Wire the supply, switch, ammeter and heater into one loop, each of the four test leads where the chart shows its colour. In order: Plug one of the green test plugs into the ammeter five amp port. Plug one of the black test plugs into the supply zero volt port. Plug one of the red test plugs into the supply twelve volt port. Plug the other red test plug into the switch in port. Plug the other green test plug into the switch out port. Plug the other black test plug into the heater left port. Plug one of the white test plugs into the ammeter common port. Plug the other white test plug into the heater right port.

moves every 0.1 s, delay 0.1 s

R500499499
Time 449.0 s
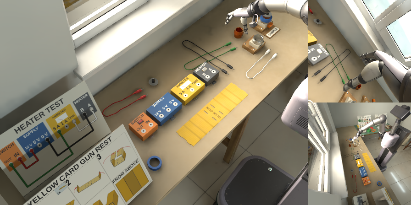C555 R589784548500600500423500564081t513490603i518589604m503590605r489590602e627699476

Rm500499500
Ri498500500m500484499r500491501
Ri496500500m500463488r500464495
Ri496500500m501453468r502446473
Ri497500500m502464463r502456456
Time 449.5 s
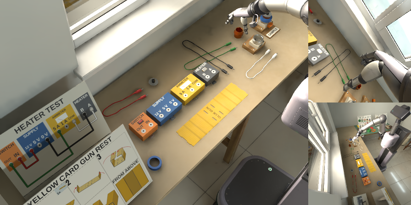C555 R589784548500600500423500564069t513490603i514589604m504553593r489554596e627699476

Rm501484473r502480460
Rm501496488
Rm500499494
Rm500500496r500500498
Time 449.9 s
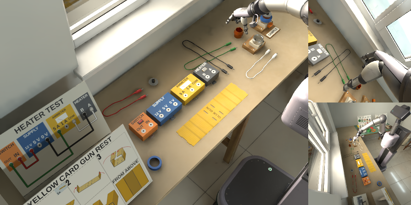C555 R589784548500600500423500564061t513489603i513589604m505537566r491534557e627699476

R498501499m500500497
R494506498501498500500
R486515496501495500500e504501516
R477525492502491500500e509502528
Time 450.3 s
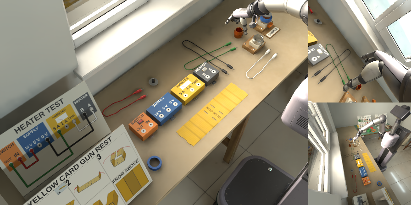C555 R588785548500600500423500564061t513489603i513589604m505537562r491534556e627699477

R468532487502488501500e513504540
R461536482502487501500e516508549
R456533476502486502500
R455526472502487502500e525518560
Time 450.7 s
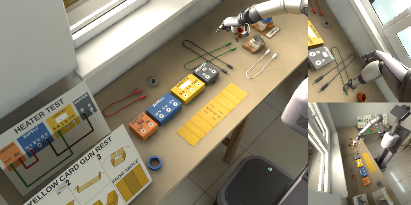C555 R578795544500600502415498553061t513489603i513589604m505537562r491534556e630700487

R459516470502488501500e530523561
R465504472501490501500e534527559
R474493476499492500500e534529553
R482485482498493499500e533529545
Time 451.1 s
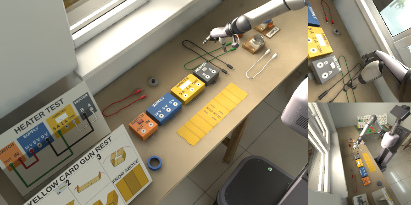C555 R565801535498600504409497542061t513489603i513589604m505537562r491534556e638707506

R490482487497494498500e529527536
R495483492497494498500e524523527
R499486495e518517518
hold
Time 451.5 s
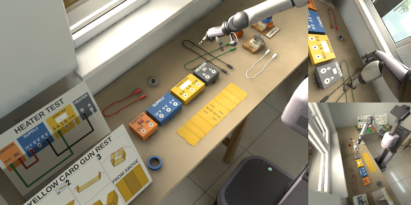C555 R561796532500600501407499536061t513489603i513589604m505537562r491534556e648715519

hold
hold
hold
hold
hold
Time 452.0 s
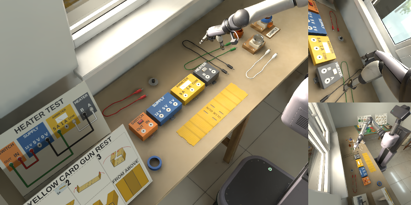C555 R561795531500600500406500535061t513489603i513589604m505537562r491534556e651718521

hold
R500499498
hold
hold
R499499498
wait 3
R500500499
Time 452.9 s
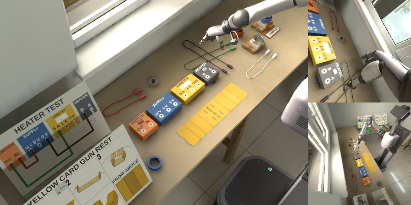C555 R561794531500600500406500535061t513489603i513589604m505537562r491534556e650718521

R500505499e501506501
R500513499e501514501
R500522499e500522501
R500530499e498526500
R500532499e498528500
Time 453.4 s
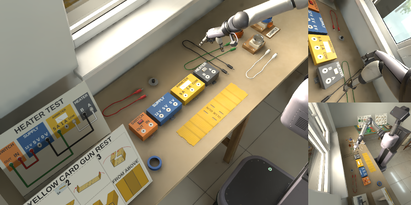C555 R561798531500600500406500535061t513489603i513589604m505537562r491534556e650721521

R500531498e498528500
R500527498e500527500
R500526499e500527500
R500525499e500527500
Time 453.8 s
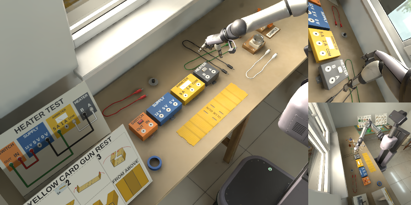C555 R561809531500600500406500535061t513489603i513589604m505537562r491534556e650732521

R500523499e501527500
R500517499e503524500
Re503516500
hold
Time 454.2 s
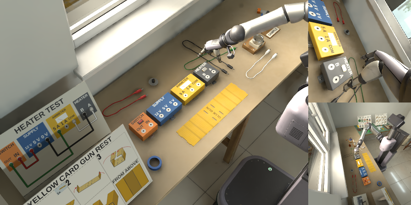C555 R561816531500600500406500535061t513489603i513589604m505537562r491534556e651740521

hold
hold
hold
R501496500t500507501i500493501
R505492501500498500500t500510499i500489497
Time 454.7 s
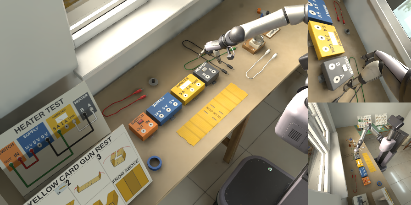C555 R561817531500600500406500535061t513490603i513588604m505537562r491534556e651740521

R513486506498494500500t500511495i500486491
R523484511496487501500t500512489i500488487
R533487518493477501500t500511488i500490490
R540494522490467501500t500512491i500490495
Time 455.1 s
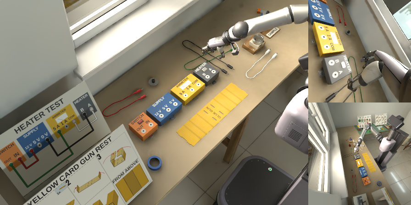C555 R567812534500600497403501523033t513507595i513569593m505537562r491534556e661746526

R542506523487459500500t501511496i501490499
R539517522485453499500t501510498i501489500
R533529518484450498500t501510500i500495500
R527538515484450497500t500505500i500499500
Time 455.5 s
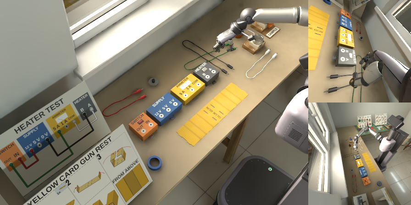C555 R579815540506599484401503484017t514518591i514558592m505537562r491534556e669760532

R520544511486455497500t500501499i501495498m500500499r500500498
R515547507488462497500t500496500i501498500m501500500r500500499
R510543504492473497500t500501500i500498500m500500501
R507537502496483498500t500503499i500497499m500500501
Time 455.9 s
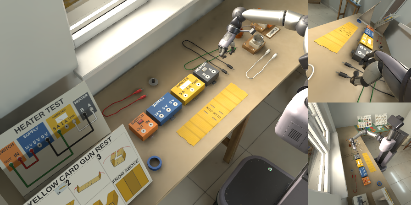C555 R586829544519595475420500440014t514520591i515555591m506537562r491534555e659770535

R504527501t501512496i502489495m500500498r500501498
R502518500500496499500t500502499i500498499m500500499r500500501
R501509499t500499501i499504502m500500501
Rm500500501
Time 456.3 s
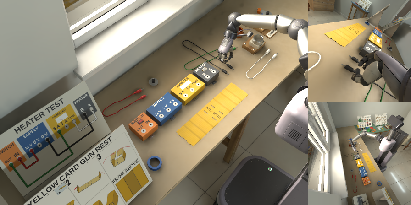C555 R587838545523594475427500432004t514527589i516550589m505537561r491534555e652776536

hold
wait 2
R501502498
R503505497501499501500
R505510495502498502500
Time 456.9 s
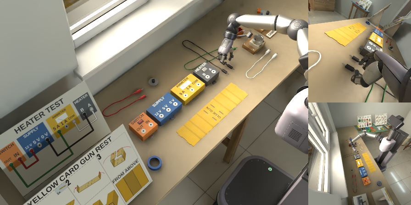C555 R587839544524594475427500431010t514524590i514555592m505537562r491534556e651776536

R506513493502497502500
R507514493502498502500
R506514493502498502500e508507502
R505512494
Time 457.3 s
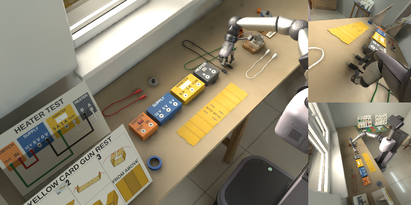C555 R589843543523595478429500430010t514524590i514555592m505537562r491534556e653777536

R503509496
hold
R501503498
hold
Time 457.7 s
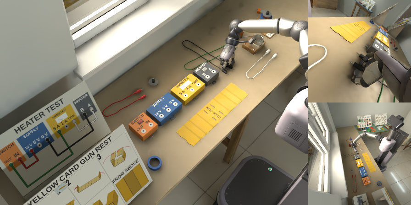C555 R590845542521595479430500429010t514524590i514555591m505537562r491534556e655778536

hold
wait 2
R501500499
R501499499t500503501i500497501
R500498499t500504501i500496501
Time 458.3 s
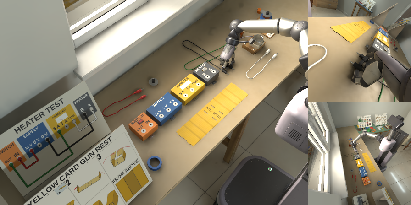C555 R590845542521595479430500429010t514524590i515555591m505537562r491534556e656778536

Ri501495500
R500499499i501495500
Rt500502500i500495500
Rt500501498i500496498r500500499
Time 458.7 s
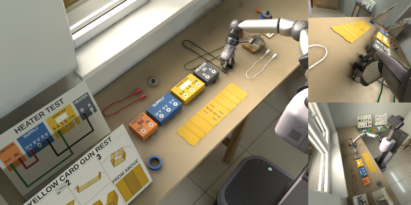C555 R590845542521595479430500429004t514527591i515551592m505537562r491534556e656778536

Rt501510494i502489493m500500498r500500498
Rt503518489i504483487m500500497r500500497
Rt502515492i503487491
Rt502513494i502488494m500500497r500500498
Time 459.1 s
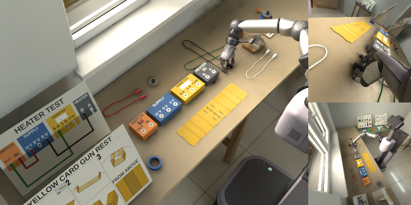C555 R591845542521595479430500429001t514528589i516548591m506537560r491534554e656778536

Rt501509497i501492497r500500498
Ri501491496m500500497r500500498
Rr500500498
Rt502509496m500500497r500500498
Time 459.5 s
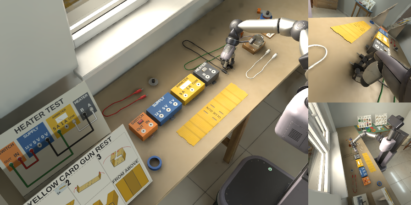C555 R591845542521595479430500429002t514528590i515548592m506537557r491534551e656778536

hold
Rm500500498r500501498
R499497500499502499500
R499494501499504499500
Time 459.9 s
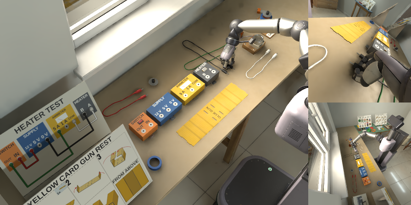C555 R590845542521595479430500429002t515528590i515548592m506537554r491534549e656778536

R496491504498509498500m500501499r500501499
R494489508498514498500
R490490514498519498500
R486492519498523499500
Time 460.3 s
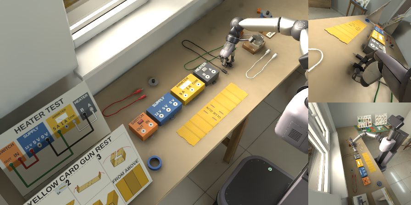C555 R589843544521594475423500437002t515528590i515548592m506538553r491535548e656777536

R483494523499526500500
R481496525500527500500
R481497526500528500500
R481499526500527500500
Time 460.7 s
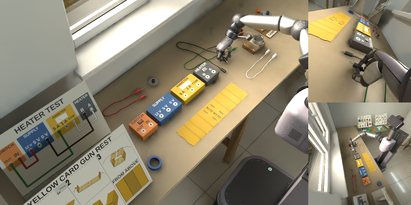C555 R584841551514594468408500461002t515528590i515548592m506538553r491535548e656777536

R481501525500527500500
R482503524500526500500
R484504522501523500500
R486506520501521500500
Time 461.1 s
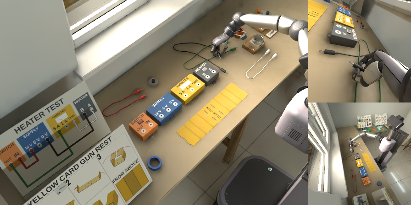C555 R577842559504594465401500489002t515528590i515548592m506538553r491535548e654777536

R488507517501516500500
R489507514501513501500
R491505512500509501500
R493504509500506501500
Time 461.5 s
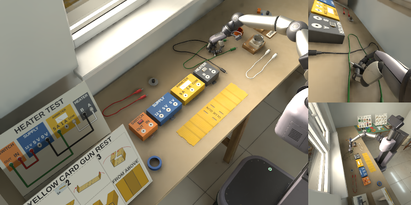C555 R573844565498594466400500507002t515528590i515548592m506538553r491535548e651779536

R494502507500504500500
R496501505
hold
hold
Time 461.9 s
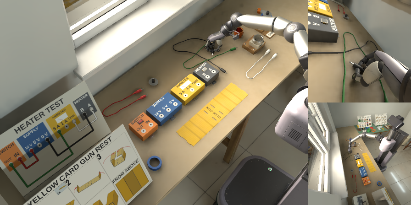C555 R571845567496594466401500512002t515528590i515548592m506538553r491535548e649780535

hold
hold
hold
Ri502490494r500501499
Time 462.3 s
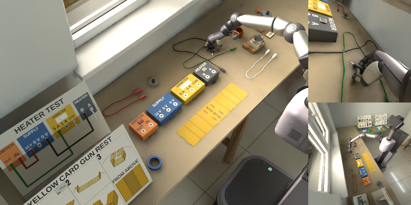C555 R571845567496594466401500512002t515528590i515548592m506538553r491535548e648780535

hold
hold
hold
hold
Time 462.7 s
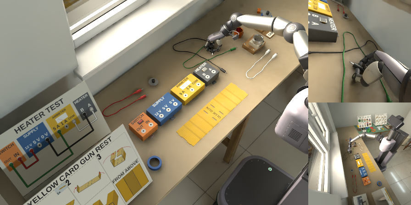C555 R571845567496594466401500512002t515528590i515548592m506538553r491536547e648780535

hold
hold
hold
hold
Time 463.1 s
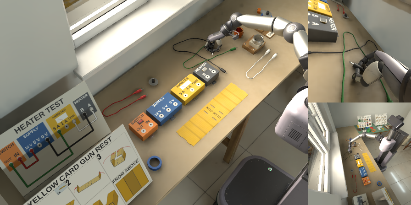C555 R571845567496594466401500512002t515528590i515548592m506538553r491536547e648780535

hold
hold
hold
hold
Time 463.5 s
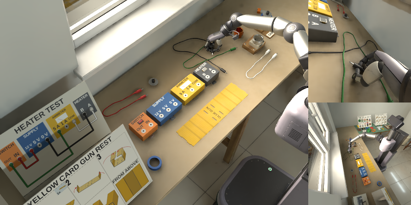C555 R571845567496594466401500512002t515528590i515548592m506538553r491536547e648780535

hold
hold
hold
hold
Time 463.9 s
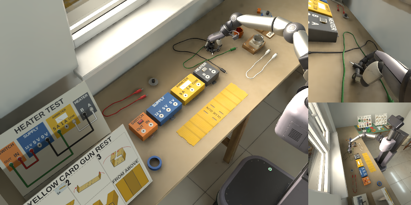C555 R571845567496594466401500512002t515528590i515548592m506538553r491536547e648780535

hold
hold
hold
Rt501508497
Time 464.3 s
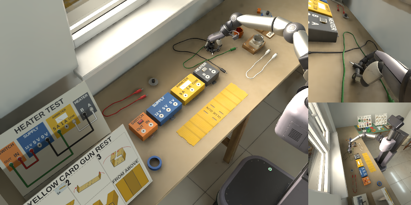C555 R571845567496594466401500512002t515528590i515548592m506538553r491536547e648780535

hold
hold
hold
hold
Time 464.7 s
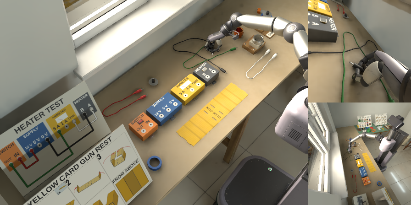C555 R571845567496594466401500512002t515528590i515548592m506538553r491536547e648780535

hold
Rt501506498i501493496
Rt500501499i500498499
Rt500499500i500501500
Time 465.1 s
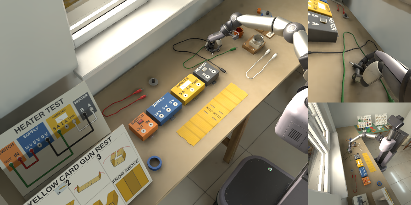C555 R571845567496594466401500512003t515528590i515548592m506538553r491536547e648780535

Rt500498500i500502500
Rt500497500i500503500
Rt500495500i499507500m500500501r500500501
Rt500493501i499508500m500499504r500499504
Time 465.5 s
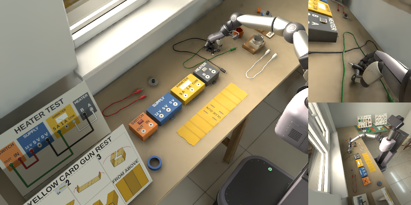C555 R571845567496594466401500512007t514525590i515551592m506538553r491536547e648780535

Rt500497500m500499506r500497505
Rm500499506r500498506
Rm500500505
R500498499r500500503
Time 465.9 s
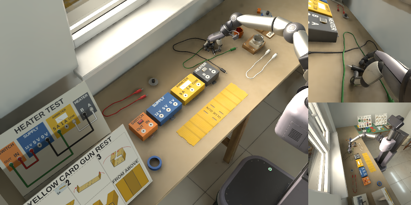C555 R571845567496594466401500512014t514520590i514558592m506536559r491534553e648780535

R500496499r500500502
R501491499m500500501
R504484500501501500500
R509477501502504500500
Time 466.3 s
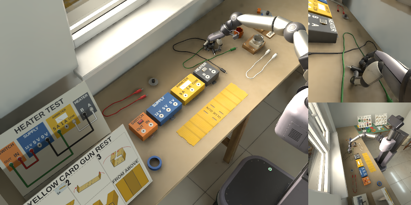C555 R571844567496594466401500512014t514521590i514558592m506537562r491534555e649780535

R518472502504510499500e533478502
R527471503507518498500
R534475503510529496500
R536482501512537495500
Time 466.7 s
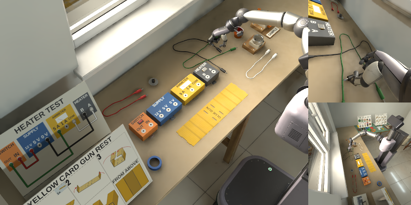C555 R577836569494596472403501524014t514521590i514558592m506536562r491534555e657773536

R533490499513540495500
R530496498512539494500
R531500501510538493500
R535504504509537492500
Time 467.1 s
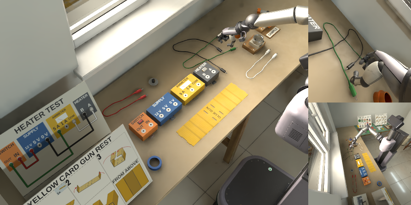C555 R587834569492599488421501562014t514521590i514558592m506536562r491534555e665754530

R537507507508534492500
R534509508507527493500
R528512507506520495500
R519512505
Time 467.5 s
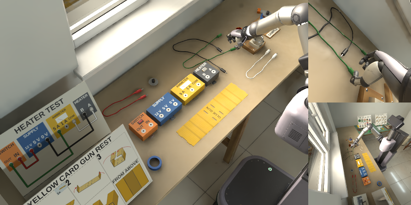C555 R598837571498600497447501585014t514521590i514558592m506536562r491534555e639736514

R511510502
R505506501501502499500
hold
R500501499
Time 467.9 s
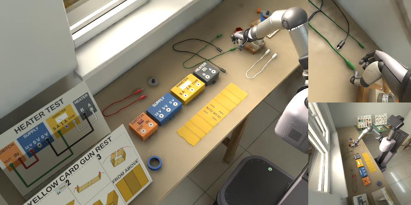C555 R602840572500600500454500589014t514521590i514558592m506536562r491534555e629737510

hold
hold
hold
R498501497
R495504496
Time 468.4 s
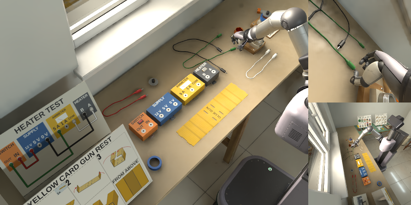C555 R602840572500600500454500589014t514521590i514558592m506536562r491534555e629738510

R492508494500501500500
R491511494
R492511495
R494509497
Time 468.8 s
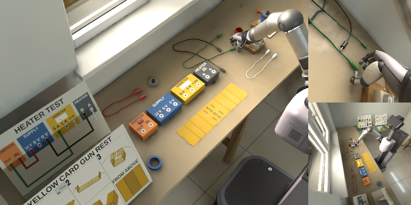C555 R600843571500600500454500589014t514521590i514558592m506536562r491534555e625739509

hold
R499502498
hold
Rt500504500i500495500
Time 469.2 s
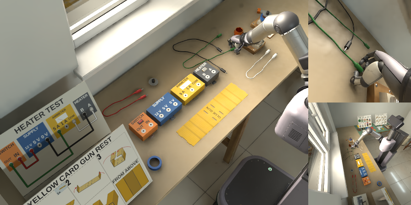C555 R598845571500600500455500589014t514521590i514558592m506536562r491534555e623741508

Rt500505500
Ri501495500
Ri501495500
Ri501495500
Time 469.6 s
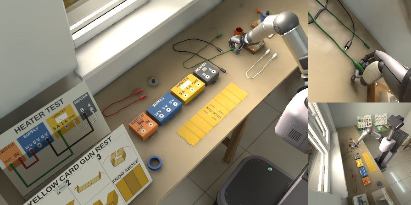C555 R599845570500600500455500589008t514525590i515554592m506536562r491534555e622741508

Rt500502500i500495500
Rt500502500i500495500
Rt501502499i501496498
Rt501510495i502489493m500500498r500500498
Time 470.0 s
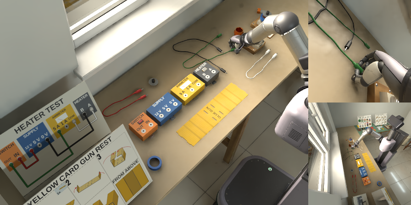C555 R599845570500600500455500589004t514526591i515549592m506536562r491534555e622741508

Rt503518489i504483487m500500497
Rt503520488i504482487r500500497
Rt503521488i504481487m500500497
Rr500500498
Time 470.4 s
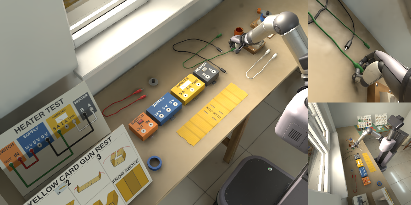C555 R599845570500600500455500589001t515528589i516547591m506537560r491534553e622741508

Rm500500497r500500498
Ri504481486r500500498
hold
Rm500500498r500501498
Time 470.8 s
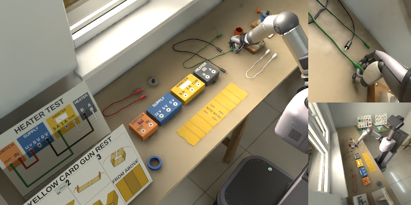C555 R599845570500600500455500589001t514528589i516547592m506537556r491534550e622741508

Re495502497
Re489503493
Rm500501498r500501498e483506489
R499499499e479509486
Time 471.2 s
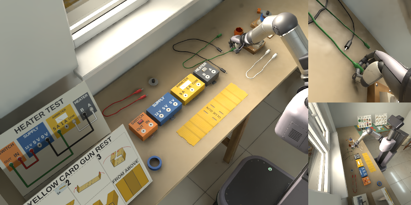C555 R599845570500600500455500589001t514528589i516547592m506537554r491535549e621742508

Re475512483
Re471516480
R500497498e473514479
R500493497
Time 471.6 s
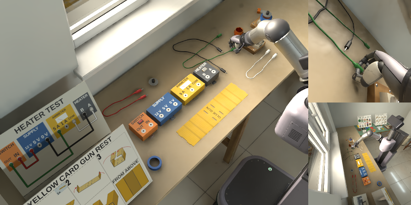C555 R599845570500600500455500589001t514528589i516547592m506538553r491536547e612746501

R502486495500504500500
R504479492501510500500
R506474489501519500500
R507473484500529500500
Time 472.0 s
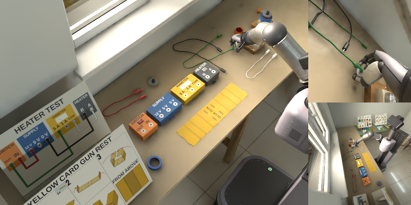C555 R599841569500600500460500592001t514528589i516547592m506538553r491536547e610745498

R509477481500539500500
R509484480500546500500e521474492
R510492479500550499500e514485496
R510499479500552499500e505495500
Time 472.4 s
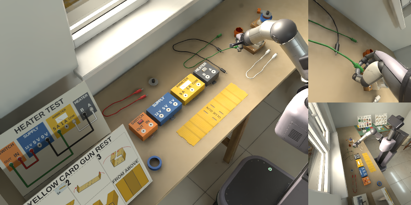C555 R602834563499600500509500600001t514528589i516547592m506538553r491536547e616735492

R510506479500551499500
R509513479499547500500
R508518481499540500500
R507521485500529499500
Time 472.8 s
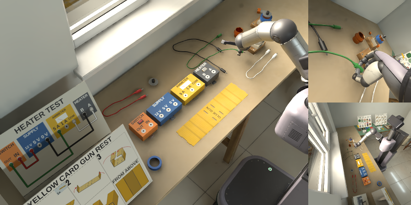C555 R605837558499600500554500584001t514528589i516547592m506538553r491536547e615736492

R505521489500519499500
R503518493
R501513496
R501509498
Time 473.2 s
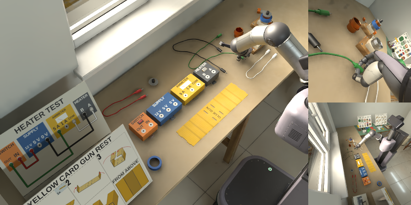C555 R606843554500600500570500571001t514528589i516547592m506538553r491536547e611741494

hold
hold
hold
hold
Rt502511495i502488493
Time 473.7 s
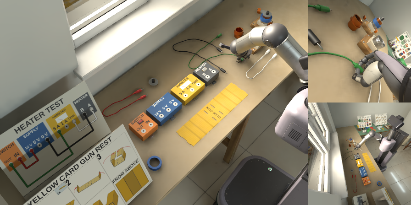C555 R607845554500600500571500571001t514528589i516547592m506538553r491536547e610743494

Rt500501500i500498500
Rt500499500i500501500
Rt500498499i499502499
Rt500497500i500503499
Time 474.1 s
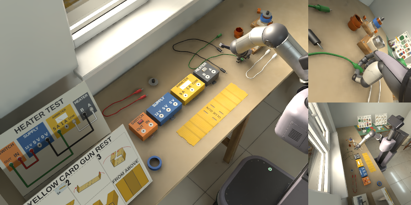C555 R607845554500600500571500571004t514527590i516549593m506538553r491536547e610743494

Rt500493501i499508499m500500502r500499502
Rt500492501i499510500m500499505r500499504
Rt500496500i499507500m500498506r500499504
Rt501500500m500499506r500499505
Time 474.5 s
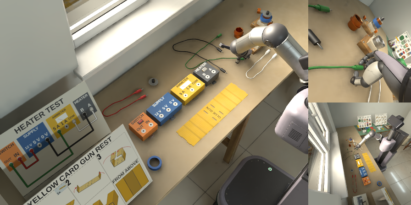C555 R607845554500600500571500571015t513519591i515557592m506537556r491535550e610743494

Rt501502500m500500504r500499504
Ri500499500m500501503r500500504e506498507
R500500499t500501500r500500502e515495517
Re524493526
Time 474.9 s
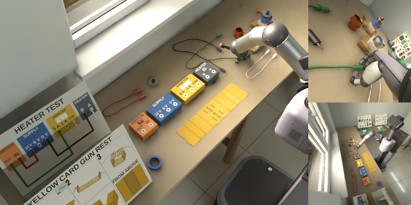C555 R607845554500600500571500571014t514520591i514558592m506537561r491534555e610742494

Re531493533
Re535496536
Re538500539
Ri500501500e541504540
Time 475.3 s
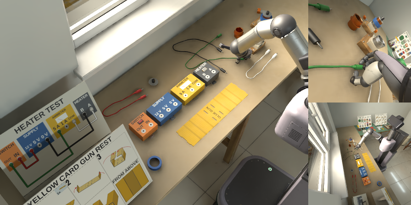C555 R607845554501600500571500571014t514521591i514557591m506537562r491534555e619740504

Re542510540
Re543516540
Re544521538
Ri499500500e543526536
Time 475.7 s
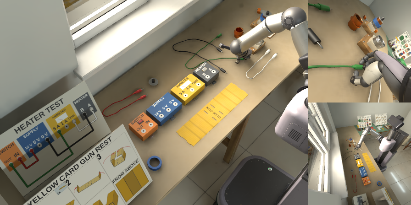C555 R607845554501600500571500571014t514521591i514558591m506537562r491534555e632743516

Re542532534
Re539535530
Re537539527
R500499499e535542523
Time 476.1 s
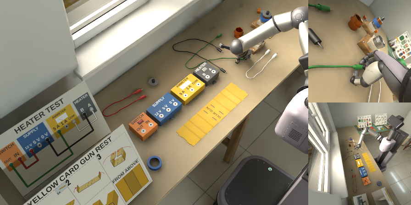C555 R607845554501600500570500571014t514521591i514558591m506537562r491534555e645752527

R500498500e528537517
R501495500e518521509
R501491500e511506503
R500485499500499500500e507495499
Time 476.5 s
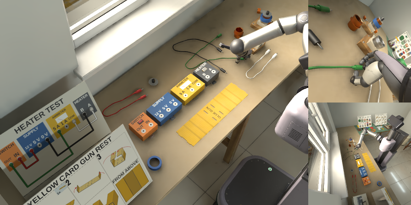C555 R607845554500600500571500571014t514521591i514558591m506537562r491534555e654763533

R499480499500495501500
R499477500501488501500
R500477500502479502500
R500481500502468503500
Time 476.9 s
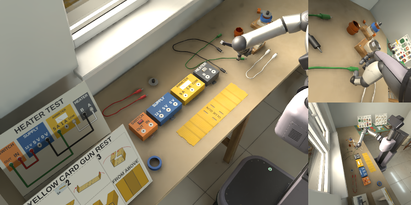C555 R606839554499600500565500576014t514521591i514558591m506537562r491534555e658761533

R499485500502460504500e545501498
R499489500502454505500e553510497
R499492500502451505500e560519495
R499494500501449506500
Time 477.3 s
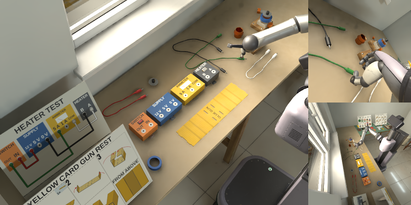C555 R606834555494600501527501596014t514521591i514558591m506537562r491534555e670760532

R498495500500449506500
R498495501500448506500
R497496502499448506500
R497497502499448506500
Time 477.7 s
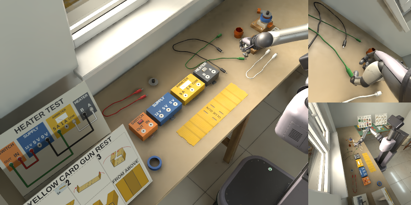C555 R606833555489599494464502593014t514521591i514558591m506537562r491534555e693774528

R497499503498449505500
R497500503497449505500
R497501504496449505500
R497502505496449504500
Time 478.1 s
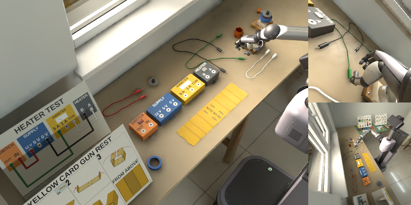C555 R605833556491598483420503559014t514521591i514558591m506537562r491534555e699781525

R496502505496449504500
R495501504495449504500
R494501503494448503500
R493501501494448503500
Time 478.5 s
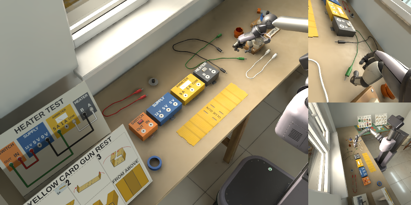C555 R605834557499597476401503515014t514521591i514558591m506537562r491534555e692774528

R492503499494448502500
R493505498494450501500
R494508498494454500500
R495511499495461500500
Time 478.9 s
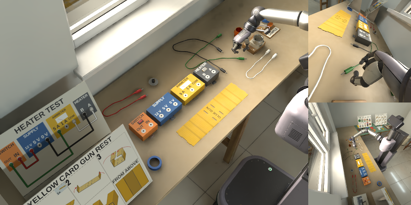C555 R604836558514595473409502460014t514521591i514558591m506537562r491534555e673771534

R496512499497471499500
R498511498498481499500
R499508498
hold
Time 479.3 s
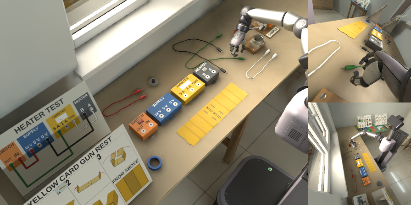C555 R603839558523594475426500433014t514521591i514558591m506537562r491534555e657774536

hold
hold
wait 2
R500496499500499500500
R500492499500497500500
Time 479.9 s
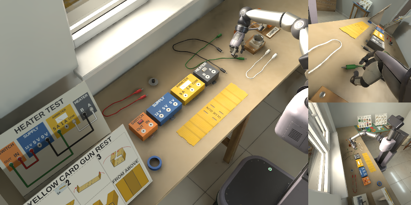C555 R603840558524594475427500432014t514521591i514558591m506537562r491534555e655775536

R499486498500492500500
R498482497500485500500
R498482495500476500500
R497485493500468500500
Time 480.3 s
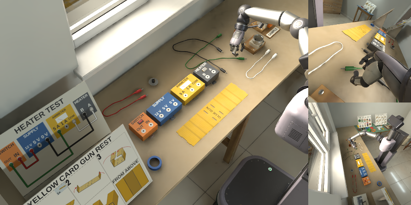C555 R603836557526594477435500424014t514521591i514558591m506537562r491534555e654774536

R497495493500464500500
R497504493500463500500e470510494
R498512494500467500500e475512494
R498515495500474500500
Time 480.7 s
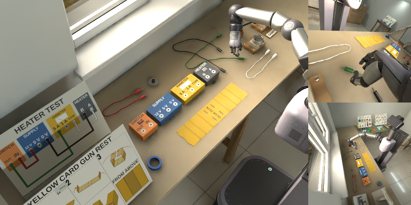C555 R602835556532594489468500405014t514521591i514558591m506537562r491534555e644775534

R499514496500483500500
R500511497500490500500
hold
R500503499
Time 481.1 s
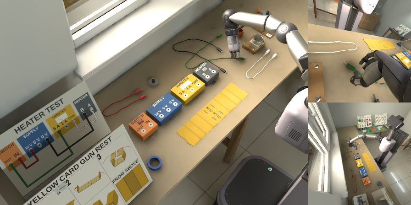C555 R602840555534594495487500401014t514521591i514558591m506537562r491534555e639778533

hold
hold
hold
R503501498
R505504497
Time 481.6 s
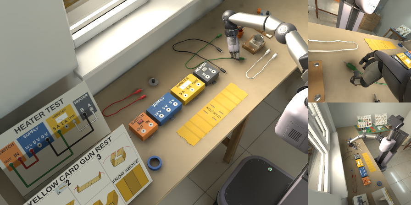C555 R602840555534594495488500401014t514521591i514558591m506537562r491534555e638778533

R508508497
R509510497
R509510498
R506509498
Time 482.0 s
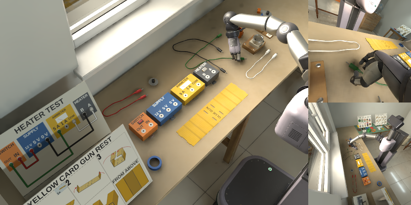C555 R604843555534594496487500401014t514521591i514558591m506537562r491534555e640778533

hold
hold
hold
Rt500504500i500496500
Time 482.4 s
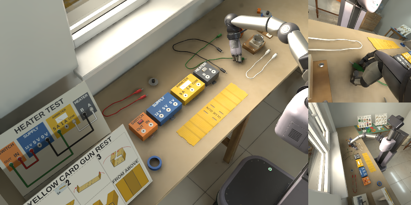C555 R606845554534594496487500401014t514521591i514558591m506537562r491534555e642779534

Rt500505500
Ri500495500
Ri500495500
Ri500495500
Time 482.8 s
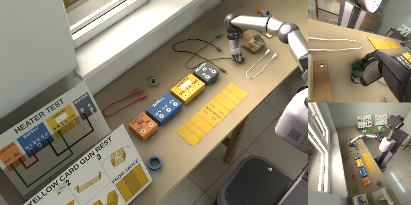C555 R606845554534594495487500401008t514525591i515554591m506537562r491534555e642779534

Rt500501500i500495500
Rt500502500i500495500
Rt500501500i500500499
Rt501506496i501493496m500500499r500500499
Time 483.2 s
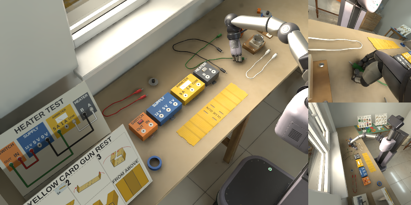C555 R606845554534594495487500401004t514526591i515549592m506537562r491534555e642779534

Rt502514492i503486491m500500497r500500498
Rt503520488i504481487
Ri504483488m500500497r500500498
Rt503520488i504482487m500500497r500500498
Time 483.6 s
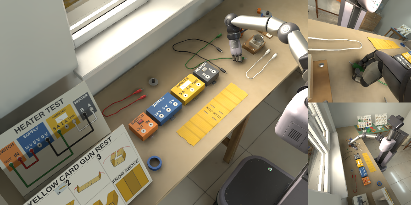C555 R606845555534594495487500401002t514528589i516547590m506537560r491534554e642779534

Ri504482488r500500498
Rm500500497r500500498
Rr500500498
hold
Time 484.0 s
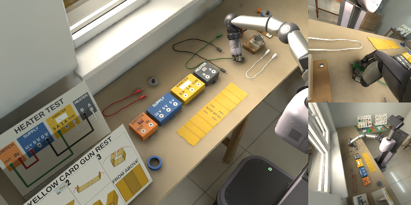C555 R606845554534594495487500401001t514529590i516547591m506537556r491534551e642779534

Ri504481487m500500498r500501498
R500494498501501500500
R498486497
R495473493501504503500m500501499r500501498
R490461487501507507500
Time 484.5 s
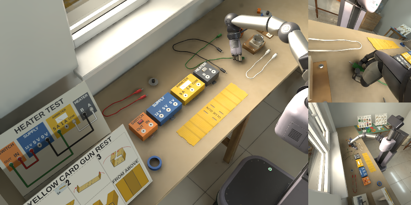C555 R606844554534594496487500401001t514529590i516547591m506537554r491535549e642778534

R482450479503513514500
R475445470505519520500
R467446462508525526500
R461452455511529529500
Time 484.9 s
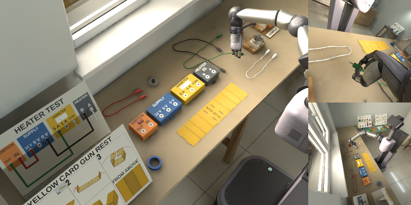C555 R600830549521598496475501403001t514529590i516547591m506538553r491536547e652769535

R457461450514532531500
R455469448517534532500e553492491
R457477450519532530500
R459482454519529527500
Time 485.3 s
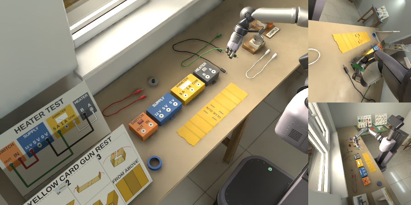C555 R586818536491599510444503417001t514529590i516547591m506538553r491536547e671762533

R463486459518525523500e496455481
R469491465515520518500e481442475
R477494472512515514500e472440470
R483498477510511509500e473457477
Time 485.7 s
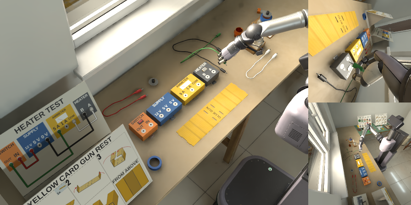C555 R574813524474590536421502439001t514529590i516547591m506538553r491536547e673751527

R485500479509510507500e477482490
R484500480509510507500e479503504
R480499481511512508500
R469500474517518510500
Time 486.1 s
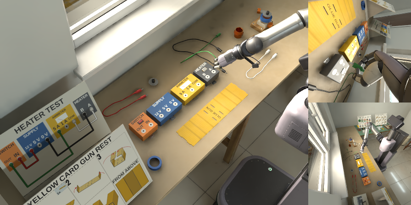C555 R568813517472581551413501450001t514529590i516547591m506538553r491536547e663742524

R456502464524525512500
R445506454528528513500
R438510448529528513500
R440518450527525510500
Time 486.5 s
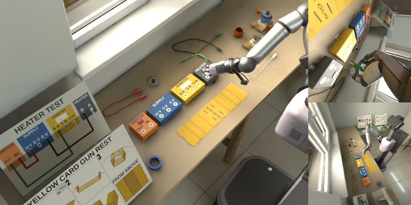C555 R555814508482563576403502475001t514529590i516547591m506538553r491536547e630743516

R445524456523521507500
R455527466517515504500
R466526477511509502500e455540461
R477521488506505501500e474533480
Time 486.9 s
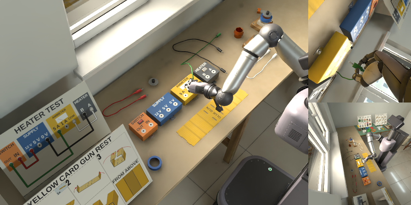C555 R539819497495543590400498496001t514529590i516547591m506538553r491536547e607751499

R487515495
R493508499
R497504500
hold
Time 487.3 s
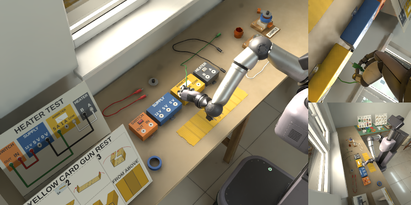C555 R533825494499539592400497500001t514529590i516547591m506538553r491536547e600760494

hold
hold
hold
hold
hold
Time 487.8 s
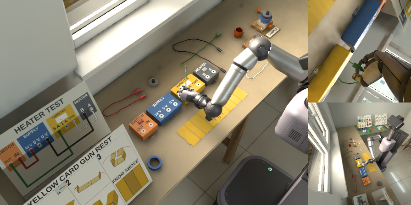C555 R533825494499539592400497500001t514529590i516547591m506538553r491536547e600760494

R501499500
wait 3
R501501501500500501500
R501502502500500503500
R501505503500500505500
R501506503500500505500
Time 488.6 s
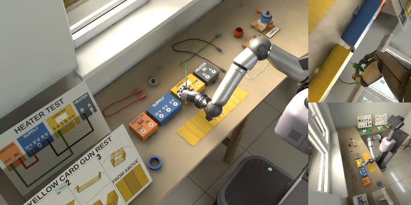C555 R533826495499539592400496500001t514529590i516547591m506538553r491536547e600760494

R501507501
R501506500
hold
hold
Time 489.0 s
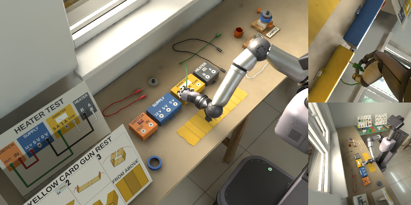C555 R533828496497539592400492500001t514529590i516547591m506538553r491536547e600762494

hold
hold
R501501498
R501502497
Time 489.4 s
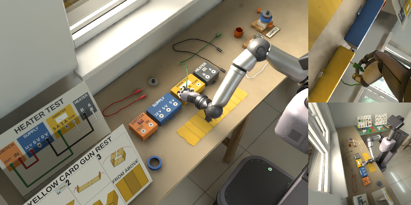C555 R533828496497539592400492500001t514529590i516547591m506538553r491536547e599762494

R501505497
R501508497
R502511498
R502513499
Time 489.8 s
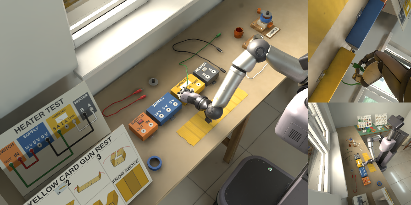C555 R533830495497539592400491500001t514529590i516547591m506538553r491536547e599763494

R503512500t505519489i505481486r500501500
R503512500
R503511501
hold
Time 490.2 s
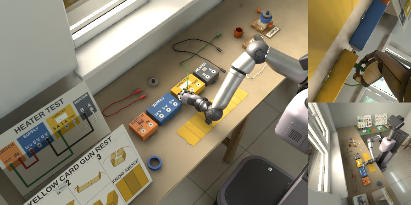C555 R534832495497538592400491500001t513530589i515548592m506538553r491536547e598764493

R502504500
R502501500
hold
hold
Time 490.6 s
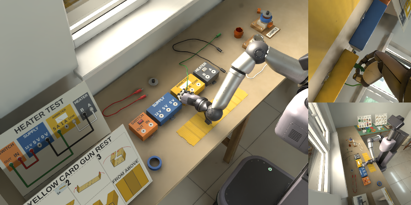C555 R534831495497539592400491500001t513530589i515548592m506538553r491537547e598764493

hold
R501501500t504514493i504484489
Rt501505498i501494497
R501500500t500499500i500501500
R501499500t500498500i500502500
R501498498t501497500i500502500
R500496496t500499500i500499500
R501493491t500497500i500501500
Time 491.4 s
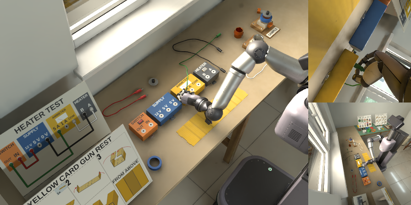C555 R534831495497539592400492500005t514527589i515551592m506538553r491537547e598764493

R502489488t501500501i500499499m499499509r500497508e500497498
R505481488499501500500t501503500i500496498
R510473492496502500500t501508498i501492496m500499505r500499505
R519465503491505500500t502514494i503487493m500500499r500501499
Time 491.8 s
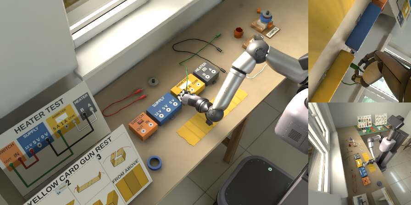C555 R534828492497539592400492500005t514526590i515550592m505536559r491534553e599762492

R528460516485508500500t500501501i500501501m500500502r500500501
R538461531477513501500t501504499i501497500m500500501r500500501e546471550
R545466541470517503500t499497502i499504503m500500503r500499503e559479561
R549476549464520505500i499503502e570490566
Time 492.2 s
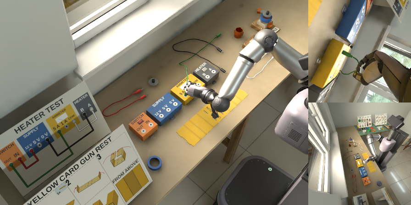C555 R542817495504552585401493509000t515533589i516545590m505536561r491534554e607753501

R551485553461522507500r500500501e578501564
R551494554460523510500t500499501e584512559
R550502554460524513500e589523552
R549512553461524516500
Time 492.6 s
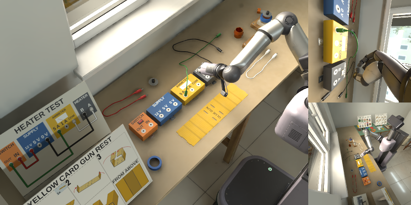C555 R558812510515582555406495534000t514531590i515548592m505536563r491534556e631752522

R549521553462524519500
R547531550466523520500
R543539546470521520500
R536544537476518517500
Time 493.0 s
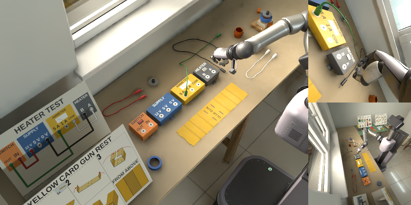C555 R575820528504600508421498561000t515531590i515548592m505536563r491534556e666766534

R528545529483514513500
R519541519489509509500
R512534512494505505500
R506524506
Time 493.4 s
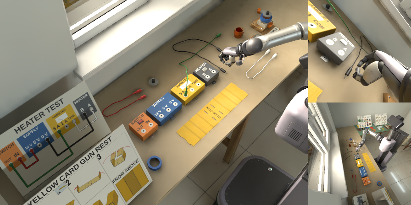C555 R583833536490599490430500572000t515531590i515548592m505536563r491534556e677774534

R503515502
R501508500
hold
hold
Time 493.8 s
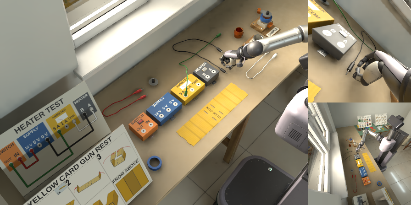C555 R584839538488599488432500573000t515531590i515548592m505536563r491534556e679777534

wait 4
R499499499
hold
hold
R499500499
hold
hold
hold
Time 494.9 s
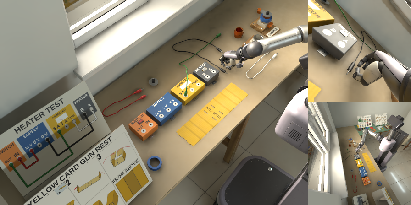C555 R584840538488599488432500573000t515531590i515548592m505536563r491534556e678777534

R498500497
R495500495
R492501492
R489501489500499501500
R488502488e489503503
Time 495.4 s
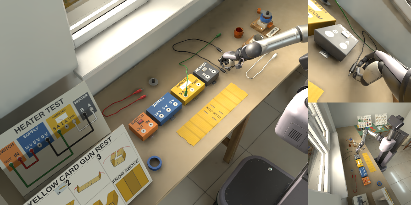C555 R582840536488599488432500573000t515531590i515548592m505536563r491534556e676776534

R489503489
R492506492
R495507496
R498509498
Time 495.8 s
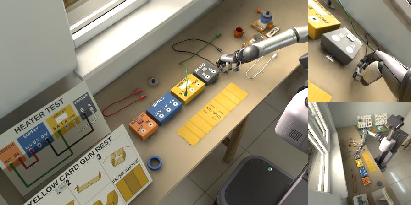C555 R579842533487598488431500573000t515531590i515548592m505536563r491534556e673777535

R499509499
R500508499
R501506500
R506503505
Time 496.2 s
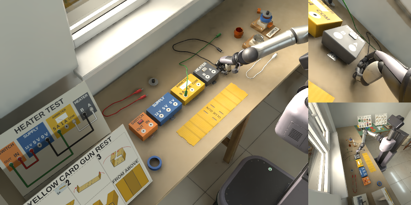C555 R579844533487598488431500573000t515531590i515548592m505536563r491534556e672778535

R510501509
R514499513
R515497514t500496500i499504500
R512490511t500494500i499506500
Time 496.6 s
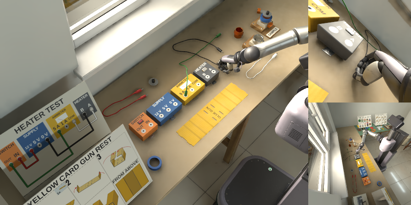C555 R582845536487598488431500573000t515531590i515548592m505536563r491534556e675778535

R508483507t500496500i500504500
R503479502t499492501i499507500
R501480499
R499485499t500495500
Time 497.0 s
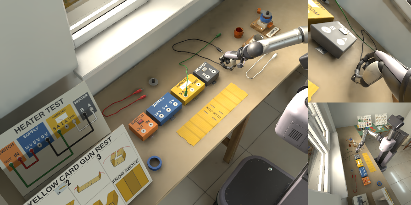C555 R585840538487598488431500573010t514524591i515555592m505536563r491534556e680778534

hold
hold
R500498499
hold
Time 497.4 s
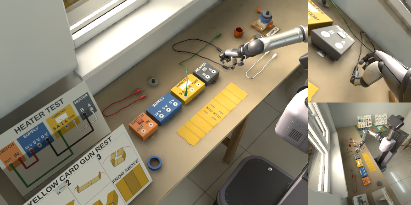C555 R585837538487598488431500573014t514521590i514558592m505536563r491534556e680777533

hold
R499497500500498500500
R499493501500496500500
R498489502499490501500
R497487503499482501500
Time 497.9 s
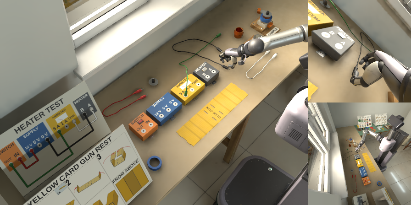C555 R585836539487598487429500571014t514521590i514558592m505536563r491534556e680777533

R496488505497471501500
R496490506497462502500
R495494507496456502500
R495496507496453503500e484506505
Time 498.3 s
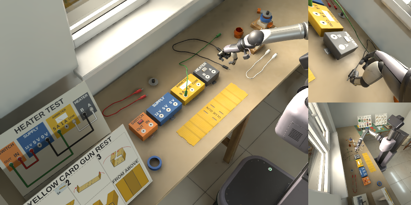C555 R584833540492598481411502545014t514521590i514558592m505536563r491534556e682776533

R494500506495450503500
R494502504494448502500
R494503502494447502500
R494504501494447501500
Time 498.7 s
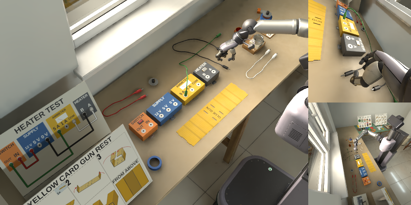C555 R583834542505597474400503493014t514521590i514558592m505536563r491534556e675778535

R494506500494448500500
R495509500494451499500
R496511499495458499500
R497512499497466499500
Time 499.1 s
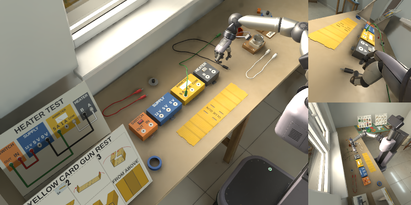C555 R582836543520595475420501441014t514521590i514558592m505536563r491534556e657780536

R499511499498477499500
R499509499500486499500
R500506499
hold
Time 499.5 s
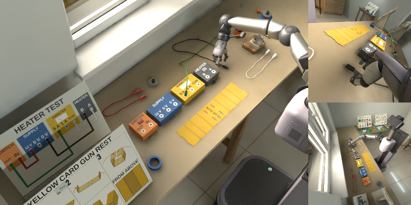C555 R582840543527594478437500422014t514521590i514558592m505536563r491534556e644784534

R500501499500499500500
Re499504500
hold
hold
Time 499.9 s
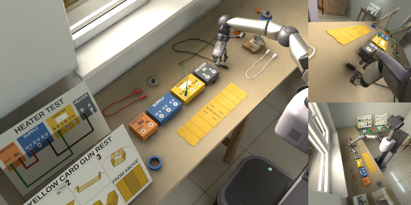C555 R582840543527594479439500421014t514521590i514558592m505536563r491534556e643784534

hold
hold
R503501497
R505504496501500500500
R508507494
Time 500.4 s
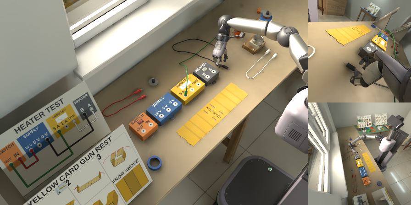C555 R582841543527594479438500421014t514521590i514558592m505536563r491534556e643785534

R508510493501500501500
R507510494
R505509495
hold
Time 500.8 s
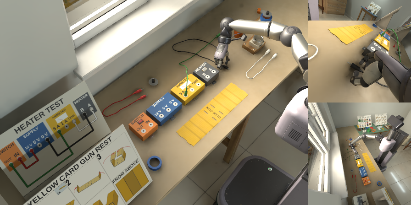C555 R584844541527594480438500421014t514521590i514558592m505536563r491534556e647785535

hold
hold
R500500499t500504500i500495500
Rt500505500i501495500
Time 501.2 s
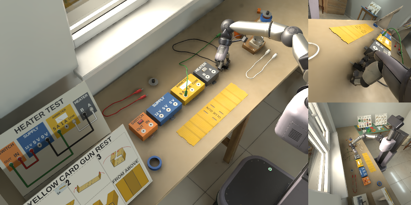C555 R585845541526594480438500421014t514521590i514558592m505536563r491534556e647786535

Ri501495500
Ri501495500
Ri500495500
Rt500502500i500495500
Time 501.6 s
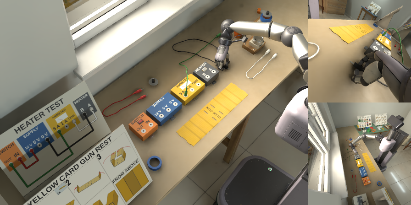C555 R585845541526594480438500421007t514525590i515552592m505536563r491534556e647786535

Rt500502500i500495500
Rt500499500i500499499
Rt501507496i502492495m500500498r500500499
Rt502516491i503485489m500500497r500500497
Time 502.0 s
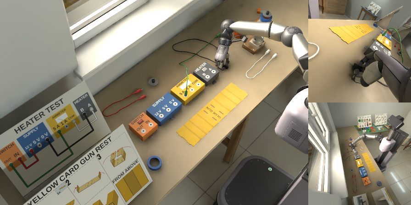C555 R585845541526594480438500421004t514526591i515548592m505536562r491534556e647786535

Rt503521487i504482486
Rt503519489i503483488m500500497
Rt503520489i503482488m500500497r500500498
Rr500500498
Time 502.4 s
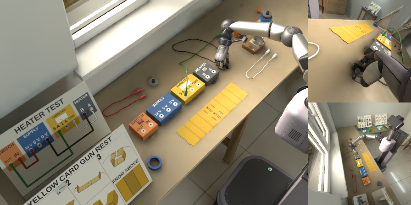C555 R585845541526594480438500421001t514528589i516547590m505536559r491534553e647786535

Rm500500497r500500498
hold
Rt504520488m500500497r500500498
R500498499
R500493498
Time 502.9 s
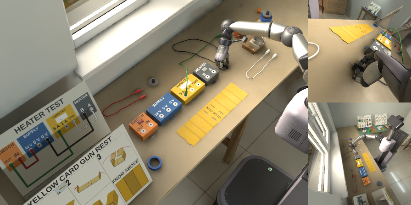C555 R585845541526594480438500421001t514528590i516547591m505536555r491534550e647786535

R499486497501500501500m500501499r500501498
R495473492503501503500
R491461487505504506500
R484450478509507512500e529478503
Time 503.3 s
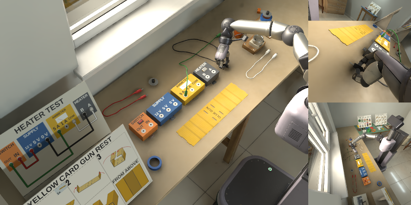C555 R584842540525595480438500421001t514528590i516547591m505537553r491535548e649784535

R477444468514510517500m500501499r500501499e534476502
R469445458520514522500e535476500
R462450450524517525500
R458460444528518528500
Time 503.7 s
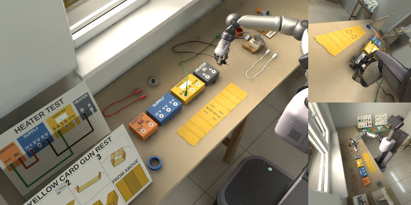C555 R577826533509599493431501428002t514528590i516547591m505538553r491536547e658776536

R455468441531519529500
R455477441531517527500
R457484443530516524500
R457491445530515522500
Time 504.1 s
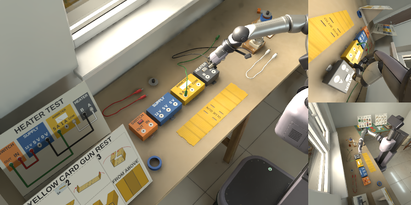C555 R561814515482593532415501447002t514528590i516547591m505538552r491536547e656761533

R451497443533516521500e416480473
R444501441535518521500
R438507439535518520500
R438513441533517518500
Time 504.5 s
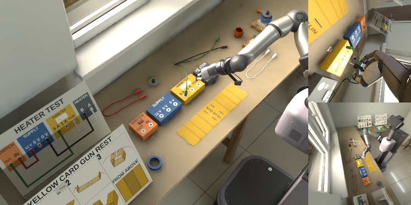C555 R548813501474574562408501461002t514528590i516547591m505538552r491536547e636756527

R443520449528514514500e409525424
R451525459522511510500e431533432
R462526473515507506500
R473524484509504504500
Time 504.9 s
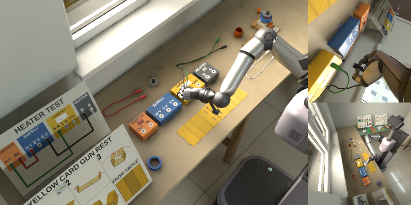C555 R529818486477546586403496476002t514528590i516547591m505538552r491536547e605761504

R483519492
R490512497
R496507499
hold
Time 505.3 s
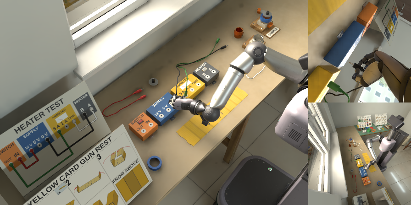C555 R521824482479539590402494479002t514528590i516547591m505538552r491536547e598768495

R500501500
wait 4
R501499500
hold
hold
hold
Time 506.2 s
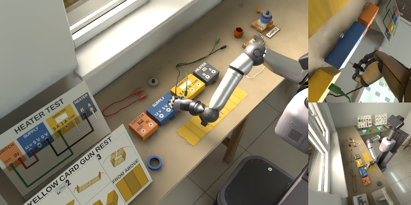C555 R521825482478539590402494479002t514528590i516547591m505538552r491536547e598769495

R500501501500500501500
R500503502500500503500t505520488i504482487
R500506503499501505500
R500508503499501505500
R500508502
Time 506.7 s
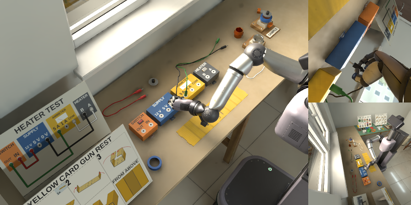C555 R521826483478539590403492479002t515528590i516547591m505538552r491536547e598770495

R500506500
R501504500500500501500
hold
hold
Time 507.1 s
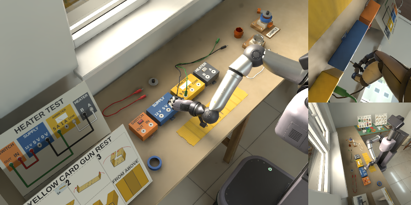C555 R521828484477538589403488480002t516528590i516547591m505538552r491536547e597771495

hold
hold
R500499499
R499497499
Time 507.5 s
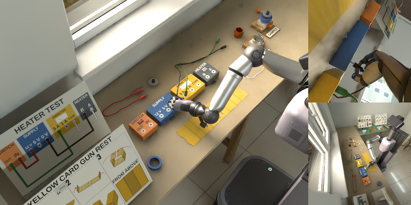C555 R521828484477538589403488480002t516528590i516547591m505538552r491536547e597772495

R499494499
R500491499
R500491499
R500492500
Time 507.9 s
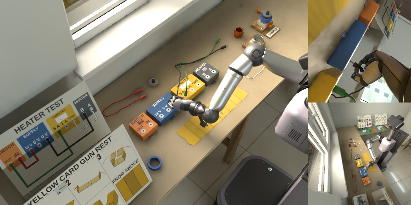C555 R521827484477538589403488480002t517528590i516547591m505538552r491536547e598771495

R500494500
hold
hold
hold
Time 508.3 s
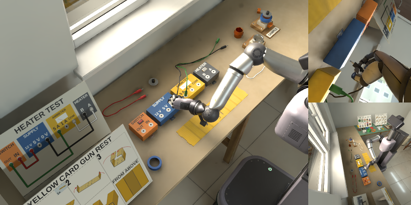C555 R521825484477538589403488480002t517528590i516547591m505538552r491536547e598769495

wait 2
R501500499500500498500
R501501499501500496500
R501502498501500492500
R500504498502500490500e500501499
R500505498502500489500
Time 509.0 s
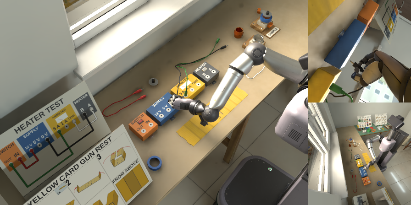C555 R521826483478539590402492480002t517528590i516547591m505538552r491536547e598769495

R500506498502499490500t501519488
R501506498
R501505499
hold
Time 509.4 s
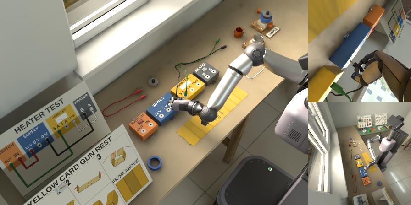C555 R521827483482539590402503479002t516528589i516547591m505538552r491536547e597770494

hold
hold
R500501499
R501499499
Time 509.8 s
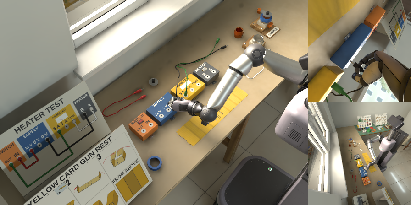C555 R521828483482539590402504479002t516529589i515547591m505538552r491536547e597770494

R501495499i505481486
R501492500
R500491500
R500492500
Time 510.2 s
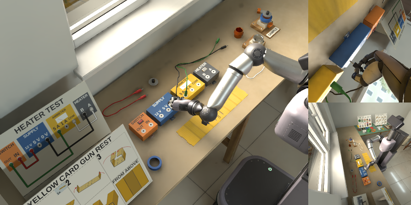C555 R521827483482539590402504479002t516529589i515547591m505538552r491536547e598769494

hold
hold
hold
hold
hold
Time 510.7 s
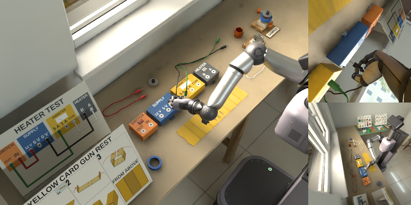C555 R521825483482539590402504479002t516529589i515547591m505538552r491536547e598768495

R500500500
R499502501500501501500
R498505502
R498507502500501502500
R498507501
R499506500
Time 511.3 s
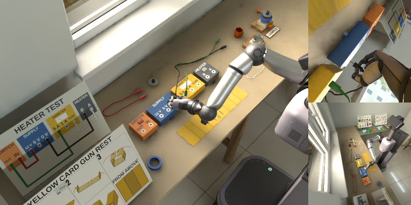C555 R521826484483539590402503480002t516529589i515547591m505538552r491536547e598769494

R500504499
hold
hold
hold
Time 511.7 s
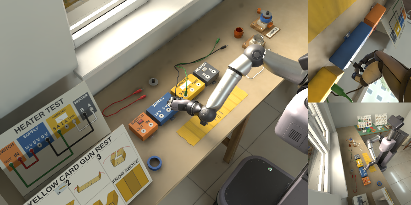C555 R520828484483539590402502480002t516529589i515547591m505538552r491536547e597770494

R501501499
R501502498t501519489i505481485
R501505497
R501508498
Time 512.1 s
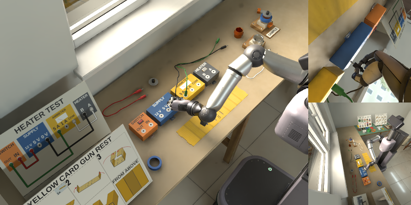C555 R521828484483539590402502480002t516529589i515547591m505538552r491536547e597770494

R502510499
R503512500e499510502
R503512500e500509503
R503512501
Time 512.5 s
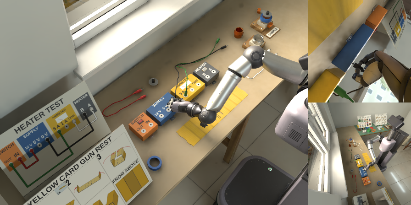C555 R521830483482539591402501480001t514529589i515547591m505538552r491536547e597772494

R502511501
R502508501
R501502501
R501500501
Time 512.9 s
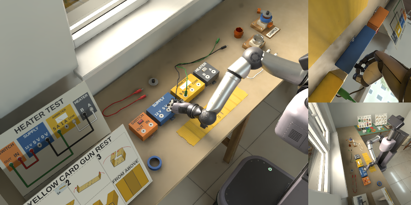C555 R521832483482539590402501480001t513529589i515548591m505538552r491536547e596773494

hold
R501500501
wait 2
R501500501t501510496i502489494
R500499500t499500500i500499500
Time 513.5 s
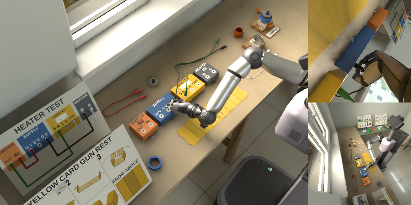C555 R521832483482539590402502480001t514529589i515547591m505538552r491536547e596773494

Rt500498500i500501500
R500498500t500497499i499502499
R500497499t500497500i499503499
R501496496t500495501i499506499m500499502r500499502
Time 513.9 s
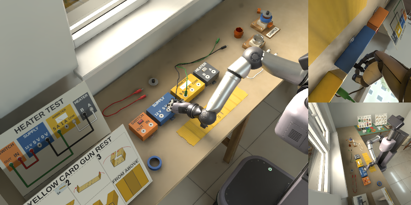C555 R521832483483539590402502480005t514527589i516550592m505538552r491536547e596773493

R502494492m500498506r500499504
R503490488t501499501m500498506r500500505
R504482488499501500500i500501501m500499506r500499505
R505472490497503500500m500500505r500499504
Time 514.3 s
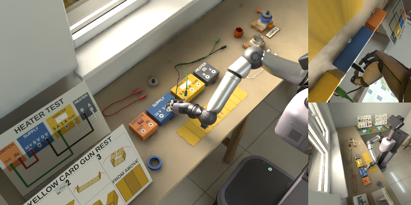C555 R521830481483539590402502480011t514522590i515555591m505536557r491535550e596772493

R507461500494508499500r500499503e507482507
R508452513490514499500
R509448528484522499500r500500501
R510449541479529500500r500500501
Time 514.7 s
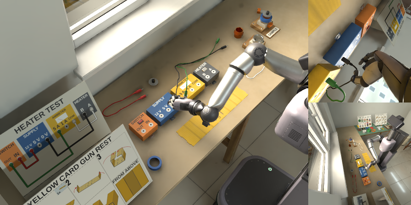C555 R523819480489544589401502487010t514523590i515556592m505536562r491534555e598766494

R511455551475534503500e516489523
R512462558473536505500e516495525
R513471564474535507500e518499528
R514478567477532508500e519501528
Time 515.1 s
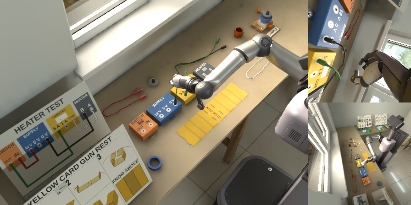C555 R527805495516565574402501521010t514523590i515556592m505536562r491534555e603762501

R513487564483526507500e520504527
R512494557488519506500
R509500542493512504500
R507502529
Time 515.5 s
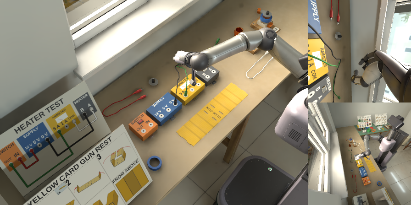C555 R532801516531582549414502551010t514523590i515556592m505536562r491534555e610763511

R504502515
hold
hold
hold
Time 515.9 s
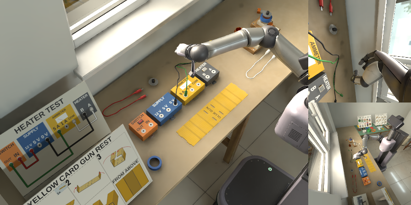C555 R533801522531583546416501554010t514523590i515556592m505536562r491534555e612763513

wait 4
R500499498
hold
hold
hold
B500501501
B499506511
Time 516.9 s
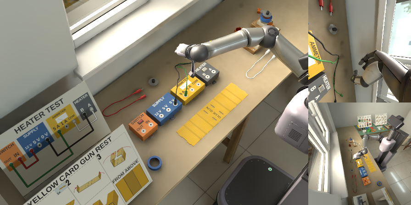C555 R533801522531583546416501554010t514523590i515556592m505536562r491534555e612763513

B498516528
R499499497500500500500 B497525543
B496528550
B496525546
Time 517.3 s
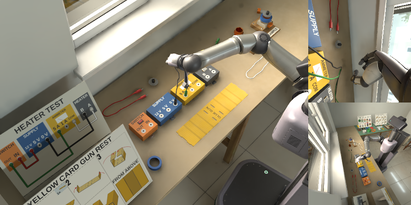C555 R518802499526583549410501544010t514523590i515556592m505536562r491534555e597763500

B498518532
B499509515
B500508514
B501515528
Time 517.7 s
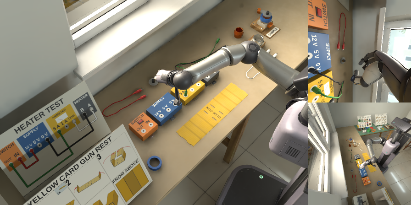C555 R510801486522583551407501538010t514523590i515556592m505536562r491534555e588763491

B501524544
R497500494 B501528550
B501526544
B501517530
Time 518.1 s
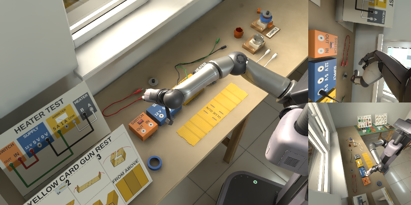C555 R496802460516583553403502526010t514523590i515556592m505536562r491534555e576763478

hold
hold
hold
hold
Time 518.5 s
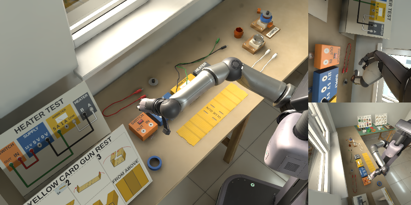C555 R494801453514583554403501523010t514523590i515556592m505536562r491534555e570763471

hold
hold
hold
R500498504499501500500
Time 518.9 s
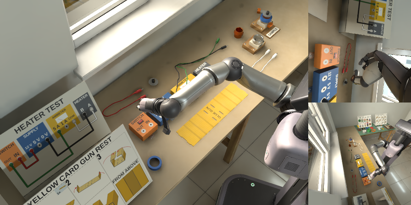C555 R494801453514583554403501523010t514523590i515556592m505536562r491534555e570763471

R499497510497503501500
R498499524491508503500
R496502539486513505500
R495509555478520509500e513514532
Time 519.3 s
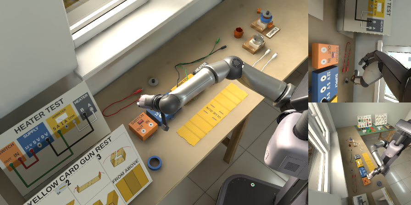C555 R493801457515586548404501527010t514523590i515556592m505536562r491534555e571763473

R494517567473526513500e518521539
R494528571469530517500e523528543
R495537571468533521500e526533543
R497548564469533524500
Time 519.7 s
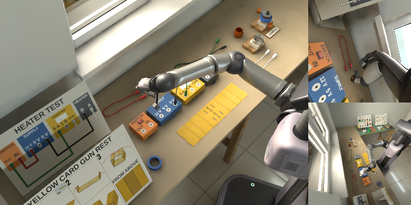C555 R491808477511598517415500553010t514523590i515556592m505536562r491534555e576768484

R498556556473532525500
R500560544478527523500
R501559533484521520500
R501551521490514514500e514530512
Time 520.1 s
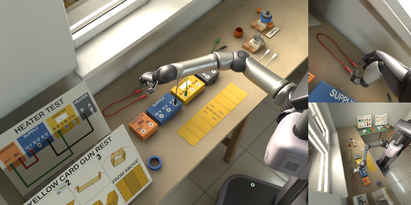C555 R489826493485598488438500578010t514523590i515556592m505536562r491534555e584780495

R501541512494509509500
R500528505
R500517502
R500509500
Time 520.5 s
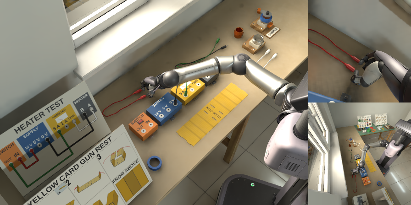C555 R489839498474595483446500584010t514523590i515556592m505536562r491534555e588788498

hold
R501501499
hold
hold
hold
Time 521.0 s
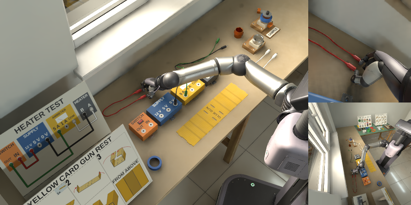C555 R489840498474595483446500584010t514523590i515556592m505536562r491534555e588789498

R498501497
R495504495500499500500
R493508493
R492510493
R493510495500499501500
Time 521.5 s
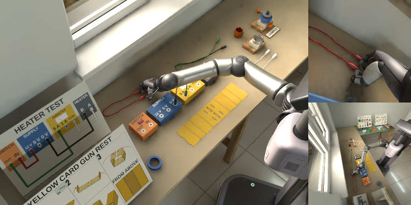C555 R487842497474595483445500584010t514523590i515556592m505536562r491534555e586790497

R495508496
R498505497
hold
hold
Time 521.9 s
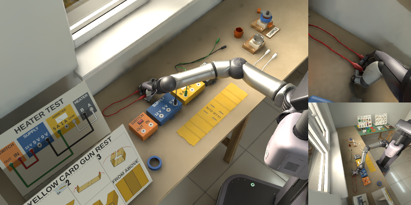C555 R486845496473595482445500583010t514523590i515556592m505536562r491534555e585791495

Rt500504500i500495500
Rt500505500
Ri501495500
Ri501494500
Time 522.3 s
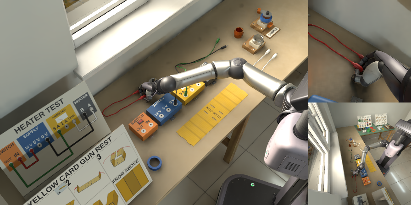C555 R486845496473595482445500583004t514527590i515551592m505536562r491534555e585791495

R500499499i500498500
Rt500501498i500496497
Rt501510494i502489492m500500498r500500498
Rt502517489i504483487m500500497
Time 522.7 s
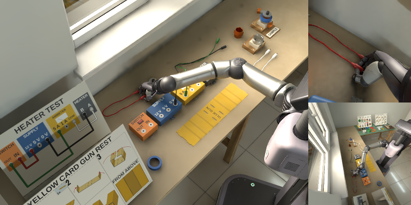C555 R485845496473595482445500583003t514527590i515549592m505536562r491534555e585791495

Rt503519489i504483488r500500497
Rt503520489i504482489m500500497
Rr500500498
Rt503519489m500500497r500500498
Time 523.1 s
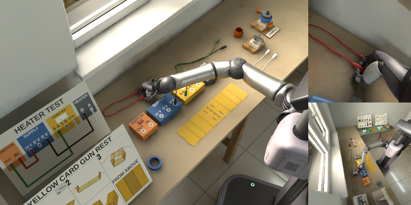C555 R485845496473595482445500583000t514529589i516547591m505536558r492534552e585791495

Ri504482487r500500498
hold
Rm500500498r500500498
hold
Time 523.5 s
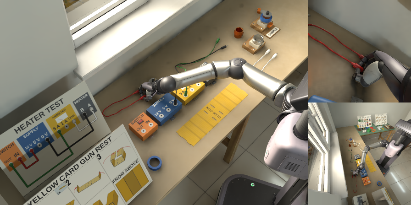C555 R485845496473595482445500583000t514529590i516547591m506536556r492534550e585791495

R501494498
R503488495501501500500m500501498r500501498
R507477487501503500500
R513467477500505500500e505489506
R521461462500510500500
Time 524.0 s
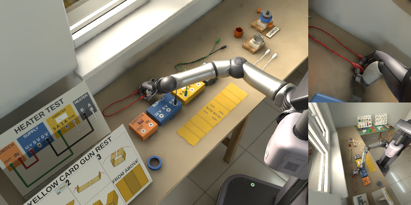C555 R486842494473595483446500584001t514529590i516547591m506537553r492535548e585790496

R528460449500515500500t504519488r500501499
R535465436500520500500
R540473429501524499500
R543484424501527499500
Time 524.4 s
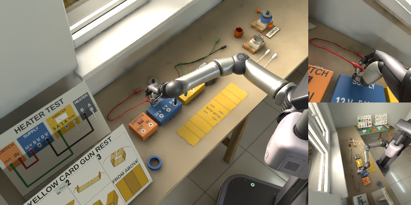C555 R494830480471595486458500591001t515529590i516547591m506537553r491536547e586785497

R544493421501529499500
R544502421500529499500
R543511422500528499500
R540520428501525499500
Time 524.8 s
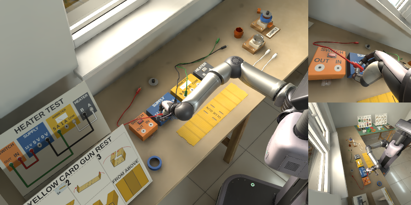C555 R507827457469595495487500599001t515529589i516547591m506537553r491536547e577783488

R536526436501521499500
R529530448501516499500
R522530461501511500500e485495467
R515527474500507500500e491505477
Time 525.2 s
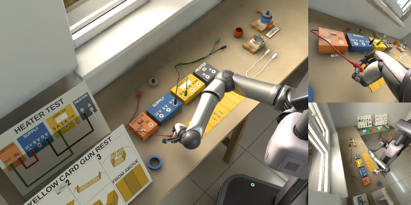C555 R518834436469595504512500599001t515529589i516547591m506537553r491536547e568787473

R510522485e496512487
R506517492e499518493
R503513495e500514496
R502509497e500511497
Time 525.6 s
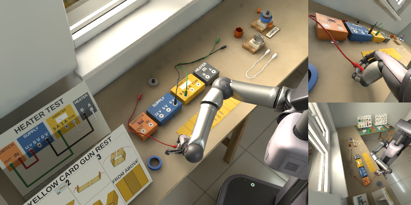C555 R522843429469595506518500598001t516529589i516547591m506537553r491536547e566790467

R501506498
R501503499
hold
hold
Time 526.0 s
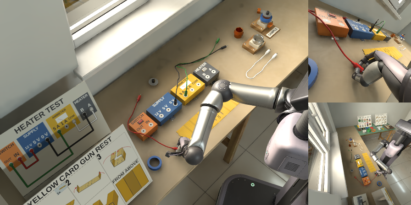C555 R522845429469595506518500598001t516529589i516547591m506537553r491536547e566792467

hold
hold
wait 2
R501500501
hold
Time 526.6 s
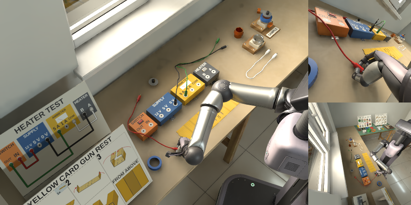C555 R522845429469595506518500598001t516529589i516547591m506537553r491536547e566792467

hold
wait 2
Rt501516491i503485490
Rt500506497i501494497
Rt500499500i500501500
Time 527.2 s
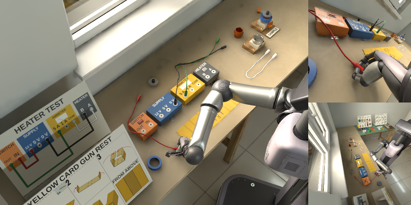C555 R523845429469595506518500598001t516529589i516547591m506537553r491536547e566792467

Rt500498500i500502500
Rt501497500i500502500
Rt500496500i500503500
R500499499t499492501i499508499m500499504r500499504
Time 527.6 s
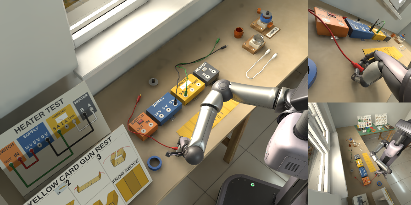C555 R523845429469595506518500598005t516526590i516550591m506537553r491536547e566792467

Rt499495501i499508500m500499506r500498505
Rt499498500i499505500m500499507r500498507
Rt499501500m500500505
Rm500500504r500500504
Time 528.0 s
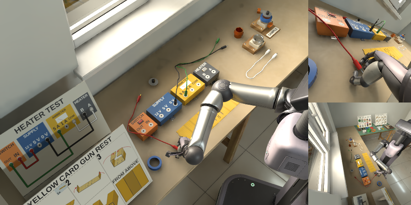C555 R523845429470595506518500598015t515520590i515558591m506536558r492534551e566792467

R500497499
R500494500
R500488500500499500500
R500482500500497500500e499484502
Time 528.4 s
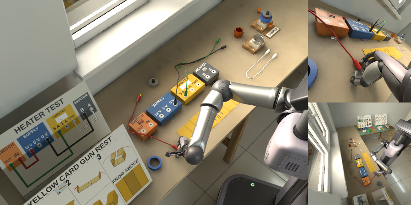C555 R522844429470595505518500598014t514521590i514558591m506536562r492534555e566791467

R500478500500490500500e500471506
R500477500500483500500
R500480501500472500500e507456516
R500484502500463500500e513460525
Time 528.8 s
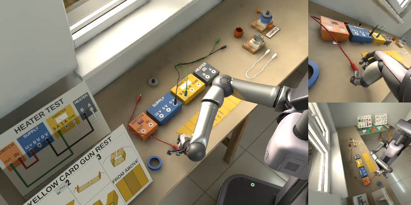C555 R522839429469595503509500600014t514521590i514558591m506536562r492534555e566785469

R499488502500456500500e518467531
R499491502500452500500e524477539
R499493502500450500500e528485542
R499494502500449501500
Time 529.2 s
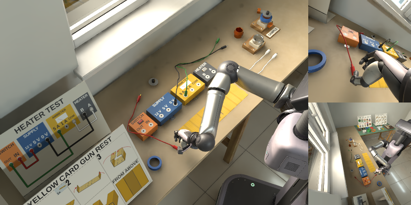C555 R522834429472595487459500591014t514521590i514558591m506536562r492534555e574773481

R498494501500449501500
R497495501500449501500
R496496501499448501500
R496497501499448500500
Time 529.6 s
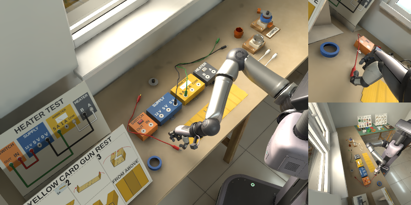C555 R521833429481595475421500561014t514521590i514558591m506536562r492534555e581770491

R496499501499448500500e525499521
R496500501499449500500e517498513
R495501500499452501500e509493505
R494500500498456501500e501493499
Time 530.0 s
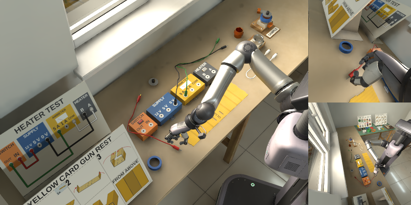C555 R521833430499595469400502508014t514521590i514558591m506536562r492534555e590769498

R493500500498459502500e496508499
R494500500499459502500e493525500
R495502499498456501500e489539498
R497503498498453500500e483541491
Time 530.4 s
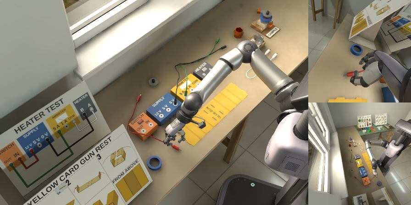C555 R520834430514595471408502461014t514521590i514558591m506536562r492534555e590771498

R498504496498450500500
R499505496498450500500
R499507496498452500500
R499509496498459500500
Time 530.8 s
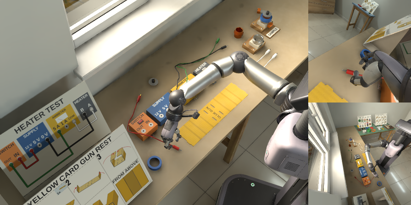C555 R519835430527594481439502421014t514521590i514558591m506536562r492534555e583782494

R500511497499467500500
R500510498499478500500
R500509498500487500500
R500506499
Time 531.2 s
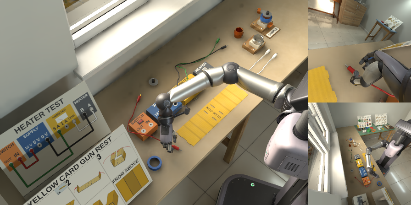C555 R519839430533594491475500403014t514521590i514558591m506536562r492534555e575787485

Re499506497
hold
hold
hold
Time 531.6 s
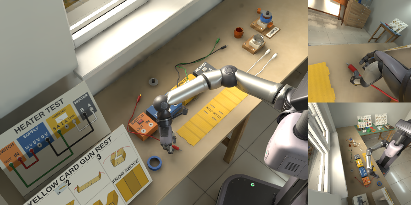C555 R519840430534594493480500402014t514521590i514558591m506536562r492534555e574789483

hold
hold
R501500500501503502500
R502500500501506505500
R503501501502512509500
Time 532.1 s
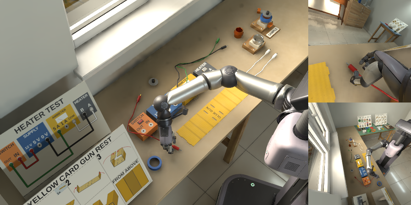C555 R519840430533594493479500402014t514521590i514558591m506536562r492534555e574789483

R504501502503516511500
R504501502504518513500
R504502502505519513500
R504504500504516511500
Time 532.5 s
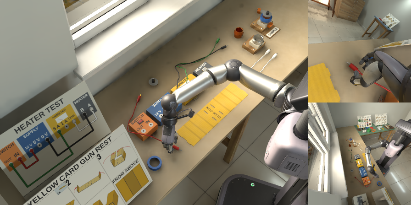C555 R519841431520598493462501407014t514521590i514558591m506536562r492534555e581786492

R505505499503512508500
R504506498502507505500
R504506498501504503500
R503505498
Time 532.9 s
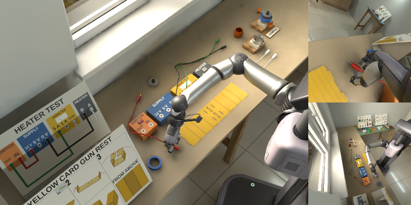C555 R520843431511599494451500413014t514521590i514558591m506536562r492534555e584783495

hold
hold
Rt500504500i500496500
Rt500505500i500495500
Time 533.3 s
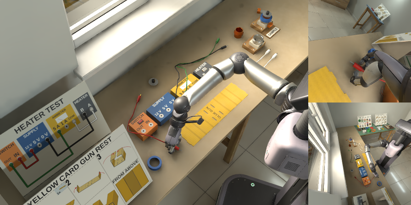C555 R520844431509599494449500414014t514521590i514558591m506536562r492534555e585783496

hold
Ri500495500
Ri500495500
Rt500501500
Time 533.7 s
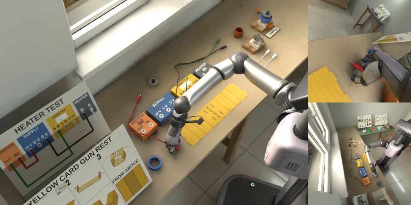C555 R520844431510599494449500414006t514526590i515553591m506536562r492534555e585783496

Rt500502500i500495500
Rt500501500i500499500
Rt501506497i501493496m500501499r500500499
Rt502514492i503486490m500500498r500500497
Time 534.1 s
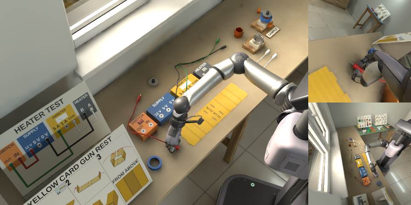C555 R520844431510599494449500414004t514526591i515549592m506536562r492534555e585783496

Rt503520488i505481486m500500497
Ri504483487m500500497
Rt502520488i504481487m500500497r500500498
Rm500500497r500500498
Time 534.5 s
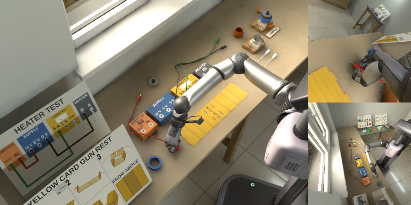C555 R520844431510599494449500414001t515528589i516547591m506536559r492534553e585783496

Rr500500498
Rm500500497r500500498
hold
Ri504481485m500500498r500501498
hold
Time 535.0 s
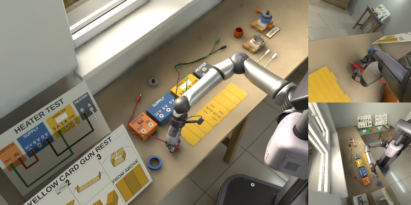C555 R520844431510599494449500414001t515529590i516547592m506536555r492534550e585783496

R500499499m500501498r500501498
hold
R500499498
hold
hold
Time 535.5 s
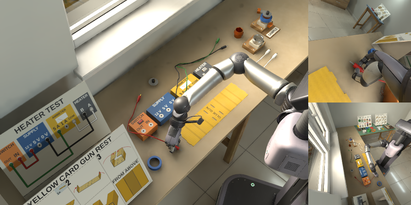C555 R520844430510599494449500414001t515529590i516547592m506537553r492535547e585783496

hold
R500494500
R500487500501501501500
R500474502503504505500e506484505
R500462504506509509500e513471509
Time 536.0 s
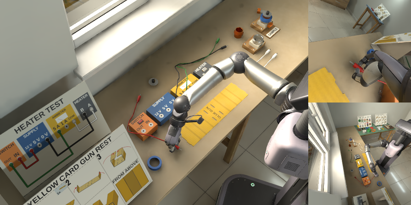C555 R520842431509599494449500414001t515529590i516547592m506537553r492535547e585783496

R500452507510515515500e519456510
R500447510515521521500e521446506
R500448513520525525500e520444501
R498453516523529527500e514451494
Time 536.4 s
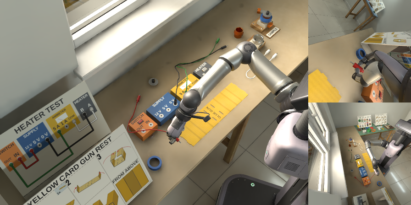C555 R519826435489599511432501426001t515529590i516547592m506537553r492535547e591766498

R495461520526531527500e504461487
R491468524529532526500e492469479
R488475529532533524500e481475470
R485484532534533521500e471481462
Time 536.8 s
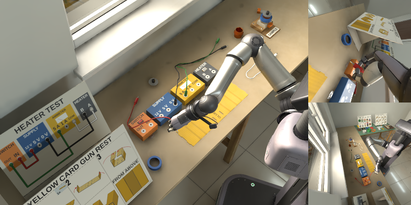C555 R518816442474587541414499449001t515529590i516547591m506537553r492535547e592757495

R482496536536533518500e463491455
R480507539536532514500e459502452
R479518538533529510500e459515454
R479525535528524507500
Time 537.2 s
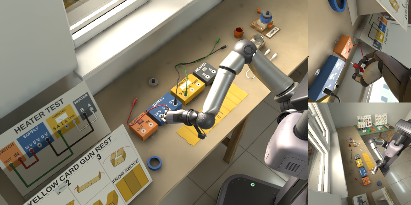C555 R512814455482560578402495481001t514529590i516547591m506537553r492535547e582753483

R483528529521517504500
R487527522514511502500
R491521514
R495515508
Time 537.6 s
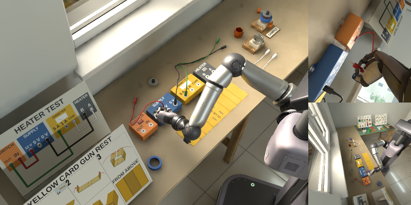C555 R506823466496540592400492499001t515529590i516547591m506537553r492535547e571761472

R497508504
hold
hold
hold
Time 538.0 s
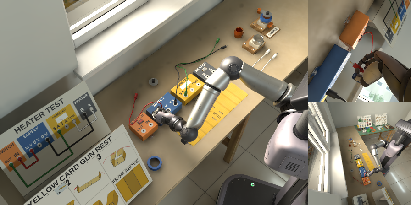C555 R506825467496539592400492499001t515529590i516547591m506537553r492535547e571762472

hold
hold
hold
hold
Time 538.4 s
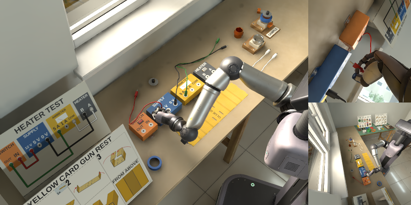C555 R506825467496539592400492499001t515529590i516547591m506537553r492535547e571763472

hold
R501501500500501500500
R501502501500501499500
R500504503500501498500
R500505504500501498500
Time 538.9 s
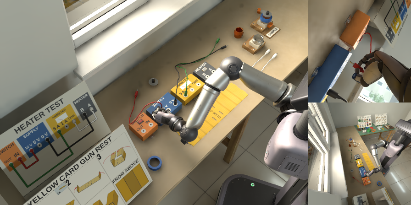C555 R506825467497539592400493500001t515529590i516547591m506537553r492535547e571763472

R500507504500501498500
R500507502
R500506501
R500505500
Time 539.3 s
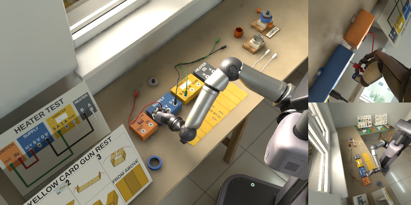C555 R506828468499539592400495501001t515529590i516547591m506537553r492535547e570764472

hold
hold
hold
R500501498
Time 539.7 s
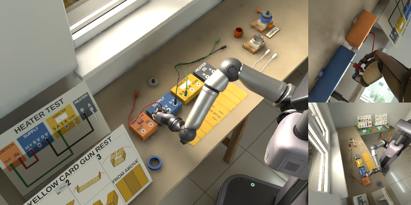C555 R506829469499539592400495501001t514529590i516547591m506537553r492535547e570765471

R500501497
R500503495
R501504495
R501507495
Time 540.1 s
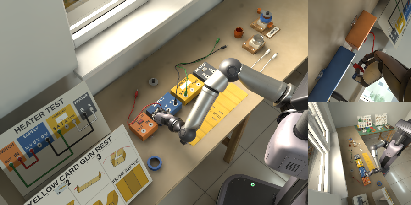C555 R505829468499539592400495501001t514529590i516547591m506537553r492535547e570765471

R502509497
R502511498e498509501
R503512499
R503513499
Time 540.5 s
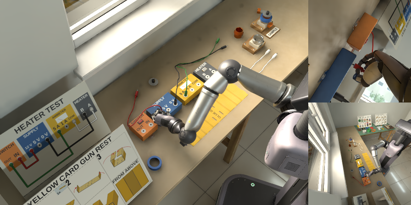C555 R506830467499539592400494501001t512529590i516548592m506537553r492535547e569766470

R503512500t506519488r500501499
R502511500
R502509500
R502506500
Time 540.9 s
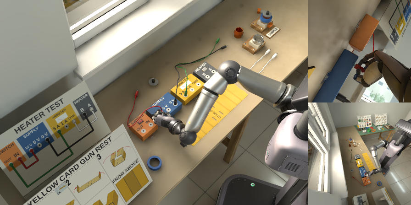C555 R506832467499539592400494501001t512530589i516548592m506537553r492536547e569767471

R501500500
hold
hold
hold
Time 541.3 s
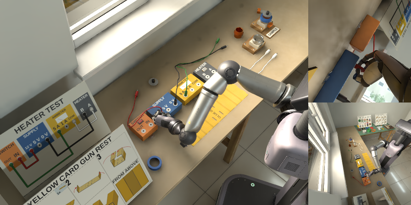C555 R506832467499539592400495501001t513529589i516548591m506537553r492536546e569767471

R501500500t503515492i503484490
R500500499t501505497i501494497
R500499499t500499500i500501500
R500498500t500498500i500502500
R501497498t500497500i500503500
R501496495t501500500i500500499
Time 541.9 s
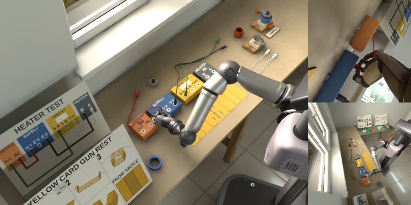C555 R506832467499539592400495501004t512527590i516550592m506537553r492536546e569767470

R500493491t500495500i499505500m500500501r500500501
R500488487t501496501i499506500m500499504r500499504
R497477489498500500500t501496501i499506500m500499506r500498505
R493468495494500500500t501498501i499504500m500499506r500498506e507485506
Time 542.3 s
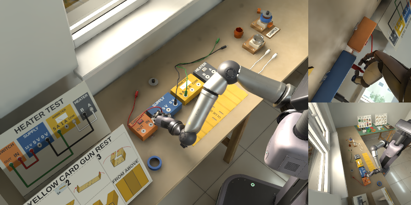C555 R506830465499539592400495501010t513523590i515554592m506537554r492536548e569766469

R485459510486501499500m500500505
R477456527478502499500m500500504r500500504
R469461545467504500500r500500502
R464472558459505501500e527503545
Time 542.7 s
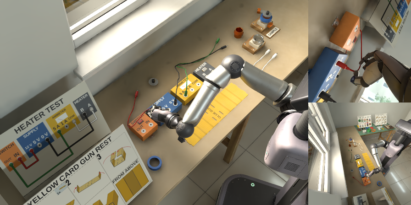C555 R502819467500550587400496503013t514522591i514558592m506536561r492534554e573760474

R462489566453505503500e524518544
R464505569450505504500e517531537
R467523566451506505500e509542526
R472537561454506506500
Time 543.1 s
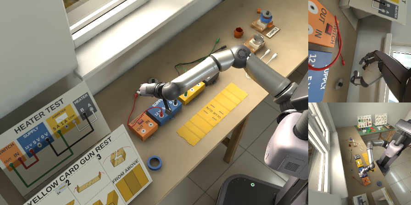C555 R490815484505585553401499510013t514521591i514558592m506536562r492534555e580763487

R477547551461505506500
R482551540470504505500
R487547527480503504500
R491539516489502503500
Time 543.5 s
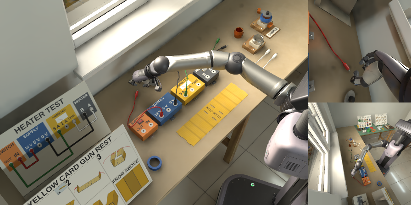C555 R482828500502600510401500516013t514521591i514558592m506536562r492534555e578779489

R495527508
R497518503
hold
R500504500
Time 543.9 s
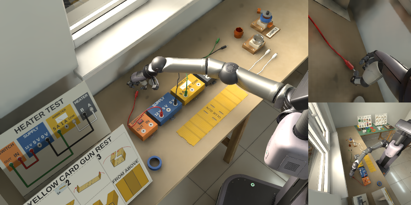C555 R479839505499600500402499518013t514521591i514558592m506536562r492534555e574787484

R500501499500500500500
hold
hold
hold
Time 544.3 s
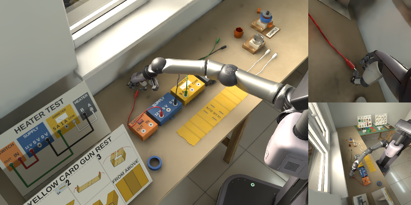C555 R479840505499600500402499518013t514521591i514558592m506536562r492534555e574788483

hold
R500501496
R499503493
R498507489
R498510487500501499500
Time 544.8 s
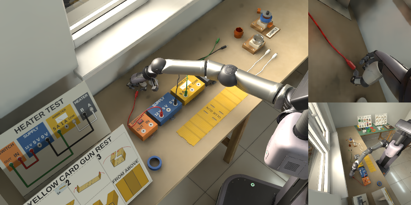C555 R479841504499600500402499518013t514521591i514558592m506536562r492534555e574788483

R499511489
R499509492
hold
R500502497
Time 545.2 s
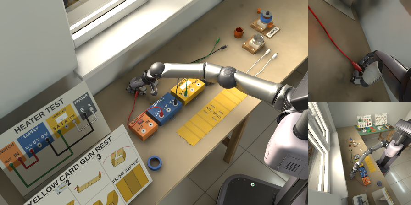C555 R478844501500600500402500519013t514521591i514558592m506536562r492534555e573789481

hold
Rt501504500i501496500
Rt501505500i501495500
Ri501495500
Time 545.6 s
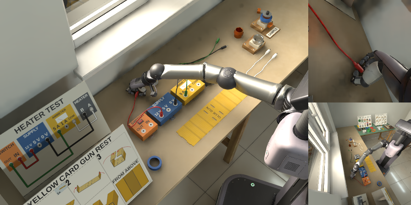C555 R478845500500600500402500519012t514522591i514557592m506536562r492534555e573790481

Ri500495500
Ri500495500
Rt500501500i500495500
Rt500502500i501495500
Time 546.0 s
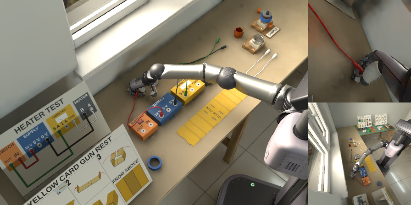C555 R478845500500600500402500519005t515526591i515551592m506536562r492534555e573790481

Rt500502498i501497498
Rt501511494i502490493m500500498r500500498
Rt502518488i503484487m500500497
Rt503520488i504483488r500500498
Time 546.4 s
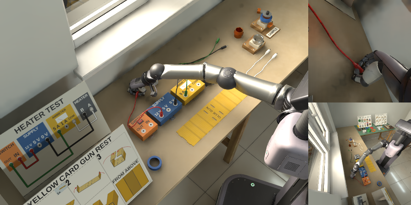C555 R478845500500600500402500519002t515528590i516548590m506536561r492534554e573790481

Rt503520488i504482488m500500497r500500498
Rt503519490m500500497r500500498
Rr500500498
Rt503519489m500500497r500500498
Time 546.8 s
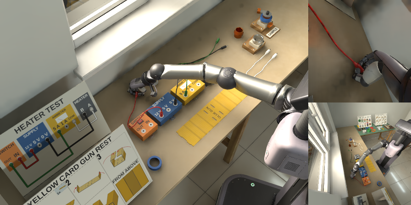C555 R478845500500600500402500519000t515529589i516547591m506536558r492534552e573790481

hold
Rm500500497r500500498
R501498499
R501493498
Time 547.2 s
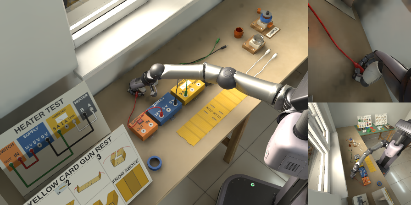C555 R478845500500600500402500519000t515529589i516547591m506536554r492534549e573790481

R503485497m500501499r500501498
R505471494
R509458489e517476524
R514445481
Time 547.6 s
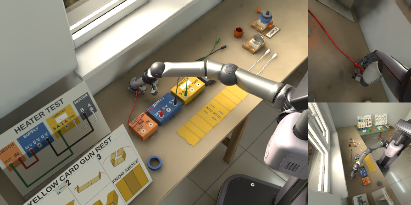C555 R479840500500600500402500519001t515529589i516547591m506537553r492535547e574787484

R519437472500502500500r500501500
R524436462500507500500
R529441453500513500500
R533451446500523500500e517459506
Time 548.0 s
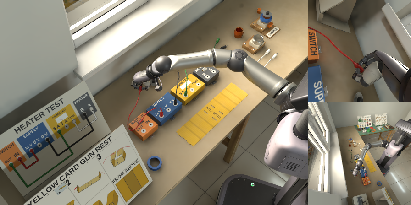C555 R484821491500600500403500522001t515529589i516547591m506537553r492536547e581775492

R537461441500532500500e509461496
R539472438500541500500e499466485
R539481438500546500500e489470475
R539492439501550500500e480477466
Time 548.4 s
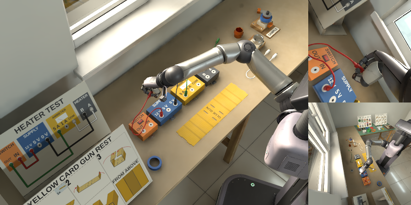C555 R496809472500600499416500554001t515529589i516547591m506537553r492536547e585762492

R538500441501551499500e475483459
R537508442501552499500e471491454
R535515444501552499500e472491447
R534524445501552499500e474489439
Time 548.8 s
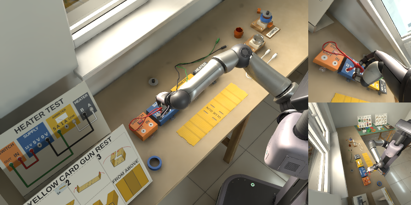C555 R507809454500600499458501591001t515529589i516547591m506537553r492536547e579756481

R533532448501552499500e478489434
R531541452501550499500e480495434
R528547457501547500500e482507443
R522549465501540500500e483520457
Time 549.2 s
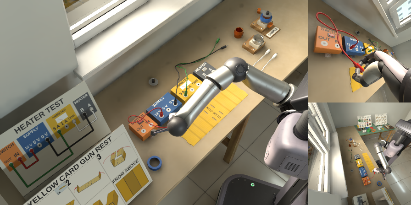C555 R518820438500600499512500599001t515529589i516547591m506537553r492536547e571753462

R518548473501533500500e484529471
R513542481500523500500
R508533488500515500500
R505524493500508500500
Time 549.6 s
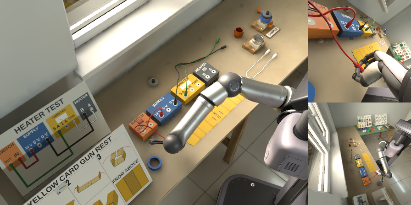C555 R523836429500600500547500588001t515529589i516547591m506537553r492536547e565762449

R503518496
R502514497
R501512498
R501511499
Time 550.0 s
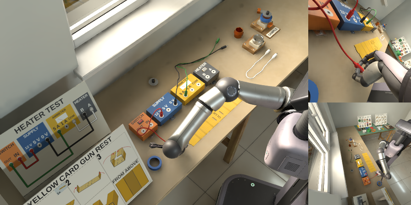C555 R524841428500600500550500587001t515529589i516547591m506537553r492536547e564764448

R501509500
R501507499
R501505499
hold
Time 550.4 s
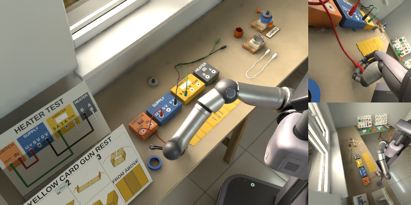C555 R524844428500600500550500587001t515529589i516547591m506537553r492536547e564766448

hold
hold
hold
Rt502510495i502490494
Rt500500501i500499500
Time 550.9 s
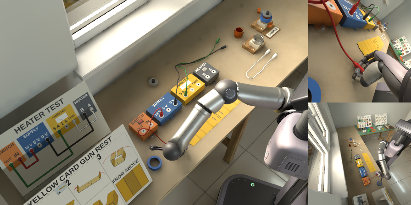C555 R524845428500600500550500587001t515529589i516547591m506537553r492536547e564767447

Rt500499500i500501500
Rt500498500i500502500
Rt500497500i500503499
Rt499493500i499508500m500500502r500499502
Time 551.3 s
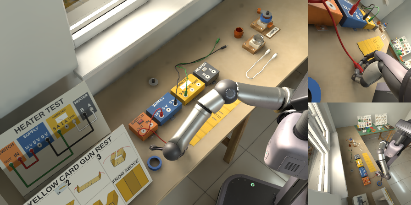C555 R524845428500600500550500587005t515526590i515550591m506537553r492536547e564767447

Rt499493501i499508500m500500505r500499504
Rt500497500m500499506r500498505
Rm500499506r500499505
Rm499500505r500499504
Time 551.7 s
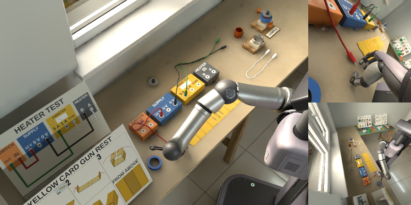C555 R524845428500600500550500587015t514520591i514558591m506537558r492534552e564767447

R500498500t500501500r500500503
R500496500
R500491500
R500484500500499500500
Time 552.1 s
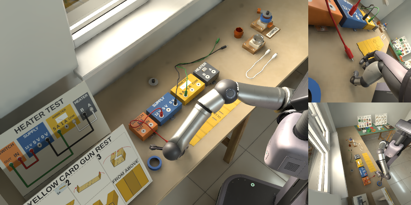C555 R524844428500600500550500587014t514521590i514558591m505537562r492534555e564766447

R500479500500494501500e504486505
R500476500500486502500e506481507
R500478500501476503500e508477508
R500481500501466504500e511472510
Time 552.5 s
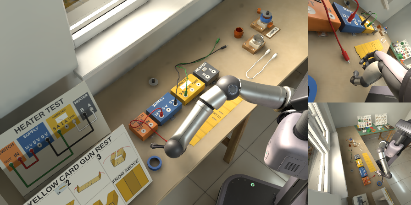C555 R524838428499600500542500591014t514521590i514558591m505537562r492534555e565762449

R500486500501458505500e513471513
R500490501501453505500e515471517
R500492501500451505500e516473521
R499494501499450505500e518476526
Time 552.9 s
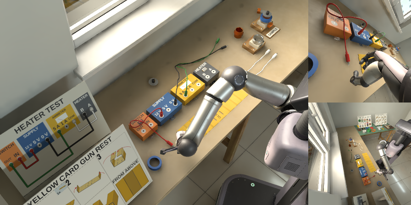C555 R523834428494600500498500600014t514521590i514558591m505537562r492534555e569754452

R499495501498449505500e519479531
R499496501498449505500e521483535
R499496502497449505500e522487539
R499497502496449505500e523492543
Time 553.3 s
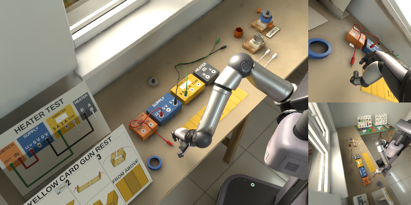C555 R522832429490599493445500583014t514521590i514558591m505537562r492534555e574746461

R498498502495449504500
R498501502495449503500
R497502502495449502500
R498503502494449502500
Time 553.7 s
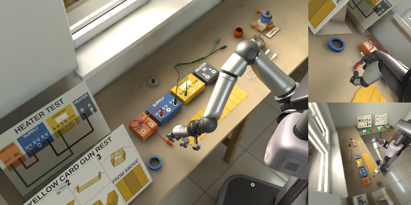C555 R521832429493598483409501541014t514521590i514558591m505537562r492534555e582745475

R498503502494453501500
R498502501495460501500
R498502499496467500500e500478475
R497501499496472501500e492465441
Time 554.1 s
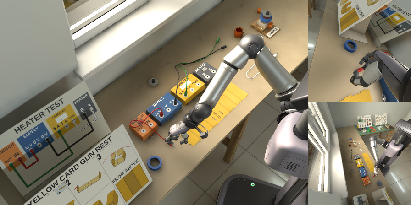C555 R521834430503597476400501491014t514521590i514558591m505537562r492534555e587745483

R495500500496470501500e485467422
R494499501495464501500e480485429
R496502501495457498500e476506451
R499506501496453496500e473523472
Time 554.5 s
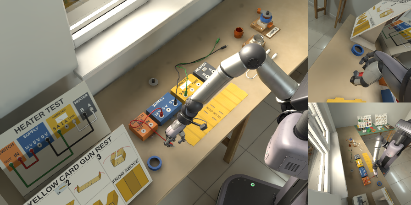C555 R519834429513596475413499452014t514521590i514558591m505537562r492534555e581737460

R501510501497456495500
R501512500498463496500
R501512500498473497500
R501510499499483498500
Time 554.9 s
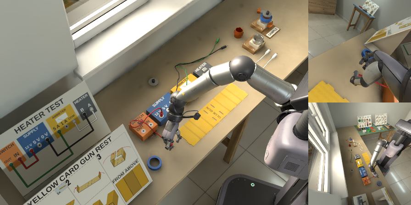C555 R520837430526595480438500421014t514521590i514558591m505537562r492534555e574744456

R501508500
hold
hold
hold
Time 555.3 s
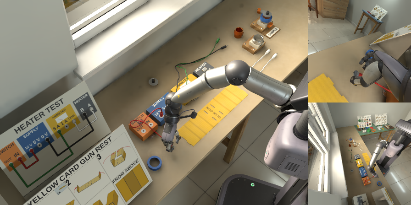C555 R520840430529594482447500415014t514521590i514558591m505537562r492534555e571749455

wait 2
R499496500
R498491501500500501500
R494485504502501504500
R490482508505501508500
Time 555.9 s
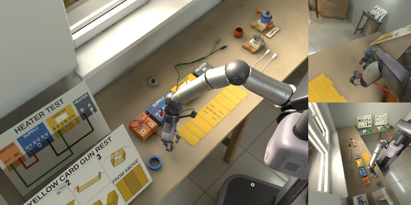C555 R519838431528594482447500415014t514521590i514558591m505537562r492534555e572749455

R485485512508502512500
R483492514510503515500
R483502514510503514500e504495505
R486510512508503512500e501501508
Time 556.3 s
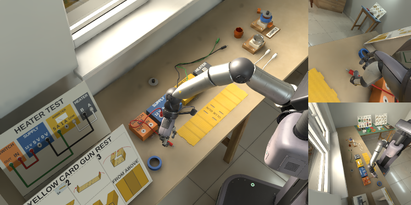C555 R514835435516598490445500416014t514521590i514558591m505537562r492534555e574745454

R491512508505502508500
R495511505503501505500
hold
hold
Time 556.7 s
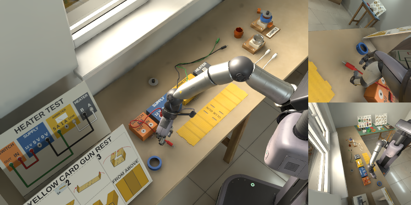C555 R511839438507600495443500418014t514521590i514558591m505537562r492534555e573746457

hold
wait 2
R503502498501500501500
R505505496503499503500
R507508494503499504500
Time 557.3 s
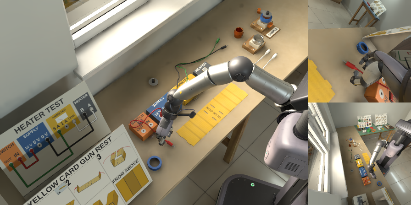C555 R511839438506600496444500417014t514521590i514558591m505537562r492534555e573746457

R508511493503499505500
R507511494
R506509496
hold
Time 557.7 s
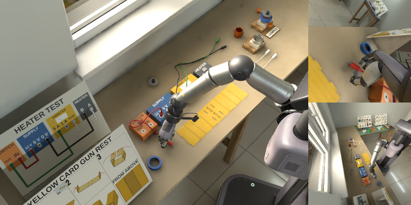C555 R513843436502600499444500417014t514521590i514558591m505537562r492534555e574746458

R502502499
hold
Rt500504500i500496500
Rt500505500
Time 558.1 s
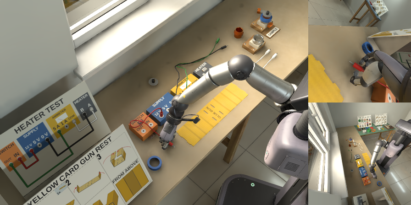C555 R514844436501600499444500417014t514521590i514558591m505537562r492534555e574746459

Ri500496501
Ri500496500
Ri500495500
Rt500501500i501495500
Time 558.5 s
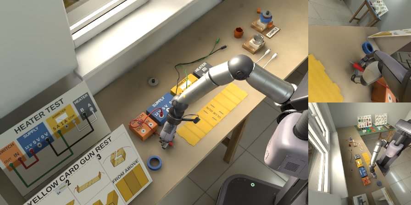C555 R514844436501600499444500417007t514526591i515553592m505537562r492534555e574746459

Rt500502500i501495500
Rt500503500i501495500
Rt500498500i500499500
Rt501507496i501492495m500500499r500500499
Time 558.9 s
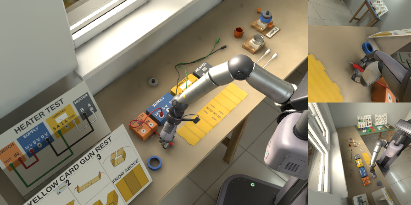C555 R514844436501600499444500417004t514527591i516549592m505537562r492534555e574746459

Rt502515491i503486490m500500497r500500497
Rt503521487i504482486
Rt503519489i504483488m500500497
Rt503520489i504482488m500500497r500500498
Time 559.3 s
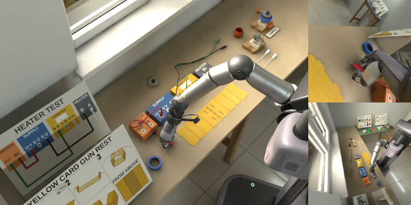C555 R514844436501600499444500417001t515528589i516547590m505537560r492534553e574746459

Rr500500498
Rm500500497r500500498
Rr500500498
hold
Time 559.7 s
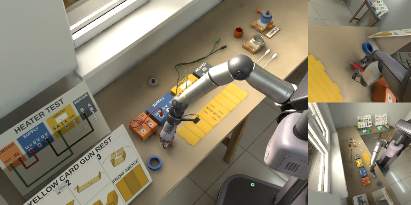C555 R514844436501600499444500417001t514529590i516547591m505537555r492534550e574746459

Rm500500498r500501498
hold
R500494499501500501500
R500487500m500501499r500501499
R500475500503503505500
R500463501506506510500
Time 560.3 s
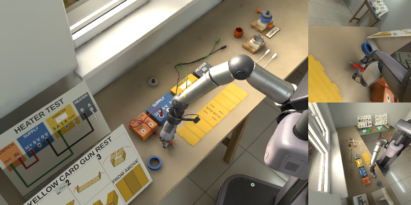C555 R513843436501600500444500417001t514529590i516547591m505537553r492535548e575745458

R498453501512511517500e533461502
R497447502517514523500
R495449505522518527500
R493453508527520529500e530488537
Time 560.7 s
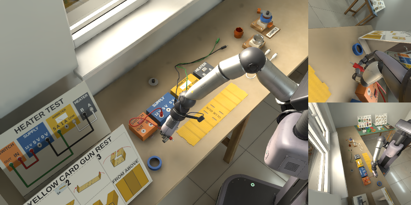C555 R512830437486598511436499423001t514529590i516547591m505538553r492536548e583734459

R488461513530522529500e514498525
R482468517533523530500e497503500
R476482521534523529500e479509476
R471496523534523527500
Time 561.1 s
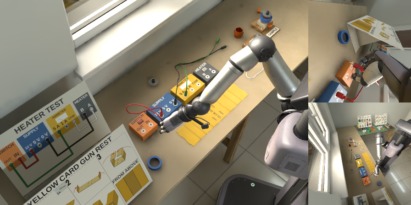C555 R508817442464581545421499439001t514529590i516547591m505538553r492536548e590732466

R470512524530520522500
R471523523526517517500
R476528519519511512500
R482527515513507507500
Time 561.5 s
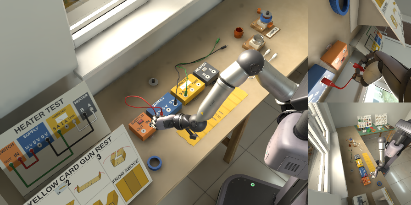C555 R499817451461551577410495458001t514529590i516547591m505538553r492536548e579738455

R488521510
R493514506
R497508503
hold
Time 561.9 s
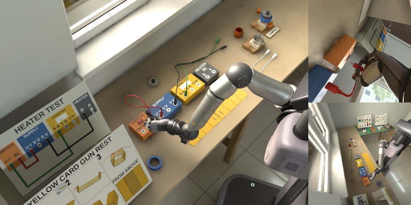C555 R494824455463540584407494463001t514529590i516547591m505538553r492536548e572747450

hold
R500500500500500501500
hold
hold
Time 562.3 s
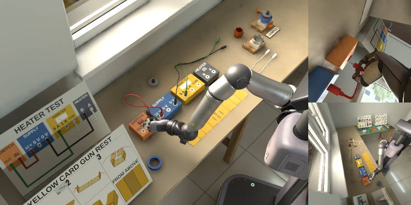C555 R494825455463539584407494463001t514529590i516547591m505538553r492536548e571748450

hold
R501500501
R500502502500500501500
R500505503
R500507503500501502500
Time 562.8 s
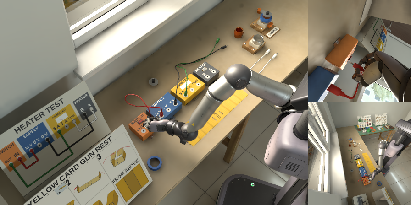C555 R493826456463539584408493463001t514529590i516547591m505538553r492536548e571749450

R500507502
R500506500
hold
R500502499
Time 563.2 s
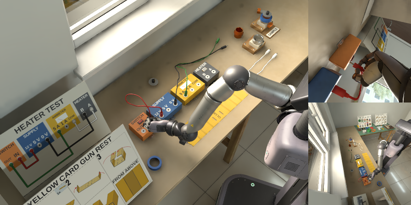C555 R493828457463538585407491463001t514529590i516547591m505538553r492536548e570751450

hold
hold
hold
R501501499
R501502498
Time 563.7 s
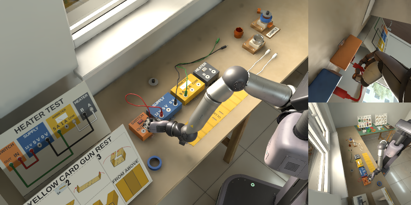C555 R493828456463538585407491463001t514529590i516547591m505538553r492536548e569751450

R502505498
R502508499
R502511500
R502513501
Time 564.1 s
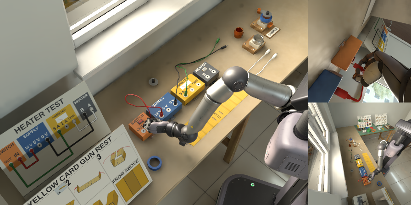C555 R493829456463538585407491463001t513529589i516547591m505538553r492536548e569752450

R502512501
R503512501
hold
hold
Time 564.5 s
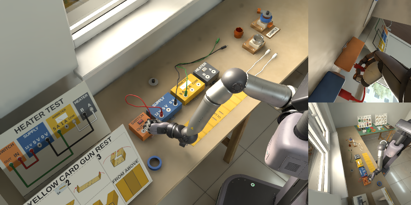C555 R494831456463538585407490463001t512530589i515548591m505538553r492536548e568754450

R501503501
R501501501
R501500501
hold
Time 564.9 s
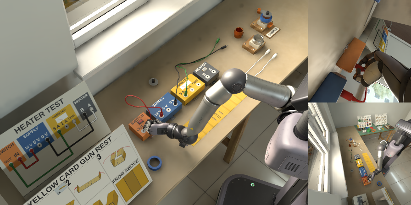C555 R494832456463538585407491463001t513530589i515548591m505538553r492536548e568754450

Rt506519489r500501499
hold
hold
R501501500t503510495i502489494
R500501500t499500500i500499500r500499501
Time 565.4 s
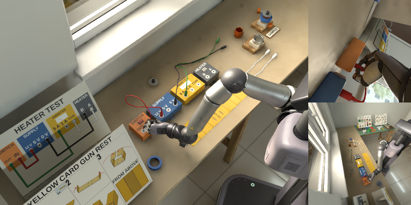C555 R494831456463538585407491463001t514529589i516548591m505538553r492537547e568753450

R500500500t499499500i499501500
R500499500t500497500i499502500
R501498499t500496500i499503499
R503496496t501500500i500499500
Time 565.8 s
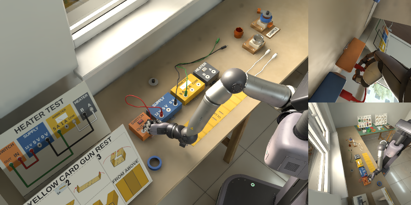C555 R494832456463539585407491463005t513527589i515550592m505538553r492536548e568753450

R506492491t500496500i499506499m500499503r500499502
R509487487i499506500m500499505r500499504
R516478487t500496501i499506500m500499506r500499505
R523469491t501498501m500500505r500499505
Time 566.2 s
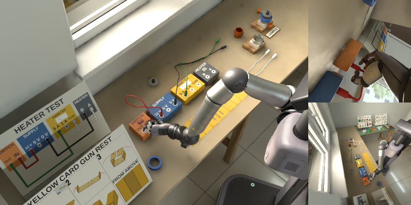C555 R495829453463538585407491463011t513523589i514556591m505537557r492535550e569752449

R534460503500500500500m500500504r500499504e527460511
R542454515m500500503
R549455532
R552459545499501500500
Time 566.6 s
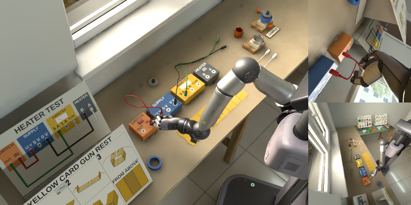C555 R506817455463538584408491463013t514522590i514558592m505536562r492534555e576740451

R553467556498503499500
R553474562497506498500
R551480566494511497500
R549484569492517497500
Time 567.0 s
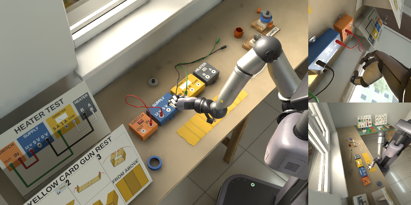C555 R523806473466541585406491466013t514522590i514558592m505536562r492534555e593727463

R547488571488522496500
R545491573485527496500
R543494574482529497500
R542496575480531499500
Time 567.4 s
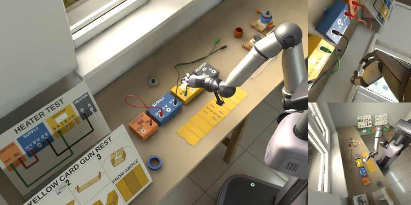C555 R540803499492555583400493495013t514522590i514558592m505536562r492534555e615722476

R541499576478530500500e538501516
R541502577477529502500e521494496
R541504578477525504500e507492487
R540506578478522505500e495494487
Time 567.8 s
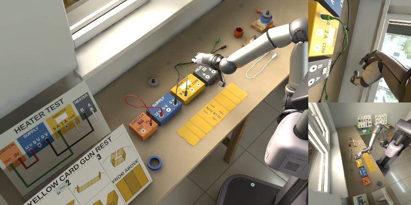C555 R553804520514572568403495525013t514522590i514558592m505536562r492534555e624722479

R539508578478518506500e487500495
R540513577478514507500e465505496
R536513574481509508500e441514495
R531512568484505509500e439524506
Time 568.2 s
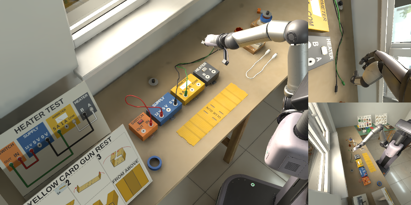C555 R567810548520589541411499546013t514522590i514558592m505536562r492534555e615722475

R527515565486502508500e456535527
R528523567485500508500e479545550
R530533568485498507500e496555563
R529541565486498506500e507563565
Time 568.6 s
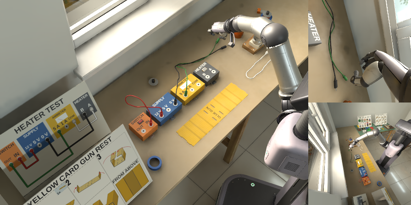C555 R574815566513595527412498547013t514522590i514558592m505536562r492534555e604731482

R524545556488498504500e513568559
R518546545491498503500e514567548
R513542533
R508535522498499502500
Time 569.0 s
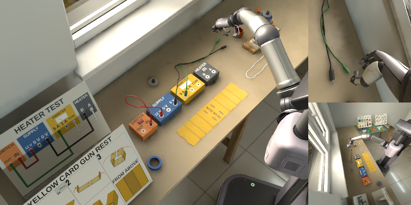C555 R581830584508599514411501545013t514522590i514558592m505536562r492534555e606751501

R504527514
R501518507
R500511504500500501500
hold
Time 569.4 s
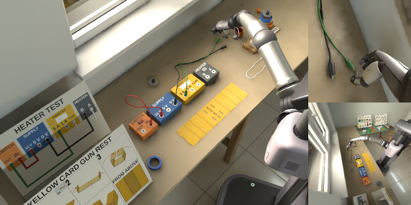C555 R583838588507599513411500545013t514522590i514558592m505536562r492534555e608764507

hold
R500500499
hold
hold
R499501497
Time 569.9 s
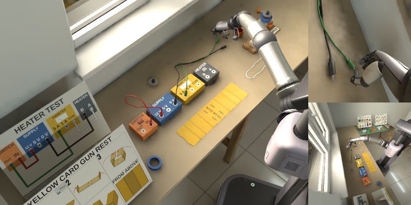C555 R583840589506599513411500545013t514522590i514558592m505536562r492534555e609766508

R497503496
R496506494
R495508492
R495510492500501500500
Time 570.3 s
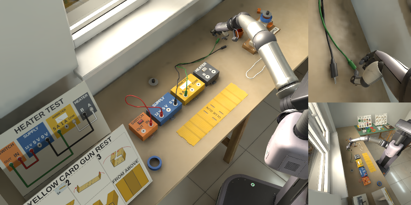C555 R582841588506599513411500545013t514522590i514558592m505536562r492534555e608766508

R496510493
R497509494
R498506496
R499504497
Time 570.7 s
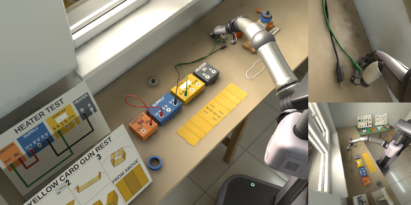C555 R581844586506599513411500545013t514522590i514558592m505536562r492534555e607766507

hold
hold
Rt500504500i500496500
Rt501505500i501495500
hold
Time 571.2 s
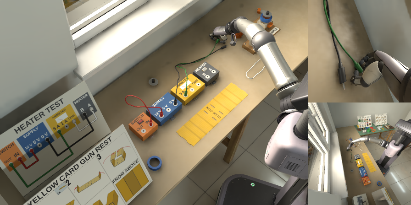C555 R580845586506599513411500546012t514522590i514557591m505536562r492534555e607766507

Rt500502500i500495500
Rt500501500i500495500
Rt500501500
Rt500502500i501496500
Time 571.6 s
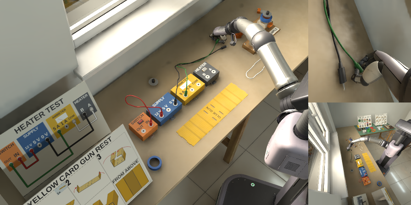C555 R580845586506599513411500546005t515526590i515551591m505536562r492534555e607766507

Rt500499500i500499500
Rt500507496i501493496m500500499r500500499
Rt502515491i503486491m500500497r500500498
Rt503520487i504482487r500500497
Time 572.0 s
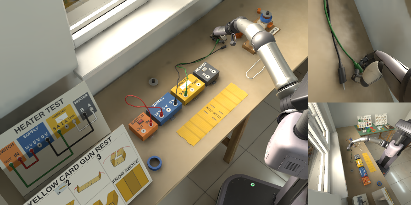C555 R580845586506599513411500546003t515527590i515549591m505536562r492534555e607766507

R500498499t503518490i504483489m500500497
Rt503519490i504482488m500500497r500500498
Rr500500498
Rm500500497r500500498
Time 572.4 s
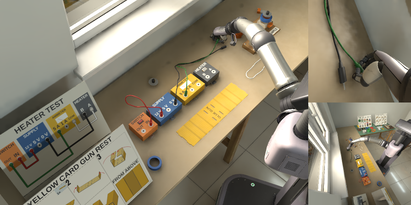C555 R580845586506599513411500546000t515529589i516548590m505536558r492534552e607766507

Rr500500498
hold
Rm500501498r500501498
hold
R500496498
R500492496
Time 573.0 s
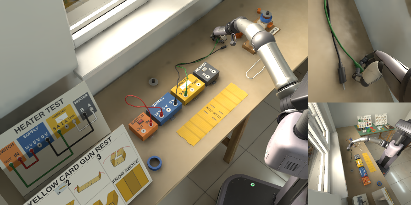C555 R580845586506599513411500546001t515530589i516548591m505537554r492535548e607766507

R499484488500502500500m500500499r500501499
R497474478500506500500
R495466463500512500500e492445472
R494462447500520500500e491433458
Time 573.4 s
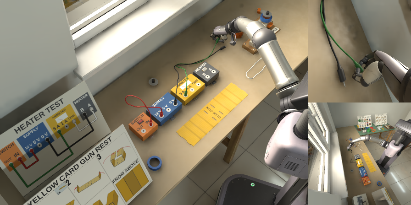C555 R579839580507599512414499550001t515530589i516548591m505537553r492535547e605755503

R493464433500529500500e489430446
R493469422499537499500e486436436
R495477421499540499500e474451429
R496485428499539499500e463470428
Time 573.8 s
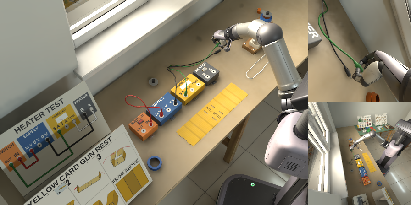C555 R576829561509599510432499573001t515530589i516548591m505537553r492535547e603739490

R497491438500536499500e480477445
R496496440500536499500e497479460
R496499431499541499500e505481464
R495501421499547499500e502484463
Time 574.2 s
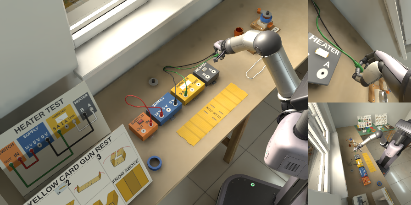C555 R575826538513599505473499596001t515530589i516548591m505537553r492535547e596727468

R493503414499550499500
R492506411499551499500
R492512411499549499500t503518490i504481486r500501499e484503469
R493517414499546499500e483508477
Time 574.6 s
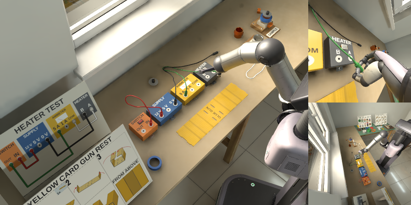C555 R572827515513599498521499598001t515530589i516548591m505537553r492536547e594725458

R493521420499540499500e481512482
R493525429499533500500e479515485
R494526442499524500500e479516488
R495526455499517500500
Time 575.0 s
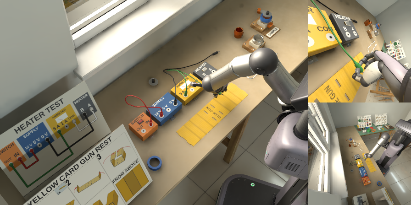C555 R570834490511599493559499580001t515529589i516548591m505537553r492536546e588728450

R496524470499510500500
R498520481
R499516489
R499512493
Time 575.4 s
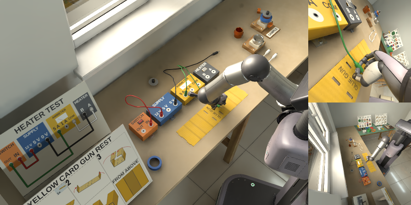C555 R569841481511599491568499573001t515529589i516548591m505537553r492536546e582733447

R499508496
R500505498
R500502499
Rt502512494i502487491
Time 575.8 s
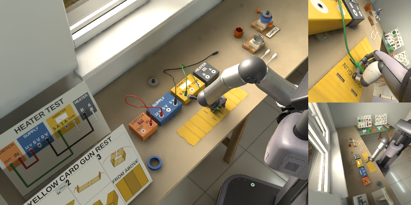C555 R569844480510599491569500573001t515529589i516548591m505537553r492536546e580735447

Rt500503499i500496499
Rt500499500i500501500
Rt500498500i499502500
Rt500497500i500503499
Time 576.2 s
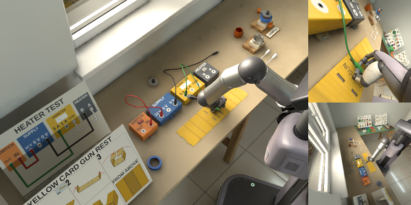C555 R569844480510599491568500573004t514527590i516549591m505537553r492536546e580735447

Rt500495500i499506499m500500501r500500501
Rt500493501i499508500m500499505r500499504
Rt500496501i499506501m500498506r500497505
Rm500499506r500498506
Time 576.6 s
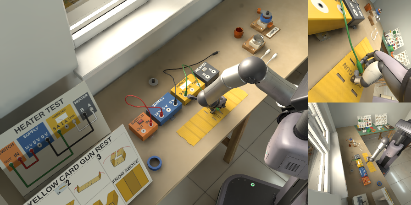C555 R569844480510599491568500573013t514521590i515556591m505537555r492536549e580735447

Rm500500505
R500498499r500500504
R500492499m500501502
R500485499
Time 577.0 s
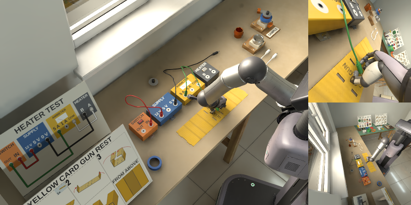C555 R569844480510599491568500573014t514521590i514558592m505536561r492534554e580735447

R501475499
R501468499m500500501e521480500
R500463499e525478500
R500463500
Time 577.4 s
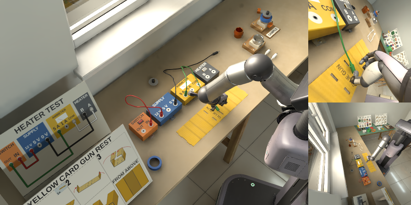C555 R569836480510599491568500573014t514521590i514558592m505537562r492534555e584731446

R500468500
R500475499
R500485499
hold
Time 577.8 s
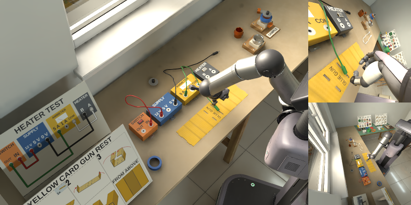C555 R569827480510599491568500573014t514521590i514558592m505537563r492534555e591725446

hold
hold
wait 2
R501500498498498499500
R501501497494495498500
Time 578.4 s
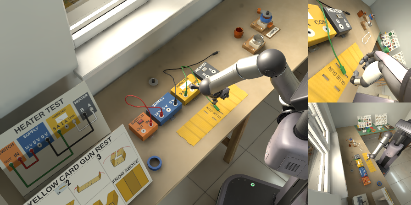C555 R569826480510599491568500573014t514521590i514558592m505537563r492534555e593725445

R501502496490491497500
R501503494485487497500
R502504493481482496500e511498532
R502504491477478496500e514498539
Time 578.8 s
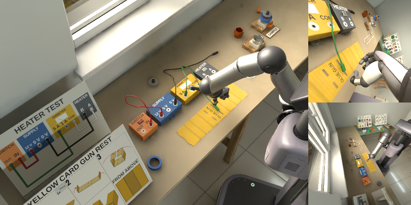C555 R569826478515597480561507579014t514521590i514558592m505537563r492534555e594724452

R503504490473473497500e517500545
R503503489470469498500e520503549
R503503488468465500500e523507553
R502502488466461502500e527511556
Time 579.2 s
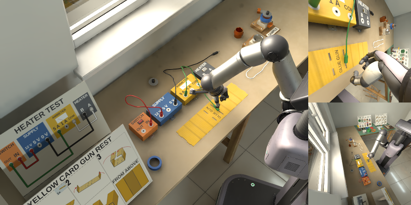C555 R570827475526589462540527588014t514521590i514558592m505537563r492534555e598724463

R502501489465457505500e530516559
R502499491465454508500e534522560
R502498493466452512500e537528559
R501498495467450516500e540535557
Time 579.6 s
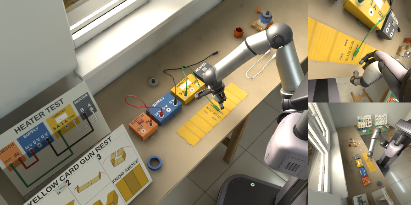C555 R572827471544572447499560580014t514521590i514558592m505537563r492534555e607728481

R500498497469450520500e543541555
R500499500472450524500
R499499503476451528500e545550544
R497500506480453530500e545555538
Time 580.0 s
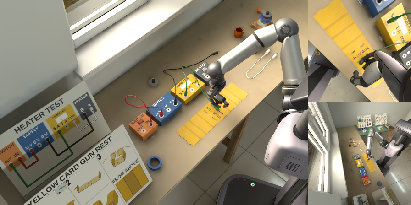C555 R572827470560564452450577540014t514521590i514558592m505537563r492534555e620740498

R496501508484456532500e544558532
R496502510488459533500e542559524
R495503512491462534500e541560518
R495503513495466533500e538559512
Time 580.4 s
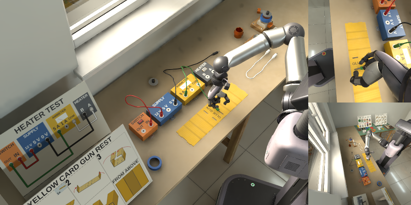C555 R571827473556576467418557492014t514521590i514558592m505537563r492534555e634758509

R494504513498470532500e532554506
R494504513500474530500
R494504512502478527500
R495504512503482524500
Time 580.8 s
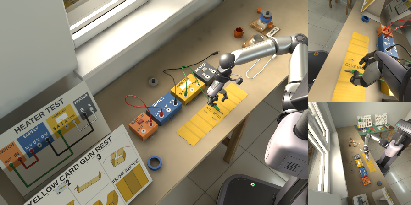C555 R569829478535592480412524459014t514521590i514558592m505537563r492534555e645775512

R496504510504485520500
R497503508504488517500e516527495
R498502506503492513500e511519495
R498501504502495509500e508514496
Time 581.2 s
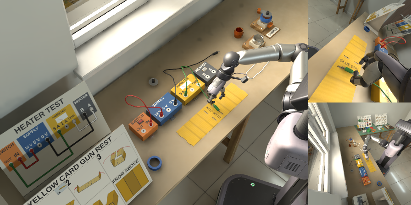C555 R567831482514598488418505444014t514521590i514558592m505537563r492534555e652787511

Re504508498
R499500501
hold
hold
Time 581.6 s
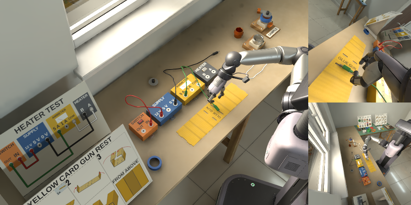C555 R566831483507599490420500440014t514521590i514558592m505537563r492534555e654791510

hold
R500503498501499500500
R501506497
R501512496
R501516495502499501500
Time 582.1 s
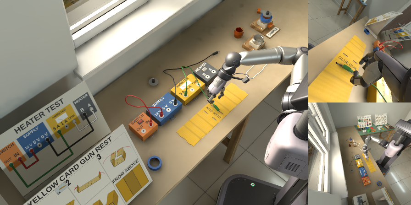C555 R566832483507599491420500440014t514521590i514558592m505537563r492534555e654791510

R502519495
R502520495502499502500
R502519495502499501500
R502517494
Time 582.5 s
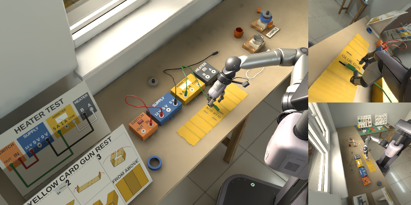C555 R567838482506600493421500439014t514521590i514558592m505537563r492534555e654792510

R502514495
R502510496
hold
R501503498
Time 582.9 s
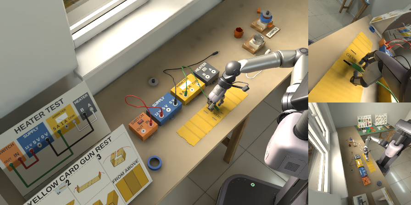C555 R568843481506600494421501438014t514521590i514558592m505537563r492534555e655792510

hold
Rt500504500i500496500
Rt500505500i500495500
Ri500495500
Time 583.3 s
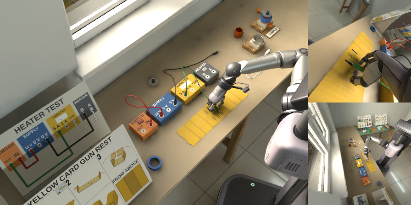C555 R568843480506600494421501438013t514521591i514557592m505537563r492534555e655792510

Ri501495500
Ri501495500
Rt500501500i501495500
Rt500502500i500495500
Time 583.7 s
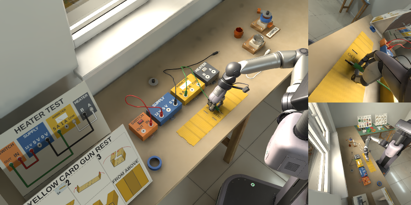C555 R568843480506600494421501438005t514526591i515551592m505537563r492534555e655793510

Rt500499500i500499500
Rt501507496i501493495m500500498r500500499
Rt502515491i503486489m500500497r500500497
Rt503521487i504482486
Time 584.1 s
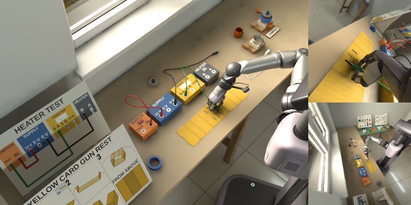C555 R568843480506600494421501438003t515527590i515548591m505537562r492534555e655793510

Rt503519489i504483488m500500497
Rt503520489i504482488r500500498
Rm500500497r500500498
Rr500500498
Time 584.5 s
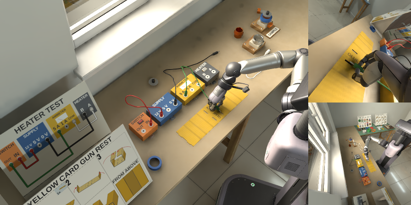C555 R568843480506600494421501438001t515528589i516547591m505537558r492534552e655793510

Rm500500497r500500498
hold
Rm500500498r500501498
hold
R499500500m500501498r500501498
hold
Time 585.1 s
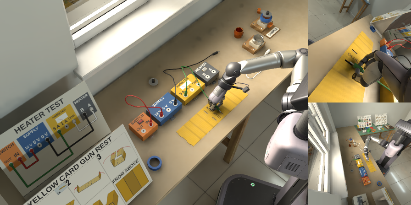C555 R568843480506600494421501438001t515528590i516547591m505537554r492535548e655793510

hold
R499499499
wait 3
R501494497501500501500
R502487493501499501500
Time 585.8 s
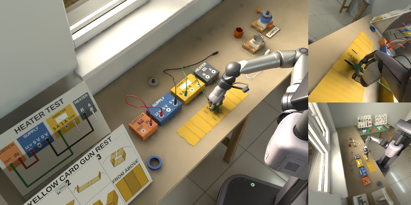C555 R568843480506600494421501438002t515528590i516547591m505538553r492535547e655792510

R502473486503497503500
R498461479506495505500
R489449472510491509500
R478444466513489513500
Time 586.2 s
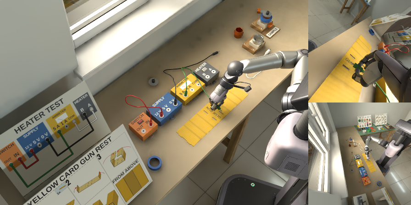C555 R567835476502600498423500436002t515528590i516547591m505538553r492535547e654791510

R463445462517487518500
R450451460520488523500
R439461459522493526500e439411491
R433471459523498528500e428421480
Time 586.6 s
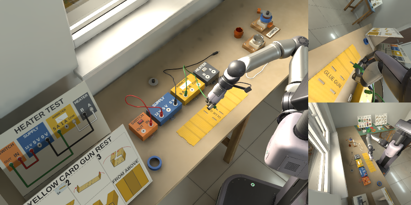C555 R557819467485598514431500428001t515528590i516547591m505538553r492535547e644773512

R433481460523505528500
R434489461522510527500
R431495463523518527500
R423500465524526527500
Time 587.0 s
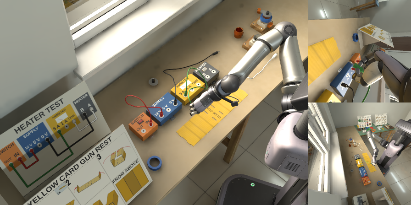C555 R536812457461583541429501430001t515529590i515547591m505538553r492535547e620750505

R417506467525532525500
R415513470525534522500
R421521476522531517500
R429527484518526512500
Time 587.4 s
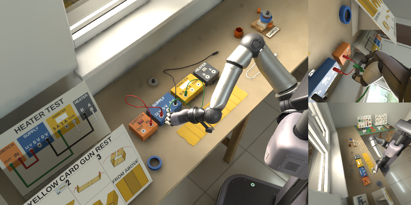C555 R507813449464554576409497459001t515529590i515547591m505538553r492535547e577750474

R442529492513519508500
R457527498
R471522502
R483516504502502501500
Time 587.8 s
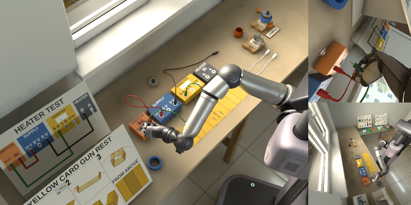C555 R489822446477540589403494478001t515529590i515547591m505538553r492535547e566763457

R491510505
R496505503
Rt502519488i504481486r500501499
hold
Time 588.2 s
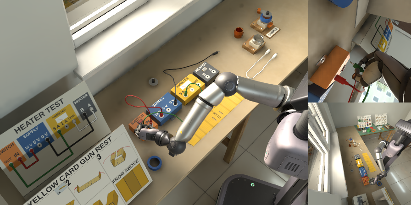C555 R486825447478539589402494479001t515529590i515547591m505538553r492535547e565766455

hold
hold
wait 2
R501499500
hold
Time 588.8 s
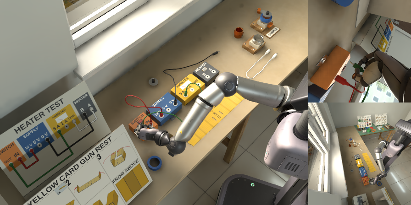C555 R486826448478539589402494479001t515529590i516547591m505538553r492536546e565766455

hold
R501500501
R501502502500501499500e500504504
R500504503501501498500
R500506504
R500507503501500498500
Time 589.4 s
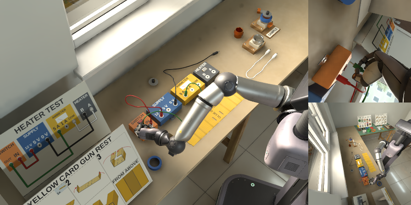C555 R486826448479539590402495480001t515529590i516547591m505538553r492536546e565767456

R500506501
R500504500
hold
hold
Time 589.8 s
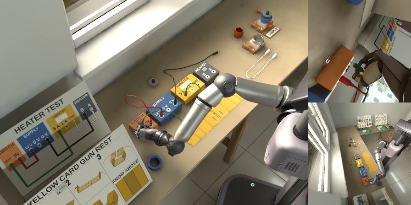C555 R486828449480539590402496480001t515529590i516547591m505538553r492536546e564769456

hold
R501500499
R501502498
R502504497
R502508497
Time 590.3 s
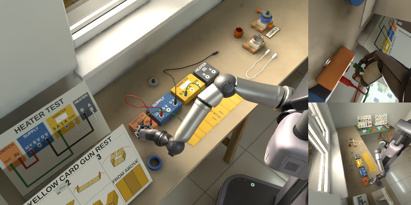C555 R486829449480539590402496480001t514529590i516547591m505538553r492536546e564769456

R502511498
R503513499
R503512500
R503513500
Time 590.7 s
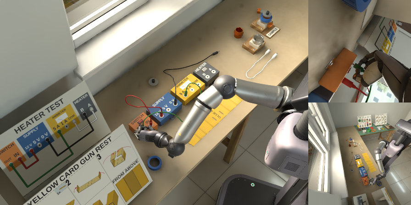C555 R486830448479538590402495480001t513529589i516548591m505538553r492536546e564770455

hold
hold
R502506501
R502503501t506518490i505480485
hold
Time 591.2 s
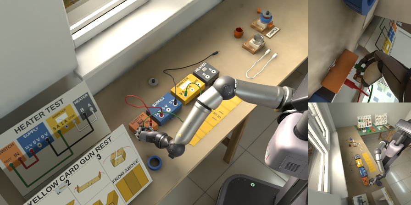C555 R486831448479538590402495480001t512530589i516548592m505538553r492536546e564771455

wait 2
R502505501
R502506501
R502508501
R503511502
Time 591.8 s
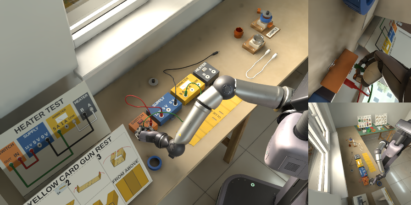C555 R486831448479538590402495480001t512529589i515548591m505538553r492536546e564770455

R503512502
R503511502
hold
hold
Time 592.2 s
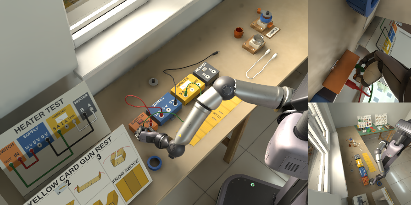C555 R486832448479538590402495480001t512530589i515548592m505538553r492536546e563771455

R502506502
R502504501
R502503501
hold
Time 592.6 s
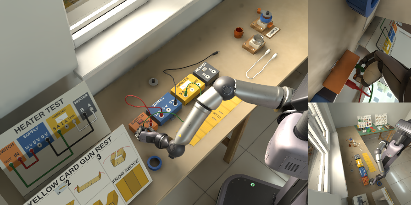C555 R486832448479538590402495480001t512530589i515548592m505538553r492536546e564771455

hold
Rt505518489
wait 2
R501504501t502510495i502489494
R501503501t499500500i500499500
R501502500t500498500i499501500
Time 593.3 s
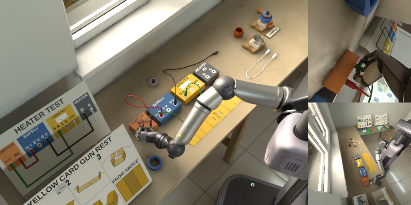C555 R486832448480538590402496480001t513529589i517549592m505538553r492536546e564771455

Rt500497500i498502499
R501499499t501496500i499502499
R502496496500500500500t501500500i500499500
R504492490t500496501i499506500m500499503r500499503
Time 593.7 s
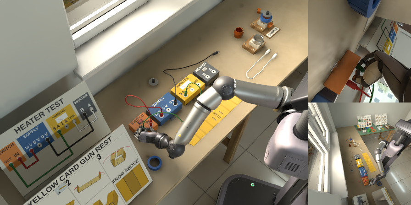C555 R487833448480539590402496480007t512526589i515552592m505538553r492536546e564771455

R507486485t501496501i499507500m500500505r500498505e501494499
R514476481m500500505r500498506
R521465480499502500500m500500505r500499505
R531452484497504500500m500500504r500500504
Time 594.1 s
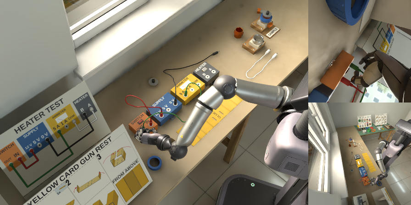C555 R490826443480539590402496480013t513522590i514558592m505537559r492534552e564766454

R541443490495506499500i500499500m500499504
R550440501492509499500i500499500m500500502e523455525
R556441512490513498500r500500501e529457533
R560446525488516498500e533463542
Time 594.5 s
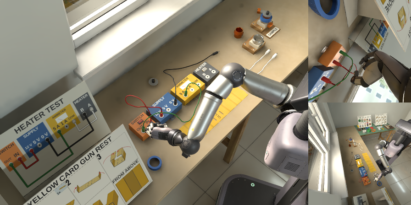C555 R502811441486545588401496486013t513522590i514558592m505537562r492534555e569756458

R562451535486519499500e539466546
R563459544484521500500e547466546
R562466551482523501500e554470547
R562472557481525502500e562473547
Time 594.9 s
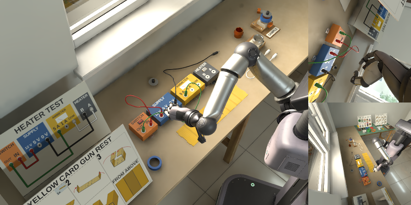C555 R522796452503558581400496507013t513522590i514558592m505537562r492534555e580744472

R561478561480526503500
R560484564479526504500
R559489566479527506500
R557494568480527507500e574527554
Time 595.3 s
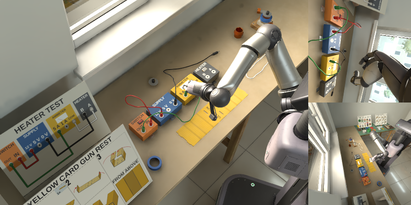C555 R542790471520575563406497534013t513522590i514558592m505537562r492534555e601737488

R556499570481527509500e576541551
R554504572482527510500e576554545
R552508573483526511500e574566538
R550514573484525512500e569577528
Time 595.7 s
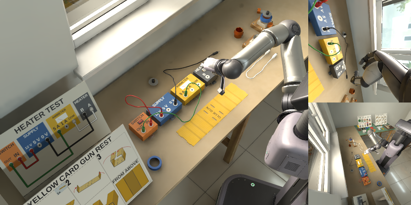C555 R559790493527588539420497560013t514522590i514558592m505537562r492534555e625748504

R548519573486524512500
R545526573488523512500
R541533571490521511500
R535542568492518510500e541571490
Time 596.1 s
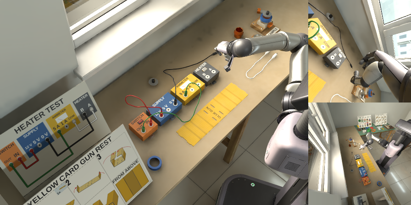C555 R574795516521596518438499579013t514522590i514558592m505537562r492534555e646773512

R528549563493516509500
R520551554496512507500
R513548543498509505500
R507539530
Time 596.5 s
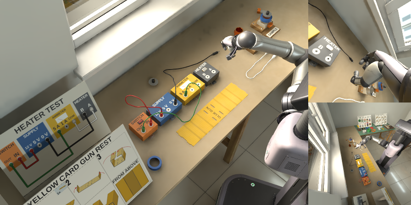C555 R582810534513599507452500587013t514522590i514558592m505537562r492534555e658792509

R503529518500503501500
R501516509
R500508504500501500500
hold
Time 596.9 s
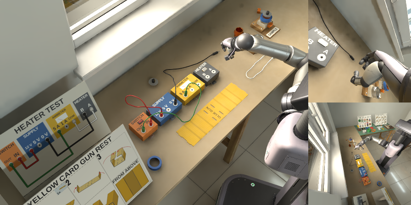C555 R583819541512599507455500589013t514522590i514558592m505537562r492534555e661797506

hold
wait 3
R498499499
R498499498
hold
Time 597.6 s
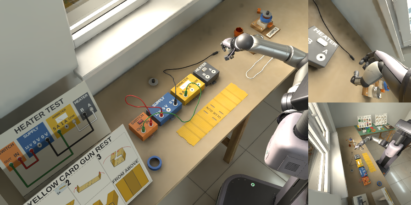C555 R583819541512599506455500589013t514522590i514558592m505537562r492534555e661797506

hold
hold
hold
R499497499e500498500
R499491500e500492500
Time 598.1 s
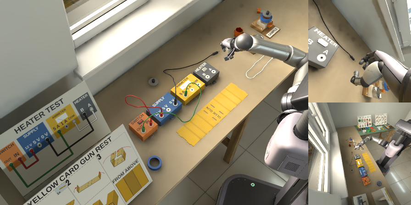C555 R583819541512599506455500589013t514522590i514558592m505537562r492534555e661796507

R499482500e500484500
R500473499e499477500
R500467499e499472500
R500467499e500470500
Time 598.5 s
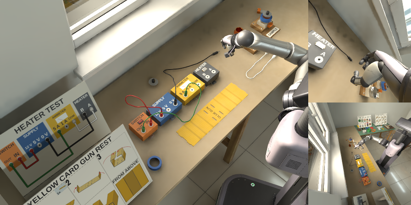C555 R583813541512599506455500589013t514522590i514558592m505537562r492534555e660792507

R500470499e501470500
R500476499e501474499
Re501482499
hold
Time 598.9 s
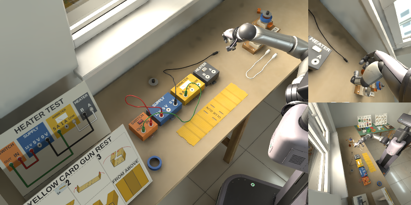C555 R583804541512599506455500589013t514522590i514558592m505537562r492534555e660783507

hold
hold
hold
B497497505
B490488519
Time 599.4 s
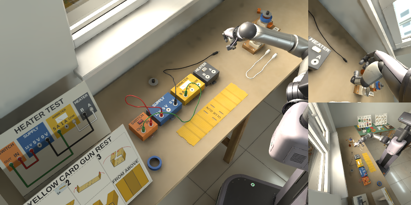C555 R583804541512599506455500589013t514522590i514558592m505537562r492534555e660781507

B482477537
B476468550
B473465555
B475467551
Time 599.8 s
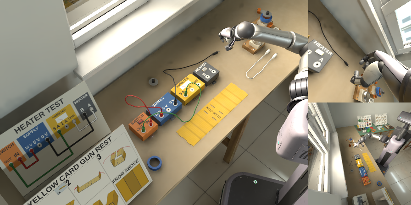C555 R578803541511599508447500584013t514522590i514558592m505537562r492534555e659781515

B481476539
B490488521
hold
hold
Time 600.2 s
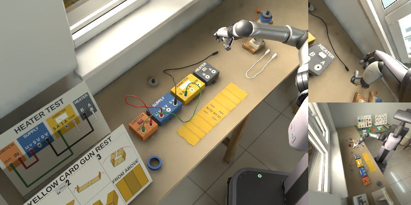C555 R574803541510599509437500577013t514522590i514558592m505537562r492534555e657780524

hold
hold
hold
hold
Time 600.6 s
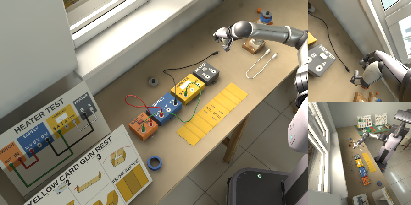C555 R574803541510599509437500578013t514522590i514558592m505537562r492534555e657781524

hold
R500500503
R502502509500501501500
R504507519499502501500
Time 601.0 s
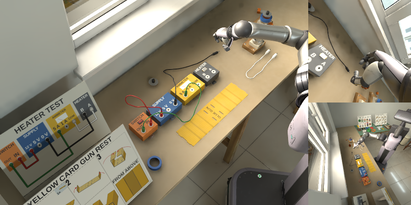C555 R574804541510599509437500578013t514522590i514558592m505537562r492534555e657781524

R506514529498503502500
R508526539497505504500
R509537544496506505500
R509549543496507506500
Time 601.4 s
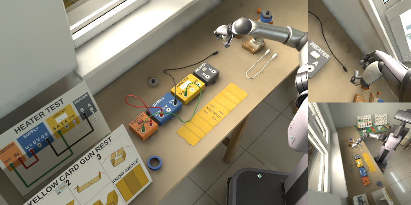C555 R575807549508599506439500579013t514522590i514558592m505537562r492534555e659783523

R508556539496507506500
R507559530497507505500e506514494
R505556521498505504500e503513495
R504548513499504503500
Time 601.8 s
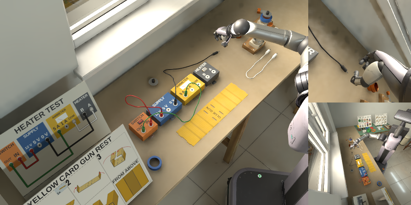C555 R578824562503600501446501584013t514522590i514558592m505537562r492534555e662787521

R502538507
R501526503
R500516501
hold
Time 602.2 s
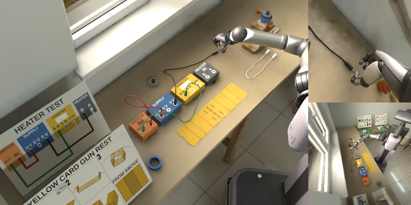C555 R579839565500600500448500586013t514522590i514558592m505537562r492534555e662790520

R500503499
hold
R500500499
hold
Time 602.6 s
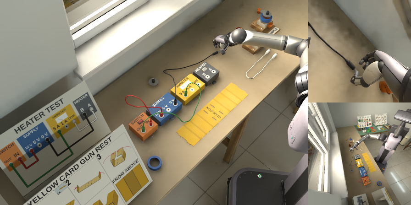C555 R579840565500600500448500586013t514522590i514558592m505537562r492534555e662790520

hold
R497502498
R495504497
R492508495500499501500
R492511494
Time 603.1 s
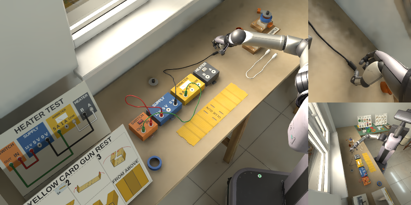C555 R577841565500600500448500586013t514522590i514558592m505537562r492534555e661789521

R493511495
R495509496
hold
hold
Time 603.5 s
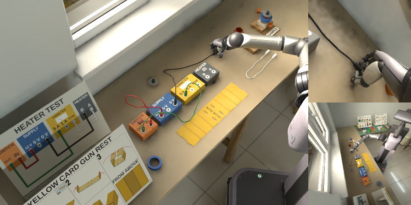C555 R576845564499600500448500585013t514522590i514558592m505537562r492534555e660789521

R499501499
Rt501504500i501496500
Ri501495500
Rt501504500i501495500
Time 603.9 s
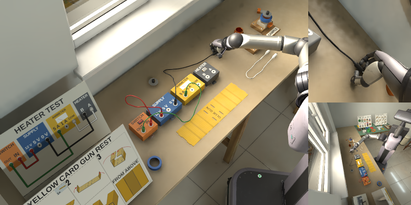C555 R575845564499600500448500585011t514523590i515556592m505537562r492534555e659789521

Ri500495500
Ri500495500
Rt500502500i500495500
Rt500502500i501495500
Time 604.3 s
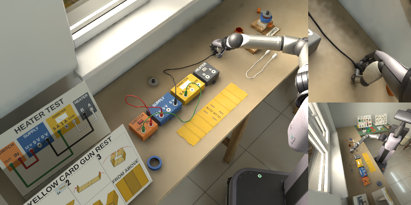C555 R575845564499600500448500585005t515526590i515550592m505537562r492534555e659789521

Rt500502499i501496498
Rt501511494i502489493m500500498r500500498
Rt503518489i504483487m500500497
Rt503520488i504483487r500500497
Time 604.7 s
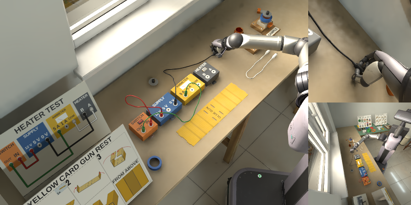C555 R575845564499600500448500585002t515528590i515547591m505537561r492534554e659789521

Rt503520489i504481487m500500497
Rr500500498
Rm500500497r500500498
Rr500500498
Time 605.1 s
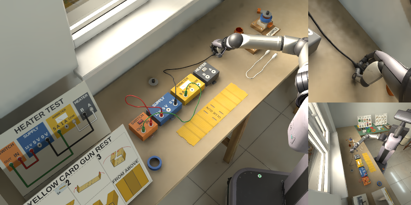C555 R575845564499600500448500585001t515529589i516547591m505537558r492534552e659789521

hold
Ri504481486m500500498r500500498
R500498499
R501494498
R503489495500502500500m500501498r500501498
R509481488500507500500
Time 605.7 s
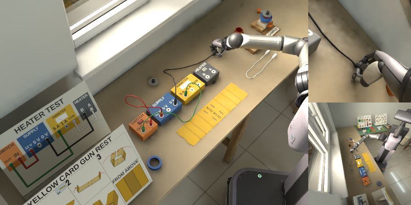C555 R575845564499600500448500585001t515529589i516547591m505537555r492534549e660789521

R516475479500513500500
R525475467500523499500e518516488
R533479458500531499500r500501499e518517487
R535492455500534499500
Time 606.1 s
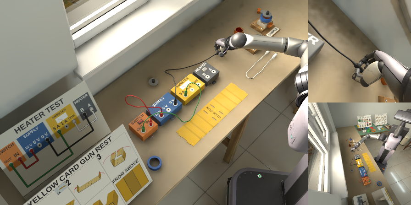C555 R580838558499600500458500591002t515529589i516547591m505538553r492535547e664791519

R534505458500533500500e513508491
R526515466500525500500e509500496
R519521475500517499500e506492501
R512520484500509499500e502489504
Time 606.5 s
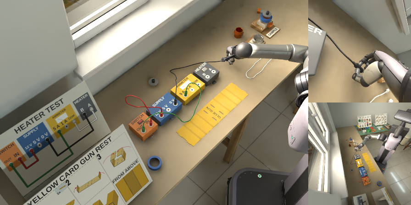C555 R591839544499600500494500600001t515529589i516547591m505538553r492536546e669794516

R506517491e502490504
R503511495e500493503
R501507497
hold
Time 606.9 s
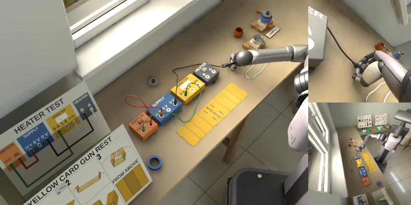C555 R593844541500600500500500600001t515529589i516547591m505538553r492536546e669792517

hold
hold
hold
Rt502510495i502489494
Rt500499500i500499500
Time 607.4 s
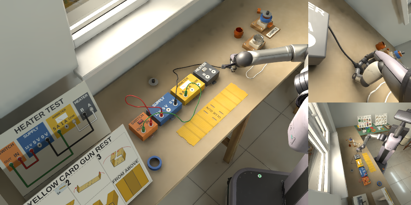C555 R593845541500600500500500600001t515529589i516547591m505538553r492536546e669791517

Rt500498500i500501500
Rt500498500i500502499
Rt500497500i500503499
Rt499493501i499509499m500499502r500499502
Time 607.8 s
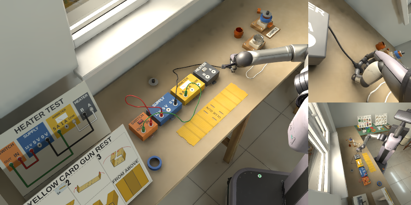C555 R593845541500600500500500600005t515526590i515549592m505538553r492536546e669791517

Rt499493501i499509499m500499506r500498505
Rt500497500i499506500m500498506r500498507
Rm500499506
Rt500502500m500500504r500500504
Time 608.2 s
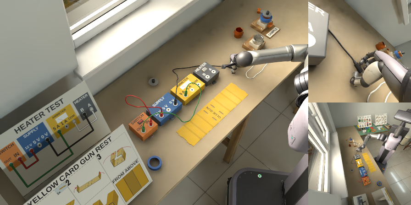C555 R593845541500600500500500600015t514519590i515558591m505536558r492534551e669791517

R500498500
R500496500
R500491499m500500501r500500501
R499485499500498500500
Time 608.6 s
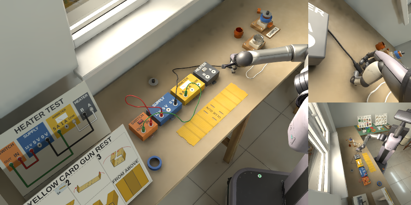C555 R593845541500600500500500600014t514521590i514558591m505536562r492534555e669791517

R499479499500493501500
R499476499500486502500
R499478499500476503500
R499482500500467503500
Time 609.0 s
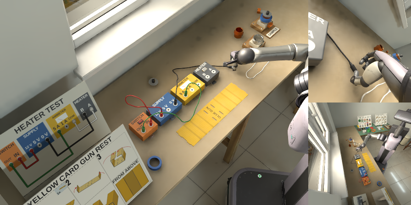C555 R593839541499600499493501600013t514521590i514558591m505536562r492534555e671791516

R499486500499459504500e532501480
R499489501499453505500e531500479
R498492501498450505500e527496483
R498493501497449505500e518490491
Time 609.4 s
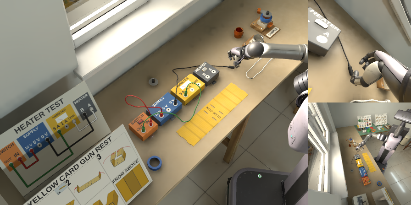C555 R592835541496600496454501589013t514521590i514558591m505536562r492534555e681791510

R497494501497449505500e508487499
R497494502496450505500e499489505
R496495502495450504500e489493511
R495496501495449504500e479497516
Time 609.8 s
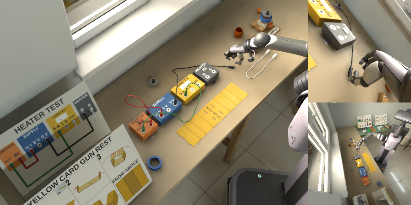C555 R592833541496599489414502550013t514521590i514558591m505536562r492534555e685788509

R493497500495448503500e470498521
R493499499494448502500e463495524
R493500499494448501500e456491526
R494500499494448500500
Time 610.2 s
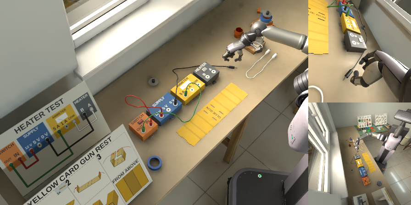C555 R591833541502598482400501497013t514521590i514558591m505536562r492534555e677787515

R495501499495448499500
R495502499495448498500
R496502499496449497500
R497502501497449496500
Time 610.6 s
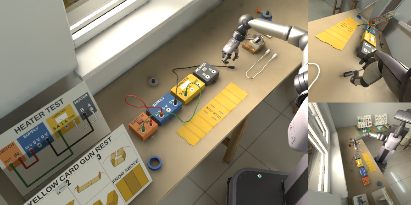C555 R590834541514597480418500442013t514521590i514558591m505536562r492534555e660780523

R498503501498450496500
R497505500498452496500
R495508498498456496500
R495511497498463497500
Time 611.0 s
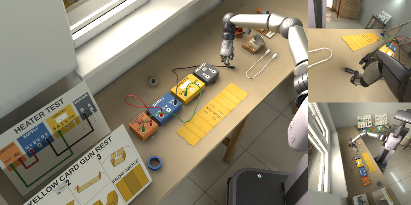C555 R590835541528595489461501408013t514521590i514558591m505536562r492534555e635764526

R496512496499473498500
R498511497500483499500
R500508498500491499500
hold
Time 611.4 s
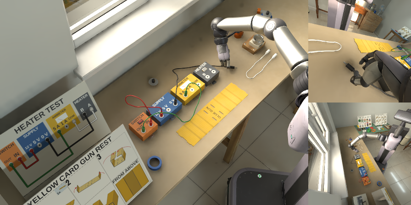C555 R588839541533594498494500400013t514521590i514558591m505536562r492534555e621763523

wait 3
R500499499
hold
hold
R502500499500503500500
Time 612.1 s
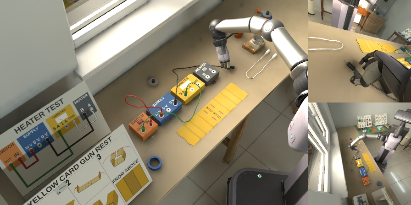C555 R588840541534594499498500400013t514521590i514558591m505536562r492534555e619764523

R504502499500507500500
R507504499501512500500
R509506499501515500500
R509508499501513500500
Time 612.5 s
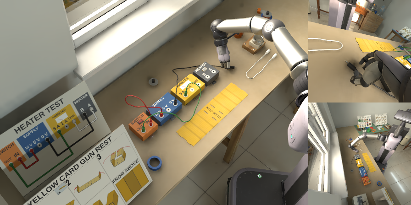C555 R589841541534594497491500400013t514521590i514558591m505536562r492534555e621764523

R508509498500510501500
R505508498
R504507498
R502504498500501500500
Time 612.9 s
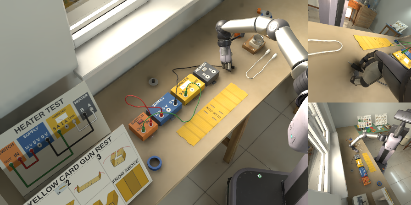C555 R592844541533594493479500402013t514521590i514558591m505536562r492534555e625765524

hold
hold
Rt500504500i500496500
Ri500495500
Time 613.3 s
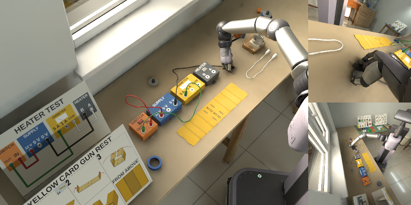C555 R592845540533594493478500402013t514521590i514558591m505536562r492534555e625766524

hold
Rt501502500i501495500
Rt500502500i500495500
Rt500502500i500495500
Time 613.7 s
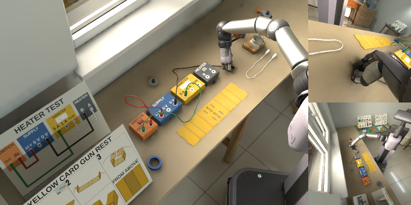C555 R592845540533594493478500402007t514525590i515553592m505536562r492534555e625766524

Rt500502500i501495500
Rt500498500i500499500
Rt501506496i502493495m500500499r500500499
Rt502515491i503486490m500500497r500500497
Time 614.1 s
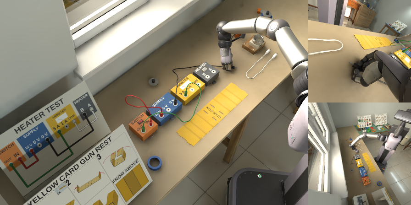C555 R592845540533594493478500402004t514526591i515549592m505536562r492534555e625766524

Rt503521488i504482487
Rm500500497
Rt503520489i504482488m500500497r500500498
Rr500500498
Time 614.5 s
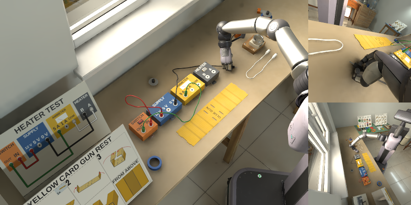C555 R592845540533594493478500402001t515528589i516547590m506536559r492534553e625766524

Rm500500497r500500498
Rr500500498
hold
R500498499m500500498r500500498
R500494499
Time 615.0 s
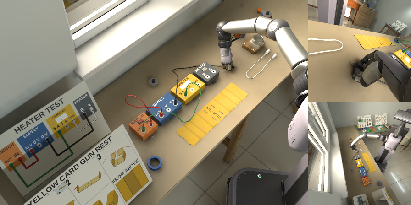C555 R592845540533594493478500402001t515529590i516547591m506536555r492534550e625766524

R499488498
R494477495m500501499r500501499e511493502
R488467491e511490502
R479458486499500502500e509489502
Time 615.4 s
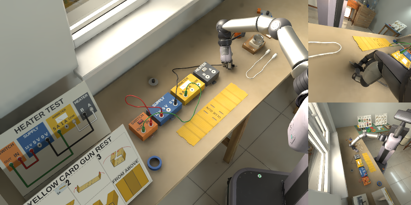C555 R591841540533594493478500402001t515529590i516547591m506537554r492535548e627764525

R471454481498501505500
R467458479495502512500m500501499r500501499
R468466479492504520500
R473476481489507530500
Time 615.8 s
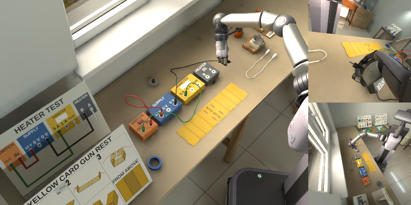C555 R582828534525596490477496403002t515529590i516547591m506538553r492536547e630761525

R479485484488510538500
R484491486490513543500
R486495487494516545500
R487497486501518545500
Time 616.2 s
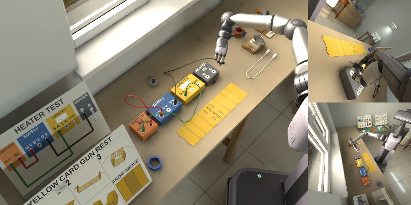C555 R574823529484596478473474407002t515529590i516547591m506538552r492536547e644767527

R487498485508520544500
R486499485516520542500
R486500485522520540500
R484501484528518536500
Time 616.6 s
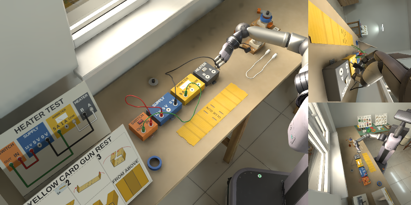C555 R568823525438578495468469410002t515529589i516547591m506538552r492536547e664788520

R483503484530516532500
R483505484529512525500
R484506486524508519500
R487506489517505512500
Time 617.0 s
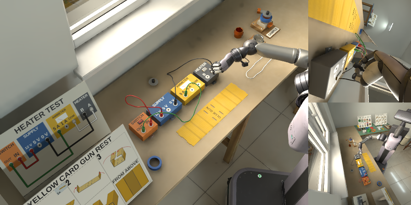C555 R561824521417547529461488409002t515529590i516547591m506538552r492536547e675801509

R490506492510503507500
hold
R497502497502500502500
R499500499501500501500
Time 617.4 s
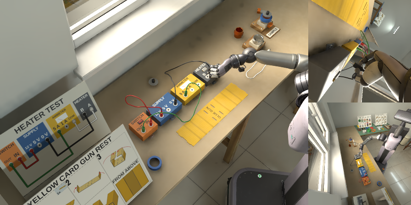C555 R559825520415539535459493409002t515529590i516547591m506538552r492536547e675803507

R499500499
hold
hold
hold
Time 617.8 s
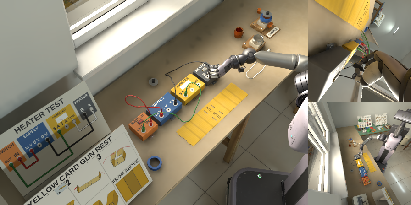C555 R558825519415539536459493409002t515529590i516547591m506538552r492536547e675803507

hold
R499501500501500499500
R498503500502500499500
R498506500502500498500
R498508500502500498500
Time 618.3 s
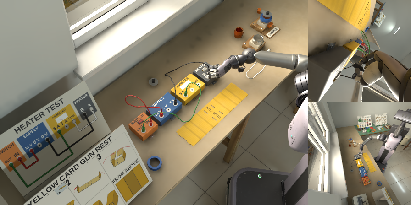C555 R558826520415539536459495409002t515529590i516547591m506538552r492536547e675803507

R498508500
R499506500
R499504500501500500500
hold
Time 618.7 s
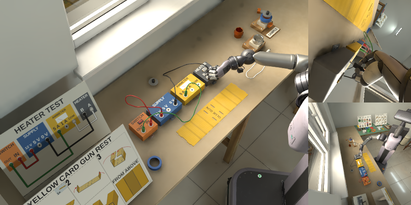C555 R558828520416540536459497409002t515529589i516547591m506538552r492536547e674803508

hold
hold
R500502499
R501503499
R501506499
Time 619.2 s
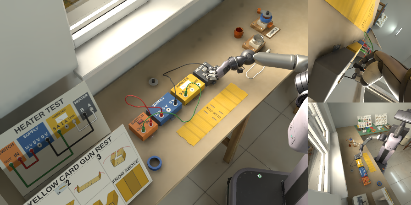C555 R558829520416539537459497409002t515529589i516547591m506538552r492536547e674803508

R501509499
R501511500
R500512501
R501513502
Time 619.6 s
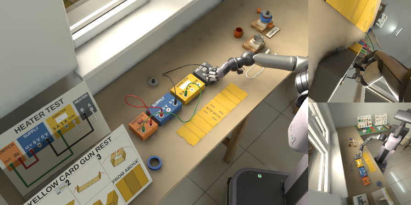C555 R558830520415539537459497409001t513529589i516547591m506538552r492536547e674805507

R500513502
hold
hold
R500504501
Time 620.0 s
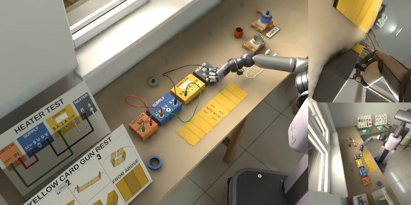C555 R558832520415539537459497409001t513529589i515548591m506538552r492536547e674806506

R500502501
R499501501
hold
hold
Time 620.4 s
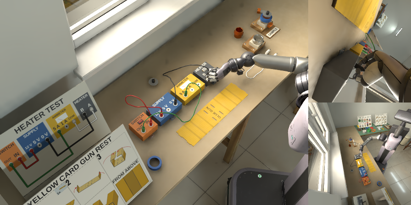C555 R558832520416539537459497409001t513529589i515548591m506538552r492536547e674805506

hold
R500502500t504514492i503485491
R500501500t501505498i501494498
R500500500t500499500i500501500
Rt500498500i500502500
R501498499t500497500i500502499
R503497497t500496500i500503499
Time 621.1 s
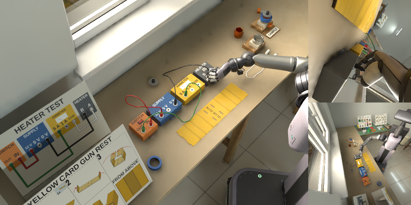C555 R558832520416539537459497409005t513527589i515550592m506538552r492536547e674805507

R508494495t500496501i499505500m500499504r500499504
R514492494t501498501i499505500m500499505r500498505
R524489494500500498500i499503501m500500505r500498505
R534486495499501496500i500499500m500499507r500499506e531479491
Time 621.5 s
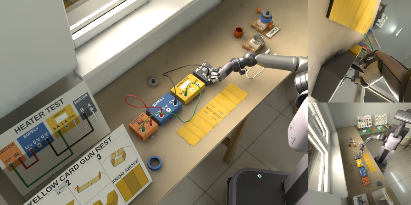C555 R561830519416539537459497409011t514523590i514556591m506537556r492534551e677804506

R546484500496502491500t501503499i501496499m500499505r500500503e538467490
R556482506494504486500t500503500i500497500r500500503e541452491
R563483515490505480500t500505499i500496499r500500501e538446491
R567485523487507474500t501510496i502491496m500500498r500500498e532445491
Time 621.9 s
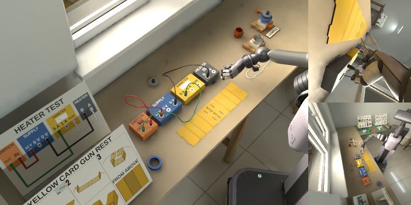C555 R577825520421550537456497410006t515526590i515553591m506536562r492534555e688795503

R568488530484508469500t500502501i500497501m500500501r499500500
R568491536482510465500t500500502i500498502
R567494540479510464500t499499502r500500501
R566497543478511464500t500502499i501496498m499500500
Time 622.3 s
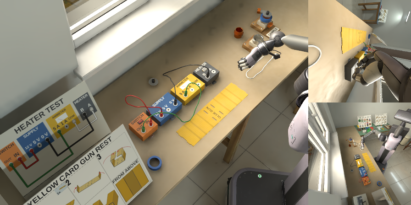C555 R599823529446578532447498415000t515530590i515548592m506536562r491534555e696778500

R565500546477511465500t501509495i502490494m500500498r501500498
R564503547477511467500t500501500i500501500m500501500r500500501
R563508548479510472500i499504502r500500501
R560512548482508477500m500500501
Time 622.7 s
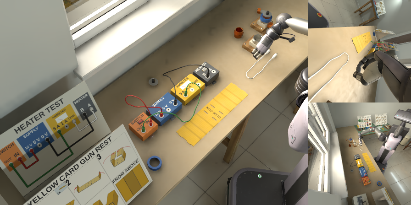C555 R622824543482597513438499422000t515533589i516545590m505537562r492534555e693767505

R554518545486506483500
R547521540491504488500t500499501
R536523532495502492500
R525522525
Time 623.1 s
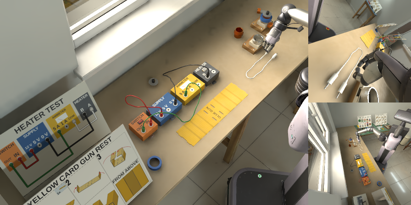C555 R639830557500600499433499426000t515531590i515548591m505536562r492534556e685765512

R514518516
R507513509
R503507504
hold
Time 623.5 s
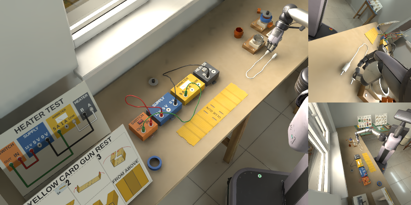C555 R645836562503600497432500426000t515531591i515548591m506536562r492534556e679768516

hold
hold
hold
R499503500
R500507500
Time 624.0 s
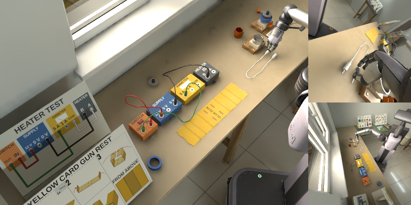C555 R645836562503600498432500426000t515531591i515548591m506536562r492534556e679768517

R500512500
R500515500500501500500
R500515500
R500514500
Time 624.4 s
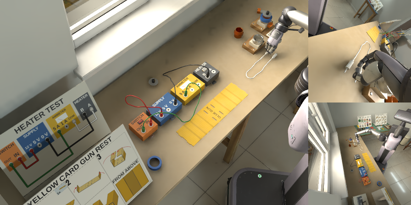C555 R645840562503600498432500427000t515531591i515548591m506536562r492534556e678770517

R500511499
R500509498500501500500
R503505495500504500500
R506502492500507500500
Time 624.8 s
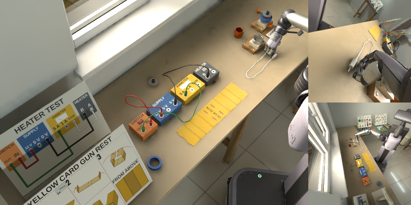C555 R645844562503600497431500427000t515531591i515548591m506536562r492534556e677771518

R509500488500511500500
R510499486500513500500
R511498486500514500500
R510496487500513500500t500498500i500503500
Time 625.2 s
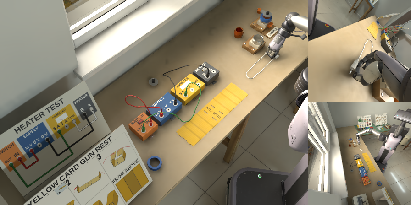C555 R648845559502600497423500436000t514531591i515548591m506536562r492534556e682770515

R507489490500510500500
R503483494500507500500t500496500i499503500
R500480497
R499482499500501500500t500496500i499503500
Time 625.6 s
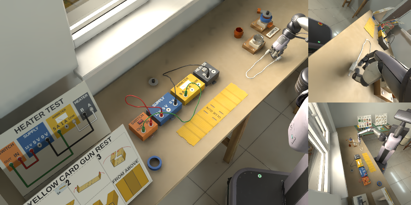C555 R650841556502600497417500445004t514528591i515551592m505536562r492534556e689767509

R499487499499495499500t500496500i500504500
R498493499498488499500
R498497497497477497500t500495500i500505500
R497499496495466495500i499503500
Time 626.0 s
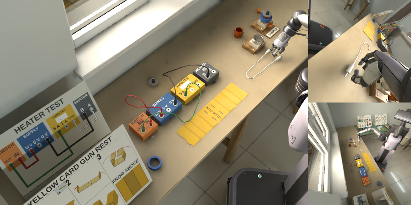C555 R650838556503600496421500439009t514524591i515555592m505536562r492534556e688766510

R497500494495458493500
R496500493495453491500t500499500
R496501492496451491500
R497501491496450490500
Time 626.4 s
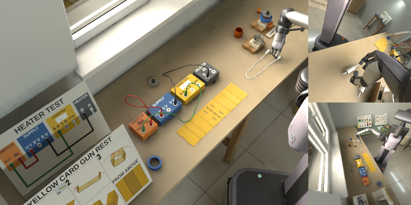C555 R650838555513599495456501410014t514521591i514557592m505536562r492534556e679766516

R497502491497450489500
R497503491499450489500
R497503491501451490500
R498504492502454491500
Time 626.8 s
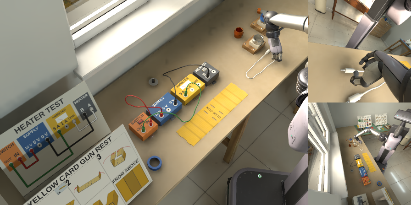C555 R650839552525597503510500400014t514521591i514557592m505536562r492534556e672764520

R498503493502462492500
R498503494502472494500
hold
R499501498501492498500
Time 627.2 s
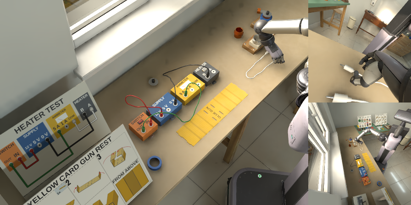C555 R649840551529594516549500413014t514521591i514557592m505536562r492534556e670763521

hold
hold
R500499499
hold
hold
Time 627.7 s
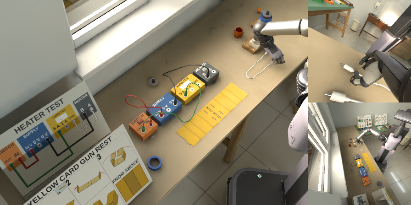C555 R649840551529594518552500415014t514521591i514557592m505536562r492534556e670763521

R501500501500500501500
R502502503499499502500
R504504507499498503500
R506506509498497503500
R506507508
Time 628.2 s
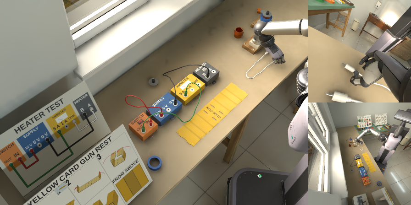C555 R650841551528595517553500415014t514521591i514557592m505536562r492534556e670763521

R505508506
R504508504
R503507502
hold
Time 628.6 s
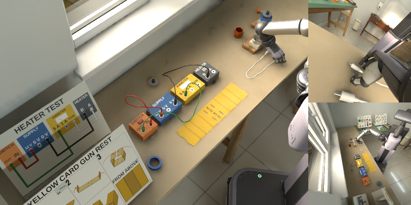C555 R652844554526595517555500416014t514521591i514557592m505536562r492534556e669763522

hold
hold
Rt500504500i500496500
Rt500505500i500495500
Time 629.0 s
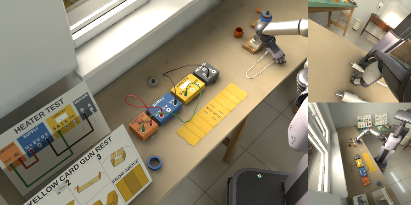C555 R652845554526595517555500416014t514521591i514557592m505536562r492534556e669764522

hold
Rt500503500i500495500
Ri500495500
Rt500502500i501495500
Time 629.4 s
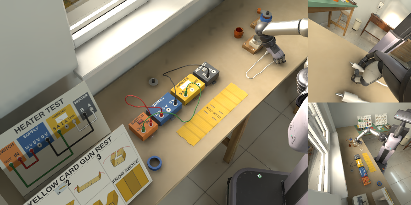C555 R652845554526595517555500416005t514526591i515551592m505536562r492534556e669764522

Rt500502500i501495500
Rt501502498i501496498
Rt501510494i502489493m500500498r500500498
Rt502518489i503483487m500500497
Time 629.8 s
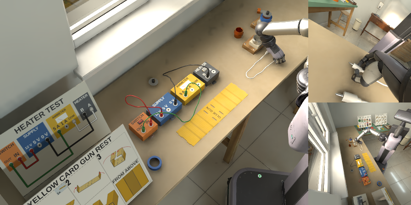C555 R652845554526595517555500416003t515527590i516548592m505536562r492534556e669764522

Rt503520488i504483486r500500497
Rt503521488i504481487m500500497
Rm500500497r500500498
Rr500500498
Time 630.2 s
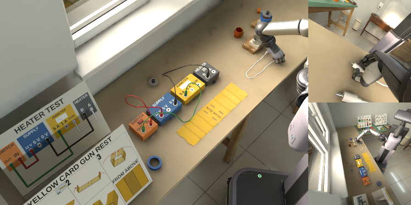C555 R652845554526595517555500416001t515528590i516547592m506536558r492534552e669764522

Ri504481485m500500497r500500498
hold
Rm500500498r500500498
hold
R501495496500500501500m500501498r500501498
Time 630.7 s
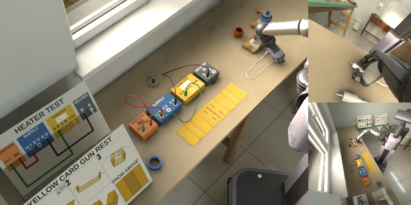C555 R652845554526595517555500416001t515528590i516547592m506536555r492534550e669764522

R502489491
R502479482500501504500
R499470473500503507500r500501499e534490482
R491462463501506513500e543492475
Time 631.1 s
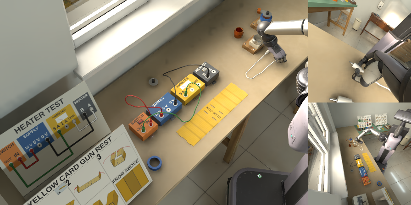C555 R652840550522596516554502416002t515528590i516547592m506537553r492535548e675761519

R481458456501509519500e544493471
R467460453501511525500e541497470
R455464452502512530500e536505471
R443471455501513533500
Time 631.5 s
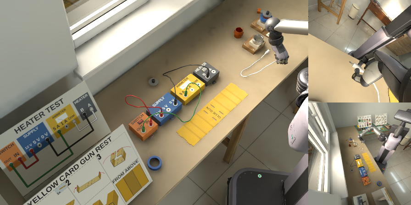C555 R645829538504598517545513412002t515528590i516547592m506537553r492536548e686759512

R437476458501513536500
R431482461499513537500
R428486464497513538500
R426489466494513537500
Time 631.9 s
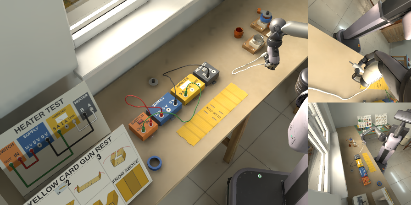C555 R624822525469593520524528407002t515528590i516547592m506537553r492536548e694764505

R424492469491512537500
R422495472489513537500
R421497474487513537500
R420500476485514536500
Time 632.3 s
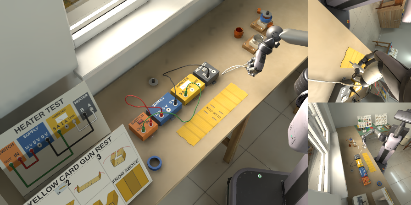C555 R600819515438576519500524403001t515528590i516547592m506537553r492536548e694773504

R420502478485514535500
R420505481486514531500
R421508484488513527500
R426511489492511520500
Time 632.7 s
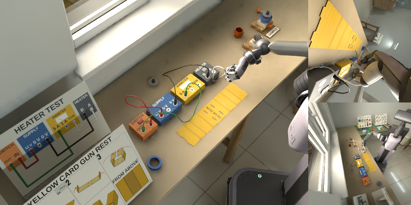C555 R570819508415549520478502403001t515528590i516547592m506537553r492536548e683786511

R433513494495508514500
R445513499498506509500
R458512503
R472509504
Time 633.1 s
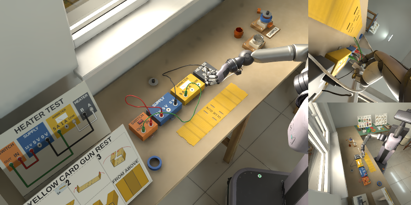C555 R553822507411540524471494404001t515528590i516547592m506537553r492536548e671790516

R483507504
R491504502
hold
hold
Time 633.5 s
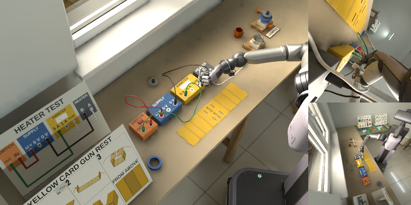C555 R547824508411538525470494405001t515528590i516547592m506537553r492536548e665792518

hold
hold
hold
R498501499501500499500
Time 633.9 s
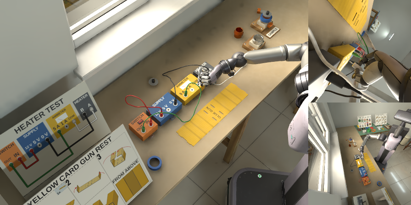C555 R547824508411539525470494405001t515528590i516547592m506537553r492536548e664792519

R497503499502499499500
R496507500503499498500
R496509500504499498500
R497509500
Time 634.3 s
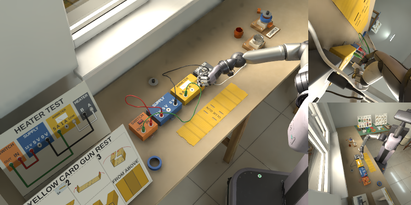C555 R546826508412539526471497404001t515528590i516547592m506537553r492536548e662791520

R498507499
hold
hold
R499502499
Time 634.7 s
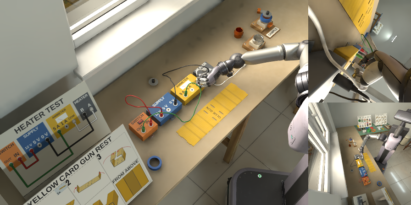C555 R546828508412539526471499404001t515528590i516547592m506537553r492536548e662791520

hold
hold
hold
R500499499
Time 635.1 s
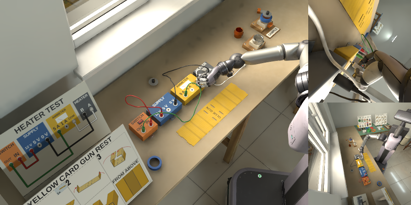C555 R546828508412540526471499404001t515528590i516547592m506537553r492536548e661791520

R500497499
R500493499
R499491499
R499490499
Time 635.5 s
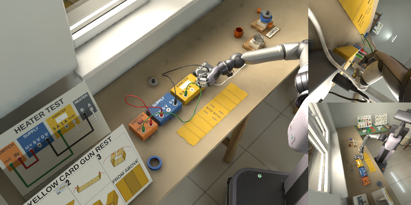C555 R546827508412540526471499404001t515528590i516547592m506537553r492536548e662791520

R500492499
hold
hold
hold
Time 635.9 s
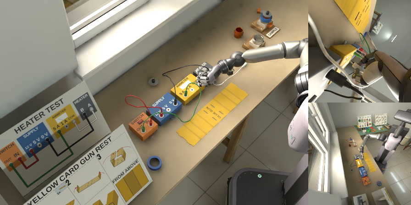C555 R546825508412540526471498404001t515528590i516547592m506537553r492536548e662789521

hold
hold
hold
R499501499
R498503499
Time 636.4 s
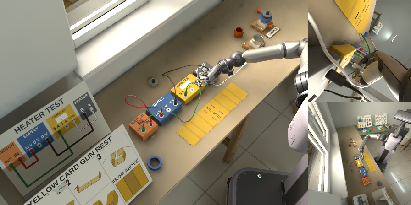C555 R546825508412540526471498404001t515528590i516547592m506537553r492536548e662789521

R498506499500501501500
R498508499
R498508499
R499506499
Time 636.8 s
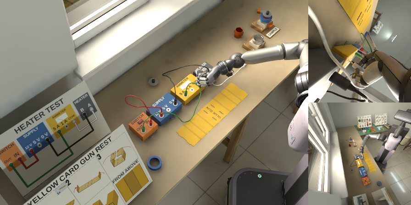C555 R545827508412539527470498405001t515528590i516547592m506537553r492536548e661791520

hold
R500503499
hold
hold
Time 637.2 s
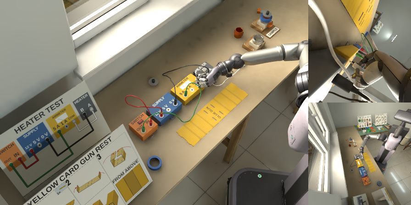C555 R545828508412538527470498405001t515529590i516547592m506537553r492536548e661791520

hold
hold
R500500499
R500498499
R500495499
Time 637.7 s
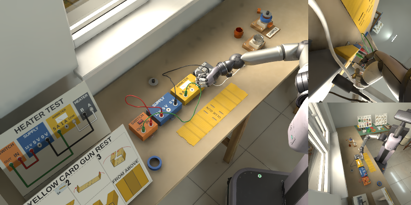C555 R545828508412539527470498405001t515529590i516547592m506537553r492536548e661791520

R500491499
R500490499
R500492499
R500494499
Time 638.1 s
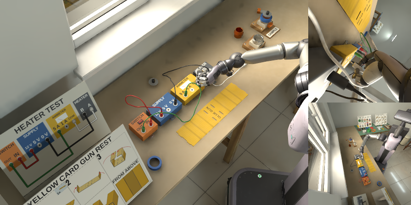C555 R545825508412539527470498405001t515528590i516547591m506537553r492536548e661790520

hold
hold
hold
hold
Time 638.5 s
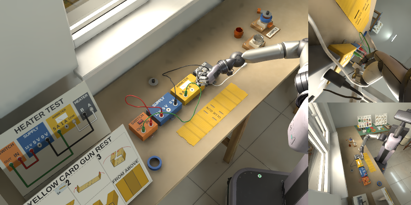C555 R545825508412539527470498405001t515528590i516547591m506537553r492536548e661789521

R500501500
R501504500
R502507500
R502509500
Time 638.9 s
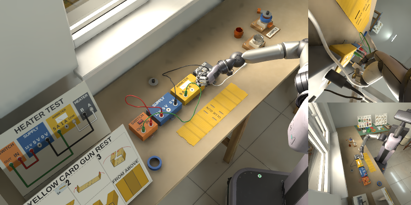C555 R545826508412539527470498405001t515528590i516547592m506537553r492536548e662790520

R502509500
R501508499
hold
R500502499
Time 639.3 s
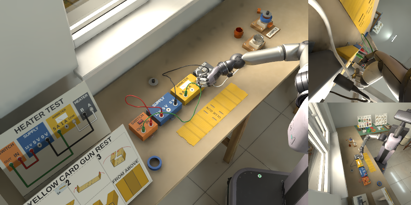C555 R546828508412539527470498405001t515528590i516547592m506537553r492536548e662792519

hold
R500501499500500499500
hold
hold
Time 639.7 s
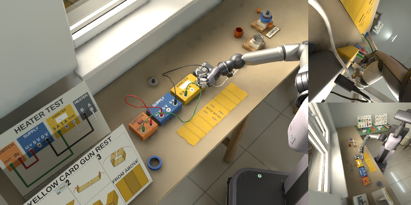C555 R546828508412539527470498405001t515528590i516547592m506537553r492536548e662792519

hold
R500499499
R500497499
R499493499
R499490499
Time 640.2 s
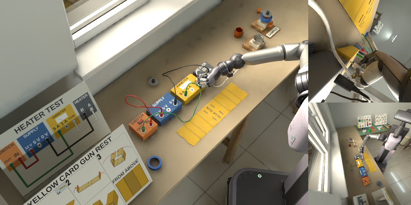C555 R546828508412540527470498405001t515528590i516547592m506537553r492536548e662791520

R499489499
R500492499
hold
R500497499t503521487i505479485r500501499
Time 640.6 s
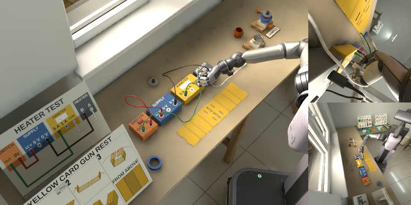C555 R546825508412539527470498405001t515528590i516547592m506537553r492536548e662789520

hold
hold
hold
R500501499
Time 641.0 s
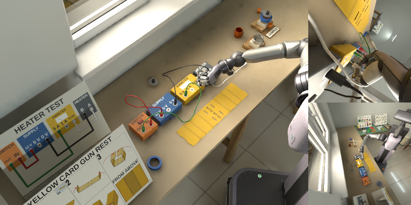C555 R546825508412539527470498405001t515528590i515547592m506537553r492537547e662789521

R500503500501499500500
R501506500
R501509500
R501509499501500500500
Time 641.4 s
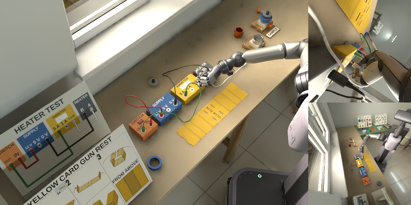C555 R546826508412539526471499404001t515528590i515547592m506537553r492537547e662790520

R500507499
R500504499
hold
hold
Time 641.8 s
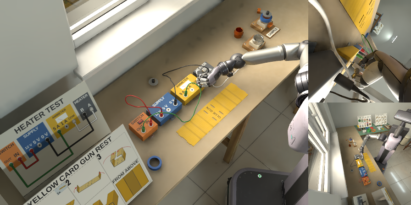C555 R546828508412539527471500404001t515528590i515547592m506537553r492537547e662791520

R501501499
R502501499
R504503498
R504504498
R504507499
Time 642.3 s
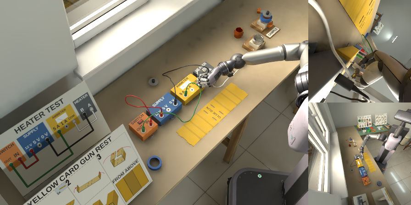C555 R547828508412539527471500404001t515528590i515547592m506537553r492537547e663791519

R502509500
R501512501
R501512501
R501513502
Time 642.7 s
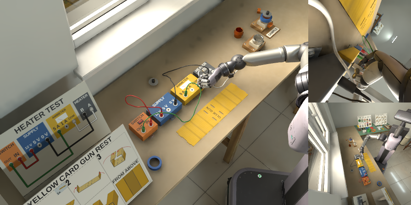C555 R547830508412538527471499404001t514528590i515547593m506537553r492537547e663793519

R501513502
hold
R500507502
R500504502
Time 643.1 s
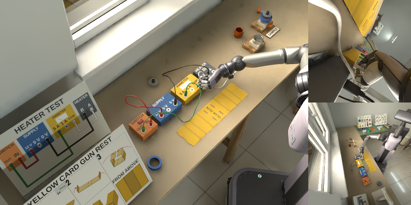C555 R547831508411538526471499404001t514529590i515547593m506537553r492537547e663795518

R500502501
R500501501
hold
hold
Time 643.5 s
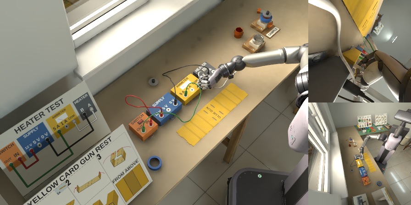C555 R547831508412539526471499404001t514529590i515547593m506537553r492537547e663794518

hold
Rt503517491i504483488
R500501500t501506498i501493497
R500500500t500499500i500501500
R500499500t500498500i500502500
R501498500t500496499i500503499
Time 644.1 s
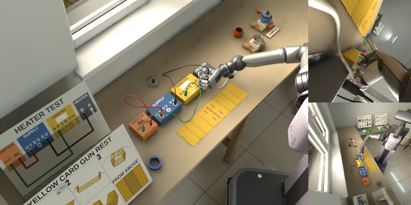C555 R548831508412539527471499404003t514528591i515549593m506537553r492537547e663794518

R504497499t500496499i500503499
R510495496t500494500i499508499m500499504r500499504
R517492494t500497501i499507499m500499506r500497505
R527489490i499504499m500499507r500498505
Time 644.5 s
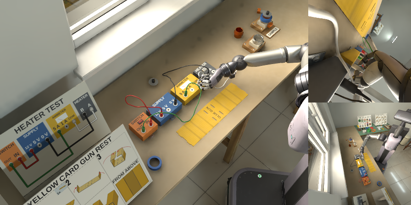C555 R549830508412539527471499404011t514522590i514555592m506537555r492536549e665793518

R537486488t500499500i500501499m500500505r500499504
R550484488500497499500m500500503r500500504
R560483493500494497500
R566484503499487493500m500500501
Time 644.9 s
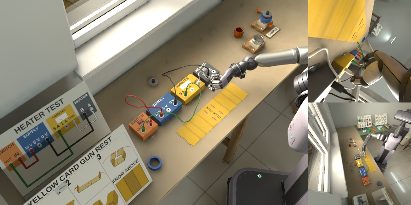C555 R564826504412540524473499404013t514521590i514558591m506536561r492534555e680790511

R567487514499480488500
R562491524498472480500
R555494531499468474500
R544495534501467467500
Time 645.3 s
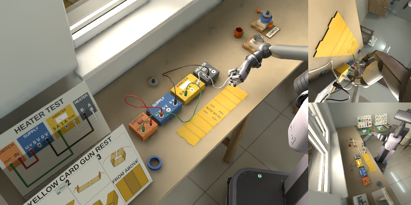C555 R583823508415553506494501400013t514521590i514558591m506536562r492534555e689787506

R535496533504468462500
R526498531508471459500
R520500528512473457500
R516503527516476456500
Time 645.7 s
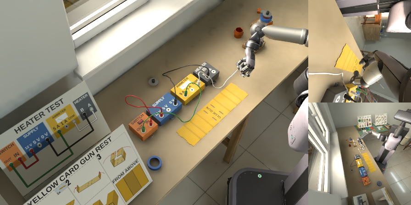C555 R596824518445582484529501404013t514521590i514558591m506536562r492534555e679777516

R513505526520478456500
R511508526523479458500
R510511527525480460500
R508516528524483464500
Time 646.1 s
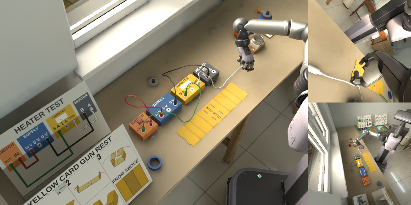C555 R603827528496600498554501416013t514521590i514558591m506536562r492534555e657770525

R506520528522486470500
R503523525517490478500
R501522522512493485500
R499518515507495492500
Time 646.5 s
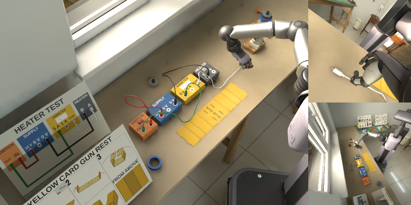C555 R605833536521596518564500423013t514521590i514558591m506536562r492534555e647769527

R498512510
R499507504502499499500
hold
hold
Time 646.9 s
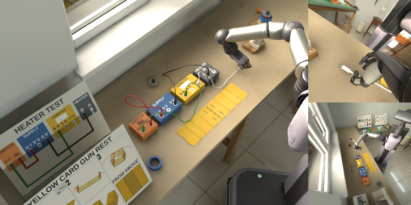C555 R605837540525594523566500425013t514521590i514558591m506536562r492534555e641770527

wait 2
R501501501
R502504504499500501500
R505509508
R506512510498501501500
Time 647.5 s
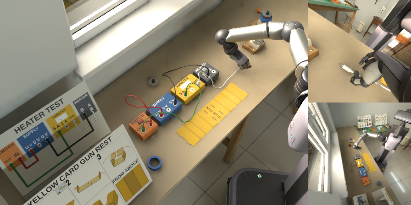C555 R605838541525594522566500425013t514521590i514558591m506536562r492534555e641770527

R507514510498501501500
R507514509
R505512506
R504510504500500501500
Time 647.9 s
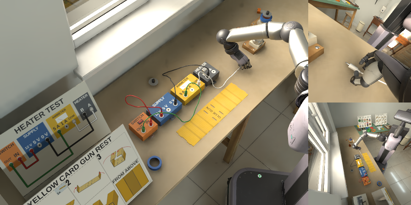C555 R607842544524595520566499425013t514521590i514558591m506536562r492534555e640770527

hold
hold
hold
Rt500504500i500496500
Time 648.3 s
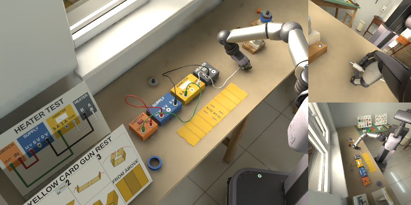C555 R608845545524595520566500425013t514521590i514558591m506536562r492534555e640771527

Rt501505500
Ri501496500
Ri500495500
hold
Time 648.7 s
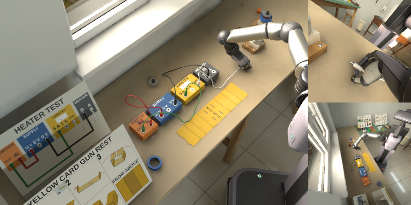C555 R608845545524595520566500425008t515525590i515554591m506536562r492534555e640771527

Rt500501500i501496500
Rt500502500i501495500
hold
Rt500502498i500497498
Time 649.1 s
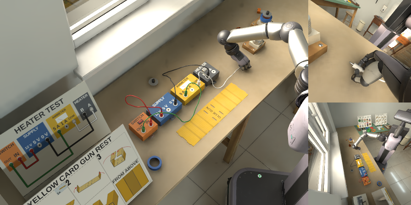C555 R608845545523595520566500425004t515527590i515550592m506536562r492534555e640771527

Rt501511494i502490493m500500498r500500498
Rt502518489i503484488m500500497
Rt502519489i503483488r500500497
Rt503520488i503481487m500500497
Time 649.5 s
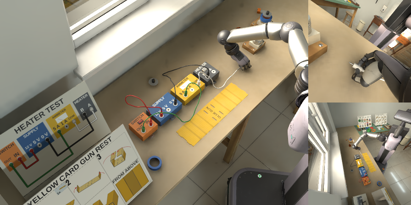C555 R608845545523595520566500425002t515528589i517548591m506536560r492534554e640771527

Rt503520488m500500497r500500498
Rr500500498
Rm500500497r500500498
hold
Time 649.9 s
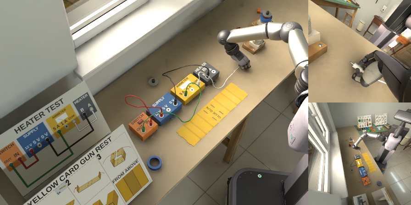C555 R608845545523595520566500425001t515528590i515547591m506536556r492534550e640771527

Rm500500498r500500498
hold
Rm500501498r500501498
R499494499500501502500
R498488498500503504500
R496478497499507510500
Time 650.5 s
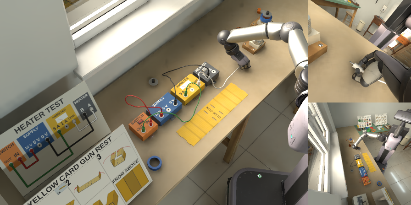C555 R608844545523595520565501424001t515529590i515547591m506537553r492535548e641771527

R493469495499511518500m500501500r500501499
R489463493499515527500
R485461491499519535500
R481464489499521539500
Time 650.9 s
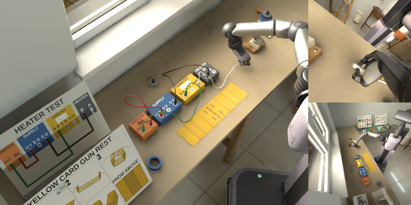C555 R605837544509598518557510418002t515529590i515547591m506538553r492536547e650769526

R477469488498521541500
R473475486497521541500
R471480485495521541500
R469484484493521541500
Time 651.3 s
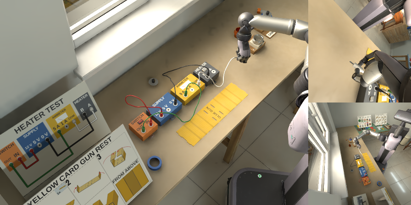C555 R597826540470594519528528408002t515529590i515547591m506538553r492536547e667772522

R468488484490521541500
R465492483487522542500
R463496483486522542500
R460501482487522540500
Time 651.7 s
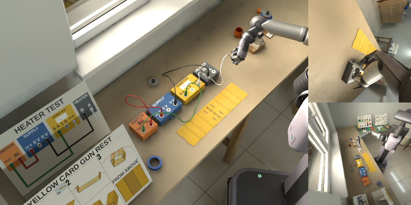C555 R586821535437574522493523403002t515529590i515547591m506538553r492536547e679779516

R459506481488521536500
R461510482491518529500
R466512483494513521500
R475512488496508513500
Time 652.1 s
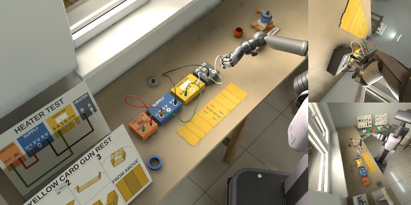C555 R573821530418547531466502406002t515529590i515547591m506538553r492536547e682791509

R484510491
hold
hold
hold
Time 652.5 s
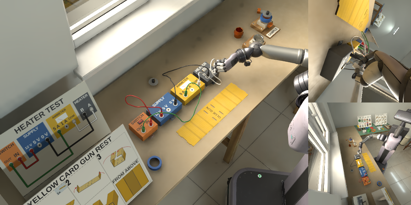C555 R566824528415539535459494409002t515529590i515547591m506538553r492536547e680797508

R499501499
hold
hold
hold
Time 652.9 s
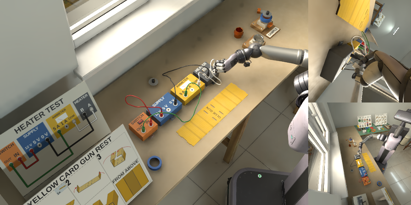C555 R566825527415539535459494409002t515529590i515547591m506538553r492536547e680797508

R499501499502500499500
R499503500504500498500
R498506500506500497500
R498508500507501497500
R498508500
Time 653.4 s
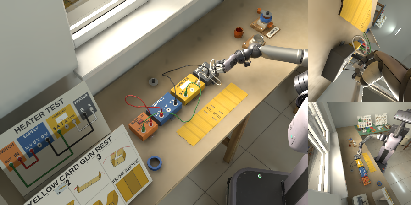C555 R566826528416539537459498409002t515529590i515547591m506538553r492536547e680796509

R499506499
R499504499502500499500
hold
hold
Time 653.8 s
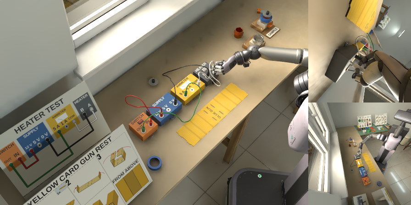C555 R566828528417539539459503409002t515529590i515547591m506538553r492536547e679795509

hold
hold
R501501499
R502502499
R503505499
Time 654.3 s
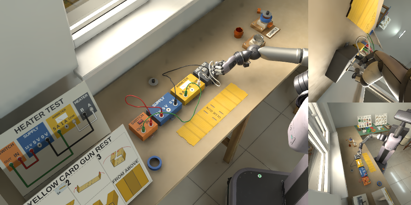C555 R566828528417539539459503409002t515529590i515547591m506538553r492536547e679795509

R503508499
R502511500
R501513501t503519488i505481485
R501513502
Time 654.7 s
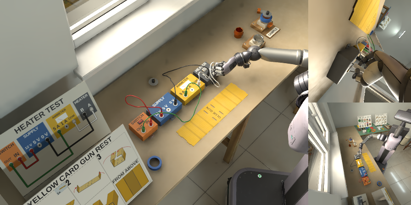C555 R566830527416539539459503409002t514529590i515548592m506538553r492536547e680796509

R501514502
R501512503
hold
R500504502
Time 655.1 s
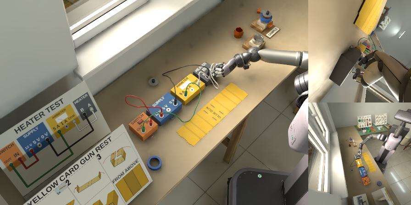C555 R566832527416539539459503409002t513529589i515548592m506538553r492536547e679798508

R500501501
hold
hold
hold
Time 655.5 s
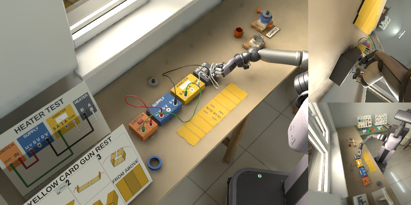C555 R566832527417539539459503409002t513529589i515548592m506538553r492536547e679797508

hold
R500501500t502510495i502489494
R500500500t499500500i500499500
R500500500t499498500i499501500
R500499500t500497500i499502499
R501497499t500496500i499503499
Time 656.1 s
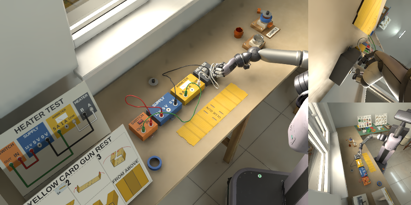C555 R567832527417539539459503409004t513528590i516549593m506538553r492536547e680797508

R504496498t500494500i499507499m500499502r500499502
R510494495t501497501i499507500m500499505r500499504
R516491493t501497501i499505500r500499504
R526485494499500497500m500500505r500499505
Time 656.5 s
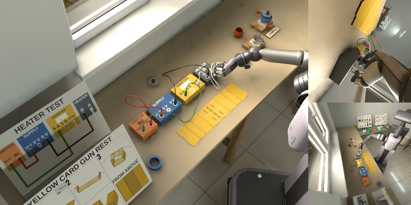C555 R568831527417539539459503409012t513522590i514557592m506537556r492535550e682796507

R536477497497500494500t500496500i499504500m500500505r500499504
R545467505494500487500t500496500r500499504e529467489
R548458512491501481500t500496500e524458494
R544452518489501476500t500495500i500504500
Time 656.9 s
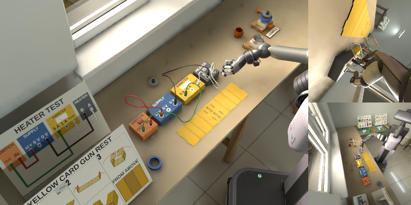C555 R578825526419545538459503409017t514519590i514560592m506537561r492534554e689790504

R536452519489501475500
R524459516491501479500t499496500i499504500
R514469511493501484500m500500501
R506481506496500490500
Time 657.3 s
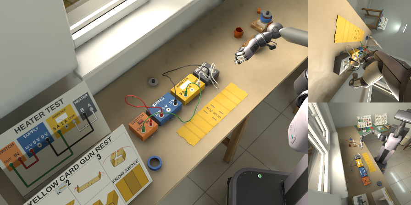C555 R592810532435569532459503409025t513514590i513565592m506537562r492534555e692775506

hold
R500496500499500498500
hold
hold
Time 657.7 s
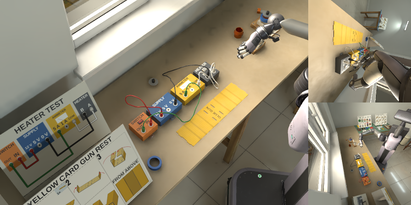C555 R593807533440574530459503409026t513513590i513566592m506537563r492534555e691773507

hold
hold
hold
hold
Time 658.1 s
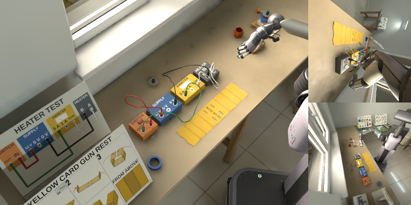C555 R594807533440574530459503409026t513513590i513566592m506537563r492534555e691773507

hold
hold
hold
hold
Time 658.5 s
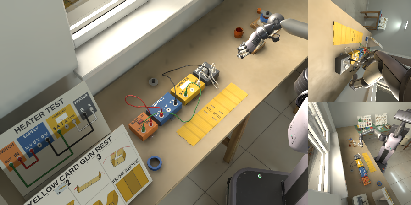C555 R594807533440574530459503409026t513513590i513566592m506537563r492534555e691773507

done
